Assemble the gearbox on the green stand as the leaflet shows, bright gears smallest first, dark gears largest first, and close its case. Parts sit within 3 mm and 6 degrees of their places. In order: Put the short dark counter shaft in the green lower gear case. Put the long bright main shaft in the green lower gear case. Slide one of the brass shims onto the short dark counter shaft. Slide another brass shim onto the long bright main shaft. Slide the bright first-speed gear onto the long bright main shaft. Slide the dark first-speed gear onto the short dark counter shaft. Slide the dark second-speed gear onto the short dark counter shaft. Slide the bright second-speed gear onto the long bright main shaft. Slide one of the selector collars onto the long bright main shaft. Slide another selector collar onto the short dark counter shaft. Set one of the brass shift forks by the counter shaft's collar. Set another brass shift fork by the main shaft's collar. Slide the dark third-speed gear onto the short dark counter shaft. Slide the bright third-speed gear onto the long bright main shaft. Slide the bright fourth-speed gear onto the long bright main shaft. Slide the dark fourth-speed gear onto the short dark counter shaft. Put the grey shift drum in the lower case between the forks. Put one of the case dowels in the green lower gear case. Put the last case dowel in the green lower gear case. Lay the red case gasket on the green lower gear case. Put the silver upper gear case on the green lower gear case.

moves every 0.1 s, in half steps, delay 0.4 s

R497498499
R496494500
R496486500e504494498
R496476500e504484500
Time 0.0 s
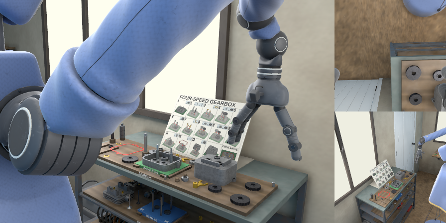C513 R566570445499600500430500571152t500408677i515590678m485590678e542446342

R497468499e506474499
R497460499e504466500
R498452501e502460499
R496444502e499458498
R496446500e501460497
R496452500e504462498
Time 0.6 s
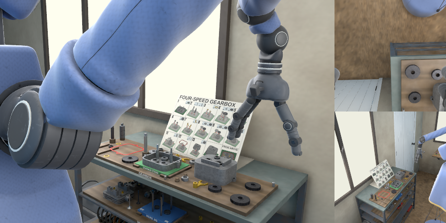C513 R566566445499600500430500571152t500408677i515590678m485590678e542442342

R497458499e504462500
R497456499e504462500
R496454500e504462498
R496456500e504464498
R496460500e504464500
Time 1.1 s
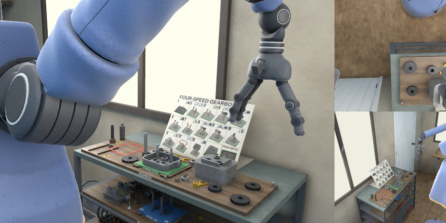C513 R566553445499600500430500571152t500408677i515590678m485590678e541430342

R498456501e504464500
R498456501e504464500
R496458500e506464499
R496454500e504462498
R496456500e504462498
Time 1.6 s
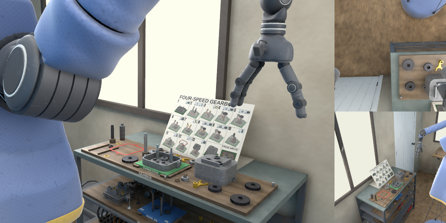C513 R566542445499600500430500571152t500408677i515590678m485590678e541419342

R496456500e504464498
R497458499e505464497
R497458499e506464499
R496456500e506462499
R496454502e504462500
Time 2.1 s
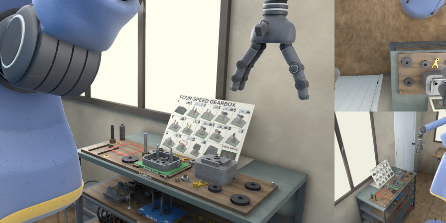C513 R566531445499600500430500571152t500408677i515590678m485590678e541408342

R496454502e504462498
R496456500e504462498
R496458500e506464499
R496466500e509468500
R496476500e509478500
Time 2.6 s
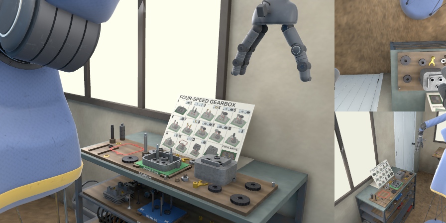C513 R566520445499600500430500571152t500408677i515590678m485590678e541397342

Re506490499
R497494499
hold
hold
hold
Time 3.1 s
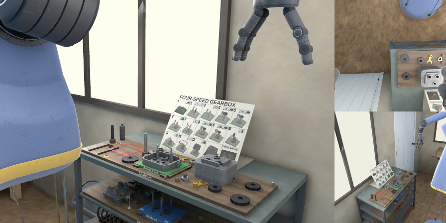C513 R566511445499600500430500571152t500408677i515590678m485590678e542387342

B500500505
B500502518
B500504534
B501505549
B501506560
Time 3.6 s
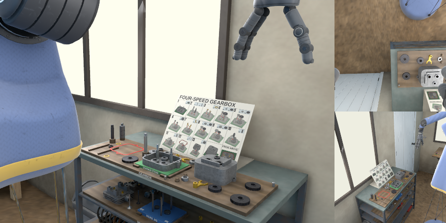C513 R566510445499600500430500571152t500408677i515590678m485590678e542386342

B501506566
B501506566
B501506561
B501505551
B500504536
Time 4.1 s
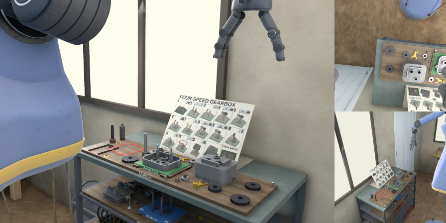C513 R556510474499600500419500559152t500408677i515590678m485590678e549386365

B500502519
hold
hold
hold
hold
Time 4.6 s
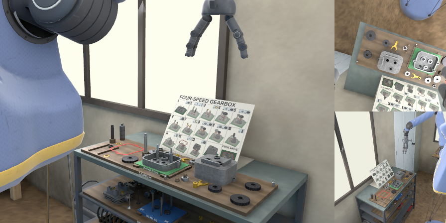C513 R540510504500600499410500543152t500408677i515590678m485590678e552386398

hold
hold
hold
hold
hold
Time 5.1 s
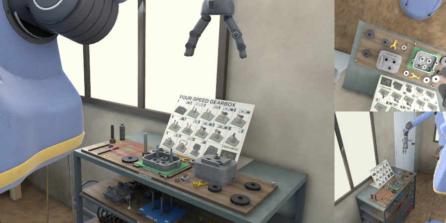C513 R540510504499600500409500542152t500408677i515590678m485590678e552386400

hold
R497496499
R499496498
R503496496501502502500
R506496495503504501500
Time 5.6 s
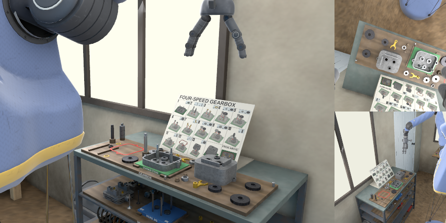C513 R540510504499600500409500543152t500408677i515590678m485590678e552386400

R508496494503504501500
R508496494503502501500
R510496493504504503500e509510482
R511496492504504503500e509510477
R513494491504504503500e510514477
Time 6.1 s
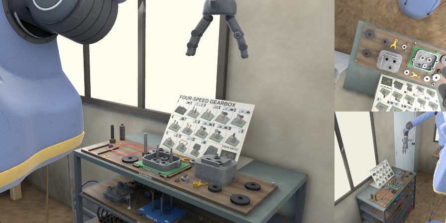C513 R542510504499600501410499544152t500408677i515590678m485590678e553387398

R515494490504506503500e511516474
R517496489505506504500e512518471
R519498488505506504500
R520496487506506503500
R520498487506508503500e516522465
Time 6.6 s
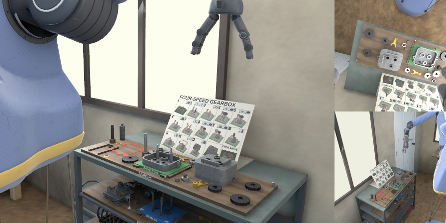C513 R546509502496600504412495547152t500408677i515590678m485590678e555389392

R520498487505508504500e514522466
R522498486505508506500e516526465
R523502484505506506500e517532459
R525502483507508505500e516532458
R523504484508508507500e518536457
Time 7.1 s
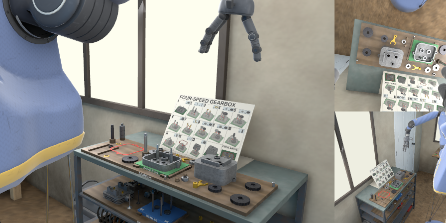C513 R552510499492599509416488552152t500408677i515590678m485590678e558394383

R524504485508508507500e519538459
R524508485508508507500e520542460
R524508485508508507500e519544459
R523512484507508510500e519546459
R523514484507508510500e519550459
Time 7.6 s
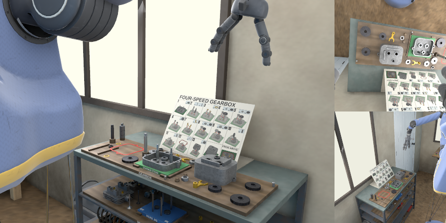C513 R559511495486598516421479557152t500408677i515590678m485590678e562401373

R522516486509508509500e519554459
R520518487509508509500e520558460
R519520488510508511500e519560463
R516524492508506511500e520562465
R514526493508506511500e520564469
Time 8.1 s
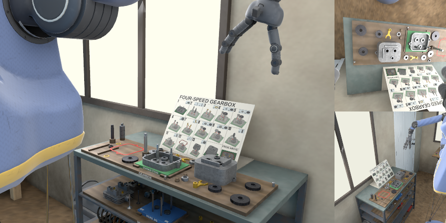C513 R566515492479595525427468561152t500408677i515590678m485590678e566413361

R513530495509506513500e520568469
R511530499511506512500
R507534501511506512500
R505536504509506513500
R502538508509504513500
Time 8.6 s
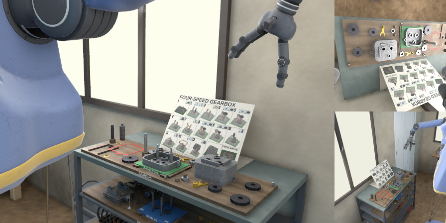C513 R572521490471589535436455562152t500408677i515590678m485590678e571428352

R497538511509504513500e518576491
R494540514509502513500e519580493
R491542521509502513500e520584499
R486542525509502513500e518582504
R482542530510500515500e518582504
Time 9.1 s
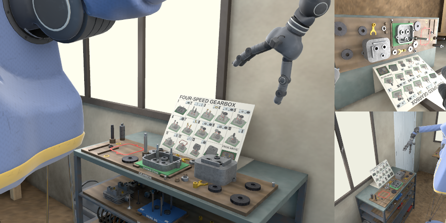C513 R574532491462581544445442560152t500408677i515590678m485590678e576447346

R479542533510500515500e515578515
R475542538509498513500e517580520
R468542542509498513500e516578526
R463540546509498513500
R461540550507496514500
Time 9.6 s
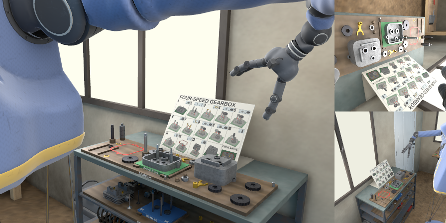C513 R571543498451571551455429555152t500408677i515590678m485590678e581470346

R455538553507494514500
R449536558508494511500e511572546
R446534560508494511500e510558549
R442530562506494512500e509560556
R440528563506492511500e508560563
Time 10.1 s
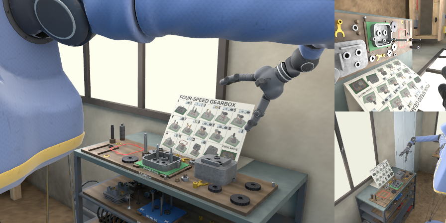C513 R562555511441560554464420548152t500408677i515590678m485590678e585491354

R438528564503492510500e507552566
R441528564500494509500e507552573
R441526564497496508500e504552577
R443526564497496506500e502544578
R443526564494496505500e501536580
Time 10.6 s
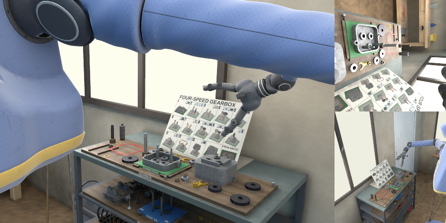C513 R547564528431549553470414541152t500408677i515590678m485590678e588509369

R441522564494494505500e499534584
R438520564493494504500e496532588
R436520563492494502500e493526587
R433516562494494501500e493520590
R430514561493492499500e489518591
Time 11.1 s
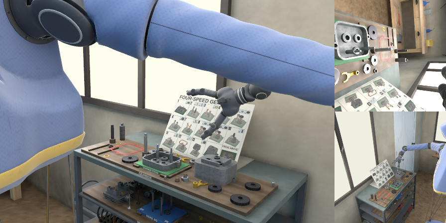C513 R532572545425546547474413543152t500408677i515590678m485590678e589521390

R429512559492492497500e486514595
R427510558492492497500e485508596
R426508557492492497500e484500594
R427508554491492496500e481496593
R428504551493492495500e478494593
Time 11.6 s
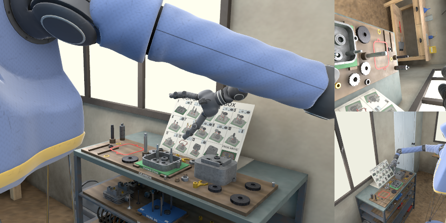C513 R515578562420547538473416547152t500408677i515590678m485590678e587528415

R427502550494492492500e476490592
R427502545493490490500e474484593
R428502544493490490500e471480592
R430502543493492490500e469476588
R433500540493492490500e468472586
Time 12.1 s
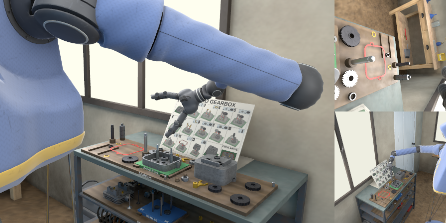C513 R496581577419552528467420550152t500408677i515590678m485590678e582529441

R434498537494492488500e466468583
R437496535495492487500e464468582
R438494532495492487500e461466581
R440498531494492485500e458464576
R443496530494494485500e457462574
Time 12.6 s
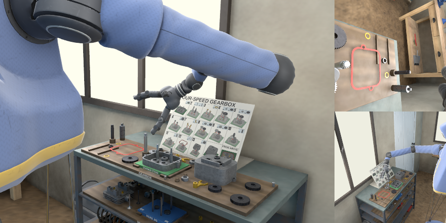C513 R477582589422560517456427552152t500408677i515590678m485590678e574523465

R447494528496494484500e457460570
R450494526496494484500e456456568
R451494523496494484500e455456564
R456492523498494483500e453460561
R457492522498494483500e450460560
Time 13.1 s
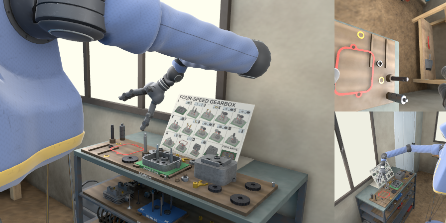C513 R462582597429570508444436552152t500408677i515590678m485590678e564514486

R459494521498494483500e450456555
R464492521498496483500e451454553
R467490519500496482500e452454550
R469490518500496482500e450454546
R471490517500496482500e448460543
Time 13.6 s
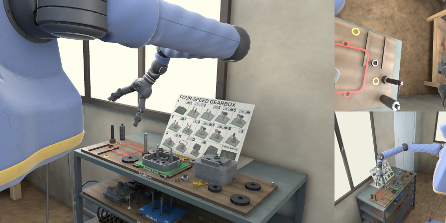C513 R451581604439579502432446550152t500408677i515590678m485590678e552502502

R473488518500498482500e450460542
R477490516501498484500e453462536
R479488516501498484500e452462534
R481488515501498484500e451462532
R483488515501498484500e450464530
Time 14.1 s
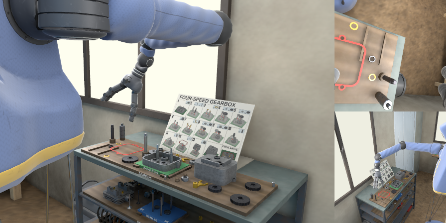C513 R443580609452588499423458548152t500408677i515590678m485590678e539490514

R485488515503498485500e455468526
R485484515503498485500e452464525
R486488512502498486500
R486488512502498486500
R489484513502500487500
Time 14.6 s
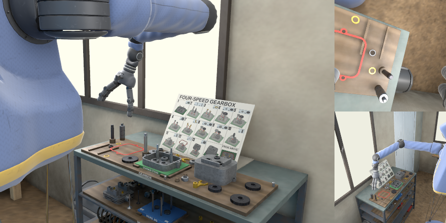C513 R439578614465594499417469546152t500408677i515590678m485590678e527480522

R489486510502500487500e463470515
R491486509502500487500
R491486509501498488500
R494488510502500490500
R493490508503500492500
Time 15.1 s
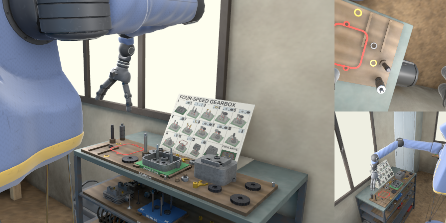C513 R437575618476597500413479545152t500408677i515590678m485590678e517471527

R495490507503500492500e472484510
R494488505503500492500
R494488505503500492500
R496492505501500493500
R496492505502500495500
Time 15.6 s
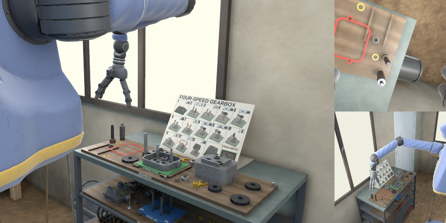C513 R436573620485599501411486544152t500408677i515590678m485590678e509465530

R495492503502500495500
R496494502
R496494502501500497500
hold
hold
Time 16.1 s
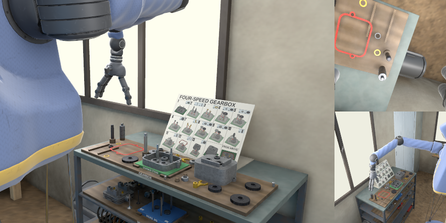C513 R435571622491600503411490544152t500408677i515590678m485590678e504461531

hold
hold
hold
R495496498
R492494497
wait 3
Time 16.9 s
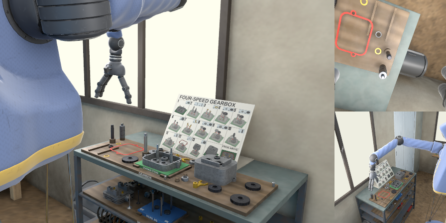C513 R435570623492600503410492544152t500408677i515590678m485590678e503460532

R497516499t500505500i500495500m500495500e489508506
R496532497t500512500i500488500m500488500
R495538498499498498500
R496538497t500510499i500489499m500489499
R496540497t500508499i500489499m500489499
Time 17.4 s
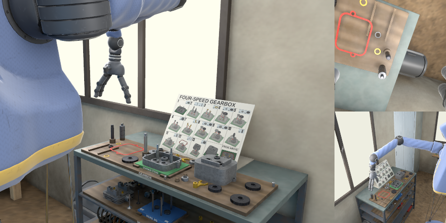C513 R435570623492600504410492544152t500408677i515590678m485590678e502460532

R496540497t500507500i500489500m500489500
R495538498t500506500i500488500m500488500
R495538498t500506500i500494500m500494500
R496538497t500507500i500495500m500495500
R496538497502498499500t500508500i500496500m500496500
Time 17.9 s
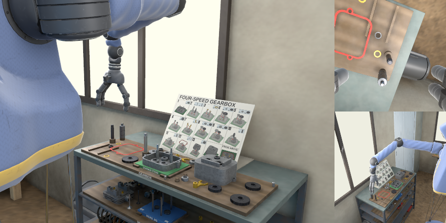C513 R435581622493600503410493543125t500424676i515572678m485572678e501465533

R496536497t500499500
R496532497t500509501i500488500m500488500
R497518499t500503500i500499500m500499500
Rt500503500i500501500m500500501
Rt500500499m500505500
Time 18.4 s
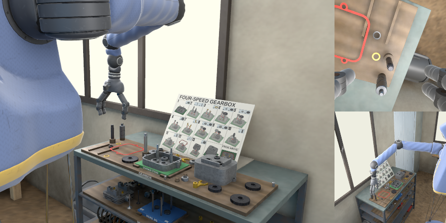C513 R434592622493600503410492542105t500434677i515562678m485562678e501472535

hold
hold
hold
R498506501t500506500i500496500m500496500e488502504
R498516501t500514500i500488500m500488500e491512505
R498518501i500488500m500488500e489520506
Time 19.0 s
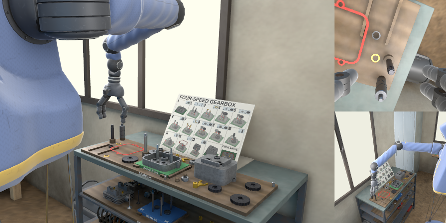C513 R434595622493600503410492542100t500438676i515560678m485560678e500475535

R499518503500502500500t500508500i500488500m500488500e491520505
R498522501t500508500i500488500m500488500e493520504
R498518501t500511500i500488500m500488500
R497518499t500511500i500488500m500488500
R497518499t500512500i500488500m500488500
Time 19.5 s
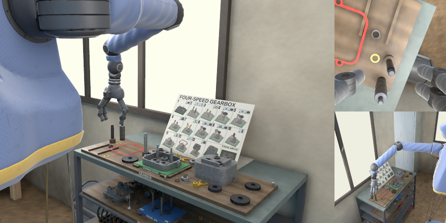C513 R434599623493600503410492542077t500450676i515550678m485550678e500476535

R497518499t500512500i500488500m500488500
R497520499t500512500i500488500m500488500
R496520497t500512500i500488500m500488500
R496518497t500502500i500498500m500498500
R497518499t500505499i500496499m500496499
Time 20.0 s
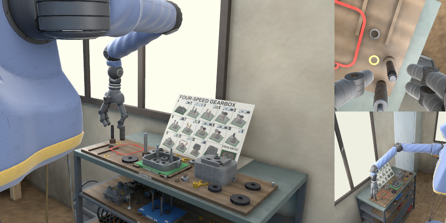C513 R434605623493600503410492543047t500464677i515533678m485534678e499480536

R497516499t500501500i500499500m500499500
R497510499t500504499i500496499m500496499
Rt500502500i500498500m500498500
hold
Rt500504499i500497499m500497499
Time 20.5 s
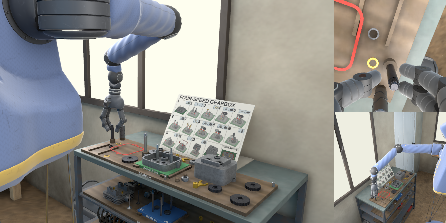C513 R434611623493600503410492543025t500475676i515523678m485523678e498484536

Rt500503501i500496501m500496501
Rt500503501
Rt500503501i500497501m500497501
Rt500505500i500495500m500494500
Rt500505500i500494500m500494500
Rt500505500i500494500m500494500
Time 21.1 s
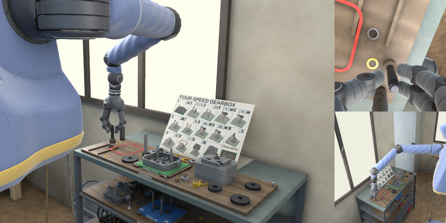C513 R434611623493600503410492543015t500481676i515518678m485518678e498485536

Rt500505500i500494500m500494500
Rt500501499i500498499m500498499
Rt500504498i500497498m500497498
Rt500507497i500495497m500495497
Rt500508496i500494497m500494497
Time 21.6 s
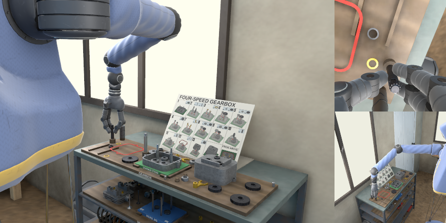C513 R434611623493600503410492543004t500486677i515512679m485512679e498485536

hold
Rt500507497m500494498
Ri500494498
hold
hold
R499468498
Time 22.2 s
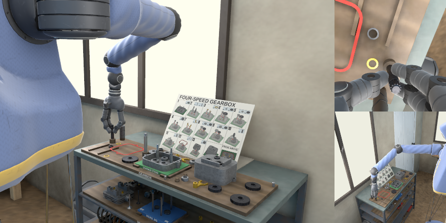C513 R434612623493600503410492543001t500487676i515511678m485511678e498485536

R500438496
R510414484e526446489
R523410466e542438481
R541422445
R556444426
R566462418
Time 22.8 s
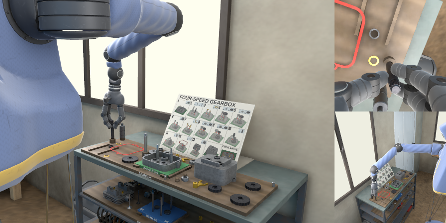C513 R434603623493600504410492543001t500487676i515510678m485510678e499482536

R568474415
R567478413e587484446
R565478412e586478440
R565478412e580482438
R565480412e580486433
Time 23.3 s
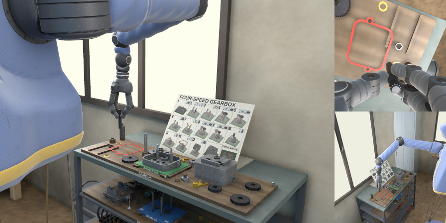C513 R448588606493600504410492543001t500487676i515510678m485510678e519468526

R567480411e578488430
R567480413e577490426
R567480413e571490425
R566478414e568490422
R565480412e568490415
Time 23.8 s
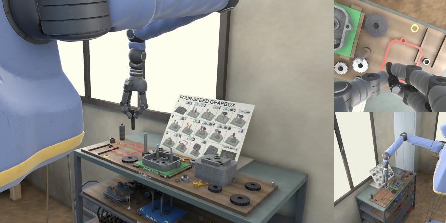C513 R466582583493600504410492543001t500487676i515510678m485510678e543463509

R567482411e565494412
R567488411e561498410
R566500414e556508412
R555532428e548526428
R540562447e534542453
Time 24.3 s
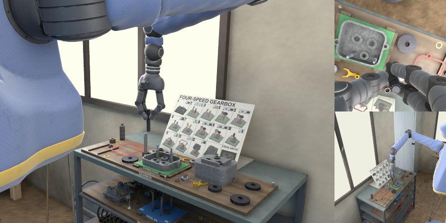C513 R485577560493600504410492543001t500487676i515510678m485510678e563459487

R521590471e516554487
R504596491
R496580497
R496556497
R496526497
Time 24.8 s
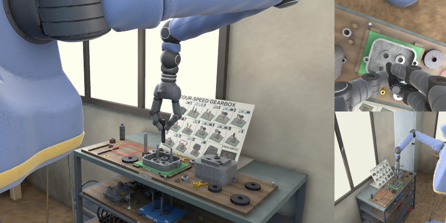C513 R500586541493600504410492543001t500487676i515510678m485510678e577463467

hold
hold
R497496499
hold
hold
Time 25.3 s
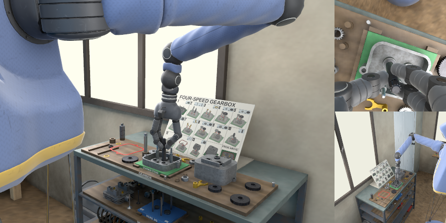C513 R500603541493600503410492543001t500487676i515510678m485510678e577474469

R498496501
hold
hold
hold
hold
R496498500
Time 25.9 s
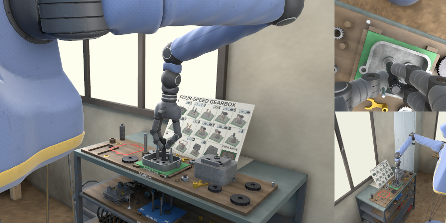C513 R500603541493600503410492543001t500487676i515510678m485510678e577474469

R496502500
R496506500
R497508499
R497508499
R497508499
R499508498501500502500
R499508498
R501508497502500504500
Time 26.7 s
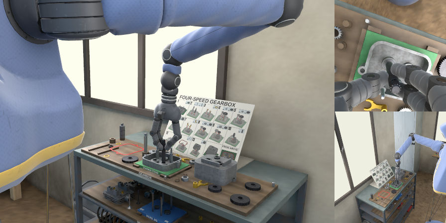C513 R500604541493600503410492543001t500487676i515510678m485510678e577475470

R499504498
R498500496
hold
hold
hold
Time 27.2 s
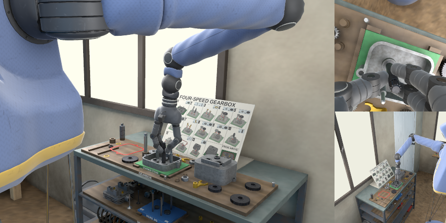C513 R500607541491600504410491543001t500487676i515510678m485510678e578478468

R497498499t500506498i500496498m500496498
Rt500500499i500502499m500501499e500494500
Rt500494500i500508500m500507500
Rt500492500i500509500m500509500
Rt500492501i500509501m500509501
Ri500505501
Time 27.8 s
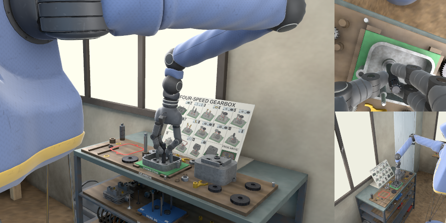C513 R500608541491599504410490543001t500487676i515510678m485510678e578479468

Rt500499500m500502500
hold
hold
hold
R497474499i500499500
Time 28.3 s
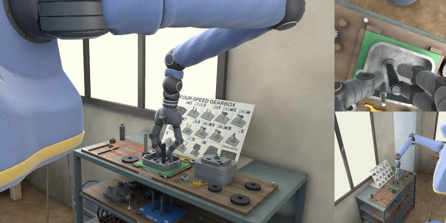C513 R500608541491599504410490543019t500478677i515520678m485520678e578477468

R496448502
R492428511
R482422521499498498500
R468430546499496498500e473456539
R458448567499494498500
R451462580
R449470580499496498500
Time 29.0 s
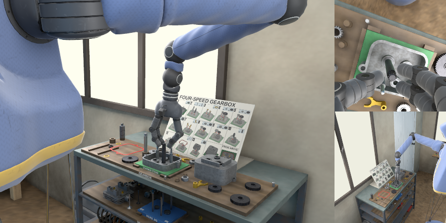C513 R500599542491599504410490543019t500479676i515520678m485520678e578473467

R449478580499496498500e448488572
R451486580500496500500e443496573
R454510571500494500500e450510564
R461534559502494499500
R476542535
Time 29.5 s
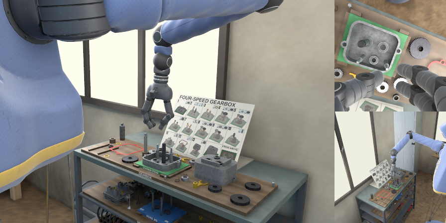C513 R490586559492600503408491539019t500479676i515520678m485520678e567465483

R490538512
R499522498502500499500
hold
R496498497
hold
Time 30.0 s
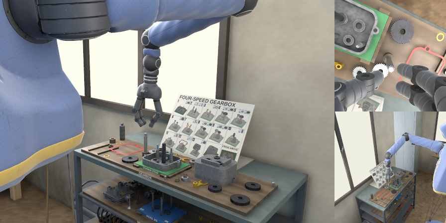C513 R480591577492600502407492535019t500479676i515520678m485520678e554467499

hold
hold
R497518499
R497538499
R499550498
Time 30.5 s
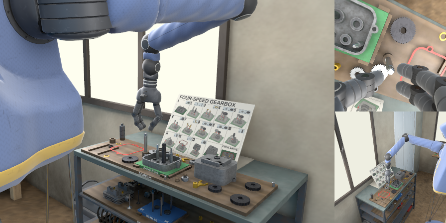C513 R480594577492600503407492535019t500479676i515520678m485520678e554469500

R500550500e494530510
R497542499
R496524500
R495512496
R496502497
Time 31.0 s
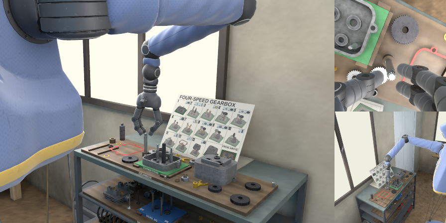C513 R480601577492600503407492535019t500479676i515520678m485520678e554474501

hold
Rt500504500i500495500m500496500
Ri500494500m500495500
Rt500504500
Rt500504500i500494499m500495500
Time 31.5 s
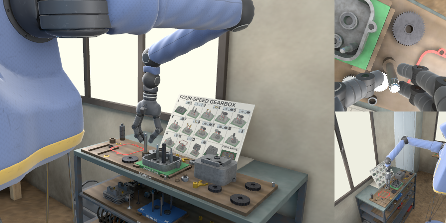C513 R480608577492600503407492535019t500479676i515520678m485520678e553477502

Rt500504500i500494499m500495500
Rt500504500i500494500m500495500
Rt500499500i500501500m500495500
Rt500499500i500501500m500495500
Rt500502499i500498499m500499499
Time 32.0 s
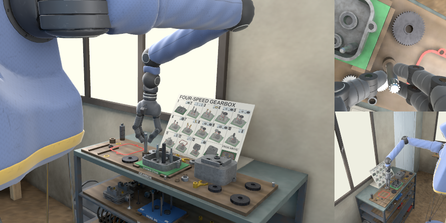C513 R480608577492600503407492535007t500484676i515513678m485515678e553477502

Rt500506498i500495498m500498498
Rt500507498i500494498m500497498
hold
hold
R497472499
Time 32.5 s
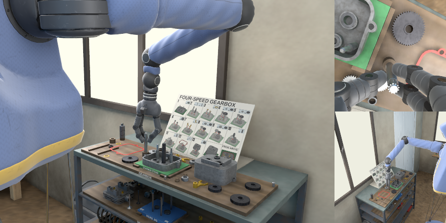C513 R480608577492600503407492535004t500484677i515511678m485510678e553477502

R498446496500498500500
R506426481500494500500i500494498m500496498
R514420461500488500500t500506497e524450465
R522428439500484500500t500507497m500495498e535452450
R529446422497484499500i500493498e546462438
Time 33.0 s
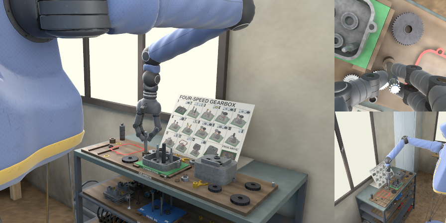C513 R480604577492600503407492535002t500486676i515511678m485510678e553477501

R534462414498484501500e548476432
R534480414498482501500e546488433
R526520432498480501500e533514456
R514556454497480499500e521534480
R507562478497488499500e508538498
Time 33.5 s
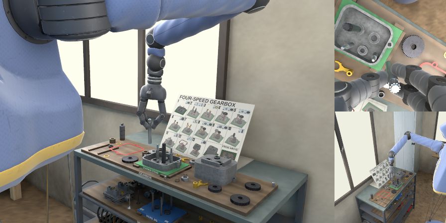C513 R486588562492600502403492524001t500486676i515510678m485509677e562464490

R501546493e502528504
R496522497e503518501
R496504497
hold
hold
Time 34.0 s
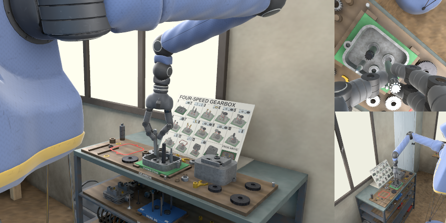C513 R491597550492600500401492510001t500486676i515510678m485509677e569467480

hold
R495498498
R491500496
R492504497
R495506498
R497508499
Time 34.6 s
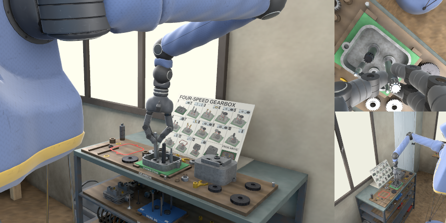C513 R491599549492600500401492510001t500486676i515510678m485509677e570469481

R499508498
R499508498501500502500
R500508500499500503500
R503508501497500504500
R501506502497500504500
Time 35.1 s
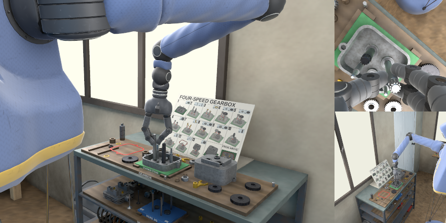C513 R491601549492600500401492510001t500486676i515510678m485509677e569471481

R500502500499500503500
hold
hold
hold
R497498499i500495497m500497498
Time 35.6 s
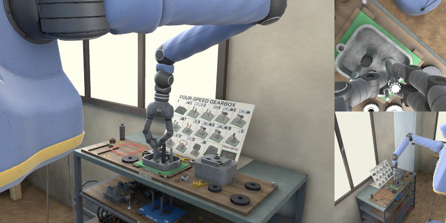C513 R491604549489599499401489510001t500486676i515510678m485509677e570473481

Rt500502499i500500499m500502500
Rt500496500i500507500m500508501
Rt500493500i500510500m500510501
Rt500492501i500509500m500510501
Rm500506500
Rt500498500i500502500m500502500
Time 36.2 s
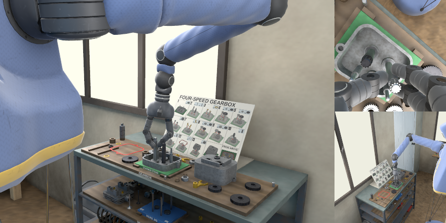C513 R491604549489599499401489510002t500486676i515511678m485511677e570474480

hold
R497492499
R496476500
R496458500
R497444499e502466490
R499442498e500466491
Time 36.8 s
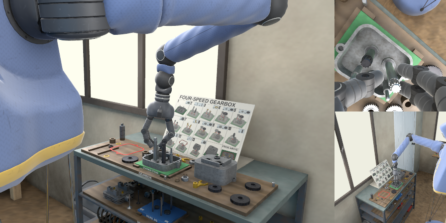C513 R491604549488599499401489510019t500478677i515520678m485521678e570474480

R497452499e503472489
R496470497
R497486499
hold
hold
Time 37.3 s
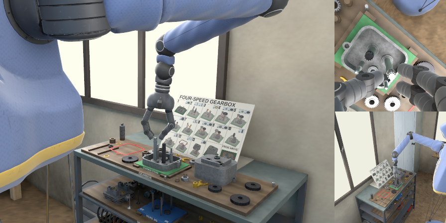C513 R492594549489599499401489510019t500478676i515520678m485520678e571467478

hold
Rt500498501i500502501m500502501
Rt500484506i500516505m500515505
Rt500461507i500540506m500540506
Rt500442502i500553502m500554502
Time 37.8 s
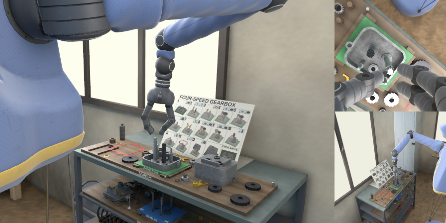C513 R491590549488599499401489510019t500478676i515520678m485520678e571465478

Rt500448496i500551496m500551496
Ri500536494m500536494
Rt500482494i500521495m500520495
Rt500490496
Rt500494498
Rt500498499
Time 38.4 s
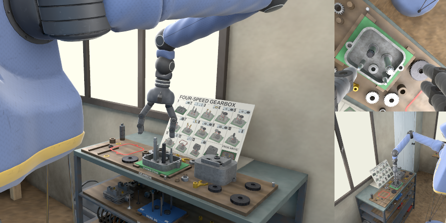C513 R491590549489599499401489510122t500425682i515570683m485570683e571465478

R490500503500494500500t500508501i500494500m500494500
R473506509499482498500t500514501i500488500m500488500
R459514517499472498500t500513500
R450518521501468497500t500510499i500490499m500490499
R450518521501466497500t500507499i500490499m500490499
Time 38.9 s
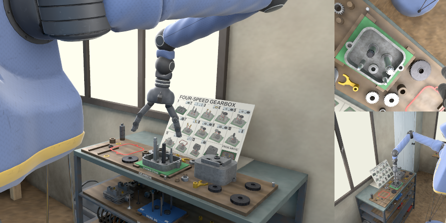C513 R491590549489599499401489510152t500406676i515590678m485590678e571465478

R449518520501464497500t500506500i500489500m500489500
R450518517503464496500t500506500i500488500m500488500e455504553
R451518519503464496500t500507500i500488500m500488500e456500550
R450518521504464498500t500507500i500488500m500488500e453504549
R449518520502466499500t500508500i500488500m500488500e456506545
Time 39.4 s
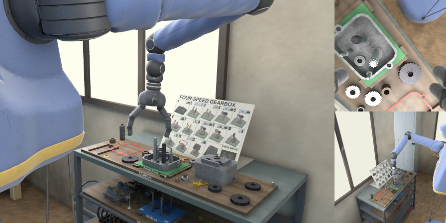C513 R482594554491599496402490485128t500424676i515574678m485574678e562466489

R449518520502466499500t500508500i500488500m500488500
R450518521504464498500t500509500i500488498m500488497
R451518519503464496500t500509500i500488492m500488491
R451518519503466496500t500510500i500488487m500488486
R449518520504466498500t500509500i500488484m500488485
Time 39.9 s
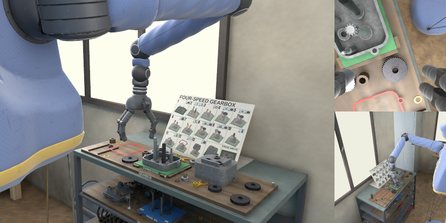C513 R469600559494600495412492453100t500434677i515557678m485556678e550466503

R449518520504464498500t500511496i500489489m500489490e451504537
R450518521504464498500t500512489i500490494m500489495e450502535
R449518520502464499500t500512485i500490498m500491498e454510533
R451520519502464499500t500512486i500494500m500494500e451508532
R454520520504464500500t500510491i500495500m500495500
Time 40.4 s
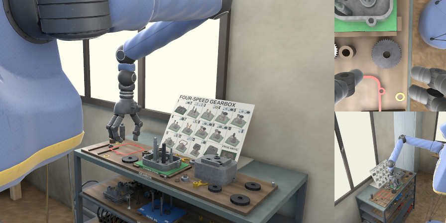C513 R456606565498600495432495427067t500447677i515537666m485536665e537468515

R453522518504464500500t500508496i500497500
R456522519504466500500t500506499
R460526514504466500500t500505500
R468526512503468501500t500506500i500499500
R480520508502476499500t500505499i500498499m500498499
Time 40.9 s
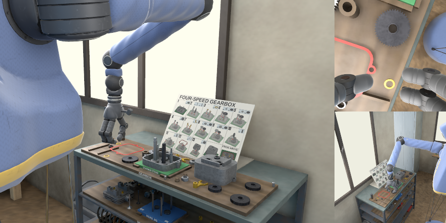C513 R444612571499600497461497408036t500466660i515525660m485524660e522468524

R488508502t500501500i500499500m500499500
Rt500502499i500498499m500497499
Rt500506498i500494498m500495498
Rt500501500i500501500m500501500
R497508499t500500501i500502501
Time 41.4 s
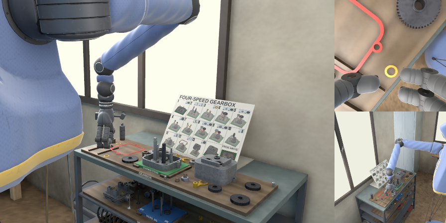C513 R435619575500600499489499401025t500475658i515522660m485522660e512471530

R498532496
R498548496500498500500m500502501e497536506
R498546496e490534507
R497530499
R496516497
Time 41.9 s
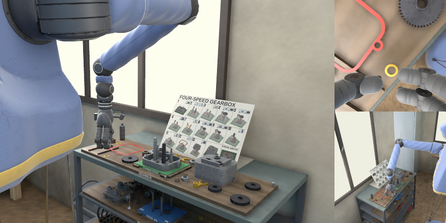C513 R435620575500600500490500401020t500478658i515520659m485520659e512472530

hold
hold
Rt500505500i500495500m500495500
hold
Rt500505500
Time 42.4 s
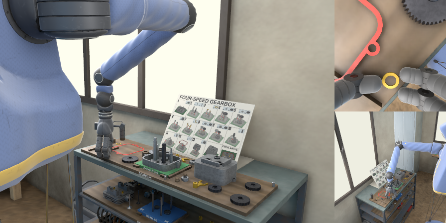C513 R435629574500600499491499400023t500477658i515522660m485522660e511479531

Rt500503500i500495500m500495500
Rt500499500i500499500m500499500
Rt500500499i500498499m500498499
R497500499t500501498
Rt500503499i500497499m500497499
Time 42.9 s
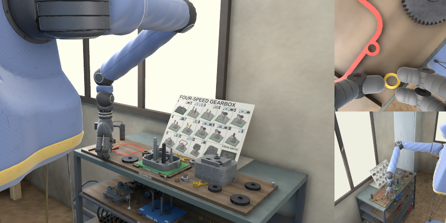C513 R435629574500600500491500400015t500481659i515518660m485518660e511479531

Rt500503499
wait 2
R497472499
R497444499
R497416499
R498400496e510428486
R511396492
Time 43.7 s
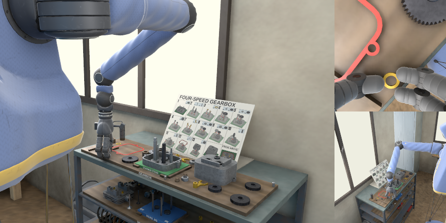C513 R435629574500600499491499400014t500480659i515517660m485517660e511479531

R526402484
R553426472
R576450460
R589470454e579470443
R592480452e578478441
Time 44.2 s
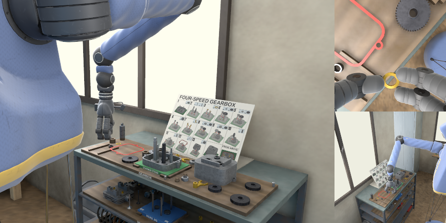C513 R437605573500600500491500400014t500480659i515517660m485517660e515463527

R592486452e577484440
R591490450e575488436
R590488453e573490433
R592488452e573492428
R592490452e571490425
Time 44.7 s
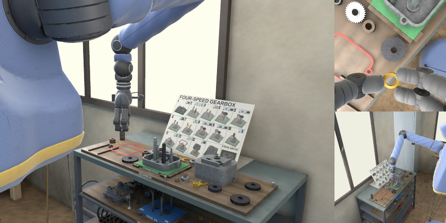C513 R459595562500600500491500400014t500480659i515517660m485517660e534452513

R592496452e567494425
R589508454e564512428
R581522456e571550429
R552534471e551560455
R523538488
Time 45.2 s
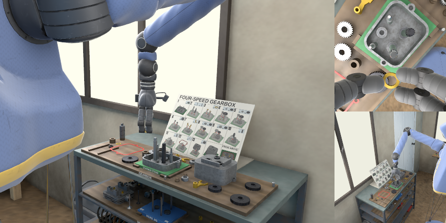C513 R485593550499600500491500400014t500480659i515517660m485517660e554448494

R501524497
hold
hold
hold
hold
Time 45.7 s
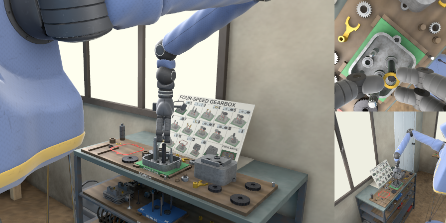C513 R500601542499600500491500400014t500480659i515517660m485517660e567457480

hold
R497500499
R497502499
R496508497
R496516497
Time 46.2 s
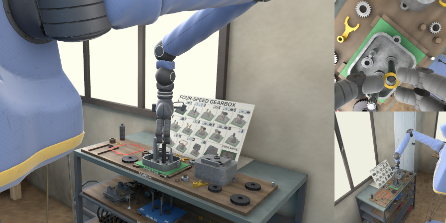C513 R500601542500600500491500400014t500480659i515517660m485517660e567457480

R497534499e514556497
R498552501e517576498
R499566498
R497566499
R496552500
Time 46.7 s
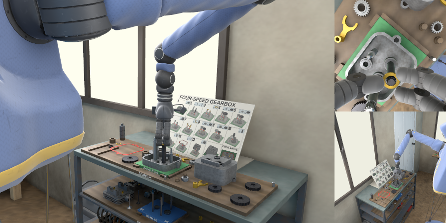C513 R499604542500600500491500400014t500480659i515517660m485517660e567459481

R495530498
R497512499
hold
hold
hold
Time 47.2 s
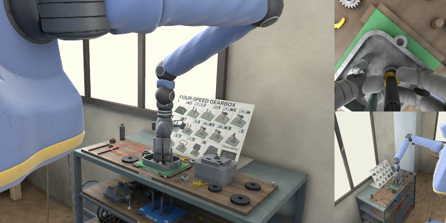C513 R499620542500600499491499400014t500480659i515517660m485517660e568475483

Rt500502499i500499499m500499499
Rt500499500i500499500m500499500
Rt500498500i500502500m500502500
Rt500497500i500503500m500503500
Rt500497500i500504500m500504500
Ri500504500m500504500
hold
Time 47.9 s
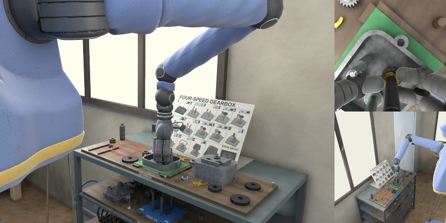C513 R499621542500600500491500400015t500480659i515517660m485517660e568476483

hold
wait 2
R496470497
R496442497e506464486
R497416499e506446481
R495402503500496500500e505442479
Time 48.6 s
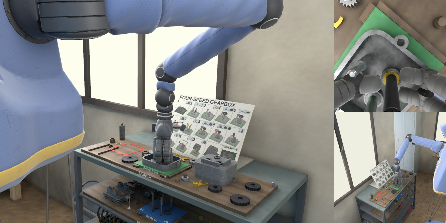C513 R499621542500600500491500400023t500477659i515522660m485522660e568476483

R487406514498474501500e495436491
R477424525497450499500
R462450549499436498500
R449472567500432500500
R439490577500432500500
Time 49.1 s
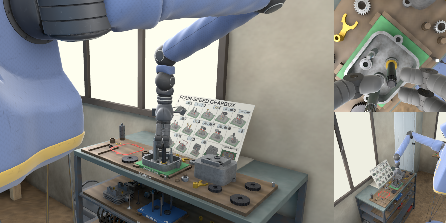C513 R499603542500600501494501400023t500477659i515522660m485522660e570465480

R436500581500434500500e429492580
R434508582500436500500e423496581
R434508582500438500500e424502576
R435510579502438499500e423502569
R436510581503438501500e421502566
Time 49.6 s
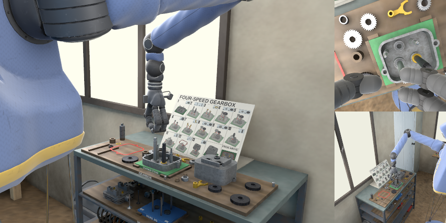C513 R487594558500600500552500414023t500477659i515522660m485522660e558455491

R436510581503438501500
R435508583503438501500
R435510583502438499500
R435510583502438499500
R434512582503438501500
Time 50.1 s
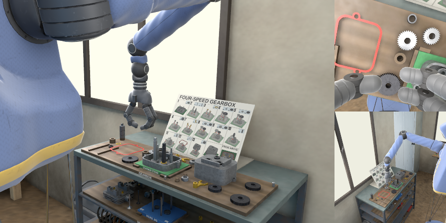C513 R470597581500600499591500458023t500477659i515522660m485522660e536454512

R436514581503438501500
R440522576502434499500
R444532570502432499500
R454550555503432501500
R468564539503438501500
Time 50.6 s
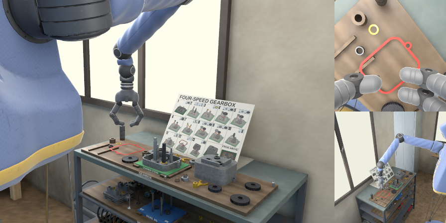C513 R453601603499600499599501515023t500477659i515522660m485522660e511455527

R485560519504460500500
R495548503
R503526496503498501500
hold
hold
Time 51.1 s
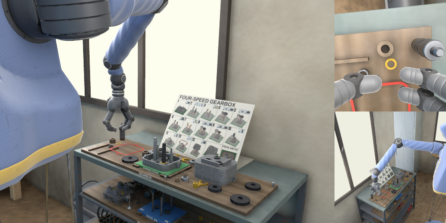C513 R441614619500600498573501568023t500477659i515522660m485522660e486462538

hold
R497498499
hold
R499512498
R499536498
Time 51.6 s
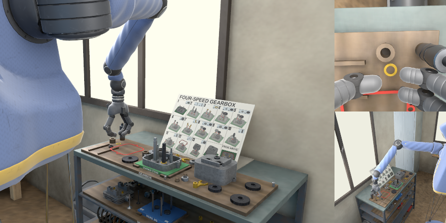C513 R441619619499600500571501570023t500477659i515522660m485522660e484466539

R498548496
R498544496
R499528498
R497510499
hold
Rt500506500i500496500m500496500
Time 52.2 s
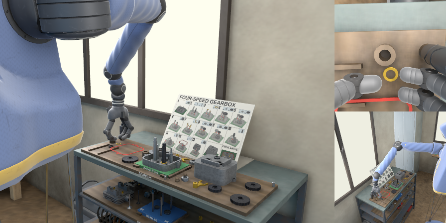C513 R441626619499600499571501570023t500477659i515522660m485522660e483472539

Ri500495500m500495500
Rt500506500i500495500m500495500
Rt500504500i500495500m500495500
Rt500499499i500499499m500499499
Rt500501498i500498498m500498498
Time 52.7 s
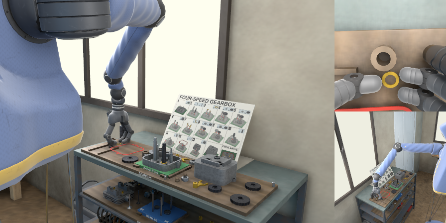C513 R442630619499600500571501570021t500478659i515522660m485522660e483475540

Rt500502497i500498498m500498498
Rt500503498i500497499m500498499
hold
hold
hold
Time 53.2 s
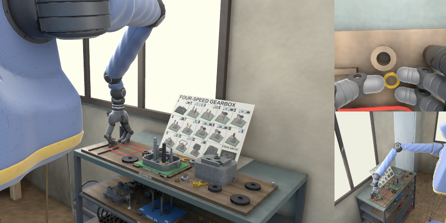C513 R442630619499600500571501570015t500481659i515518660m485518660e483475540

hold
R498498496
hold
hold
hold
R500476496500510500500
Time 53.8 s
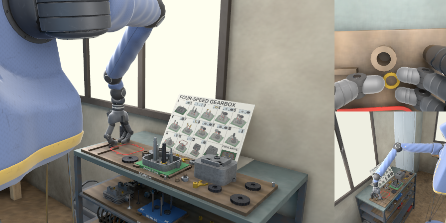C513 R441630619499600500571501570015t500481658i515518660m485518660e483475540

R504454491500522500500
R516446478500544500500
R524454463499562498500
R531462452500570500500
R536466448500572500500
R538470444498572501500e579500470
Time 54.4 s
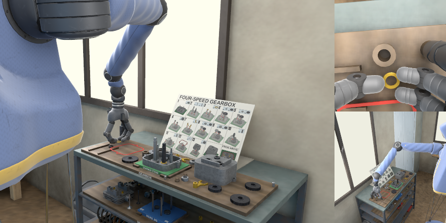C513 R442625618499600500577501564015t500481658i515518660m485518660e486471539

R538472439498572501500e574498468
R540472439498572501500e576500465
R540472439497572499500e577506462
R540474439497572499500e576510460
R539476437498572501500e570514461
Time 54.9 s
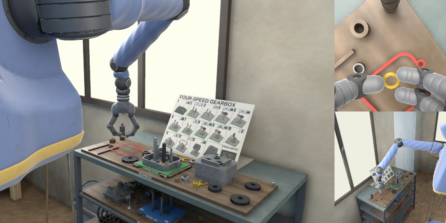C513 R451615606500600501600500507015t500481658i515518660m485518660e506467532

R540474439498572501500e570510457
R540474439498572501500e565512457
R537474438497572499500e565508452
R540474439497572499500e561506452
R540476439497572499500e560508451
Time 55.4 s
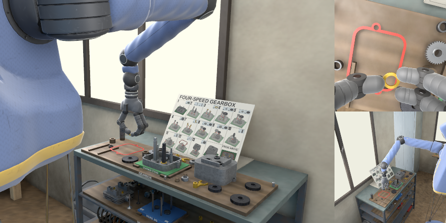C513 R462608589499600501582501442015t500481658i515518660m485518660e528467520

R540474439500572500500e557508450
R537476438498572501500e559506444
R538474439498572501500
R539476441497572499500
R538480442497570499500
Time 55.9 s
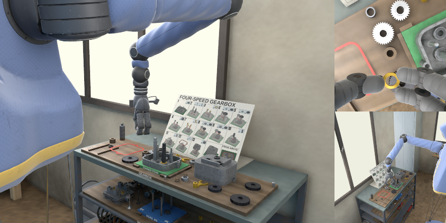C513 R474601573500600500527500404015t500481658i515518660m485518660e547468507

R535486446497570499500
R530492453500568500500e537510454
R519506467499550498500
R507518483497530499500
R500516496
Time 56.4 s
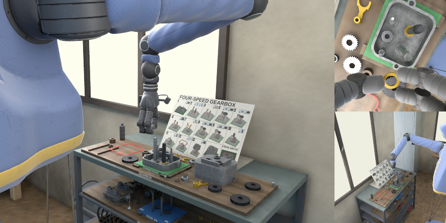C513 R485596557499600500461500408015t500481658i515518660m485518660e562469491

hold
R497496499500500500500
hold
hold
R497500499
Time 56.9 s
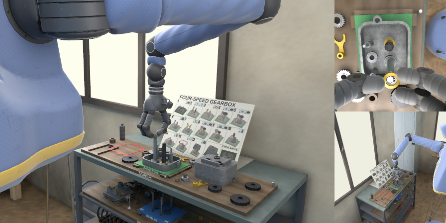C513 R490598549500600500429499430015t500481658i515518660m485518660e567473485

R498502501
R497508499
R497514499
R496528497
R496542497
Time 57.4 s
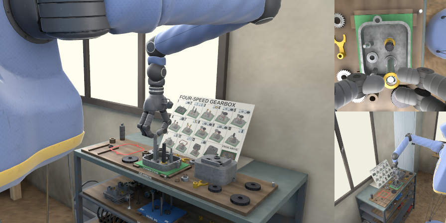C513 R491598549500600500429499430015t500481658i515518660m485518660e567473485

R497558499
R498564501e500544504
R499560498e500538504
R499550498502500499500e499534503
R497536499e499524503
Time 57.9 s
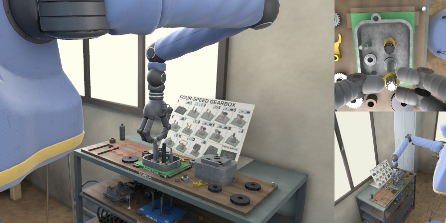C513 R491604549500600499429499430015t500481658i515518660m485518660e567477486

R496524497
R497506499
hold
hold
hold
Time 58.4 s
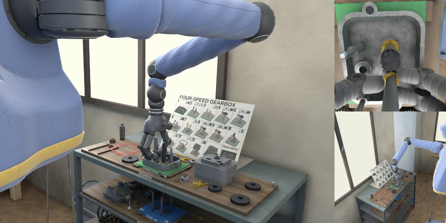C513 R491620549500600499429499430015t500481658i515518660m485518660e565487488

Rt500501500i500498499m500499500
Rt500499500i500499500m500499500
Rt500498500i500502500m500502500
Rt500497500i500504500m500503500
Rt500497500m500504500
Ri500503500
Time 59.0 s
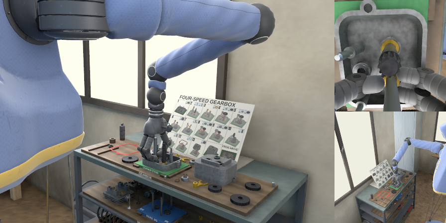C513 R491621549500600500429500430015t500481659i515518660m485518660e565487488

hold
hold
hold
hold
R497470499
R497442499
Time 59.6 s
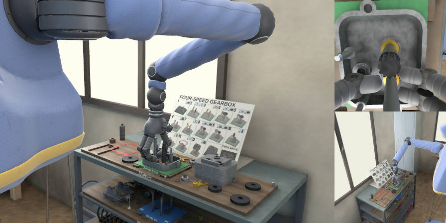C513 R491621549500600500429500430022t500477658i515522660m485522660e565487488

R497414499
R499402498500498500500t500499500i500501500m500501500e508440485
R503408489500482500500
R513426477500464500500
R531462457497446499500t500499500
R549496438497436499500
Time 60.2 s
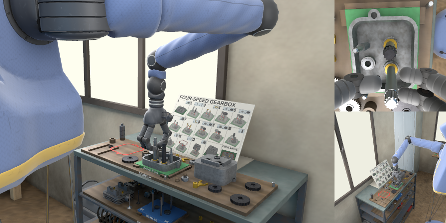C513 R491608549500600500429500430022t500477658i515522660m485522660e567481486

R559520427498434501500e545502422
R560532421500436500500e545508418
R559536422500436500500e542516417
R556540426499436498500e540518421
R553548429499436498500
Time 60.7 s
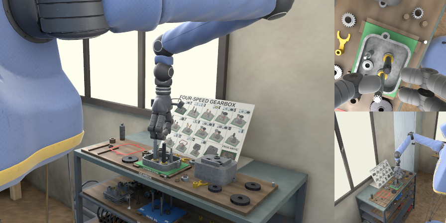C513 R499597539500600500465500406024t500476658i515523660m485523660e573470475

R546552438499438498500
R531550457500450500500
R517540476500464500500
R504522491500480500500
hold
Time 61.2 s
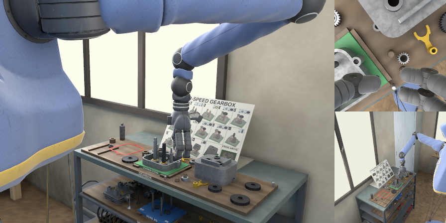C513 R515609519500600500524500403024t500476658i515523660m485523660e584473454

hold
hold
R497512499
R497530499e497518508
R497538499e497522511
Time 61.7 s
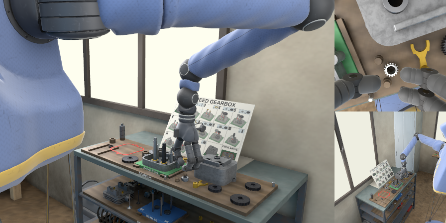C513 R519616515499600500546500411024t500476658i515523660m485523660e587479448

R497536499e497522508
R496530497e498520505
R496520497e501520502
R497508499
hold
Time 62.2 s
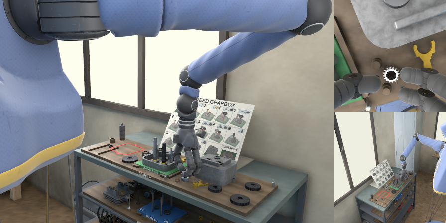C513 R519623515499600500546500411024t500476658i515523660m485523660e586481450

hold
Rt500504500i500495500m500496500
Rt500505500m500495500
Ri500494500m500495500
Rt500504501i500494500m500495500
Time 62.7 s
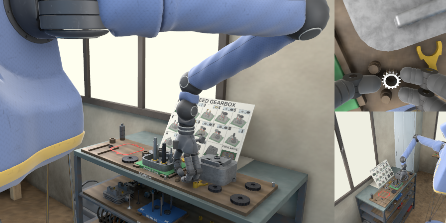C513 R519627514499600500546500411024t500476658i515523660m485523660e586484451

Rt500499501i500499500m500495500
Rt500498500m500495500
Rm500495500
Rm500495500
Ri500500499m500495500
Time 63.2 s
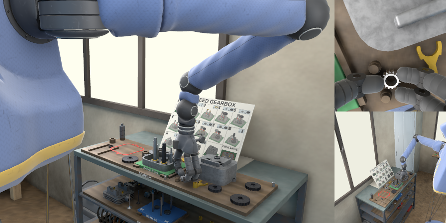C513 R519627515499600500546500411015t500480659i515518661m485517660e586484451

Rt500502499i500498499m500499499
Rt500505499i500496499m500499499
Ri500496499
Rt500504499
Rm500499499
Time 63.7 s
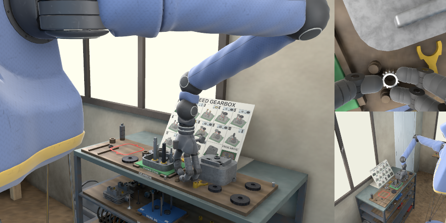C513 R519627514499600500546500411013t500478659i515517660m485510660e586484451

Rt500504498i500495497
Rt500505498i500494497m500498499
Rt500505497m500498499
R499494498
R497470499t500506497i500493497m500498499
R496442500499504498500t500505498i500494497m500499500
R490418507499522498500
R481406519500540500500e497452499
R466412538500556500500t500505497i500492496m500499499e488456524
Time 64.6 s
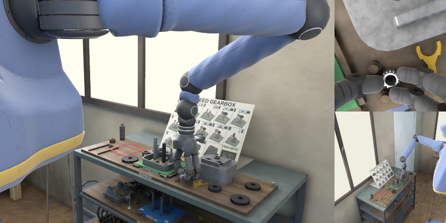C513 R519627514499600500546500411011t500480659i515518661m485509659e586484451

R450426555500566500500t500506497m500498499e476466553
R439442570498568501500
R435450579498566501500
R432460578500564500500i500492495
R433462575500564500500e456488579
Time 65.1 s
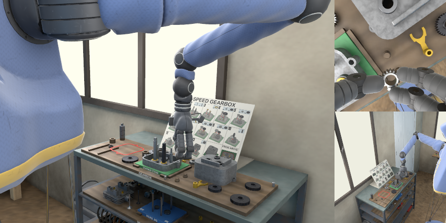C513 R514606520499600501514501401011t500480659i515518661m485509659e585474451

R432468574500566500500e453490579
R438476571500564500500
R457500547500548500500
R479516525502528499500
R492514506502512499500
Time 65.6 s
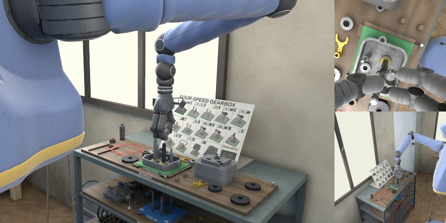C513 R497594541499600500454499411011t500480659i515518661m485509659e574469473

Rt500505497i500492496m500499500
Ri500493496m500501500
hold
hold
Rt500504498
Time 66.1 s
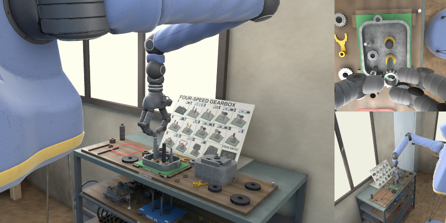C513 R490595550500600500429500430011t500480659i515518661m485509659e567471485

hold
R498500501
R498506501
R497512499
R497522499
R497536499
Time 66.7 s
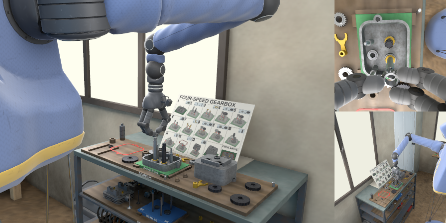C513 R490595550500600500429500430011t500480659i515518661m485509659e567471485

R497552499e502534504
R498566496e497540508
R497566499
R497560499t500505497i500491495
R497548499t500506497m500499501
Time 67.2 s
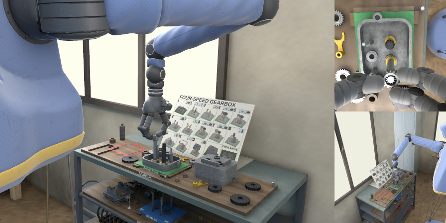C513 R490601550500600500429500430011t500480659i515518661m485509659e566475486

R497530499
R496516497
Rt500504498i500492496m500501501
hold
hold
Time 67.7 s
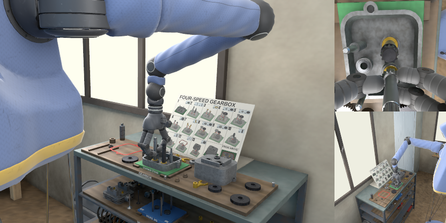C513 R490618550500600499429499430011t500480659i515518661m485509659e565485489

R497498499t500503498i500494497m500501500
Rt500501499i500498499
Rt500499500i500501500
Rt500498500i500502500m500502500
Rt500496500i500504500m500504500
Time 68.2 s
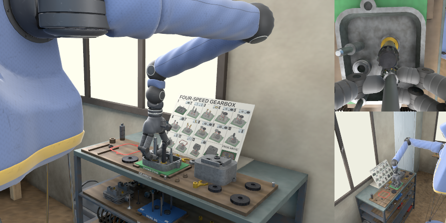C513 R490620550500600500429500430011t500480659i515518661m485509660e565487489

Rt500495500i500505500m500506500
Rt500498500i500502500m500510501
Ri500500499m500508500
Rt500502500m500506500
hold
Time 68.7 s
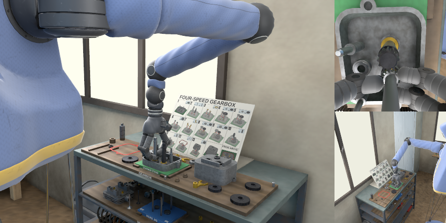C513 R490620550500600500429500430014t500478659i515520661m485511660e565487489

R497494499i500499500
R497474499
R497452499
R497426499e506456490
R497412499e507444487
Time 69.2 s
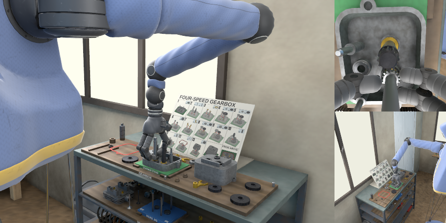C513 R490620550500600500429500430021t500477659i515522660m485520660e565487489

R497404499e506442486
R497410499e504446487
R497428499e496440493
R497452499e492438497
R496474500e495458498
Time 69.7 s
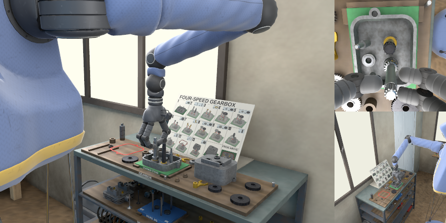C513 R490606550500600501429500430021t500478659i515521660m485521660e566477487

R497490499
hold
hold
R497496499
Rt500492507i500508507m500508507
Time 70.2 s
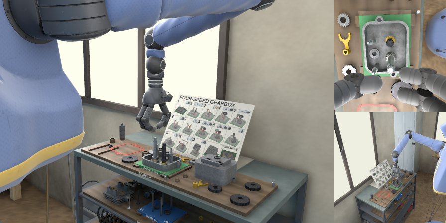C513 R490590550500600500429500430021t500478659i515521660m485521660e565462485

Rt500474517i500529518m500529518
Rt500447520i500548519m500548520
R497498499t500441511i500555511m500555511
Rt500459502i500539502m500539502
Rt500477497
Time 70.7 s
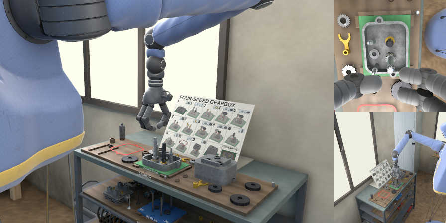C513 R490590550500600500429500430023t500477660i515522661m485522661e565462485

Rt500491498i500512498m500512498
hold
R494498501t500504499i500498499m500497499
R480502506500502500500t500511500i500489500m500489500
R467508510t500511500i500489500m500489500
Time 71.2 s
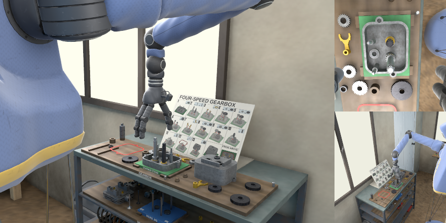C513 R490590550500600500429500430148t500413678i515583679m485583679e565462485

R460510514500502500500t500511499i500490499m500490499
R458510515500504500500t500508499i500490499m500489499
R458508515500504500500t500507500i500489500m500489500
R458508515t500506500i500488500m500488500
R458510515500502500500t500506500i500488500m500487500
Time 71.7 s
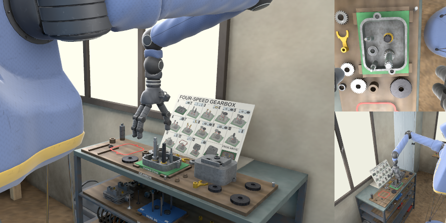C513 R487591551500600500428500430139t500418677i515579679m485579679e563463488

R458512515501504502500t500507500i500488500m500488500e476512528
R460512514t500508500i500488500m500488500
R460512514500502500500t500509500i500488500m500488500
R460516514500504500500t500509500i500488500m500488500
R462518513t500509500i500488500m500488500
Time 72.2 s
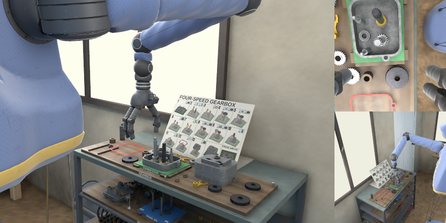C513 R476594555500600499426499432111t500429677i515563678m485562678e556466497

R468524512500504500500t500510500i500488500m500488500
R473530509t500510500i500490500m500495500
R482536505501502502500t500511500i500495500m500495500
R489538501501502502500t500512500i500497500m500497500
R497538499t500512500i500498500e497526504
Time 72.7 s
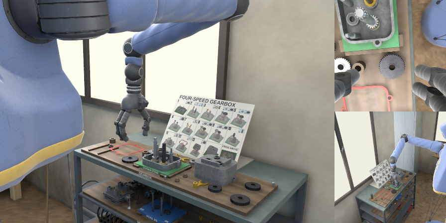C513 R466599560499600499424499435081t500441677i515546678m485545678e549470505

R499534498t500503499i500495499m500496499
R497518499t500511498i500489498m500489498
R496502500t500503500i500498500m500498500
Rt500513498i500493499m500493499
Rt500498501i500506501m500505501
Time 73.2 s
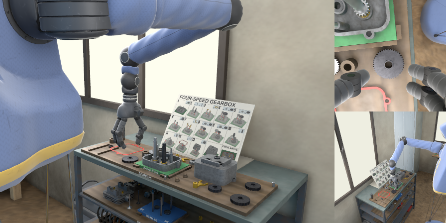C513 R462609561498600499423498436056t500458677i515537678m485537678e545477509

R499502498
R499524498
R499544498
R497548499
R497536499m500501500
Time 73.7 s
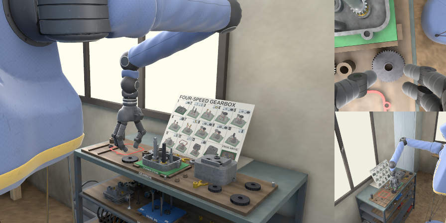C513 R462612561498600499423498436039t500468675i515529677m485530677e545479509

R496518497
R496504497
hold
Rt500504500i500496500m500496500
Rt500505500
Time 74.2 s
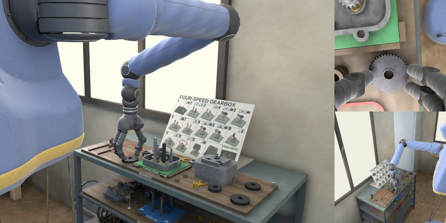C513 R463622561498600499423498436050t500463677i515535678m485535678e544486510

Ri500495500m500495500
Rt500505500i500501500m500501500
Rt500503499i500498499m500498499
Rt500505499i500496499m500497499
Rt500505498m500495499
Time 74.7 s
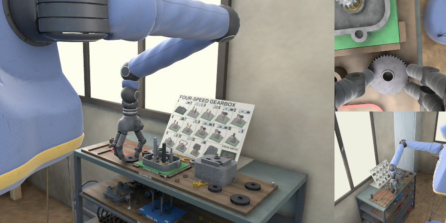C513 R462622561498600499423498436047t500464677i515534678m485534678e544486510

R497498499t500506499
Ri500496500m500496500
R497496499t500507498i500496499
Rt500508498i500495499m500495499
R496496497i500494499m500494499
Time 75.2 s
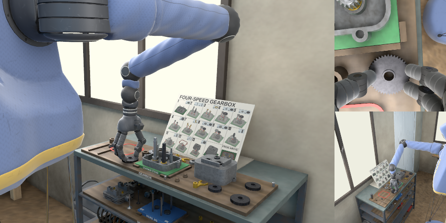C513 R463622561499600499423498436042t500467676i515532677m485532677e544486510

R496494497t500509497m500494498
Rt500510497i500493498m500493498
Rt500511497i500492498m500492498
Rt500511497
hold
R497492499t500513496i500490497m500490497
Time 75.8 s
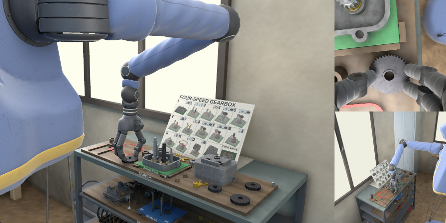C513 R462622561498600499423498436042t500467676i515532678m485532678e545486510

R497470499
R497442499t500514496i500489497m500489497e503458496
R499414498
R503398496499504498500t500516495i500488496m500488496
R525404483499510498500
R549412472500514500500t500518494i500487496m500487496
R566424463500516500500e557458432
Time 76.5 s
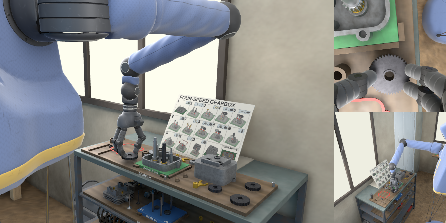C513 R462616561498600499423498436042t500468676i515532678m485532678e545482509

R574434459500518500500e558458425
R574440457498518501500e559464419
R576440456497516499500e557462419
R580450454497518499500e547442417
R580468454499520498500e543452419
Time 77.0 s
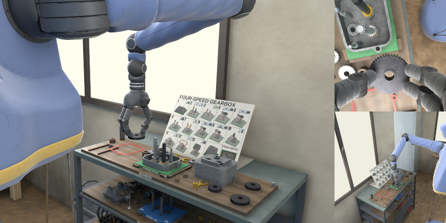C513 R472593556499600500417499444042t500468676i515532678m485532678e555467498

R560512464500520500500e536498443
R539556475497518499500
R518566491497512499500
R503550501
R497524499
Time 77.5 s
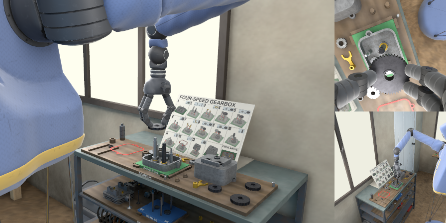C513 R494580544499600500409499459042t500468676i515532678m485532678e569454476

hold
hold
hold
R497498499
R496502500
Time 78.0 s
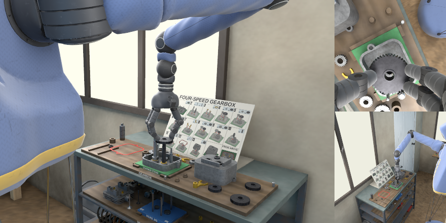C513 R499594542498600499406498467042t500468676i515532678m485532678e572463475

R496508500
R497514499
R497532499
R497552499e502532508
R496566497e501542511
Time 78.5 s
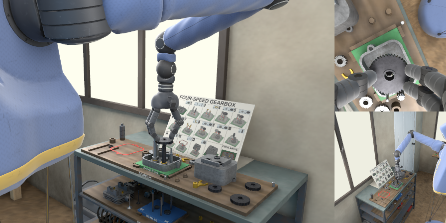C513 R499594541498600499406498467042t500468676i515532678m485532678e572463475

R497568499e501546511
R497554499e498540510
R497532499e503528501
R498510496e504514495
Re503504496
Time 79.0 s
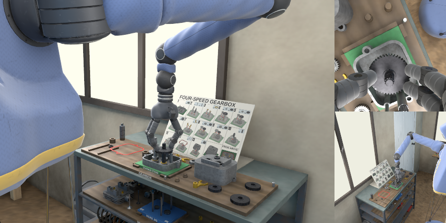C513 R499606541498600499406498467042t500468676i515532678m485532678e571470478

hold
hold
R497498499i500486496m500486496
Rt500513496i500490497m500490497
Rt500504499i500497499m500497499
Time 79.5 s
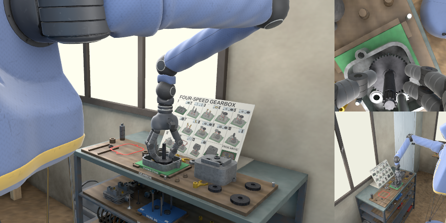C513 R499614541498600499406498467042t500468676i515532678m485532678e571476479

Rt500497500i500502500m500502500
Rt500496500i500503500m500503500
Rt500495500i500504500
Rt500497500i500502500
hold
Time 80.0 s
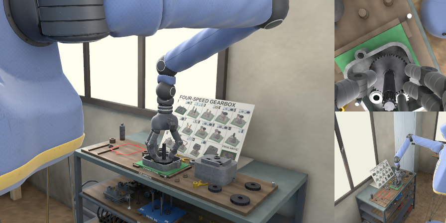C513 R499615541498600499406498467042t500468676i515532678m485532678e571476479

Rt500501500
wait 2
R497470499
R497438499
R502412495e508448476
R511408483t500503500i500497500m500497500e515444460
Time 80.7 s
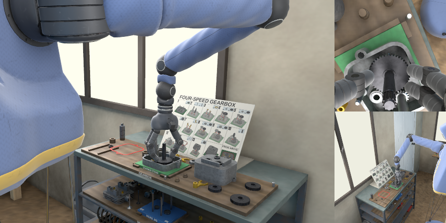C513 R499614541498600499406498467049t500464676i515535678m485535678e571476479

R536432456t500506499i500495499m500495499e534458431
R561466430t500502500i500497500m500497500e548482405
R575488418t500507499i500494499m500494499e552500392
R576494417t500516496i500487497m500487497e548508389
R575494418t500499501i500501501m500501501e543510387
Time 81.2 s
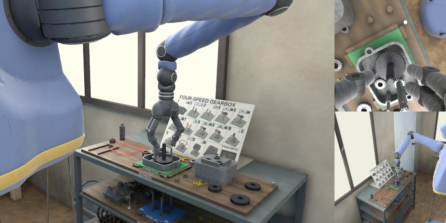C513 R501599540499600500406499467047t500465676i515535678m485534678e573466474

R572494417e538510383
R573494419e531512382
R573494419t500495501e529516374
R575494418i500501500e521518376
R575494418e516520374
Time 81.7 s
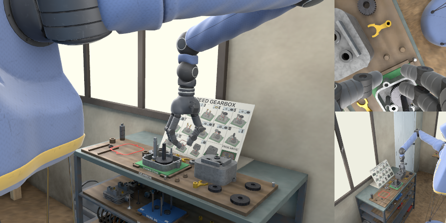C513 R520594520498600500406498467024t500478674i515524676m485524676e586464445

R573496419e510526373
R573498419e504530374
R573508419e499536381
R569522424e495540390
R553552441e494538429
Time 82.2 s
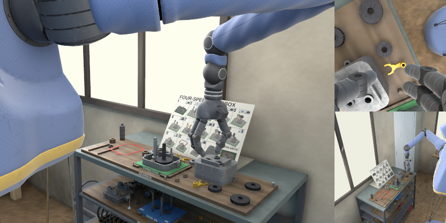C513 R541593498498600500406498467042t500467676i515531678m485531678e593468411

R534576462
R516572483
R502554495e502530504
R497526499e501522497
R496506497e499512494
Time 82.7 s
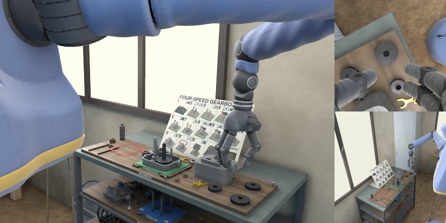C513 R560599478498600500406498467042t500467676i515531678m485531678e592477382

R496496497
hold
hold
hold
R496498502
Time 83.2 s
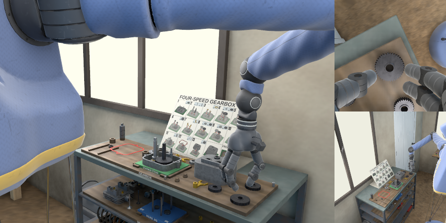C513 R562612476498600499406498467042t500467676i515532678m485531678e593482382

R497496504
R496496502
hold
hold
hold
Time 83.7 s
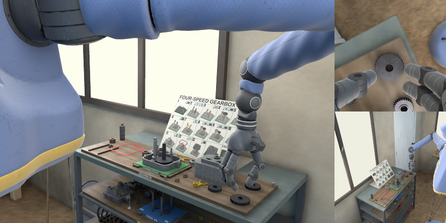C513 R562612476498600500406498467042t500467676i515532678m485531678e593483382

R497522499
R496546500
R496550500
R497536499
R498516496e501520493
R496502497e499516489
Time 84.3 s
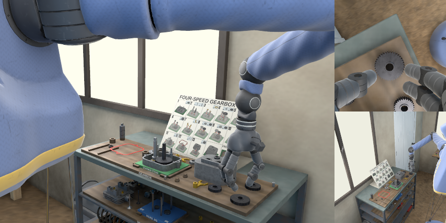C513 R562613476499600500406498467042t500467676i515532678m485531678e593483383

Re500510491
Rt500504500i500495500m500495500
R497498499t500505500
Ri500495500m500494500
Rt500505500i500495500m500499500
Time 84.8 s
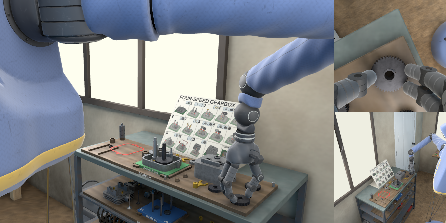C513 R562622476499600499406498467042t500467677i515532678m485531678e593487385

Rt500505500i500499499
Rt500503499i500496499m500496499
Rt500510496i500491497m500490497
Rt500517493i500485495m500484495
Rt500520493i500483495m500483495
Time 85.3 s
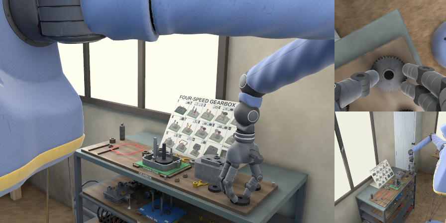C513 R562622476499600500406499467035t500471677i515528679m485528679e593487385

hold
R497496499
Rm500483494
R497494499
R497492499
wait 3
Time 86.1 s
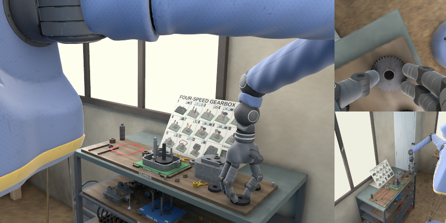C513 R562622476499600500406499467034t500471676i515528679m485528679e593487385

R492472506
R481450516
R461444538
R442448557e507476569
R430456570e505476592
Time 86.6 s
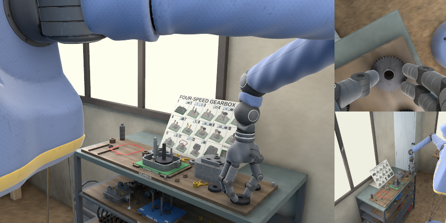C513 R562621476498600499406498467034t500471677i515528679m485528678e593487385

R428462574e502480598
R427466572e498478600
R429466571
R429468571
R427468572
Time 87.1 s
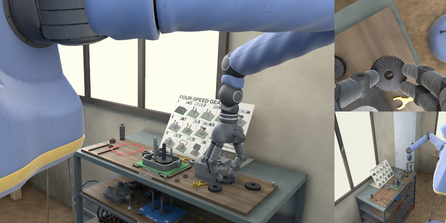C513 R549609489499600500406499467034t500471677i515528679m485528678e594482398

R427466572e481480598
R427468572e477478595
R427468572e473478595
R427466572e469482593
R428466574e466484590
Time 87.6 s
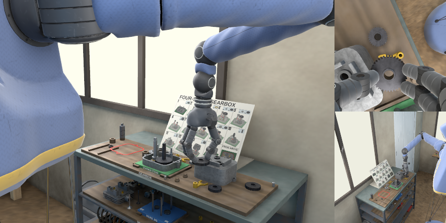C513 R530601509499600499406499467034t500471677i515528679m485528678e592477427

R429470571e464488586
R430472573e462488583
R431482567e457472581
R450500546e461470563
R473512526e479484533
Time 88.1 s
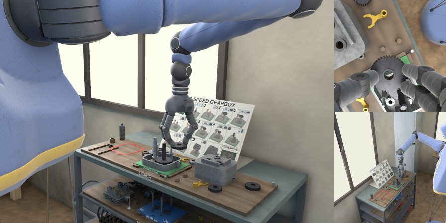C513 R511593529499600499406499467034t500471677i515528679m485528678e583470455

R489512508
R497504499
hold
hold
hold
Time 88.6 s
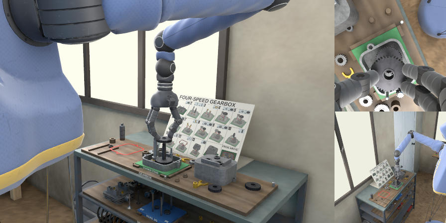C513 R499593542499600499406499467034t500471677i515528679m485528678e572464475

hold
hold
R496496497
hold
hold
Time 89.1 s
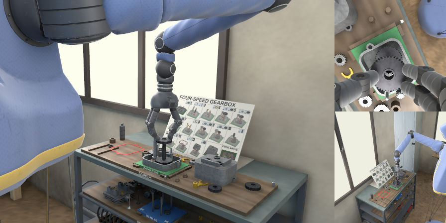C513 R499593542499600499406498467034t500471677i515528679m485528678e572465475

hold
R497498499
R499500498
R499506498
R497514499
R497530499
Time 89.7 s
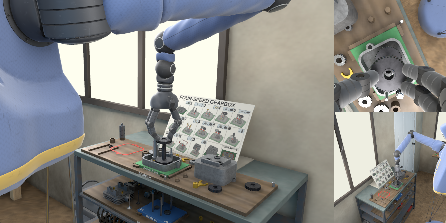C513 R499593542499600499406498467034t500471677i515528679m485528678e572465475

R497546499
R496554497
R496556497e498536510
R497542499
R497524499
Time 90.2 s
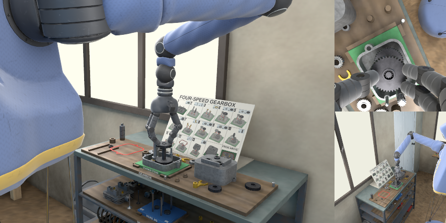C513 R499599542498600499406498467034t500471677i515528679m485528678e572468476

R497508499
hold
hold
hold
hold
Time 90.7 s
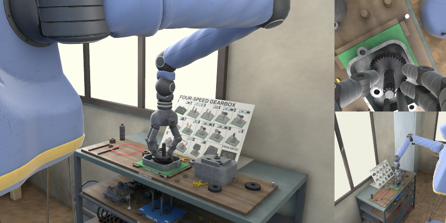C513 R499611542499600499406498467034t500471677i515528679m485528678e572476478

Rt500518494i500486495m500485495
Rt500509497i500493497m500493497
Rt500500499i500501499m500501499
Rt500497500i500503500m500503500
Rt500497500
hold
R499484498
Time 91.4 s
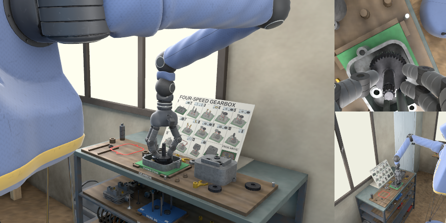C513 R499611542499600499406498467035t500471676i515528678m485528678e572476478

R499460498
R497434499
R495414498e504448482
R495418498e504448482
R497436499e501464488
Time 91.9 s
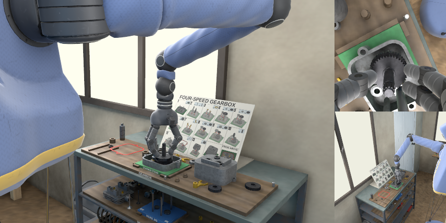C513 R499609542498600499406498467040t500468676i515530678m485530678e572475478

R498464501
R498484501
hold
hold
hold
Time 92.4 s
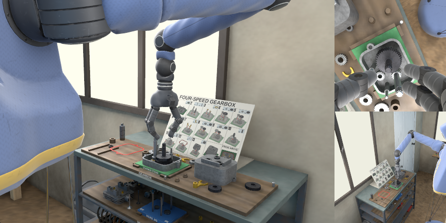C513 R499591541499600500406499467040t500468676i515530678m485530678e573464474

hold
Ri500501500m500501500
Rt500490504i500510503m500510503
Rt500470506i500526504m500526504
Rt500455503i500546502m500546502
Rt500454498i500546498m500546498
hold
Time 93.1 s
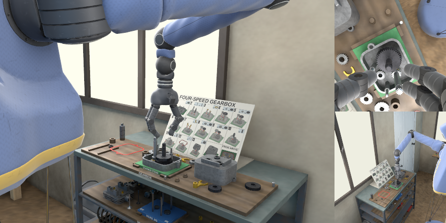C513 R499590541499600499406498467040t500468676i515531678m485531678e572463474

Rt500483496i500520496m500520496
Rt500490497
hold
R500498500500502500500t500503499i500495500m500495500
R515498508500510500500t500512500i500488500m500488500
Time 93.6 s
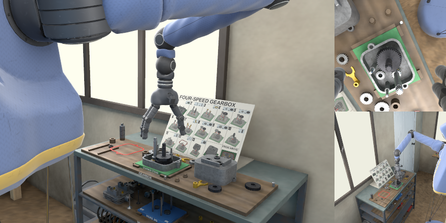C513 R499590542499600499406498467146t500414679i515583680m485583680e572463474

R532498515500518500500
R541498517500522500500t500510499i500490499m500490499
R541498519502522499500t500508499i500490499m500490499
R541498519502524499500t500507500i500489500m500489500
R541498519499524498500t500506500i500488500m500488500
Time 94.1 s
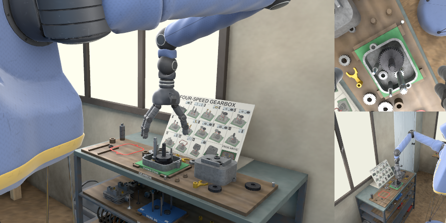C513 R501590543498600499404498472143t500416677i515582679m485582679e573463473

R541498519499524498500t500506500i500488500m500488500e506502490
R540500520502524499500t500507500i500488500m500488500e504502491
R541502519502524499500t500508500i500488500m500488500
R541504519501524497500t500508500i500488500m500488500
R539508518501528497500t500509500i500488498m500488498
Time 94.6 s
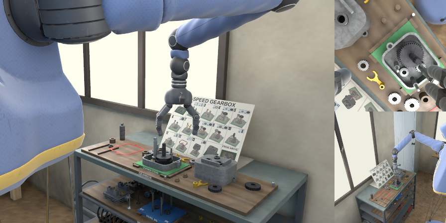C513 R513591548498600499400498493116t500428677i515566678m485566678e576465469

R536514517500530500500t500509500i500488493m500488493
R532522515500530500500t500510500i500488487m500488487
R529530512501530497500t500510500i500487484m500488484
R518536509501530497500t500510498i500489488m500489488
R509542504502526499500t500511491i500490494m500490494
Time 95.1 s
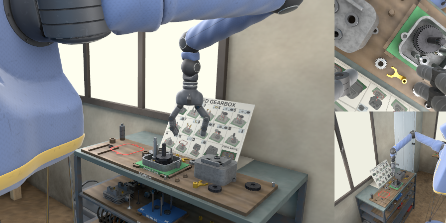C513 R525593554499600500402499518086t500439677i515548677m485548677e577466467

R503544501502514499500t500512485i500492498m500491498e499528507
R499544498t500512484m500495500
R497544499t500511489m500497500
R497544499500500500500t500508495
R497542499t500507499i500499500m500499500
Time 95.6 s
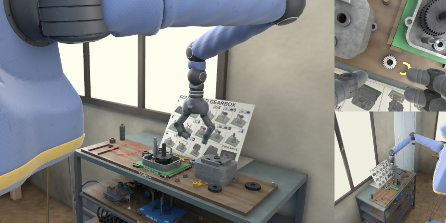C513 R531603557499600500409499542052t500456672i515530660m485530660e578474468

R497534499t500506500
R496520497t500497502i500497500m500497500
Rt500502500i500500501m500499500
hold
Ri500501500m500501500
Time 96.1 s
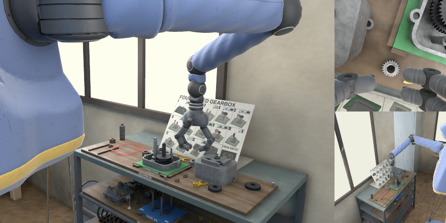C513 R531615557499600499410500543032t500470658i515525660m485525660e577481470

hold
hold
R497512499
R497536499e496522509
R497548499e495528512
R497542499
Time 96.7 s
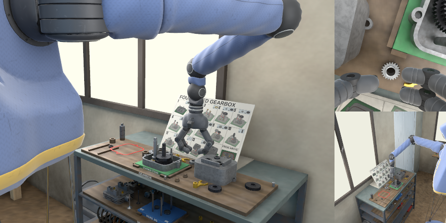C513 R531617556499600500410500543029t500473658i515525660m485524660e577483471

R499522498
R498508496
R497498499
Ri500499500m500499500
Rt500505500i500495500m500495500
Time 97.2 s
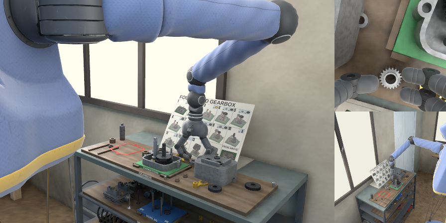C513 R531626557499600499410500543029t500473658i515525660m485525660e576487473

hold
Ri500495500m500495500
Rt500499500i500499500m500499500
Rt500501499i500498499m500498499
Rt500504498i500496498m500496498
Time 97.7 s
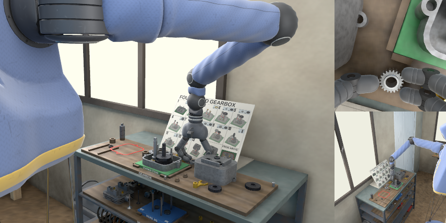C513 R531627556499600500410500543027t500474658i515524660m485524660e576488473

Rt500505497i500495497m500495497
hold
Rt500506497i500494497m500494497
Ri500494498
hold
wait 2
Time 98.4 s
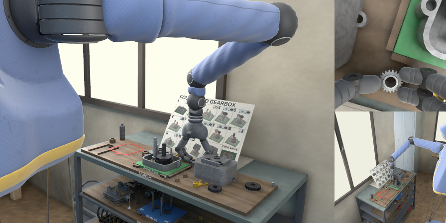C513 R531627556499600500410500543023t500476658i515521660m485521660e576488473

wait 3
R499474498
R496448497500496500500
R483426498500480500500e503452494
R468416494499462498500
R446418492499452498500
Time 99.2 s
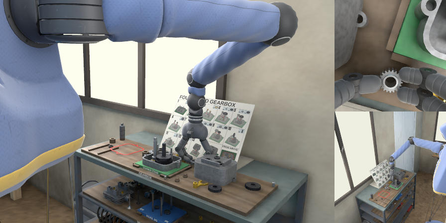C513 R531627556499600500410500543022t500476658i515521660m485521660e576488473

R428430488500450500500
R418442486500452500500
R416448485498454501500e475464531
R411454485497454499500e475464534
R411456485498454501500e471468535
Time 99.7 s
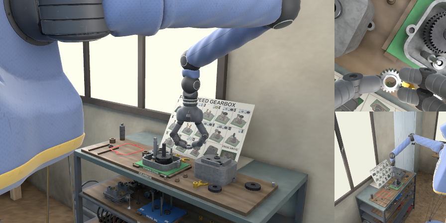C513 R523608555500600500401500515022t500476658i515521661m485521660e576476472

R410462484498454501500
R416470485500454500500
R441492490500464500500
R469512496498480501500
R489514497498492501500
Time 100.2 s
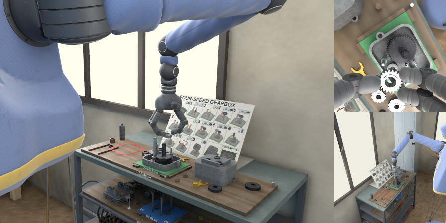C513 R501595551500600500404500472022t500476658i515521661m485521660e570466479

hold
hold
hold
hold
hold
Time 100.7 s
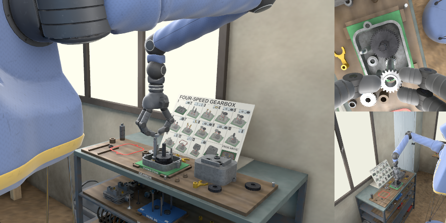C513 R491596549500600500413500451022t500476658i515521661m485521660e565464486

R496498500
R496500500
R497506499
R497516499
R497536499
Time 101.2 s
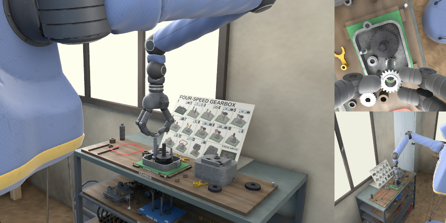C513 R490595549500600500413500451022t500476658i515521661m485521660e565464486

R497556499e500534509
R497570499
R497572499
R497554499
R499534498
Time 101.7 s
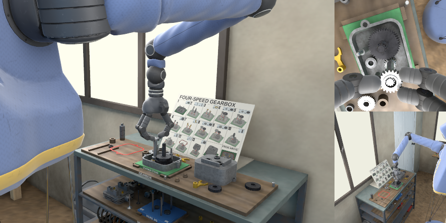C513 R490601549500600500413500451023t500476658i515521661m485521660e565468487

R498514496
hold
hold
hold
Rt500503499i500497498m500497499
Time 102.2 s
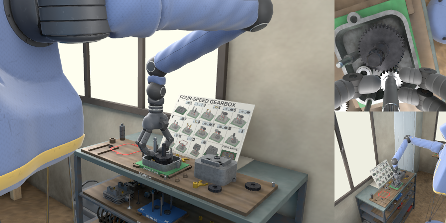C513 R490617549500600500413499451022t500476658i515521661m485521660e564478490

Rt500499500i500499500m500499500
Rt500498500i500502500m500502500
Rt500497500i500503500m500503500
Rt500498500
Rt500499500i500503500
Rt500501500
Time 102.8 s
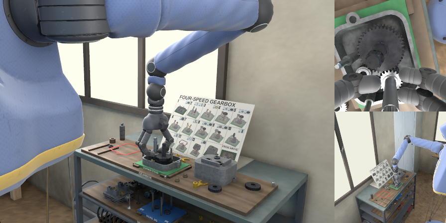C513 R490617549500600500413500451023t500476658i515521661m485521660e564478490

hold
Ri500500499
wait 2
R497470499
R496438500e504460491
R496408500e504438487
R491398505500498500500t500504500i500496500m500497500
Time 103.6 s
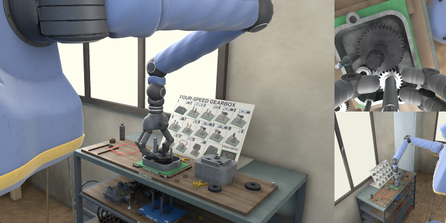C513 R490617549500600500413500451027t500474658i515524660m485524660e564478490

R470410525500496500500t500504499i500497499m500496499
R447428550497494499500t500503500i500497500m500497500
R428450569497494499500t500504498i500497499m500496498e439472565
R422466575500494500500t500510495i500492497m500492496e434482568
R420476576500494500500t500501500i500499500m500498500e429494571
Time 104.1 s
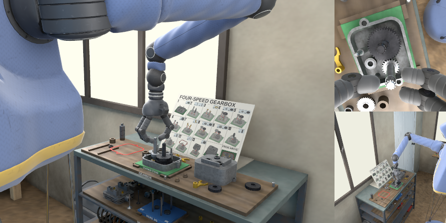C513 R490600550499600501413500451026t500475658i515524660m485524660e565467487

R420480576500494500500t500504499i500495499m500496499e426498570
R420482576502494499500t500494504i500504503m500504503e422500567
R420480576502494499500t500496502i500503502m500504502e423496560
R420480576502494499500
R420482576502494499500
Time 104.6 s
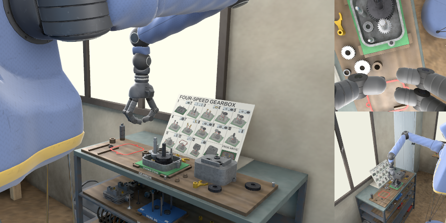C513 R473587567500600500416499446010t500484655i515517658m485516657e549459503

R420486576502494499500
R420494576501494502500e412510552
R426518570503492501500e413522550
R438546559502492499500e421538543
R462578536e449558531
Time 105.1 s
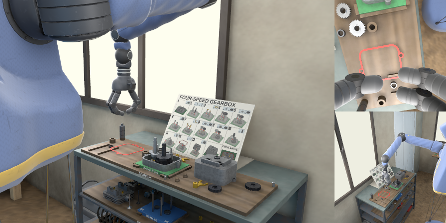C513 R452583588500600499419500441019t500479658i515520660m485520660e526458520

R486598512503498501500e481572519
R500608500e491576514
R503606496
R500586496
R500560496
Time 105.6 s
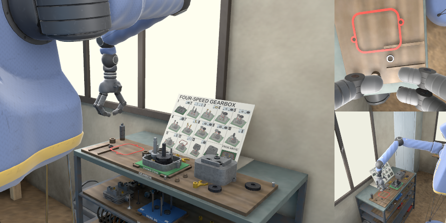C513 R435592605500600499423499437019t500478658i515520660m485520660e505465532

R499528498
R498508496502500499500
hold
hold
R498524501
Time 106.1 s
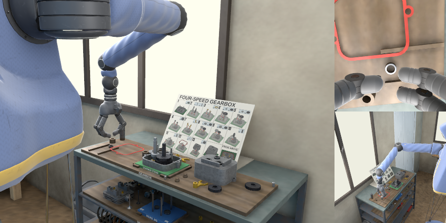C513 R435616605499600499423499436019t500478658i515520660m485520660e503482535

R498548501
R497550499
R497536499
R497518499
hold
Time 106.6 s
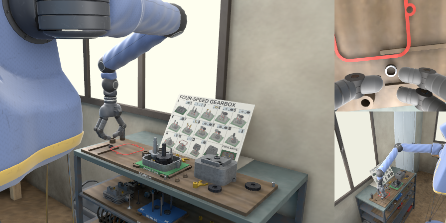C513 R435619605500600500423500436019t500478658i515520660m485520660e502484535

hold
Rt500506500i500496500m500496500
Ri500495500m500495500
Ri500495500m500495500
Rt500499500i500500499m500500499
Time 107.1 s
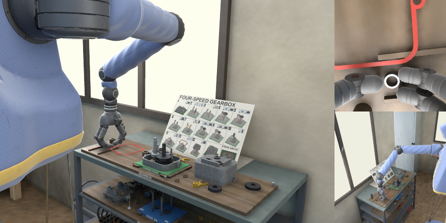C513 R435628605500600500423500436019t500478658i515520660m485520660e501490535

Rt500501499i500498499m500499499
Rt500503498i500497498m500498498
Rm500497499
Rt500504498i500496498
hold
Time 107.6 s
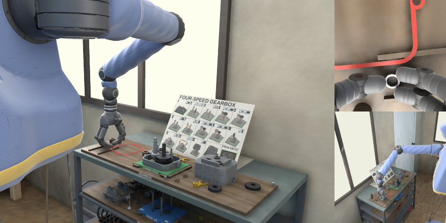C513 R435628605500600500423500436011t500483659i515517661m485517661e501490535

hold
R503474494t500503499i500497499
R512452485e521466493
R533440465
R552442444
R564448433
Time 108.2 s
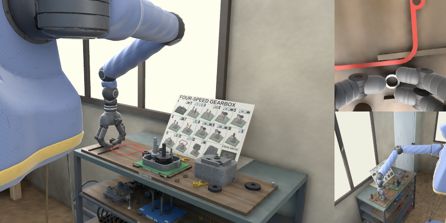C513 R435628605500600500423500436011t500483658i515517660m485517660e501490535

R570454430e582460455
R570460430t500504498i500496498m500497498
R568460431
R567460429
R569462428e572472444
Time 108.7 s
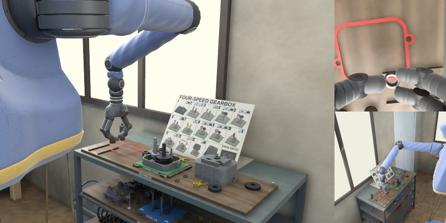C513 R445614594500600501423500436011t500483659i515517660m485516660e517479528

R569462428e573466437
R569460428
R570462427
R570460430
R569466428e563476426
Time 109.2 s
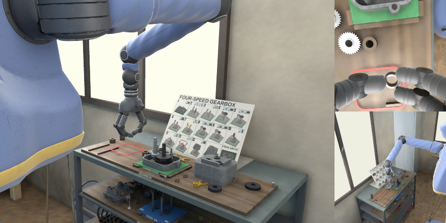C513 R464604576500600501423500436011t500483659i515517660m485516660e539469513

R564476433e556480430
R545496452
R523514475
R509514491i500497498m500497499
Rt500503498m500498499
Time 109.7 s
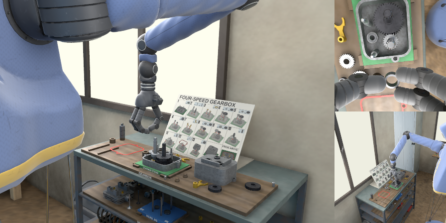C513 R484595557499600501423500436011t500483659i515517660m485516660e558461493

hold
R496496497
hold
hold
R497500499
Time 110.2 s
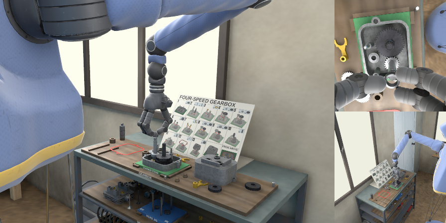C513 R491596550499600500423500436011t500483659i515517660m485516660e564461486

R497502499
R496508497
R496516497
R497532499
R497546499
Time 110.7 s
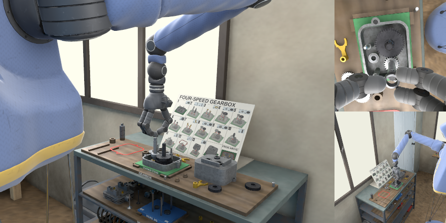C513 R491596550500600500423500436011t500483658i515517660m485516660e564461486

R497556499e496540513
R497556499e498536510
R497544499
R496526497t500504498m500497499
R496510497
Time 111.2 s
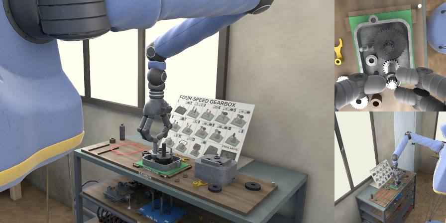C513 R491603550500600500423500436011t500483658i515517660m485516660e564466488

hold
Rt500503498m500498499
Ri500497499
Rt500502499i500498499
Rt500501500i500499500m500499500
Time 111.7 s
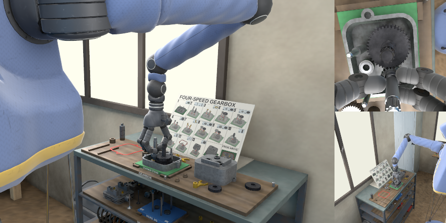C513 R491614550500600500423500436011t500483658i515517660m485516660e563473490

Rt500499500i500501500m500501500
Rt500498500i500502500m500502500
Rt500496500i500504500m500504500
Rt500496500
hold
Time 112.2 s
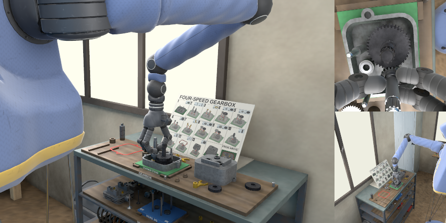C513 R491614550500600500423500436011t500483658i515517660m485516660e563473490

Rt500498500
hold
hold
hold
R497472499
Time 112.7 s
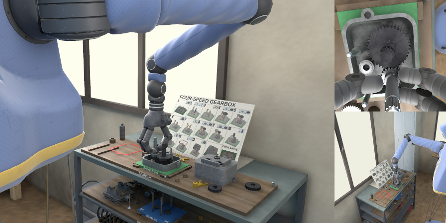C513 R491614550500600500423500436020t500478658i515521660m485520660e563473490

R497446499
R497420499e503450485
R498410501500506500500e501444484
R500424522500528500500
R503458546498552501500
R505496570498564501500
R507522587497564499500e473534543
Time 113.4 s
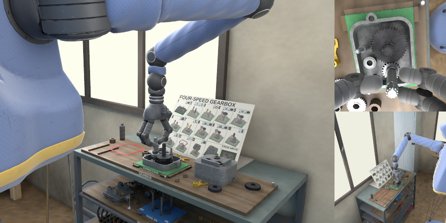C513 R491604550500600500423500436020t500478658i515521660m485520660e564466488

R508540588499562498500e469542548
R508544588502558499500e469552545
R507546587502556499500e469554543
R508546584502554499500e461556547
R507550582504554498500e459558546
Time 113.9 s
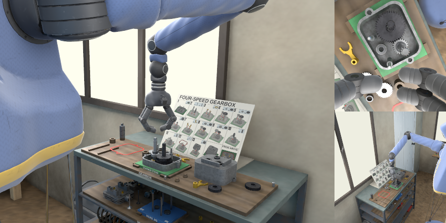C513 R492596563499600499403499475020t500478658i515521660m485520660e560465492

R506552576504554498500
R505546556502544499500
R504534534502530499500
R500516513504516498500
R498504501
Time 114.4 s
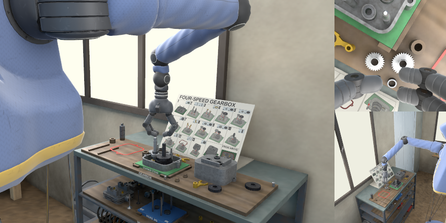C513 R495609587499600499404499528020t500478658i515521660m485520660e550478505

hold
hold
R498524501
R498548501
R497550499
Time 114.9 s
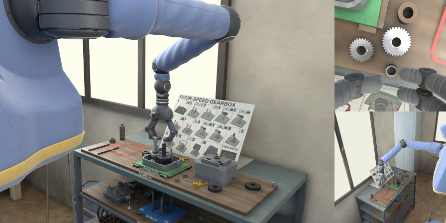C513 R496617596499600499414500551020t500478658i515521660m485520660e545486510

R496534500
R496516497
R496504497
hold
Rt500505500i500496500m500496500
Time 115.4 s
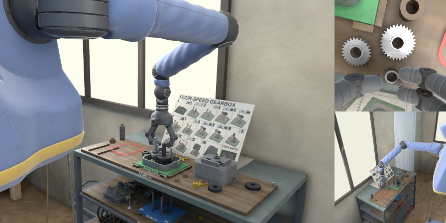C513 R496625596499600500414500551020t500478658i515521660m485520660e544492511

Rt500506500i500495500m500495500
Ri500495500m500495500
R497496499t500504500i500495500m500496500
Rt500499499i500499499m500499499
Rt500501498i500498498m500498498
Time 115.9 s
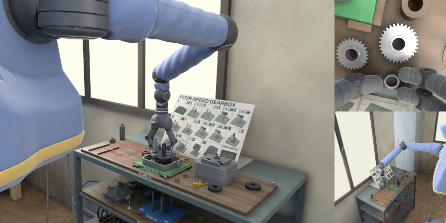C513 R496628596499600500414500551019t500478659i515520660m485520660e544493511

Rt500502498m500497498
Rt500505498i500497499m500496499
Rm500496499
hold
Ri500496499m500495498
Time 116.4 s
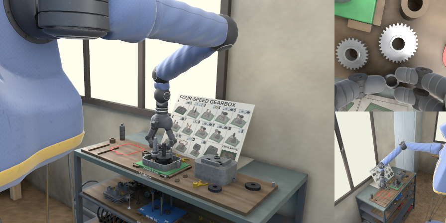C513 R496628596499600500414500551011t500482658i515516660m485516660e544493511

R497494499i500496498
R497474499e497482504
R498448496500498500500
R498422483500486500500
R499414467500472500500
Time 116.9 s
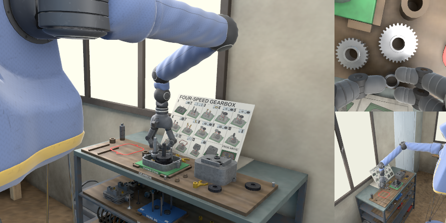C513 R496628596499600500414500551011t500483658i515516660m485516661e544493511

R503420444500464500500
R502434427497462499500
R505448414497464499500e541450454
R504456408498466501500
R505460405498466501500
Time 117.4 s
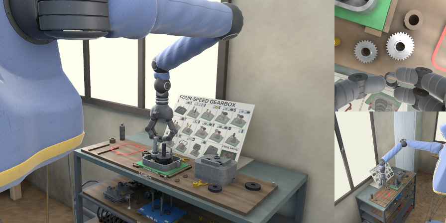C513 R496614593500600501409499541011t500482659i515516660m485516661e548483507

R504464403497466499500
R504468403497466499500
R503472402498464501500e538476442
R504484403498460501500e538480439
R503498410497458499500e532492449
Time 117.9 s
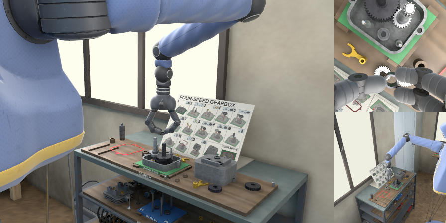C513 R498600571500600501400500509011t500482659i515516660m485516661e560470493

R503518440496470500500e521510471
R500530473496482500500e510522493
R497524495498492501500e501514502
Re500504500
R497496499
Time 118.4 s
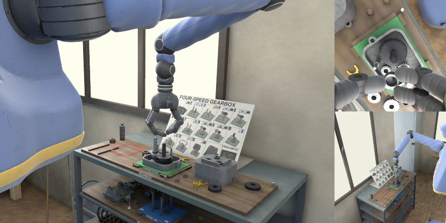C513 R499595545500600501403500474011t500482659i515516660m485516661e571464477

hold
hold
hold
R497500499
R497502499
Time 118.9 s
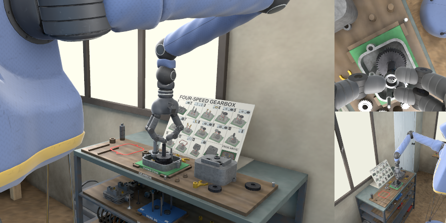C513 R500599542499600500406499466011t500482659i515516660m485516661e572465477

R497506499
R497514499
R497526499
R497536499
R497542499
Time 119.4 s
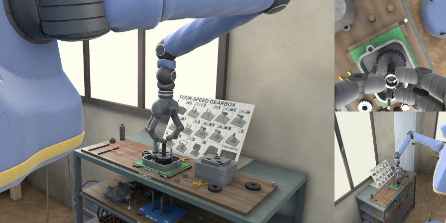C513 R500600542499600500406499467011t500482659i515516660m485516661e572466477

R497542499
R497532499
R496520497
R497508499
hold
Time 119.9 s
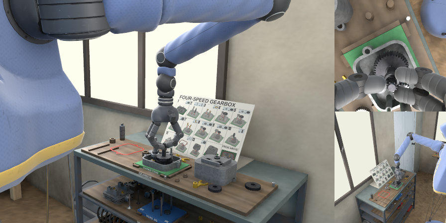C513 R500608542499600500406499467011t500482659i515516660m485516661e571472478

hold
Rt500504498i500498499m500496498
Rt500501499i500499499m500499499
Rt500499500i500501500m500501500
Rt500497500i500502500m500502500
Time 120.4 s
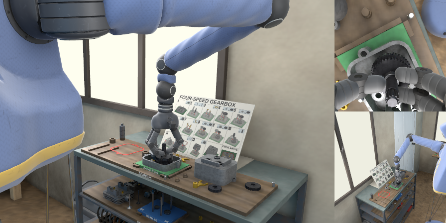C513 R500614542499600500406499467011t500482659i515516660m485516661e571476479

Rt500496500i500504500m500504500
Rt500496500i500504500m500505500
Ri500504500
Ri500502500m500502500
hold
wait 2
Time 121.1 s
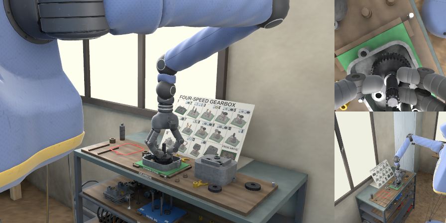C513 R500614542499600500406499467018t500479659i515519660m485519661e571476479

R497470499
R497440499e502462490
R497414499e504444482
R496404497e501442481
R496416497
R497440499
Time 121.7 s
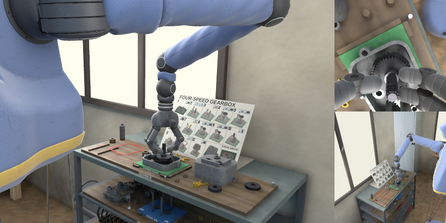C513 R500610542499600500406499467021t500478658i515521660m485521661e571475479

R496470502
R498488501
R497498499
hold
hold
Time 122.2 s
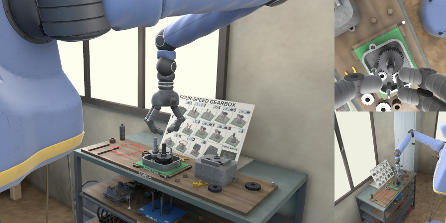C513 R500590542499600501406500467021t500478658i515521660m485521661e572461474

hold
Rt500497503i500503502m500502502
Rt500487512i500517513m500517513
Rt500459521i500543520m500542520
Rt500441516i500557516m500557516
Rt500449507i500552505m500552505
hold
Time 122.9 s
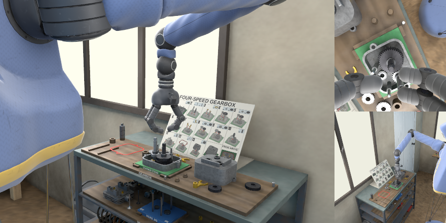C513 R500590542499600500406499467021t500477659i515521661m485521661e572460474

Rt500485497i500515497m500515497
hold
hold
hold
R505498513500498500500t500508500i500491500m500491500
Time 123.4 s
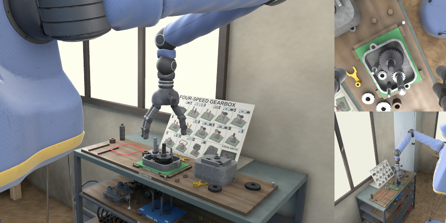C513 R500590542499600500406499467147t500415679i515585679m485585680e572460474

R512500528t500512500i500487500m500488500
R515500533498498501500i500488500m500489500
R516500535499498503500t500509499i500489499m500490499
R516500535501496502500t500507500i500488500m500489500
R517500532t500507500i500488500m500489500e497502506
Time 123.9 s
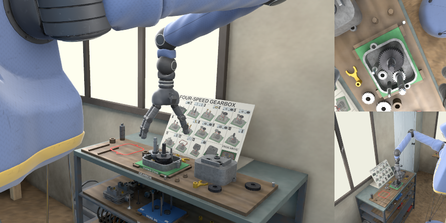C513 R500590543499600500406499466152t500410677i515589678m485589678e572460474

R517498532500498500500t500506500i500487500m500488500e494500510
R516498535498498501500t500507500i500488500m500489500e493504513
R516500535499498503500t500507500i500488500m500489500e493506513
R516502535501496502500t500508500i500488500m500488500
R515504533501496502500t500509500i500488500m500488500
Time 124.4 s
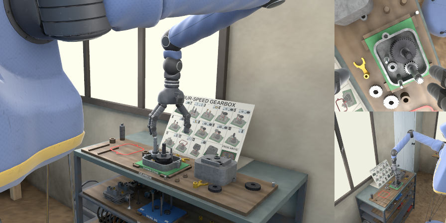C513 R505591552497600499407497464121t500425677i515568678m485570678e571461477

R515506533t500509500i500488500m500488500
R515508533501498502500t500509499i500488500m500488500
R514510531499496503500t500510500i500488500m500488500
R514516527498496501500t500509500i500488500m500488500
R511522526500496500500t500512500i500488500m500488500
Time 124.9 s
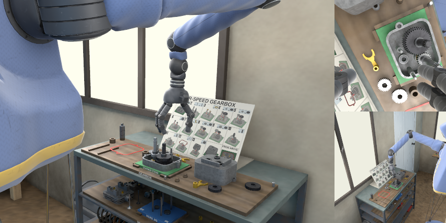C513 R510592562495600498408495461093t500436677i515550678m485553678e568462480

R507528519501496502500t500512500i500488500m500488500
R506532511t500512500i500488500m500487500
R502534504500498500500t500512500i500488500m500487500e495522512
R498536501t500512500i500495500m500493500e495522512
R496536502t500513500i500495500m500494500e495526512
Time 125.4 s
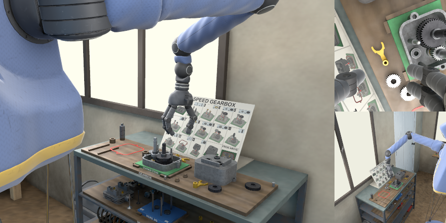C513 R515597570493600497409493458062t500450677i515533678m485536678e566466485

R497536499t500513500m500496500e497528508
R496534497t500505500i500499500m500499500e500526504
R497530499t500507498i500493498m500493498e500526504
R497516499t500504500i500499500m500499500e501514502
Rt500508497i500495498m500494498
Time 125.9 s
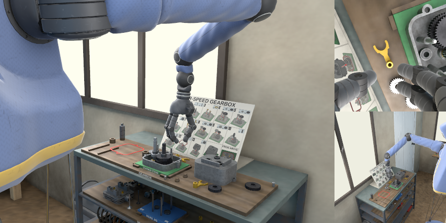C513 R516607572493600496410492457029t500469677i515520678m485521678e565471488

Rt500516494i500490496m500489496
R497496499500500500500t500501501i500502501m500502501
R497502499i500505502m500505502
R497524499t500492504
R497546499
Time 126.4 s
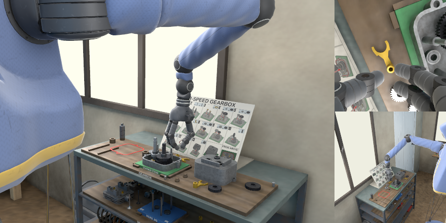C513 R516614572493600496410492457014t500480676i515516677m485516678e564475489

R497548499
R497536499
R499518498
hold
R496498497
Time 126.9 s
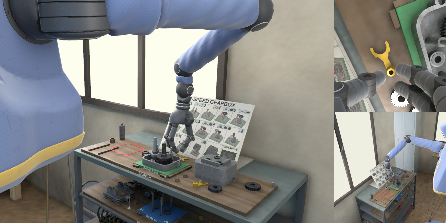C513 R516619572492600496410492457014t500481677i515517678m485518678e564479490

Rt500504500i500496500m500495500
Rt500505500i500495500m500494500
Ri500495500
Rt500505500i500495500m500494500
Rt500505500i500495500m500494500
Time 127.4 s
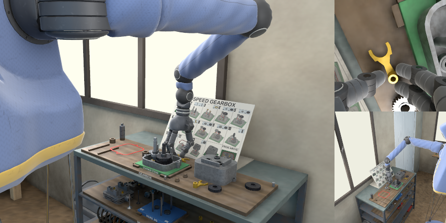C513 R516624572493600496410492457015t500481677i515518678m485518678e563482491

Rt500502500i500495500m500499500
Rt500502499i500498499m500498499
Rt500505497i500497498m500496497
Rt500508496i500495497m500493497
Rm500494497
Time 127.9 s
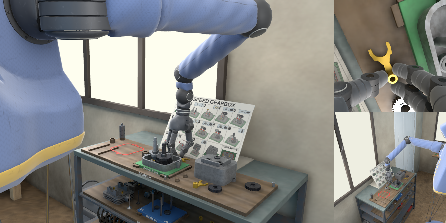C513 R516624572493600496410492457004t500485677i515512678m485511679e563482491

Rt500508497i500494497
Rt500506498i500495498m500499500
Rt500504498m500500501
hold
Rm500499500
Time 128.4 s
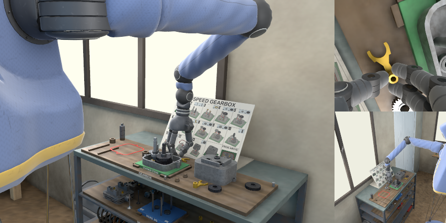C513 R516624572493600496410492457000t500487676i515511678m485507677e563482491

R497492499500502500500t500504499
R496474497500512500500
R497452495500524500500e510480486
R495436487500546500500
R488428477500564500500
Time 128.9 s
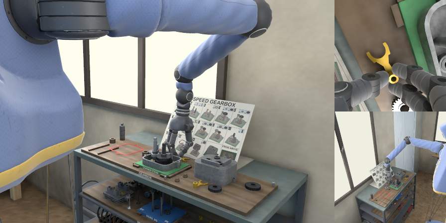C513 R516624572492600496410492457000t500487676i515512678m485508678e563482491

R485430463499570503500
R482432457499572503500t500506498i500494498m500499499e532490449
R480436452498572501500t500506497i500493497m500498499e530484450
R477438451498572501500t500507497e529488451
R479444450499572503500i500492497m500497499e525492453
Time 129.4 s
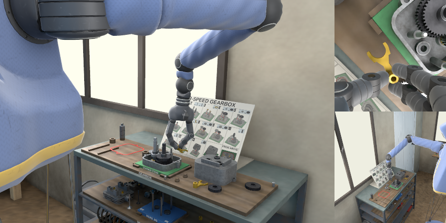C513 R514610568492600500401492494000t500487676i515512678m485508678e568478484

R480450454499572503500
R483470459499574503500
R485492467498574501500
R488520477498570501500e507526492
R492542489498564501500e503534501
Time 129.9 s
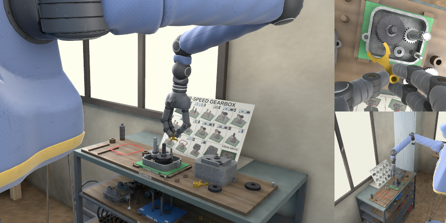C513 R510594556492600506419490558000t500488676i515512678m485508677e577474470

R495550494500540500500e503538501
R496548497500514500500e501534502
R496526497e502516499
Rt500505498m500499500
Rt500506498
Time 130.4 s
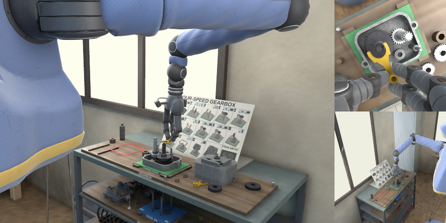C513 R508598549496600509469490595000t500488676i515512678m485508677e579478465

R497498499t500504498i500493497m500500501
Rm500499500
R498498501499500503500i500494498
R498500501
R498504501
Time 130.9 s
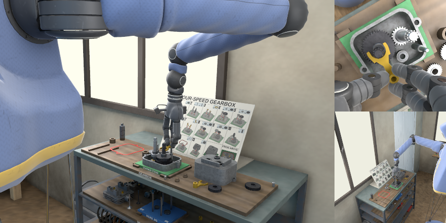C513 R508603549496600509471490595000t500488676i515511678m485508678e579482466

R497506499
R497506499
R497506499
R497506499
R497506499
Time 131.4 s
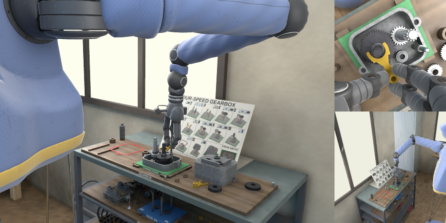C513 R508604549495599509471490595000t500488676i515511678m485508678e579483466

R497508499
R497508499
R497504499500498500500
R497500499500496500500
R496498497500498500500
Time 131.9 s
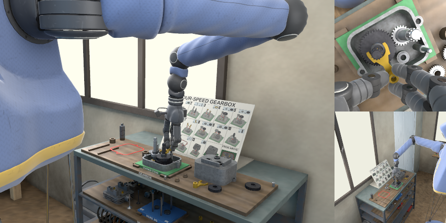C513 R508607550495599509471490595000t500488676i515511678m485508678e579485466

R496498497500504500500
R497498499500506500500
R497498499500506500500
R497500499500502500500
R497504499500496500500
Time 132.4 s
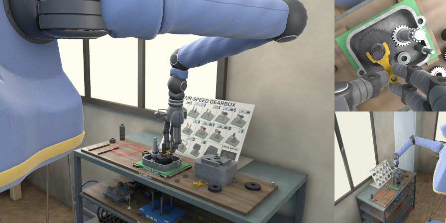C513 R508608549495599509470490595000t500488676i515511678m485508678e579486466

R497506499
R497498499500500500500i500493497
Rt500505499i500492497m500498499
hold
hold
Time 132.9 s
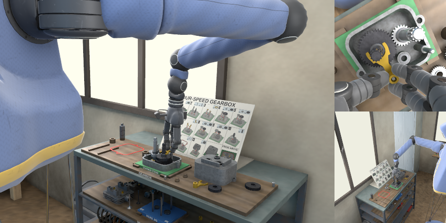C513 R508609549494599509471490595000t500488676i515511678m485508678e579486466

Rt500506498m500499499
hold
Rt500505498i500493497
R496496500t500504499i500494498
R496492500m500499500
R495490498504500495500i500493497
R494492497511500490500t500504498
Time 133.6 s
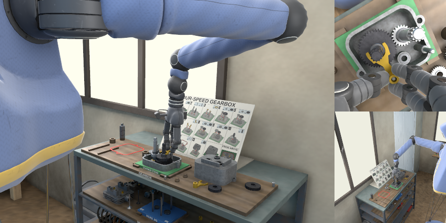C513 R508609549494599509472490595000t500488676i515511678m485508678e579486466

R495496498511500490500
R496498497
R497500499502498499500
R497500499502494499500
hold
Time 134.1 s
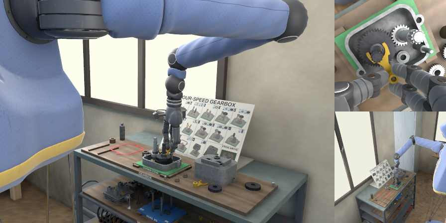C513 R507608549499599513471487595000t500488677i515511678m485508678e579486466

R497498499500504500500
R497498499500508500500
R496500500500510500500
R496500500500504500500
R497502499500498500500
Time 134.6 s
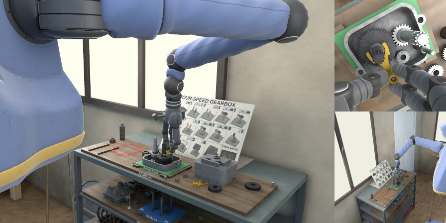C513 R507608549500599515469486594000t500487676i515511678m485508678e580486466

R497502499500494500500
R497504499
R497506499
R497506499
R497502499
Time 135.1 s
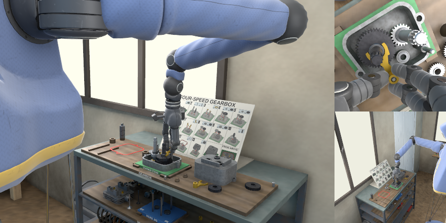C513 R507609549500599515473486595000t500487676i515511678m485508678e579487466

hold
R497498499
hold
Rm500500499
Rt500502499i500497499m500500499
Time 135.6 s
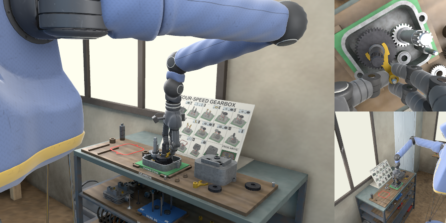C513 R507611549500599515471486595000t500488676i515511678m485508678e579488466

Rt500499500i500501500m500501500
Rt500498500i500502500m500502500
Rt500497500i500503500m500503501
Rt500496500i500504500m500504500
Rt500494500i500506500m500510500
Rt500496500i500506500m500510500
Ri500503500m500510500
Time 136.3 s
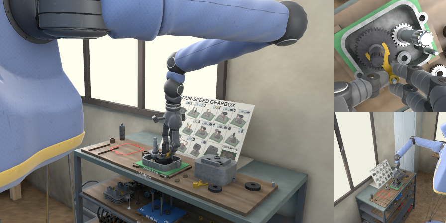C513 R508611549500599515471486595002t500486676i515513678m485509678e579488466

Rm500503500
Ri500499500m500499500
hold
hold
hold
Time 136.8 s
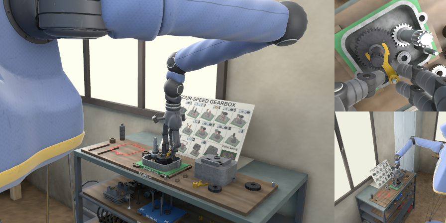C513 R507611549500599515471486595016t500481676i515519678m485520678e579488466

R497470499e503480496
R497444499500496500500
R498434496500474500500
R501444488497450499500
R506454481497436499500
R509468475497430499500e516476462
R513476468497428499500e515476463
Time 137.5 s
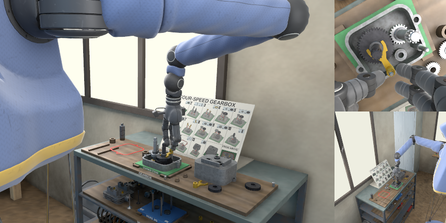C513 R507604549499599515468486594015t500481676i515518678m485518678e580484465

R513482464497428499500e515482463
R514486461497430499500e515486463
R515492456497430499500e513490464
R516494453497428499500e510490468
R518496452497428499500e509490470
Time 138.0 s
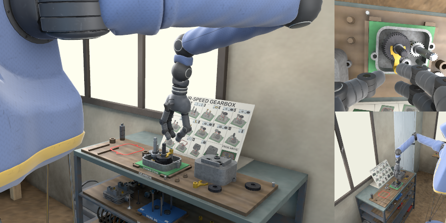C513 R510594543492599511419487558015t500481676i515518678m485518678e583477457

R519500450498428496500e508492473
R520500447498428496500e509492470
R520502447499430498500e508494469
R518502448499430498500e508494471
R518504448498428496500e505494479
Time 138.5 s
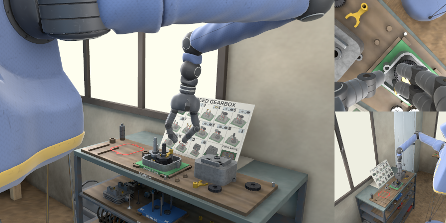C513 R515593531488599502401488495015t500481676i515518678m485518678e586473448

R517506451498428496500e504494482
R516508453499428498500e505496479
R515512456499430498500e504500482
R515514459501430497500e503502485
R514518461501428497500e502504487
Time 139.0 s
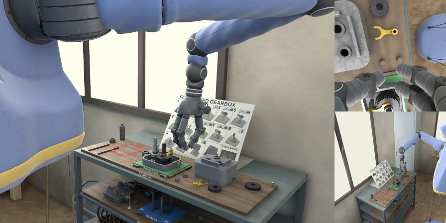C513 R521595517491599495425490435015t500481676i515518678m485518678e588470440

R509522466501428497500
R508530471501430497500
R503538480501434497500
R502546487501442497500e500520509
R499550494499464498500e500522513
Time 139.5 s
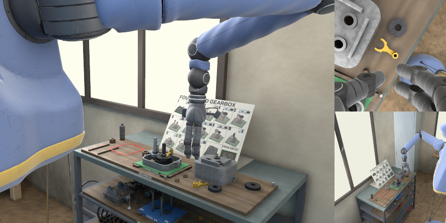C513 R526599505497600492482491402015t500481676i515518678m485518678e589469436

R497544499e502524508
R496526497502498499500e502518499
hold
hold
hold
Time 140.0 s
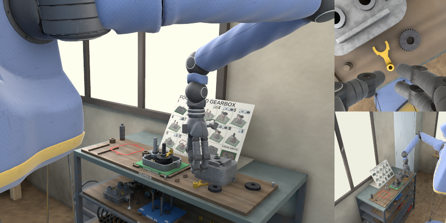C513 R528611502502600492529491405015t500481676i515518678m485518678e589474438

R497522499
R497546499
R497548499
R497534499
R497518499500500500500
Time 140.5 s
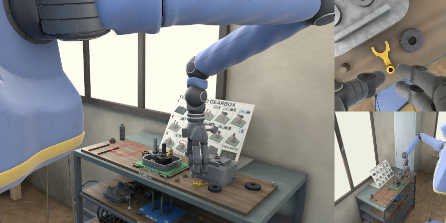C513 R528614502502600493529492405015t500481676i515518678m485518678e589476439

hold
hold
Rt500503500i500496500m500497500
Rt500504500i500495500m500496500
Rm500496500
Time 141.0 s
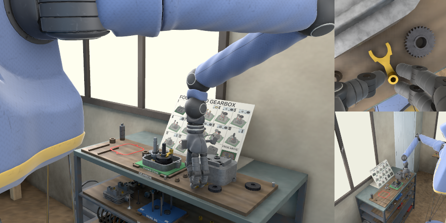C513 R528624502502600492529492405015t500481676i515518678m485518678e589482442

Rt500504500i500495500m500496500
Rt500504500i500495500m500496500
Ri500495500m500495500
Rt500499500i500498500m500501500
Rt500502499i500498499m500498499
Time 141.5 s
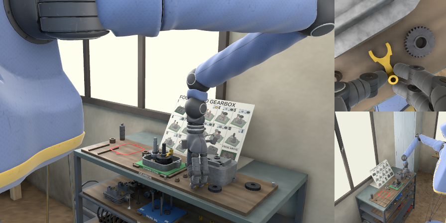C513 R528624502502600492529492405007t500484676i515514678m485515678e589482441

Rt500505498i500497498m500496498
Rt500507497i500496498m500495498
Rt500505498i500497499m500496499
hold
hold
R496470497i500497499e501482493
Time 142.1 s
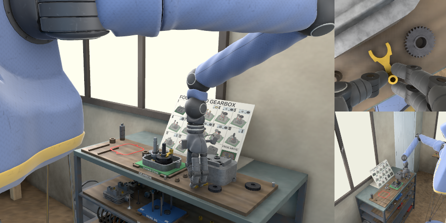C513 R528624502502600492529492405003t500486676i515510678m485513678e589482441

R496440497500502500500e502468483
R496414502500506500500t500505498m500495498e506454472
R493404504500512500500i500496498e501456477
R487416518499536498500t500506498m500494498e499460494
R477442534497558499500i500496498e492476520
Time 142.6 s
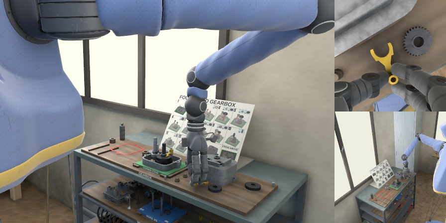C513 R528620502502600492529492405002t500487676i515510678m485513678e589481441

R469458552498570501500t500506498e486488539
R465466559497572499500e488492542
R463468562499572498500e485494549
R458472562500570500500e484498547
R457472565500570500500e484500547
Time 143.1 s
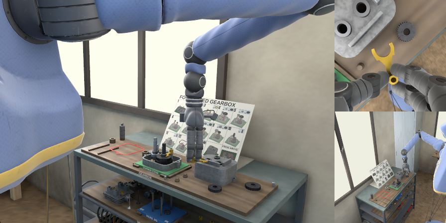C513 R524601507500600492497492400001t500488676i515509677m485513678e589470439

R457476565500572500500e480502549
R458476567500572500500i500497499m500493497
R459474569500570500500
R458474567500570500500
R458474567500572500500e481502541
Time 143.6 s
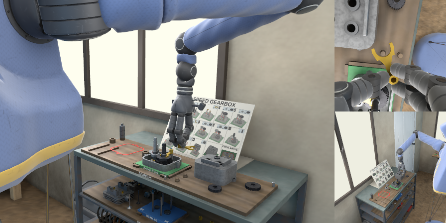C513 R514593524495600492436491424000t500488676i515509677m485513678e584468453

R457476565500572500500e479504542
R458478562500570500500e482508539
R460484561501570502500e477494539
R462490558501572502500e475480538
R467500549500572500500e476496537
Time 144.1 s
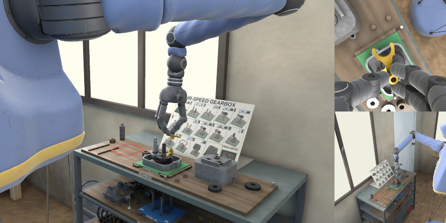C513 R504587543491600496402491480000t500488676i515509677m485512678e578468467

R473516539500566500500e487524527
R484550522502544499500e496548518
R494580505502520499500e501556511
R499578498503506501500e499552507
R499556498
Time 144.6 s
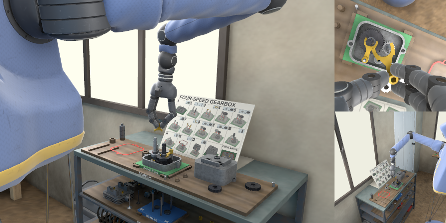C513 R494586558490600501411491545000t500488676i515509677m485512678e570466479

R496526497
hold
hold
hold
hold
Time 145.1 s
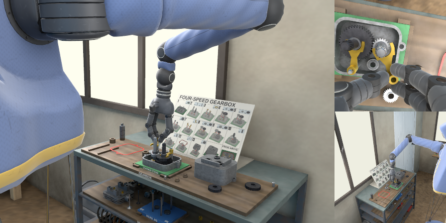C513 R493603560490599503419490557000t500488676i515509677m485512678e569477483

hold
hold
R499498498
hold
hold
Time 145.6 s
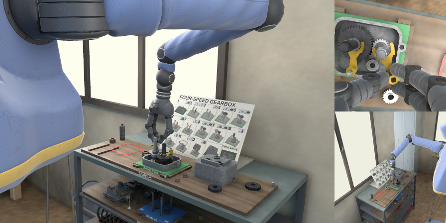C513 R493603560490599504419490557000t500488676i515509677m485512678e569478483

hold
R497498499498496501500
R498500501498488501500
R498502501498488501500
R497504499
R497506499500498500500
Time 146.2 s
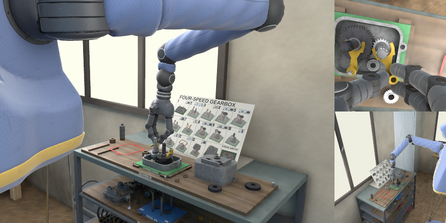C513 R493603560490599503418490557000t500488676i515509677m485512678e569478482

R497508499
R497506499
R497506499
R497506499
R497506499
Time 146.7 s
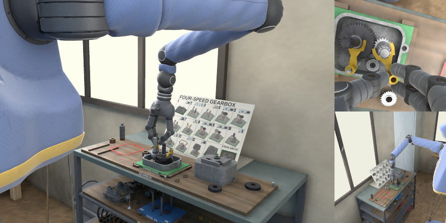C513 R494605560489599502415490551000t500488676i515509677m485512678e569479483

R497504499500498500500
R497502499500496500500
hold
R497498499500502500500
R497498499500506500500
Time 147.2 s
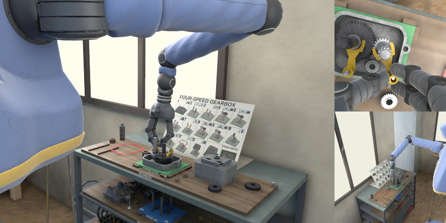C513 R494608560489599502415490551000t500488676i515509677m485512678e569480484

R497498499500508500500
R497500499
R497502499500498500500t500506497i500498499
R497504499500494500500
R497504499
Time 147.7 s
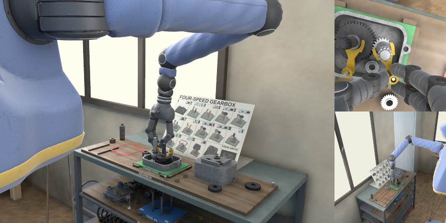C513 R494608560489599502415490552000t500488676i515509677m485512678e569481484

R497504499
R497504499
R497504499
hold
hold
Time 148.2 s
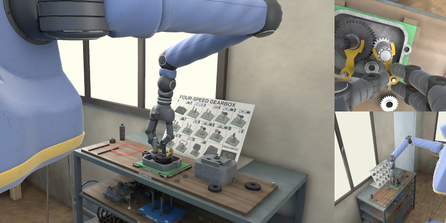C513 R494610560489599501415489551000t500488676i515509677m485512678e569482484

Rt500505498m500495498
Rt500502500i500499500m500498500
Rt500499500i500501500m500501500
Rt500498500i500502500m500502500
Rt500497500i500504500m500503500
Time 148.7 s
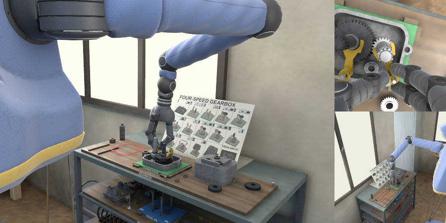C513 R494611560489599501415489551000t500488676i515509677m485512678e569483484

Rt500496500i500505500m500504500
Ri500505500
Ri500504500
Ri500501500
Ri500503500
Rt500499500
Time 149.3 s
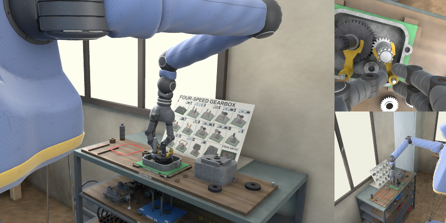C513 R494611560489599501415489551007t500484676i515512677m485515678e568483484

Ri500502501
Rt500498501
Ri500501501
hold
R496494497
R496474497e503482496
R497450499
R497426499
R496416497
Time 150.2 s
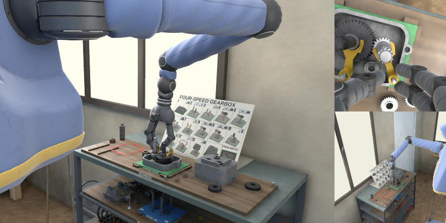C513 R494611560489599501415489551015t500480677i515518678m485517678e568483484

R497428499e501460493
R496448500
R497474499
R497490499
hold
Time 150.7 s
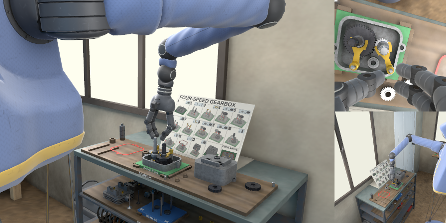C513 R494597560489599502415489551015t500480677i515518678m485517678e570475481

hold
Ri500501500m500501500
Rt500490503i500511503m500511503
Rt500466507i500532506m500534507
Rt500443504i500557504m500554504
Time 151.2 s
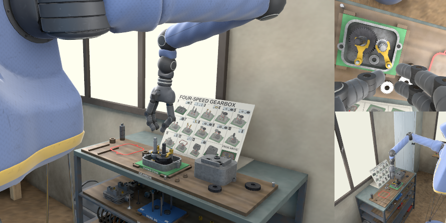C513 R494590560489599502415489551015t500480677i515518678m485517678e570470481

Rt500439497i500559498m500555499
R497498499t500460494i500544494m500541494
Rt500478494i500523494m500525494
Rt500490496
hold
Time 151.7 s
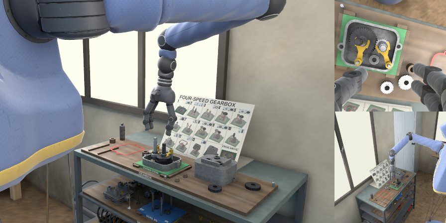C513 R494590560489599501415489551095t500440684i515557685m485556685e570470481

R501498497t500503499i500497499m500497499
R519500484501498497500t500513500i500488499m500489499
R540502468501494497500
R564506453499490498500t500511500i500490500m500489500e537498440
R579508443499486498500t500508500i500489500m500488500
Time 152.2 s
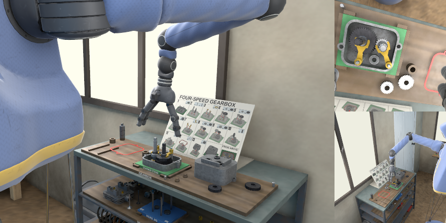C513 R494590560489599501415489551152t500407676i515590679m485590678e570470481

R584508440499486498500t500507500i500488500m500488500
R586506440500486496500t500506500i500489500m500488500
R584508440500486496500t500506500i500489500m500488500e533496424
R583508439500486496500t500507500i500489500m500488500
R584508440498486496500t500507500i500489500m500488500
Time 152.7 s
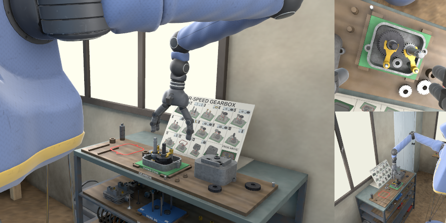C513 R509592549490600501410491544126t500424677i515573678m485572678e577470469

R586508440498486496500t500508500i500489500m500488500
R584508440500486496500t500509499i500488499m500488496e523502423
R583508439500486496500t500509499i500488494m500488491
R583508439500488496500t500510499i500488489m500487485
R583508439500488496500t500510500i500488484m500495492
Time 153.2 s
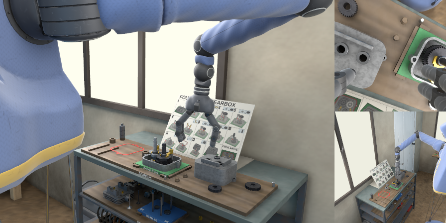C513 R533595534492600500405493531099t500434677i515556678m485554678e586470447

R583508439500486496500t500511498i500496493m500496493e511506426
R584510440500486496500t500512491i500497494m500498496
R582518441500486496500t500512486i500499497
R579528443500484496500t500511490i500498499m500499500
R566548450500482496500t500511499i500493496m500494497e504522455
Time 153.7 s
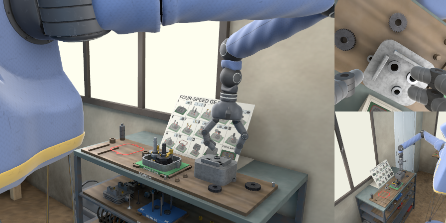C513 R557598517495600500402495519066t500448676i515537665m485537665e592472425

R550564462500484496500t500499500i500500499m500500499
R526562480500490496500t500500497i500501500m500501500e503534489
R507548492t500497494i500504501m500503501e503540496
R497524499
R496504500i500501500
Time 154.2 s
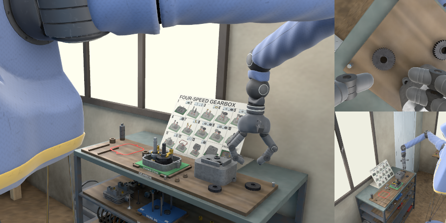C513 R578608503498600499400498504044t500466665i515532661m485533661e594476407

hold
hold
hold
hold
hold
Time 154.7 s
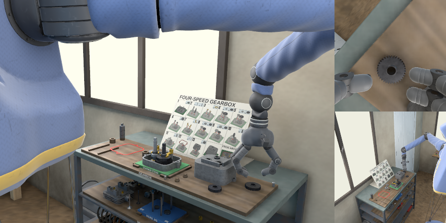C513 R580617501499600499400499501049t500463660i515535661m485535662e594482406

R496496500
hold
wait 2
R497522499
R499546498
R499548498
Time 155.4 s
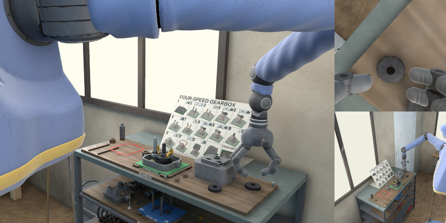C513 R580617502499600499400499501049t500463660i515535661m485535662e594482406

R497534499
R496518497
R496502497502500499500
R497496499
Rt500504499i500496499m500497499
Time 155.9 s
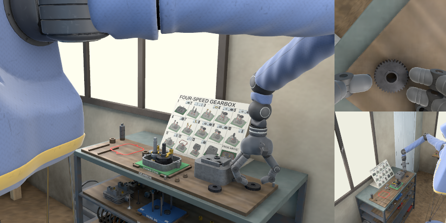C513 R580625502499600499400499501049t500463660i515535661m485535662e594485409

Rt500505499i500495499m500496499
hold
Ri500496499m500496499
Rt500502499i500499499m500494499
Rm500499499
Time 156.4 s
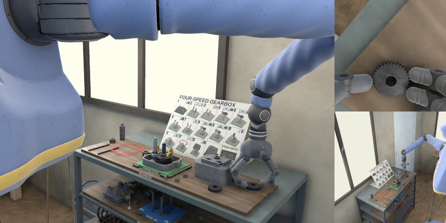C513 R580627502499600500400499501047t500465659i515534661m485534661e594486409

Rt500505499i500497499m500497499
Rt500507498i500495499m500496498
Rt500509497i500494498m500494498
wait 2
R497468499t500508497
R496436500
R483410507500496500500e500466487
R465402516500490500500e499462498
R439416530500488500500e497468524
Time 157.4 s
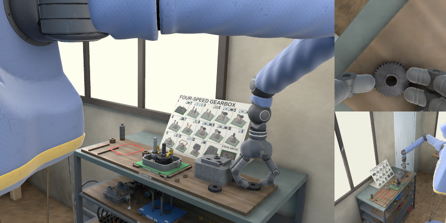C513 R580627501499600499400499501042t500467659i515532661m485531661e594486409

R416440542498488501500e495474552
R402460551498488501500
R399472553498488501500
R398480551500488500500
R398480551500490500500e486486586
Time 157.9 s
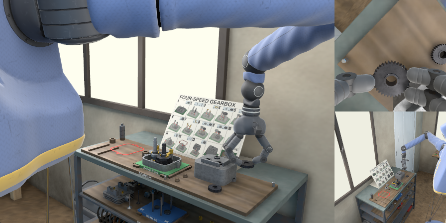C513 R571606506500600501400500494042t500467659i515532661m485531661e594478407

R397480549500490500500e482484591
R395480550500488500500e479488590
R397482549501488502500e476494587
R398480551501490502500e470494590
R399482548501490502500e466492590
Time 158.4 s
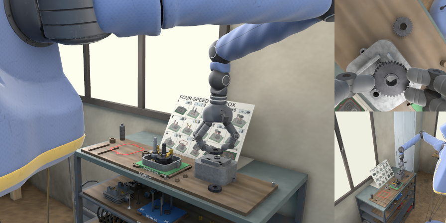C513 R545600520500600500401500484042t500467659i515532661m485531661e591474429

R399484548500490500500e462494592
R400486550500488500500e458494592
R403492548501488502500e457502586
R430508534501492502500e467514562
R461520516501494502500e482518534
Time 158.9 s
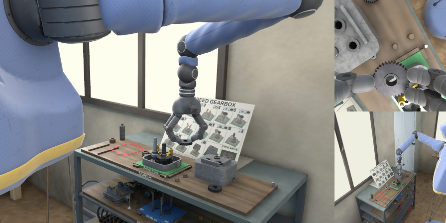C513 R518596533500600500403500474042t500467659i515532661m485531661e583470455

R484518504
hold
hold
hold
R495498498
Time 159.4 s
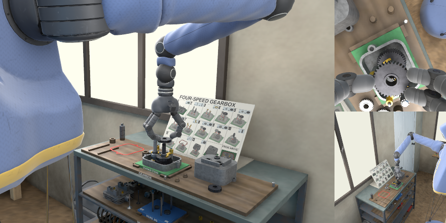C513 R500598542500600499406500466042t500467659i515532661m485531661e573471475

R496500497
R497506499
R499514498
R497532499
R497546499
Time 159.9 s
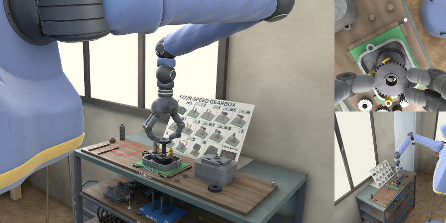C513 R499599542499600500406499466042t500467659i515532661m485531661e573471475

R497542499
R496528497
R497512499
hold
hold
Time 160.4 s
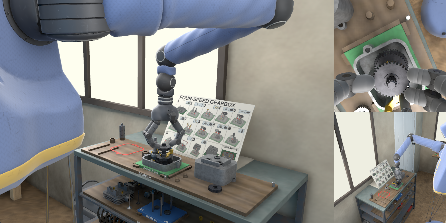C513 R500607542499600500406499466042t500467659i515532661m485531661e573476476

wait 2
R497498499t500504498i500497499m500497499
Rt500499500i500499500m500499500
Rt500498500i500502500m500502500
Rt500497500i500503500m500503500
Rt500496500i500504501m500504500
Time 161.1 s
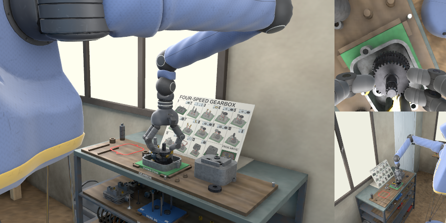C513 R500610542499600500406499466042t500467659i515532661m485531661e573479477

Ri500502500
Rt500499500
hold
hold
hold
hold
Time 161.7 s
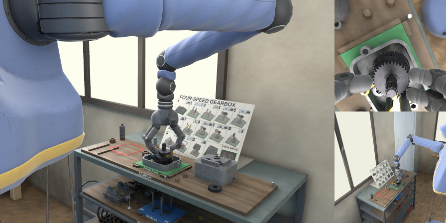C513 R500610542499600500406499466049t500463659i515535661m485535661e573479477

R496472497e502480495
R496442497
R497412499
R496404502499504498500t500504499i500496499m500496499
R498424513499526498500t500505499i500495499m500495499e499460494
R500460525498552501500e486466512
R502494542498566501500t500502500i500499500m500499500e478474527
R504516555500568500500t500504499i500498499m500498499e479500533
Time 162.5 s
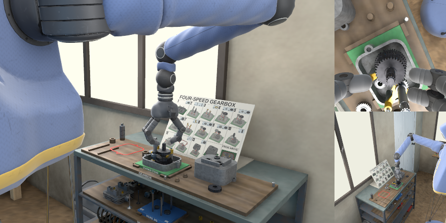C513 R500600542499600501406499466049t500464659i515535661m485535661e574472475

R502532560500568500500t500501500i500500501m500499500e481530537
R503540562500570500500t500503499i500497499m500497499e480544540
R502544564500570500500t500505498i500495498m500495498e480550540
R503544566502568499500t500499500i500499500m500499500e479550538
R503546566502568499500t500498501i500501501m500501501e480556535
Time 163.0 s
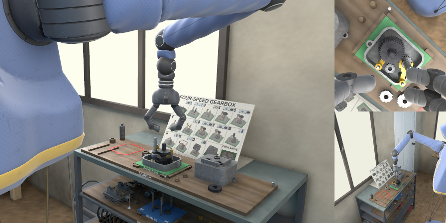C513 R500592551500600500401500511040t500469658i515531660m485531660e570465479

R504548563502570499500e479556533
R504550559504568498500e476558533
R501548554504564498500e477554530
R500540538502552499500
R499530521502536499500
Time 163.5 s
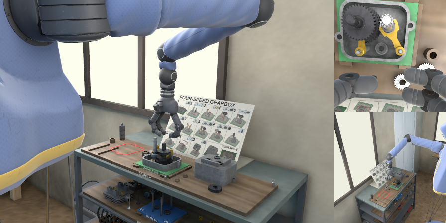C513 R502604568499600499428500569035t500471658i515528659m485528659e563477490

R499514507502518499500
hold
R497496499
R497498499502500499500
hold
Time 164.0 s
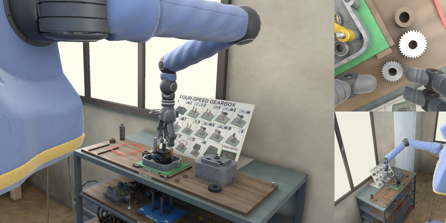C513 R503617580499600499472501596037t500470658i515529660m485529660e558489497

R497502499
R497522499
R497544499
R497548499
R497534499
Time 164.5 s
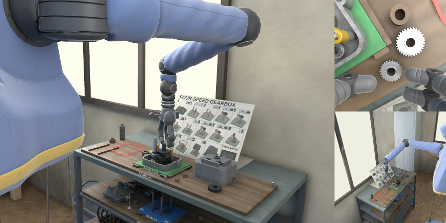C513 R503617581500600500475500597037t500470658i515529660m485529660e558489497

R497516499e496510502
hold
hold
Rt500505500i500496500m500496500
Ri500495500m500495500
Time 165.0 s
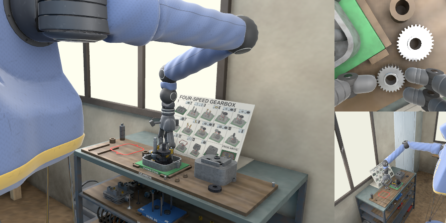C513 R503627581499600499475500597037t500470658i515529660m485529660e556496498

Rt500505500i500495500m500495500
Rt500498500i500495500m500495500
Rt500500499i500499499m500499499
Rt500503498i500497498m500497498
Rt500506497i500497498m500497498
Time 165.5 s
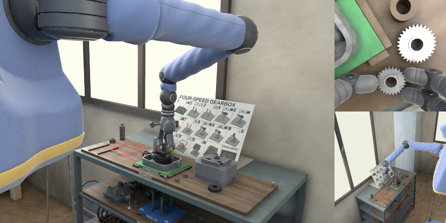C513 R503627581499600500475500597031t500473658i515527660m485527660e556495498

hold
Rt500507497i500495498m500495498
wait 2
R497472499
R496442497500502500500
R493414490500510500500e513458486
R488404477500518500500
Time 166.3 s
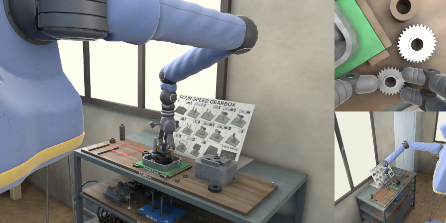C513 R503627581499600500475500597031t500472658i515525660m485525660e556495498

R481408456500524500500
R471422436498528501500e518428475
R466436421497528499500e511408478
R461442417497526499500e510424477
R460452410498526501500e519458467
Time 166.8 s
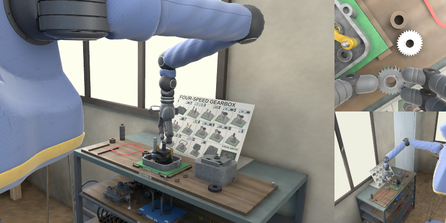C513 R501609578500600501484499599031t500472658i515525660m485525660e560487495

R465460415498526501500e524482465
R474488437498522501500e513504482
R484512465496514502500e504514495
R491514487496508502500
R494504497
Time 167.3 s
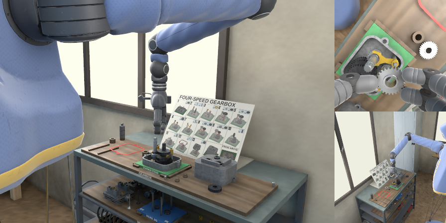C513 R493594556500600501509499600031t500472658i515525660m485525660e565469487

hold
hold
hold
hold
R497500499
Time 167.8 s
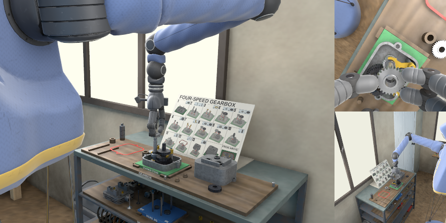C513 R490595549499600500519500598031t500472658i515525660m485525660e567470485

R497502499
R497508499
R497514499
R497528499
R497540499
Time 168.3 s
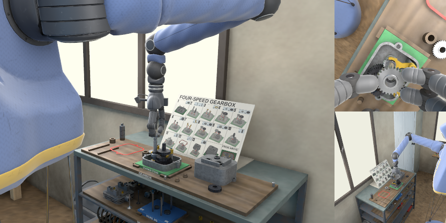C513 R490596549499600500518500598031t500472658i515525660m485525660e567470485

R497546499
R497544499
R499534498e499522503
R499522498
R496508497
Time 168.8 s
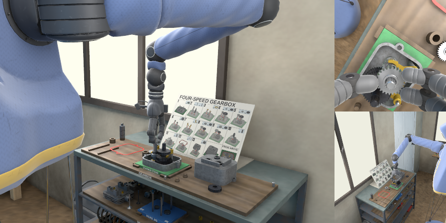C513 R490603549499600500518501598031t500472658i515525660m485525660e567475486

hold
hold
hold
R497498499t500503499i500498499m500497499
Rt500499500i500499500m500499500
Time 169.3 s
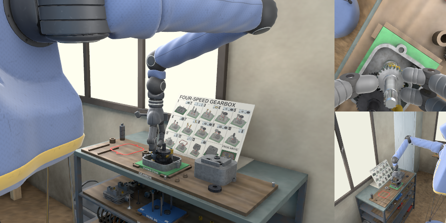C513 R490611549499600500518500598031t500472658i515525660m485525660e566480487

Rt500498500i500502500m500502500
Rt500497500i500503500m500503500
Rt500498500
hold
Ri500501500
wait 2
Rt500501500
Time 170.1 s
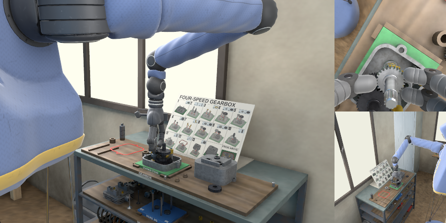C513 R490611549499600500518500598036t500470658i515527660m485528660e566480487

hold
R497482499
R497458499
R497434504500490500500t500495500i500505500m500505500
R497422508499474498500e496446497
R494432523499458498500e487446509
R491458548500442500500e476464524
R492486567500432500500i500501500e468486537
R494500580500430500500e462492544
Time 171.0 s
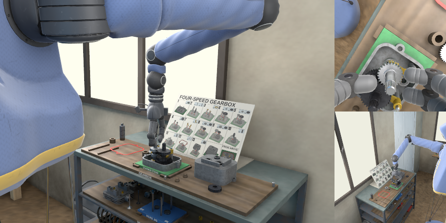C513 R490603550499600500516500599037t500470658i515529660m485529660e567476485

R494512584499430498500e453496554
R492516585502430499500e453498552
R490522580502430499500e453500549
R494530571502430499500e452510550
R495546555502438499500e462520540
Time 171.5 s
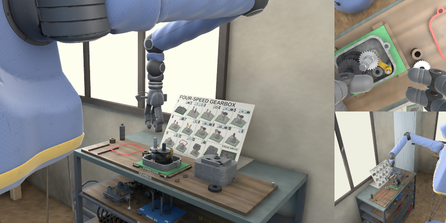C513 R489594563499600500463500593045t500465658i515533660m485533660e560466493

R495570530502456499500e472540533
R498578510502476499500e484548522
R498564501
R498540496
R496514497
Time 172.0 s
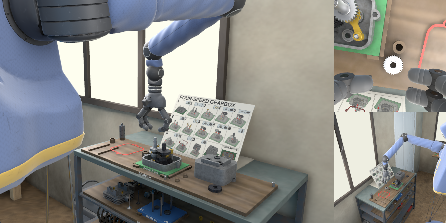C513 R488603584499600499415500553046t500465658i515533660m485533660e546467507

hold
R496496497502500499500
hold
R497498499
R497512499
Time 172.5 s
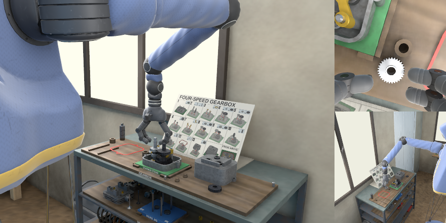C513 R488617585500600499410500543046t500465658i515533660m485533660e544475510

R497536499
R497548499
R497542499
R497526499e496520505
R497508499e494504505
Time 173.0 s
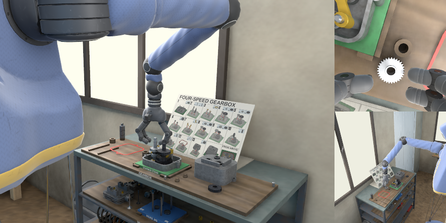C513 R488618585500600500410500543046t500465658i515533660m485533660e544476510

Re500506500
hold
Rt500503500i500495500m500495500
hold
Rt500505500i500495500m500495500
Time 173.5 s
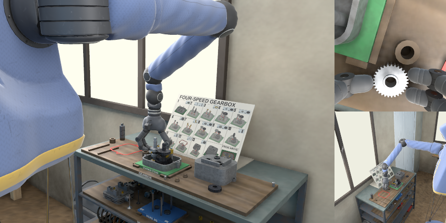C513 R488628585500600499410500543046t500465658i515533660m485533660e542482512

Rt500505500i500495500m500495500
Rt500501500i500499500m500500499
Rt500502499i500498499m500498499
Rt500504498i500496498m500496498
Rt500506498i500494498m500494498
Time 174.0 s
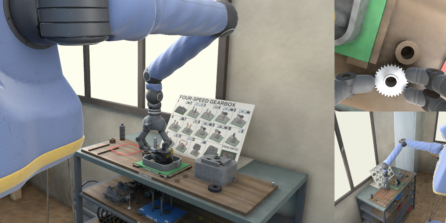C513 R488627585500600500410500543039t500468658i515529660m485530660e543482511

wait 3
R497472499e500484500
R498442496500498500500t500507497e507460492
R498412488500492500500e514442484
R498404470500484500500e522438473
R499404451500480500500e532432461
R502422427498478501500e537444454
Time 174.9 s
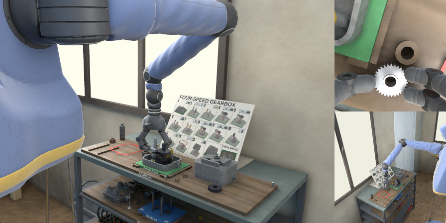C513 R488626585500600500410500543038t500468659i515528661m485529660e543481511

R505432414498478501500e542450447
R503442406498480501500e541458445
R503454402498480501500e542464442
R503462406497478499500
R502486431497482499500
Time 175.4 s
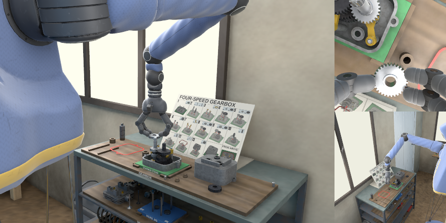C513 R489603575500600501405500530038t500468659i515528661m485529660e550463502

R499510460497488499500
R498514483
hold
R497496499498500501500
hold
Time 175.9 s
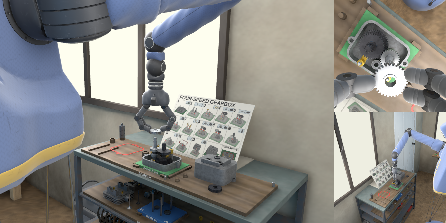C513 R490593551500600501401500512038t500468659i515528661m485529660e561454488

R496496497
hold
hold
hold
R496498497
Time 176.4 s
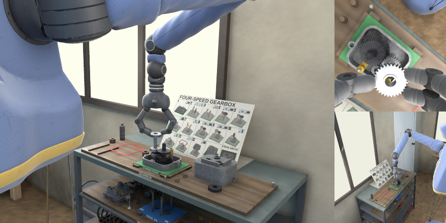C513 R491595549499600500400500509038t500468659i515528661m485529660e561455487

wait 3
R497498499
R497500499
R497506499
R497514499
R497532499
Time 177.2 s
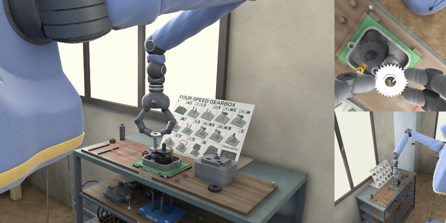C513 R490595549499600499400499509038t500468659i515528661m485529660e561455488

R496546500502500499500e499532512
R496542500
R497528499
R499512498
hold
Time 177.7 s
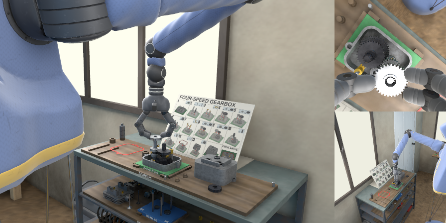C513 R490600549499600499400500509038t500468659i515528661m485529660e561459489

hold
hold
hold
R497498499t500504498i500497498m500497499
Rt500500501i500499500m500499500
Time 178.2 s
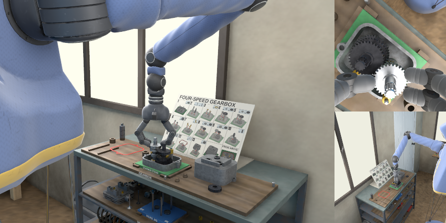C513 R490607549500600500400500509038t500468659i515528661m485529660e561463491

Rt500498500i500502500m500502500
Rt500497500i500503500m500503500
Rt500497500i500504500m500504500
Rm500502500
hold
Rt500500499
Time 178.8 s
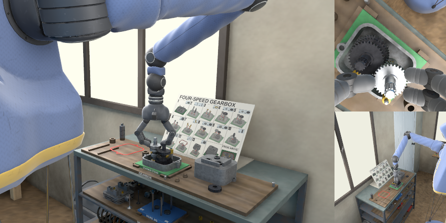C513 R490607549500600500400500509038t500468659i515529661m485529660e561463491

Rt500501499
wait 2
R497470499
R500440496t500501500i500499499m500499499
R513422482500498500500e516450462
R530426466t500501500m500499500e526454446
R551458446500498500500e542476429
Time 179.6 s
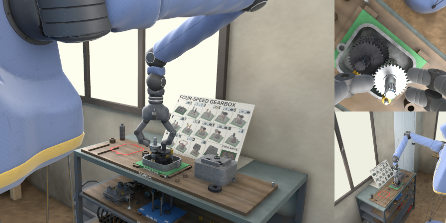C513 R490607549500600500400500509044t500466659i515532661m485532661e561463491

R568496431498496501500e552502419
R574522425498496501500e555516415
R574532425
R570534427499498498500
R569532428499496498500e545524413
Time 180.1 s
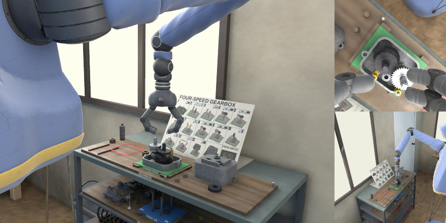C513 R499592540500600501400500508042t500467659i515532660m485532660e567453478

R569532425499496498500e541524411
R569532425e540528405
R572534426499498498500e536532405
R572536426499496498500e533536399
R569536428e534564388
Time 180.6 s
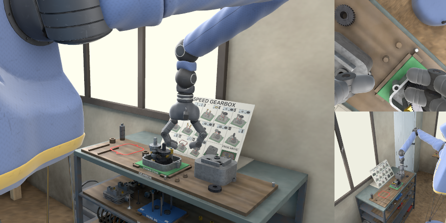C513 R519601521499600500400499504042t500467659i515532660m485531660e581458455

R562538434500498500500e532586380
R547538448e519584407
R530532466499498498500e511558443
R512516485e504536473
Re502508490
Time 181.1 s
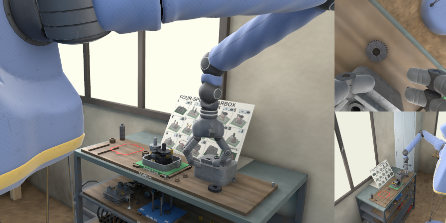C513 R539611502499600500400499502042t500467659i515532660m485531660e591468428

R496500500
hold
R496502497
R497522499
R498542501e503550496
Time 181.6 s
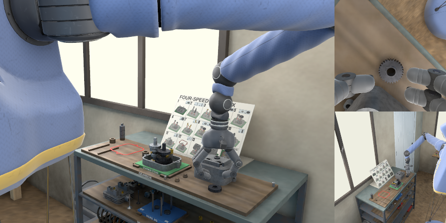C513 R545617496499600500400499501042t500467659i515532660m485531660e594481414

R496546502e501552497
R496536497e500528500
R497516499
hold
hold
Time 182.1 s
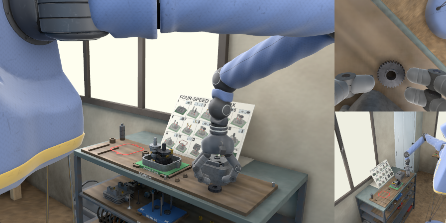C513 R545623496499600499400499501042t500467659i515532660m485531660e594485415

Rt500505500i500496500m500496500
Ri500495500m500495500
Rt500505500m500495500
Rt500503500i500495500m500495500
Rt500499500i500499500m500499500
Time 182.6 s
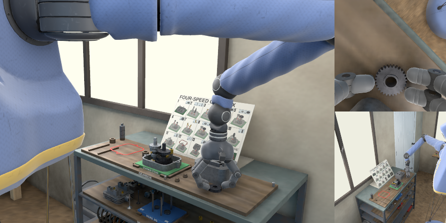C513 R545627496500600500400500501042t500467659i515532660m485531660e594488415

Rt500501499i500498499m500497499
Rt500504497i500496498m500496497
Rt500505497m500495497
Rt500507497i500495498m500494497
Rm500494498
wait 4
R497496499
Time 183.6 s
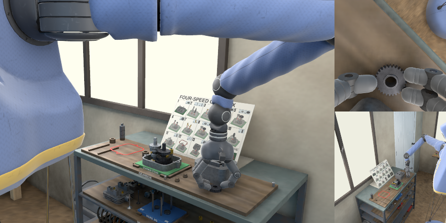C513 R545627496500600500400500501035t500470658i515528660m485527660e594488415

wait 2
R497468499
R496440502500498500500
R483420515500486500500
R465416532500472500500e495464530
R445428554499464498500e492460567
R431446567499462498500e488468590
R426458575498462501500e481474602
R423468574498464501500e477484602
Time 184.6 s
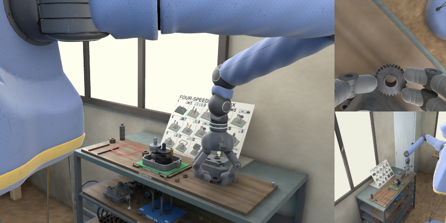C513 R544617497499600500400499496034t500470659i515528660m485527660e594485413

R423468574500464500500e473482600
R422468572500464500500e467480601
R423468574500466500500e465480597
R423470574500466500500e460484595
R423474574501464502500e457484590
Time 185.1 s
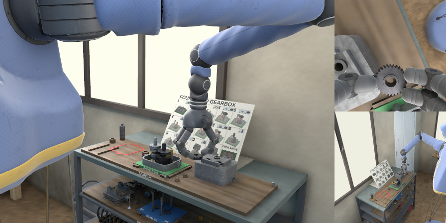C513 R527603514500600500407500463034t500470659i515528660m485527660e590476438

R426484570501464502500e456488584
R448500552502472499500e467502562
R469516527502482499500e484514533
R486514507
hold
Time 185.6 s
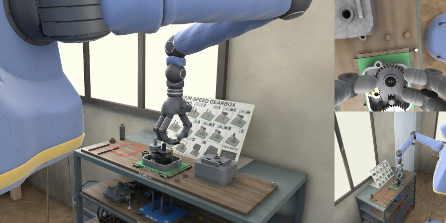C513 R507596534500600499424499435034t500470659i515528660m485527660e578470466

R499496498
hold
R496498500500498500500
hold
R497502499
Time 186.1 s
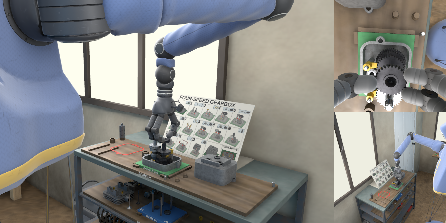C513 R499599542500600500435500424034t500470659i515528660m485527660e573471476

R499508498
R499514498
R499522498
R497528499
R497524499
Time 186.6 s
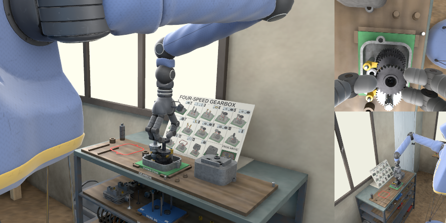C513 R499599542500600500435500424034t500470659i515528660m485527660e573471476

R497518499
R496508497
hold
hold
hold
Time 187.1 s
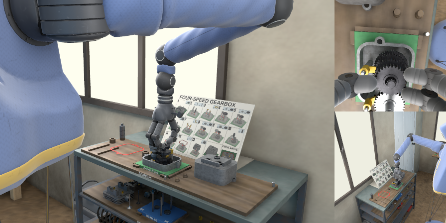C513 R500606542500600499435499424034t500470659i515528660m485527660e573476477

R497498499t500505498m500495498
Rt500502500i500499500m500498500
Rt500499500i500501500m500501500
Rt500498500i500503500m500503500
Rt500497500
Rt500498500i500502500m500503500
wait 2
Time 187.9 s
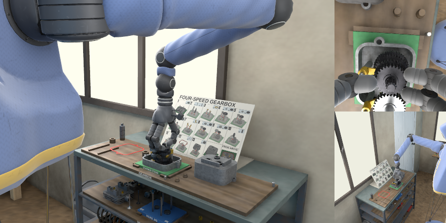C513 R500607542500600500435500424035t500470659i515528660m485527661e573477477

R496468500
R494440505500498500500t500506500i500496500m500495500e501464493
R481426528500492500500t500507500i500495500e485452515
R463428555500486500500i500495500m500494500
R450444578499484498500i500496500m500496500
R445464589499486498500t500499499i500499499m500498499
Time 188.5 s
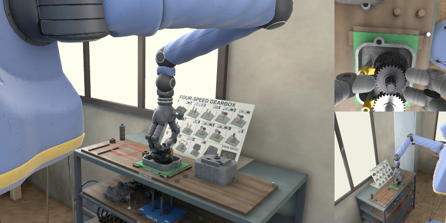C513 R500605542500600500435500424040t500468659i515530660m485530661e573475476

R442478596500486500500t500505497i500494498m500494497
R441484594500488500500t500499499i500498499m500498499e435492574
R443488593502488499500t500506498i500494498m500494498e431490572
R443486593502488499500t500498501i500501501m500501501
R443486593502488499500t500499501m500502501
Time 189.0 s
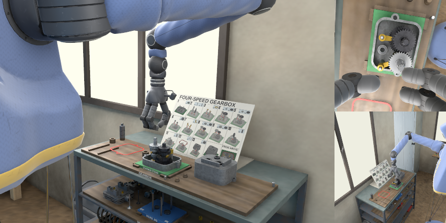C513 R490590558500600500444500417027t500475659i515524660m485524660e563465488

R441486594502486499500t500498502i500503502
R441486594503486501500m500502501
R441486594503488501500
R441488594502488499500e409500559
R441488594504488498500e402498558
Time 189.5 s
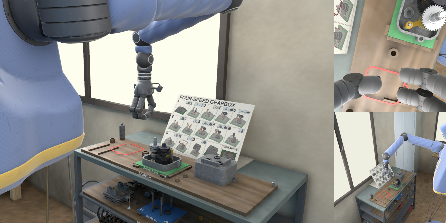C513 R475587583500600499454499411022t500476657i515521659m485521659e543463508

R442486596504488498500
R443490593502486499500
R443498593502486499500
R443512590504486500500
R455544573504486500500
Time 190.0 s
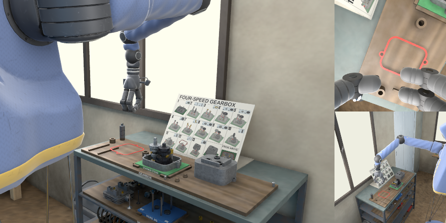C513 R460584609499600499466499406025t500476659i515523660m485523660e519463525

R470568550504486498500
R485570524
R497554506
R503530496
R503508496
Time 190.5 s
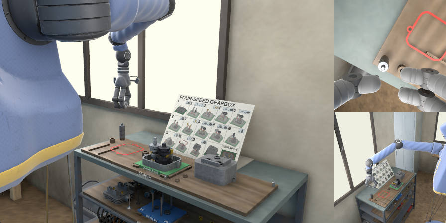C513 R445587633499600499478499402025t500476659i515523660m485523660e489469538

hold
hold
R496498497500498500500
hold
R499508498
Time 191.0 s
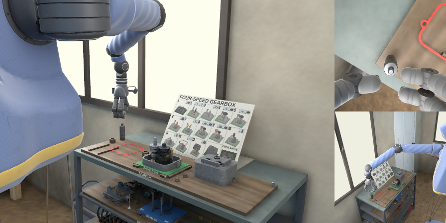C513 R444599637500600500482500402025t500476659i515523660m485523660e483478540

R499524498
R499538498
R499544498
R499538498
R499528498
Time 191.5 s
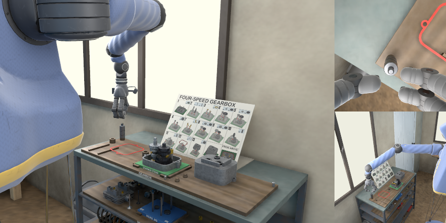C513 R444600637500600500482500402025t500476659i515523660m485523660e483478540

R499516498
hold
hold
hold
Rt500506500i500495500m500495500
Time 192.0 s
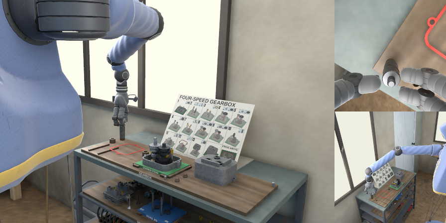C513 R444610637500600500482499402025t500476659i515523660m485523660e482486541

hold
Ri500495500m500495500
Rt500499500i500495500m500495500
Rt500500499i500498499m500499499
Rt500505496i500495497m500495497
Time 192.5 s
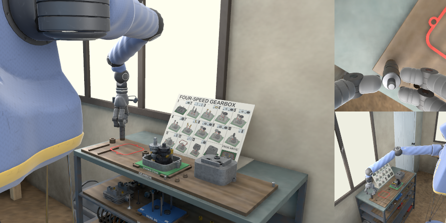C513 R444611637500600500482500402020t500478659i515521660m485521660e482486541

Rt500511494i500493496m500493496
Rt500512494i500491495m500492496
Rt500512494i500490495m500490496
Ri500489495
hold
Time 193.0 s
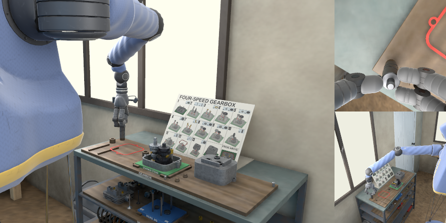C513 R444611637500600500482500402017t500479658i515519660m485518660e482486541

Rt500512493m500490495
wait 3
R498500496
hold
hold
R499474498
R503448492500498500500
R521438467500484500500e547442487
R541446436500470500500e577434475
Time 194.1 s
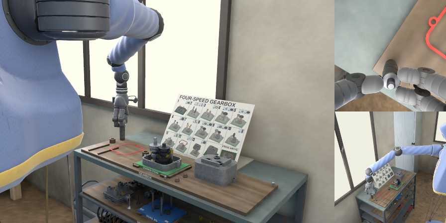C513 R444611637500600500482500402016t500479659i515519661m485518660e482486541

R553456420500462500500e595442466
R557468414498462501500
R558474413498464501500
R558478413498464501500
R557476414497462499500
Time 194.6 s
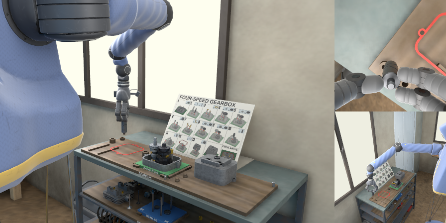C513 R448601630500600500494500400016t500479659i515519661m485518660e493474537

R556478412497462499500
R555476415498464501500e568456449
R557476414498464501500e564460449
R557476414497464499500e563464444
R557476414497464499500e563468443
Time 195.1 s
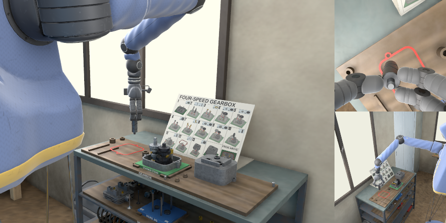C513 R464595608500600501528501404016t500479659i515519661m485518660e519461524

R557478414497464499500e561468439
R555476415498464501500e557466436
R556478412497462499500
R556482412497460499500
R555498415497458499500e564506433
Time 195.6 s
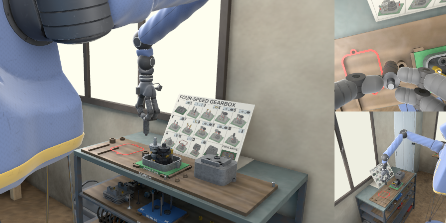C513 R480589585500600501558501419016t500479659i515519661m485518660e538449508

R549516425498458501500e565534439
R531552455498472501500
R510578484497488499500
R497576499e508572520
R494552501e517572507
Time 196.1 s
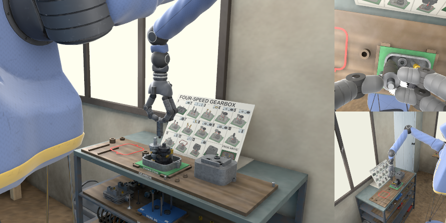C513 R496586562500600501584500445016t500479659i515519661m485518660e555442489

R496522497502500499500e516548496
R498502496
R498494496
hold
hold
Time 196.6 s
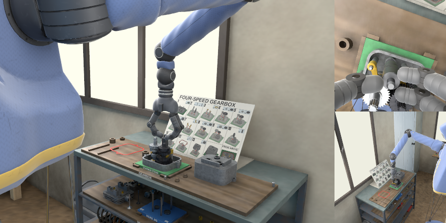C513 R500603556500600499590500457016t500479659i515519661m485518660e561458488

hold
R496496502
hold
R496496500
hold
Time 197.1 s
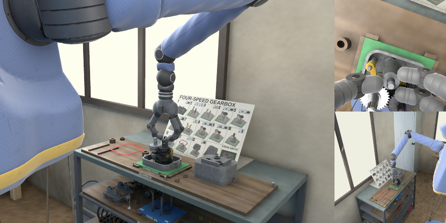C513 R500603556500600500590500457016t500479659i515519661m485518660e562460488

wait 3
R499498498
R498500496
R496504497
R497506499
R497506499
R497504499
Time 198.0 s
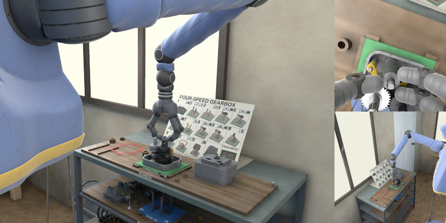C513 R500604556500600500590500457016t500479659i515519661m485518660e562460488

R497504499
R497504499
R497504499
R497502499
hold
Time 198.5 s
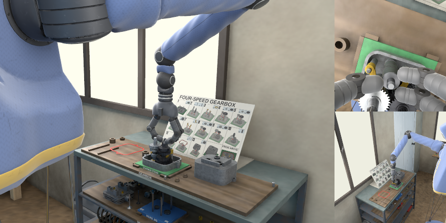C513 R500606556500600500590500457016t500479659i515519661m485518660e562462488

hold
R497498499t500506497i500494497m500495497
Rt500500499i500499500m500499500
Rt500498500i500502500m500502500
Rt500497500i500503500m500503500
Rt500496500i500504500m500504500
Rt500498500m500504500
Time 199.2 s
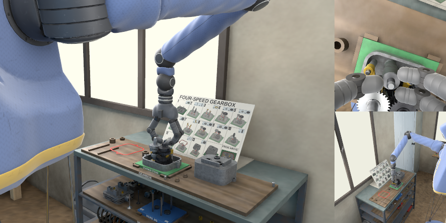C513 R500608556500600500590500457016t500479659i515519661m485518660e562463489

Rm500502500
Ri500500499
hold
hold
hold
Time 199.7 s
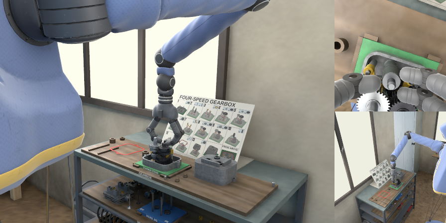C513 R500608556500600500590500457024t500476659i515522661m485522660e562463489

hold
hold
R496496497
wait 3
R499468498
R506442495t500505500i500496500m500496500
R538442478500502500500i500495500m500495500e523464457
R573462458t500505500m500495500
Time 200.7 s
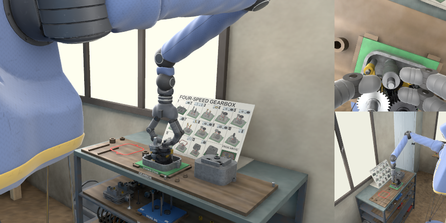C513 R500608556500600500590500457024t500476659i515522660m485522660e562463489

R592482452500502500500t500504500i500496500m500496500
R598502451500504500500t500500499i500499499m500498499e558528413
R598514449t500506496i500494497m500494497e557548414
R598516449497502499500t500501499i500498499m500498499
R596514450499502498500t500506497i500495498m500495498
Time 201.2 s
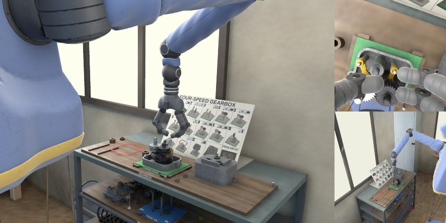C513 R508597552500600500590500456015t500480659i515518660m485518660e568456479

R594514451t500499501i500501501m500500501e542546413
R598514449499502498500t500498502i500502502m500502502
R599516448t500497503
R598516449499504498500
R596516450
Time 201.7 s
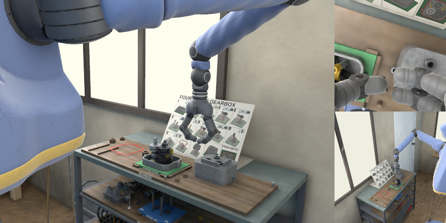C513 R535600539499600500589501454006t500485656i515514658m485513659e582462455

R596514450m500501500e519528425
R596514450500502500500e518538425
R598516449
R596516450501504497500
R594518451
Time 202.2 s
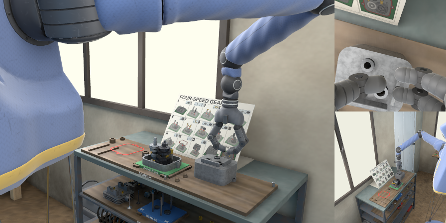C513 R563605525500600500588500452010t500483659i515515660m485515660e590470433

R589520454499502498500
R567524465
R543524478e502510490
R520512487501502497500e500504500
R504500495
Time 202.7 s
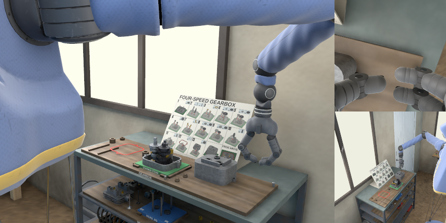C513 R589611512499600500587500450010t500483659i515515660m485516660e594477415

hold
hold
R496514500
R496530502
R498540501
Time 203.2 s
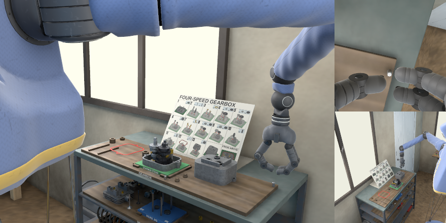C513 R601616507499600500586500449010t500483659i515515660m485516660e594479411

R498538501
R496532497
R496520497
hold
R497500499
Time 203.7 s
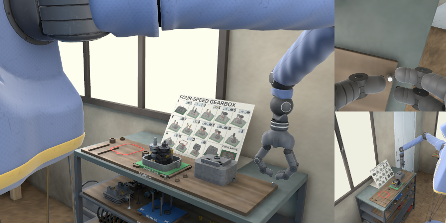C513 R601622507500600499586500449010t500483659i515515660m485516660e594481413

Rt500505500i500496500m500495500
Ri500495500
Rt500505500i500495500m500495500
Rt500504500i500495500m500495500
Rt500499499i500499500m500499499
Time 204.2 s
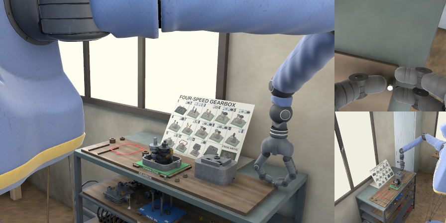C513 R601627507500600500586500449010t500483659i515515660m485516660e594484414

Rt500501498i500499499m500497498
Rt500502497
Rt500503498
Ri500499499m500497498
hold
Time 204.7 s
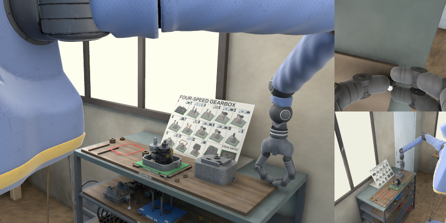C513 R601627507500600500586500449001t500487659i515509660m485512661e594484414

Rm500496498
R497492499
R497468499
R496442500
R484418504500510500500e500470487
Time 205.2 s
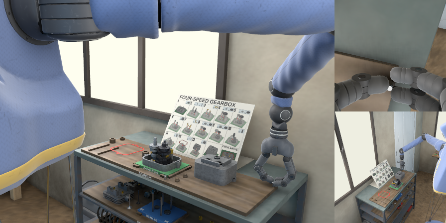C513 R601627507500600500586500449001t500487658i515509659m485512660e594484414

R468410508500520500500
R440424520498526501500
R415448531498530501500
R400470538498530501500e495492547
R398484537498528501500e495494555
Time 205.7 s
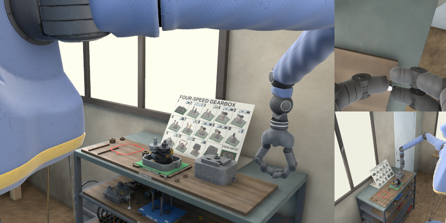C513 R600617507500600500585500447001t500487658i515509659m485512660e594480411

R398490537500528500500e494496553
R397492536501528502500
R394492535501526502500
R395490537500526500500
R397494536498526501500
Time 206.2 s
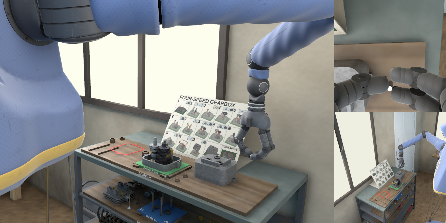C513 R578605515500600500568500427001t500487658i515509659m485512660e593475417

R398492537499526503500e482500575
R398492537501526502500e482498570
R395494537501526502500e478504575
R397502536501526502500e474512579
R401512536500528500500
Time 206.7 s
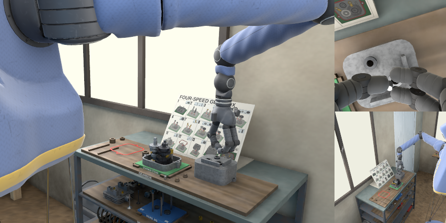C513 R551603525501600500547499412001t500487658i515509659m485512660e590476434

R414536529500532500500
R432558522501532502500
R461560511501520502500
R488548502503508501500
R499524498
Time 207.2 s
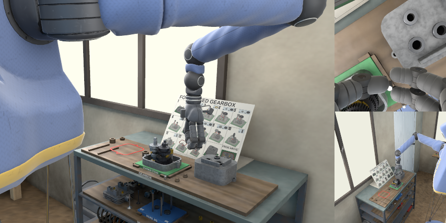C513 R524604535500600499524499403001t500487658i515509659m485512660e583476456

hold
R497496499
hold
R497498499
hold
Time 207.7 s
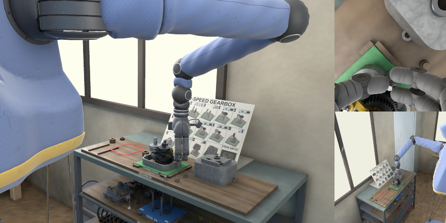C513 R515617538499600500508500400001t500487658i515509659m485512660e580486465

R497500499
R497502499
R497506499
R497506499e498502505
R496506497
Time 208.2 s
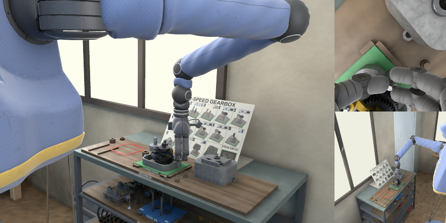C513 R515617538499600500508500400001t500487658i515509659m485512660e580486465

hold
hold
hold
R497498499t500502499m500497498
Rt500501500m500499500
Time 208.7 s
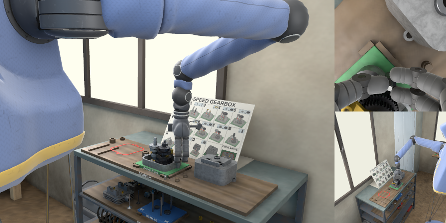C513 R515619538499600500508500400001t500487658i515509659m485512660e580486465

Rt500499500i500501500m500501500
Rt500498500i500503500m500502500
Rt500497500m500503500
Ri500504500m500503500
Ri500504501
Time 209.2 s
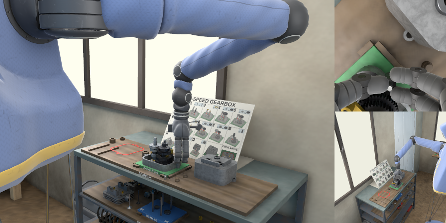C513 R515620538499600500508500400001t500487658i515509659m485512660e580486465

hold
Ri500502501
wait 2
R495482494499512498500t500499500i500501500
R491470487499528498500
R483470471500548500500
R473480458500564500500
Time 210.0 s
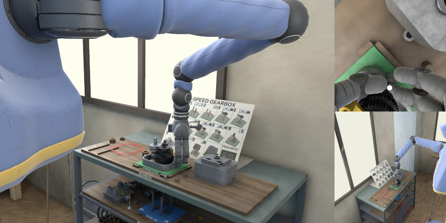C513 R515620538499600500508500400008t500484658i515514660m485515661e580486465

R469488449500570500500e511510478
R467492445500572500500e509508479
R466494443498572501500e509510479
R467496445498570501500
R469500449500570500500
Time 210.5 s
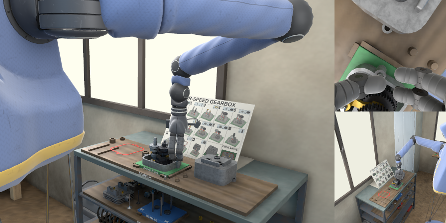C513 R512615532500600500475500403010t500483658i515515660m485515660e581486462

R472504454500568500500
R481510467498554501500
R488514481498538501500
R494508492500520500500
R497500499500506500500
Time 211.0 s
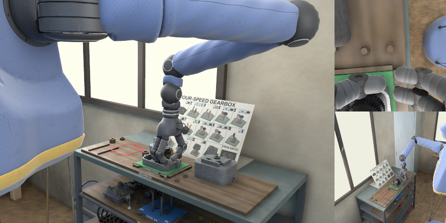C513 R504614518500600500420500440010t500483658i515515660m485515661e583489457

Re501492497
hold
hold
R497514499
R497530499
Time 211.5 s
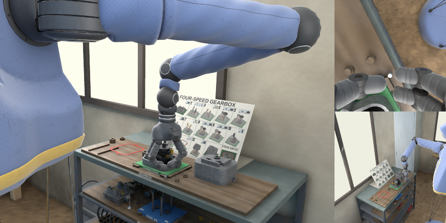C513 R502616513500600500406500466010t500483658i515515660m485515661e584493456

R497540499
R497540499
R497530499
R496520497
hold
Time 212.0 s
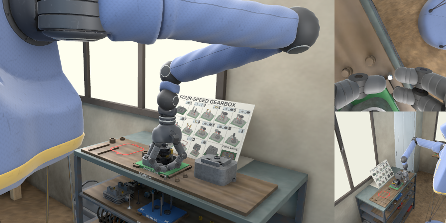C513 R502620513500600500406500466010t500483658i515515660m485515661e583494457

R497500499
hold
Rt500505500i500496500m500494499
hold
Rt500505500i500496500
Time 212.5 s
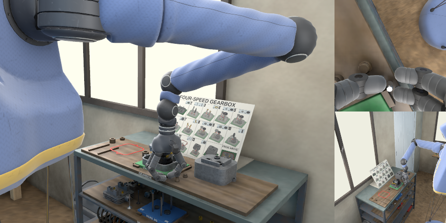C513 R502627513499600500406499466010t500483658i515515660m485515661e583499457

R497498499t500499500i500496500m500501500
Ri500496501
Rt500500499i500499501m500499500
Rt500502499i500500499m500497499
Rt500504499m500496499
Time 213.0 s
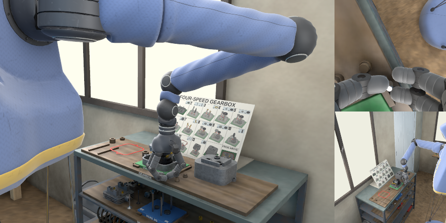C513 R502627513500600500406500466002t500487659i515511660m485512660e583499457

Ri500500499
Rt500503499
hold
Rm500496498
hold
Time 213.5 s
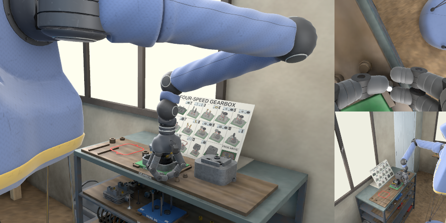C513 R502627513500600500406500466001t500487658i515509659m485512660e583499457

R497484499
R497460499
R497432499500504500500e506458490
R495410498500508500500e509444486
R492406506499522498500
R485418519497546499500
R477438534498562501500
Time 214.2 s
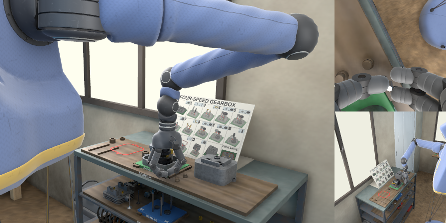C513 R502622513500600500406500466001t500487659i515509659m485512661e583497457

R471450549498568501500e471418556
R465460559500570500500e457402574
R460460570500572500500e459432569
R455468573500570500500e464478561
R456476572500568500500e463492560
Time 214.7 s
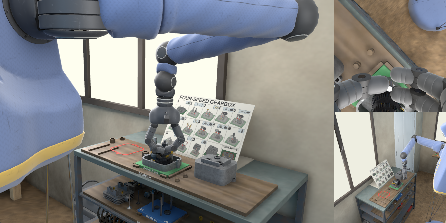C513 R499602519499600500400499503001t500487659i515509659m485512661e583485459

R457480574500568500500e455468564
R458486571500568500500e454470562
R460494566502568499500e461498554
R462508558503570501500e472522542
R470524547503568501500
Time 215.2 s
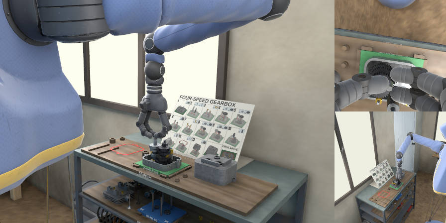C513 R488594537500600500422500563001t500487659i515509659m485512661e571470478

R481542533500566500500
R489564517500550500500
R492584506503524501500e492560515
R496582500e494552510
R497564499e499546503
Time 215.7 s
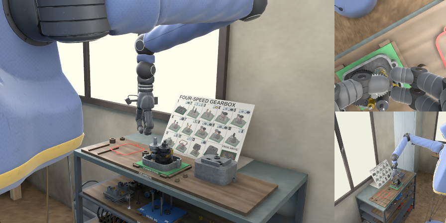C513 R480597553500600499475500597001t500487659i515509659m485512661e560470493

R498540496
R499512498502500499500
hold
hold
hold
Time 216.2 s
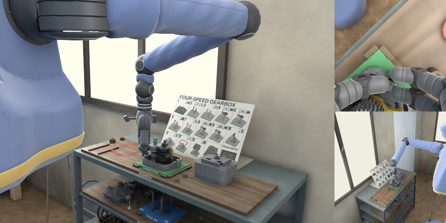C513 R478617555499600499492501600001t500487658i515509659m485511660e557484498

hold
R500500500
R500502500
R497506499
R496506497
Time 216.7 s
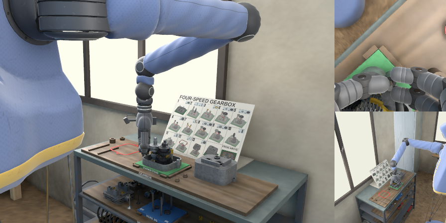C513 R479617555500600500492500600001t500487658i515509659m485511660e558486498

R497506499
R497504499
hold
hold
hold
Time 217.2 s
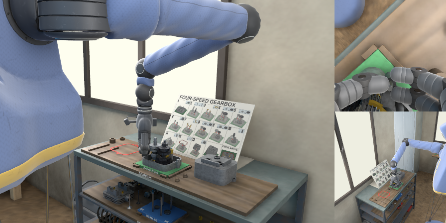C513 R479619555500600500492500600001t500487659i515509659m485512661e558487498

Rt500501499m500498499
Rt500501500m500499500
Rt500498500i500502500m500502500
Rt500497500i500503500m500503500
Ri500504500m500503500
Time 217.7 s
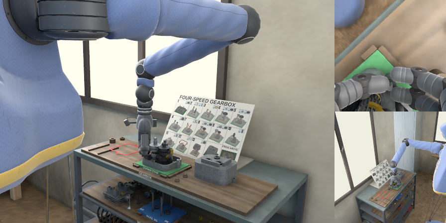C513 R479620555500600500492500600001t500487659i515509659m485512661e557487498

Rm500503500
Ri500503501m500501500
hold
hold
Rm500500499
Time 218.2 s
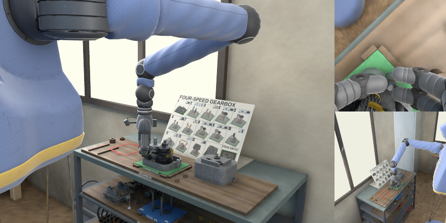C513 R479620555500600500492500600007t500484659i515513659m485515661e557487498

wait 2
R497470499
R497438499500498500500
R497418499500492500500e508444489
R496416500499480498500t500496500i500505500m500504500
R493432504499462498500t500487500i500513500m500512500
R492454506497444499500t500480502i500521502m500520502
R492468511497436499500t500480508i500526514m500526514
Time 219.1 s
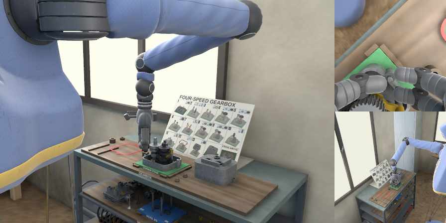C513 R479612555499600500491500600008t500484659i515514660m485515660e558484497

R490472516499436498500t500473518i500522516m500522516e487466509
R487474518499436498500t500474516i500524514m500524514e482466514
R485474519499436498500t500481509i500516506m500517506e482470514
R484476522500436500500t500491502m500511503e481476515
R485480524502436499500m500505501e479480516
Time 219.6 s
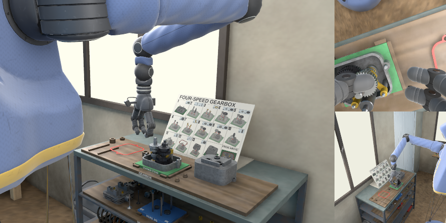C513 R478598557500600500449500586052t500463664i515538668m485538668e557471497

R483480524502436499500e477478516
R482482525502436499500e475478517
R481482528502438499500e475480517
R482484530502438499500e473480518
R482484530500436500500
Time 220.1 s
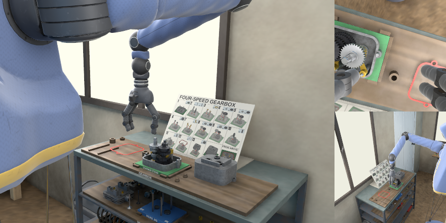C513 R475592563501600501409500541095t500440677i515557678m485558678e551462501

R481486533500436500500
R479486533502436499500
R479488533502436499500e469478518
R479488533502436499500
R480488531502436499500
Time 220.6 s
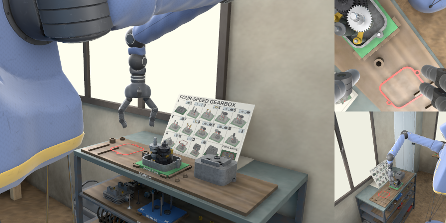C513 R470588571500600501402500482095t500440677i515558678m485559678e544455505

R481488533502436499500
R483490532502436499500e470480516
R480492531503436501500e468482517
R481494528503436501500e470484516
R483496527500436500500
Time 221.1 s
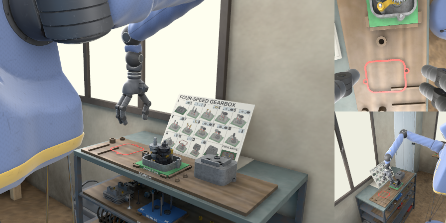C513 R465586581499600502429501429095t500440677i515558678m485559678e536450510

R484496526500436500500
R483500524503438501500
R485502524503438501500
R488506520500436500500e464490517
R485508519500436500500e466496518
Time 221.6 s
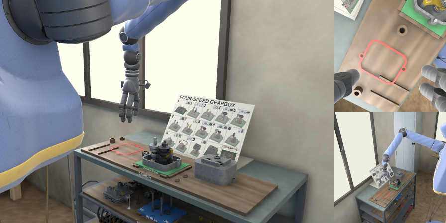C513 R461585589497600502482501402095t500440677i515558678m485559678e527444515

R489512517503436501500e486520516
R490518512501436502500e490528516
R495528507500438500500e492532515
R494536505500446500500e496546518
R495562503500466500500e497556520
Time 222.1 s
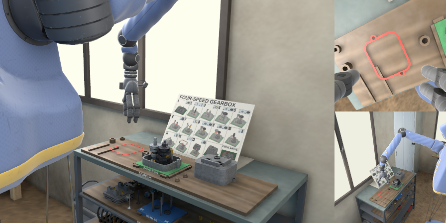C513 R458587595496600500541502409095t500440677i515558678m485559678e518441519

R496580502e496568522
R496576497e507576517
R499556498e516574510
R498530496
hold
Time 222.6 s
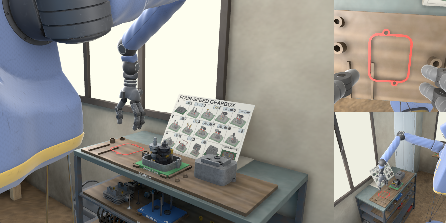C513 R457599597495600498577502436095t500440677i515558678m485559678e516450523

hold
R496496500
hold
hold
hold
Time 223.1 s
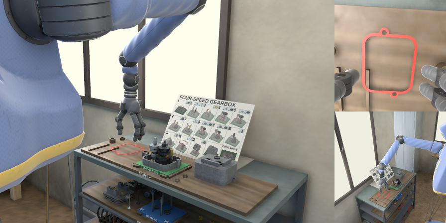C513 R457610597495600498576503435095t500440677i515558678m485559678e518463525

R500498500
hold
R497498499
hold
hold
R497518499
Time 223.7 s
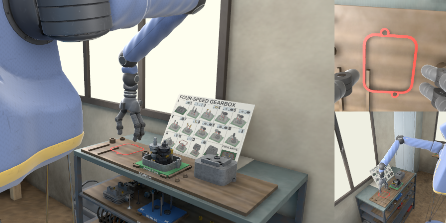C513 R457610597495600498576503435095t500440677i515558678m485559678e518463526

R497540499
R497554499
R496554497
R496544497
R496528497
R497512499
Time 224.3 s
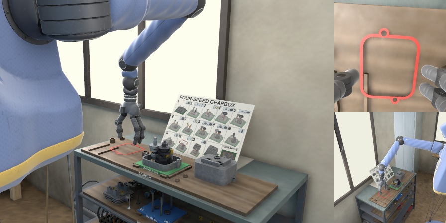C513 R457615597495600498576502435095t500440677i515558678m485559678e517466526

hold
R499502498t500505500i500495500m500496500
Rt500506500i500494500m500495500
hold
Ri500495500m500495500
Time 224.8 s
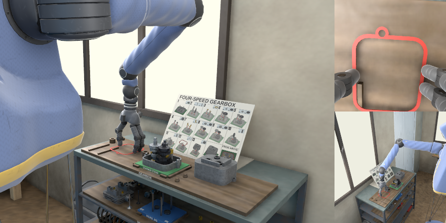C513 R457624597495600498576503435095t500440677i515558678m485559678e516473528

Ri500499500m500495500
Rt500505500m500495500
Rm500495500
Rt500502500i500498500m500498500
Rt500505500i500495500m500496500
Rt500508500i500492500m500494500
Rt500509500
Ri500492500m500493500
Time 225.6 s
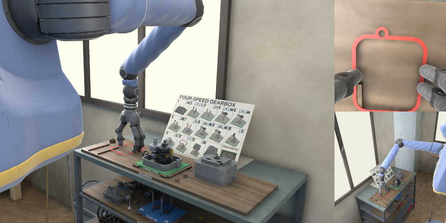C513 R457624597495600498576503435088t500444676i515555678m485555678e516473528

hold
Rt500509500i500492500
hold
R498498496
R498474496
R500446496500504500500
R514424479502524499500
R530420457501546497500
R543426439499554498500e569462451
R550434431497554499500
R555442428497554499500
R556446426496554497500
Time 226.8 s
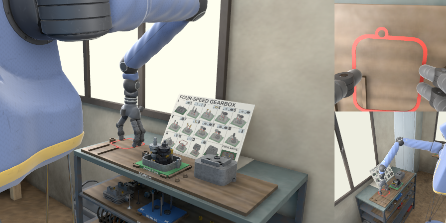C513 R458615595495600499571503430088t500444677i515554678m485554678e521467525

R554446427496554497500
R556446426497554499500e566476432
R555448424497552499500
R555446424495552498500
R557452423495556498500
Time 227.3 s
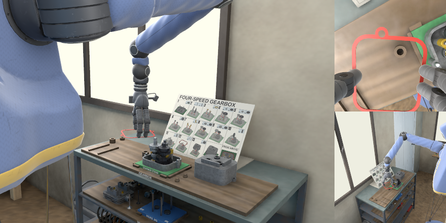C513 R473598578497600501528502404088t500444677i515554678m485554678e542458508

R558460425495562498500e559486422
R552486430496566500500e549504434
R543516444495564498500
R524558467495546498500
R508590489497526499500
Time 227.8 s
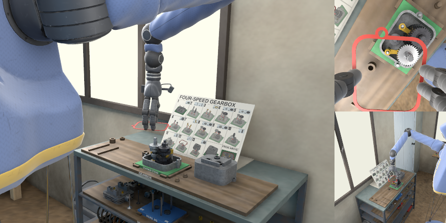C513 R489584558499600501478501402088t500444677i515554678m485555678e560452488

R499604498e502568521
R496598497e498562522
R496576497e498552517
R498554496502500499500e500540509
R496526497
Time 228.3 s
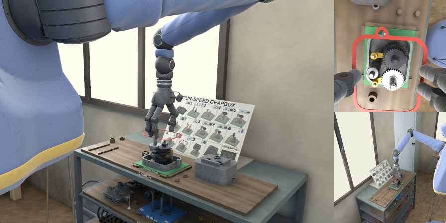C513 R498593546499600499436498423088t500444677i515554678m485555678e569460479

hold
hold
hold
hold
hold
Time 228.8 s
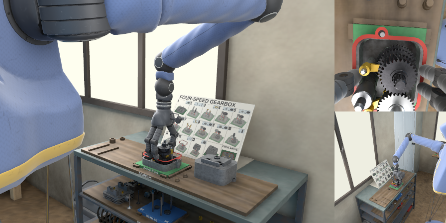C513 R498612546499600499435498424088t500444677i515554678m485555678e568471484

hold
R497500499
R497502499
R497504499
R497506499
R497506499
R497506499
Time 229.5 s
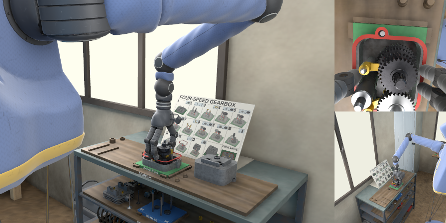C513 R498612546499600499435499424088t500444677i515554678m485555678e568471484

R497506499
R497504499
hold
R497498499
hold
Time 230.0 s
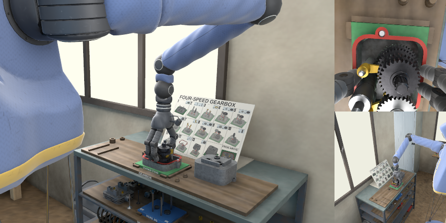C513 R498614546499600499435499424088t500444677i515554678m485555678e568473484

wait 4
R496496497
hold
hold
hold
Rt500505500i500496500m500497500
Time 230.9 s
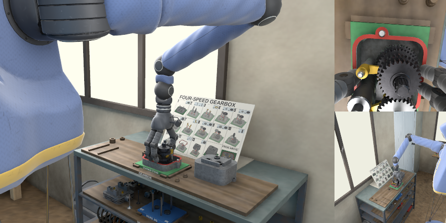C513 R498615546499600499435499424088t500444677i515554678m485555678e567474484

Rt500501500i500499500m500501500
Rt500498500i500502500m500502500
Rt500497500i500503500m500503500
Rt500496500i500504500m500504500
Ri500504500
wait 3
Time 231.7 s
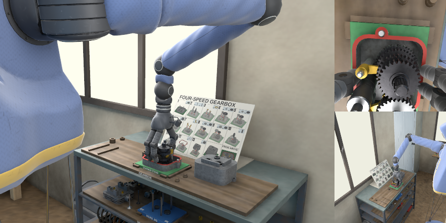C513 R498615546499600499435499424092t500442677i515556678m485557678e568474484

hold
R497492499
R497470499
R501442497t500496500i500503500m500504500
R510418493t500488500i500512500m500512500e512450471
R527412486t500480500i500519500m500519500e522442452
R559436474t500482500m500516500e536464431
R586468462e543486419
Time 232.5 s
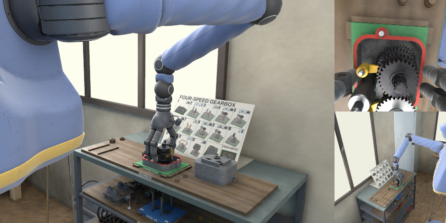C513 R498613546499600499435499424096t500440677i515559678m485559678e568472484

R599490457e547500412
R601500456e544504412
R599504457500498500500t500502500e540506412
R597506456t500502500e534510417
R595508457499500498500e531514421
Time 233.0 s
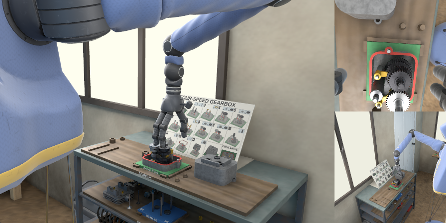C513 R510596541499600499435499424136t500419677i515577678m485577678e575461469

R591512459e525518431
R572518469499500498500
R546520480e514528466
R520512490e509524482
R503502496
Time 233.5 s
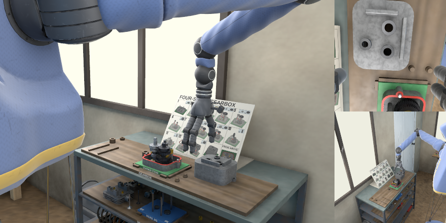C513 R538597529498600499436498423136t500420677i515578678m485578678e586463445

hold
hold
R496516497
R496538497
R499550498e505546504
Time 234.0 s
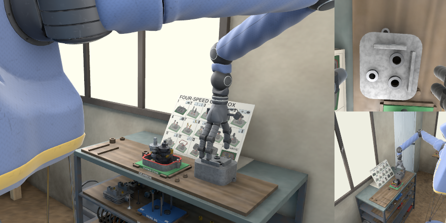C513 R550602525499600499436498423135t500420677i515578678m485578678e589467437

R498550501e505556502
R497540499e504546500
R496524497
R496510497
hold
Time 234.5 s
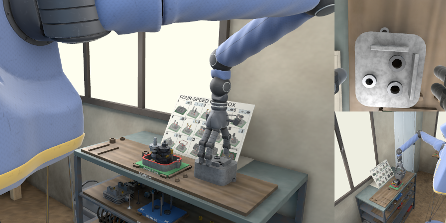C513 R549609525499600499436498423135t500420677i515578678m485578678e589472438

hold
Rt500504500i500496500m500496500
Ri500495500m500495500
Rt500504500
Rt500503500i500495500m500495500
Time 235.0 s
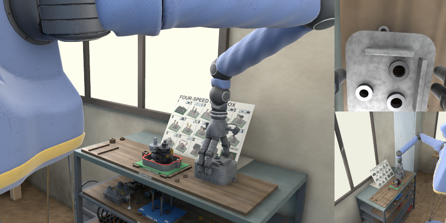C513 R549616524499600499436498423135t500420677i515578678m485578678e589478439

Ri500495500m500495500
Rt500502500i500495500m500495500
Rt500502500i500495500m500495500
Rt500503500i500495500m500495500
Rt500503499i500495500m500495500
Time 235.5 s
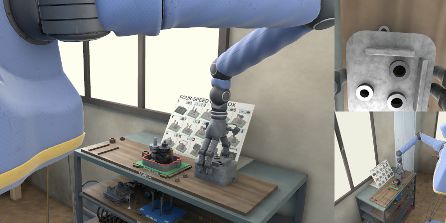C513 R549616525499600499436498423126t500425677i515573678m485573678e589478439

Rt500500499i500499500m500499500
Rt500509501i500492501m500492501
Rt500520502i500484501m500485501
Rt500528501i500478501m500478501
hold
Rt500528500i500476500m500477500
hold
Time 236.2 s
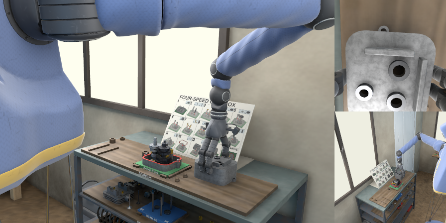C513 R549616524499600499436498423116t500428676i515567678m485567678e589478439

hold
R490472503
R477444508
R454424520
R431414527e485460537
R418414534e479460551
R415420535e477462555
R414426534e475464556
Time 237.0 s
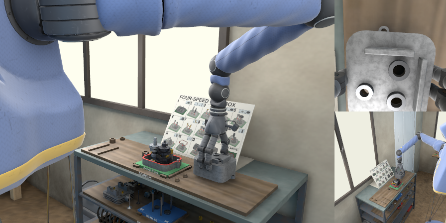C513 R548611525499600499436499423114t500430677i515566678m485566678e589476439

R416426534e474462554
R416426533e472466555
R415426535500502500500e462442561
R413430536e452426563
R413442536e452442563
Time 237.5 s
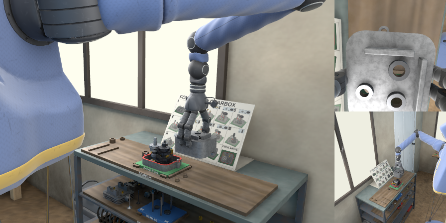C513 R528591534499600499436499423114t500430677i515566678m485566678e584465451

R422484532e465488559
R440532524e475524556
R468574512e488550542
R488592504e499560528
R498582496501500502500e502558517
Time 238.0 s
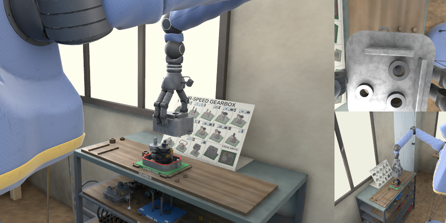C513 R505574543500600499435499424114t500430677i515566678m485566678e572450468

R498554496e505540506
R498524496e504522500
Re504510495
hold
hold
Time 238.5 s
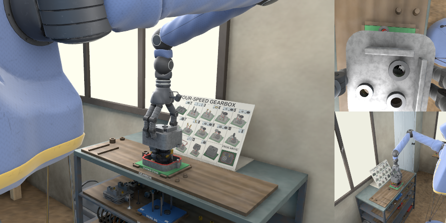C513 R497592547499600498435498424114t500430677i515566678m485566678e568461480

R497494499
R497496499
R497498499499500498500
R497500499
R497502499
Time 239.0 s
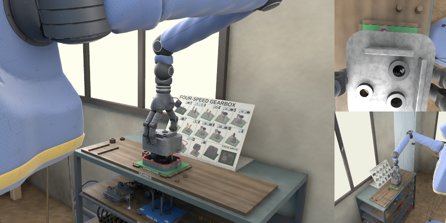C513 R497596547499600499435498424114t500430677i515566678m485566678e569463480

R497504499
R497504499
R497504499
R497504499
R497504499
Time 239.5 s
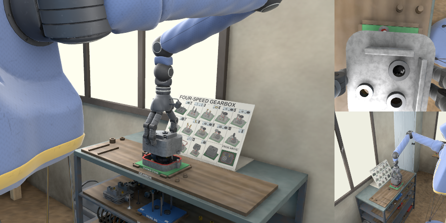C513 R497597547499600498435498424114t500430677i515566678m485566678e568464481

R497504499
R497504499
R497502499
R498502496
R498504496
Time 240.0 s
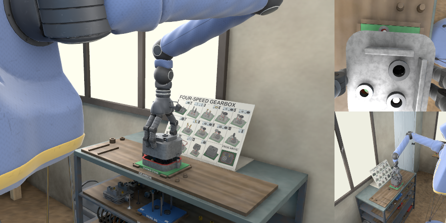C513 R497600547499600498435498424114t500430677i515566678m485566678e568466482

R497504499
R497504499e499504503
R496504497e499506503
R496504497e502508499
R497500499e500506500
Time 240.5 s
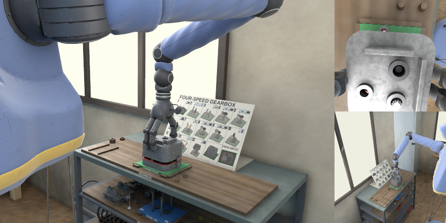C513 R498603547499600499435498424114t500430677i515566678m485566678e568468482

Re500502500
hold
hold
R497498499t500521501i500483501m500483501
Rt500507501i500494501m500494501
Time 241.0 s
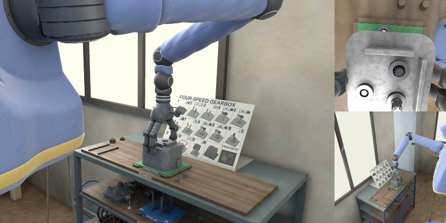C513 R497606547499600498435498424114t500430677i515566678m485566678e568469483

Rt500499500i500501500m500501500
Rt500498500i500502500m500502500
Rt500497500i500503500m500503500
Rt500496500i500504500m500504500
Rt500493500i500508500m500508500
Rt500495500
Rt500498500
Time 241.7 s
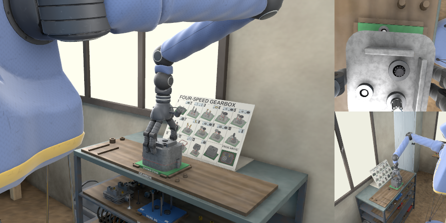C513 R497606547499600499435498424118t500427677i515568678m485568678e568469483

hold
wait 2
R497492499
R497474499
R496452497
R490430489e504456482
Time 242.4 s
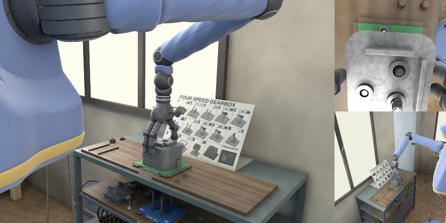C513 R498606547499600498435498424132t500422677i515576678m485576678e568469483

R484416481
R473412474
R470420468
R474440473
R481458481e498478492
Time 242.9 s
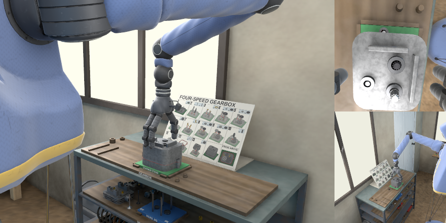C513 R497597546499600499435499424132t500422677i515576678m485576678e568463481

R488478490e500486496
Re501496497
hold
hold
hold
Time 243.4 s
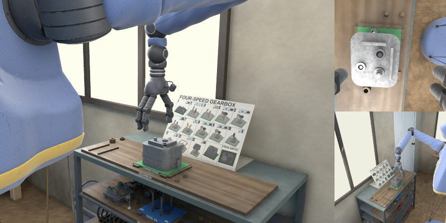C513 R491579539500600499435499424132t500422677i515576678m485576678e569453476

hold
hold
hold
hold
hold
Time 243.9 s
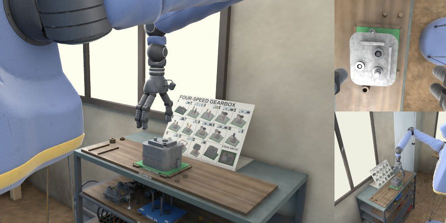C513 R491578539499600499435498424132t500422677i515576678m485576678e568452476

hold
hold
hold
hold
hold
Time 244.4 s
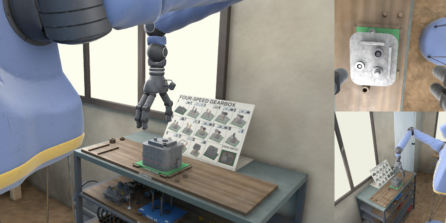C513 R491578539499600498435498424132t500422677i515576678m485576678e568452476

done
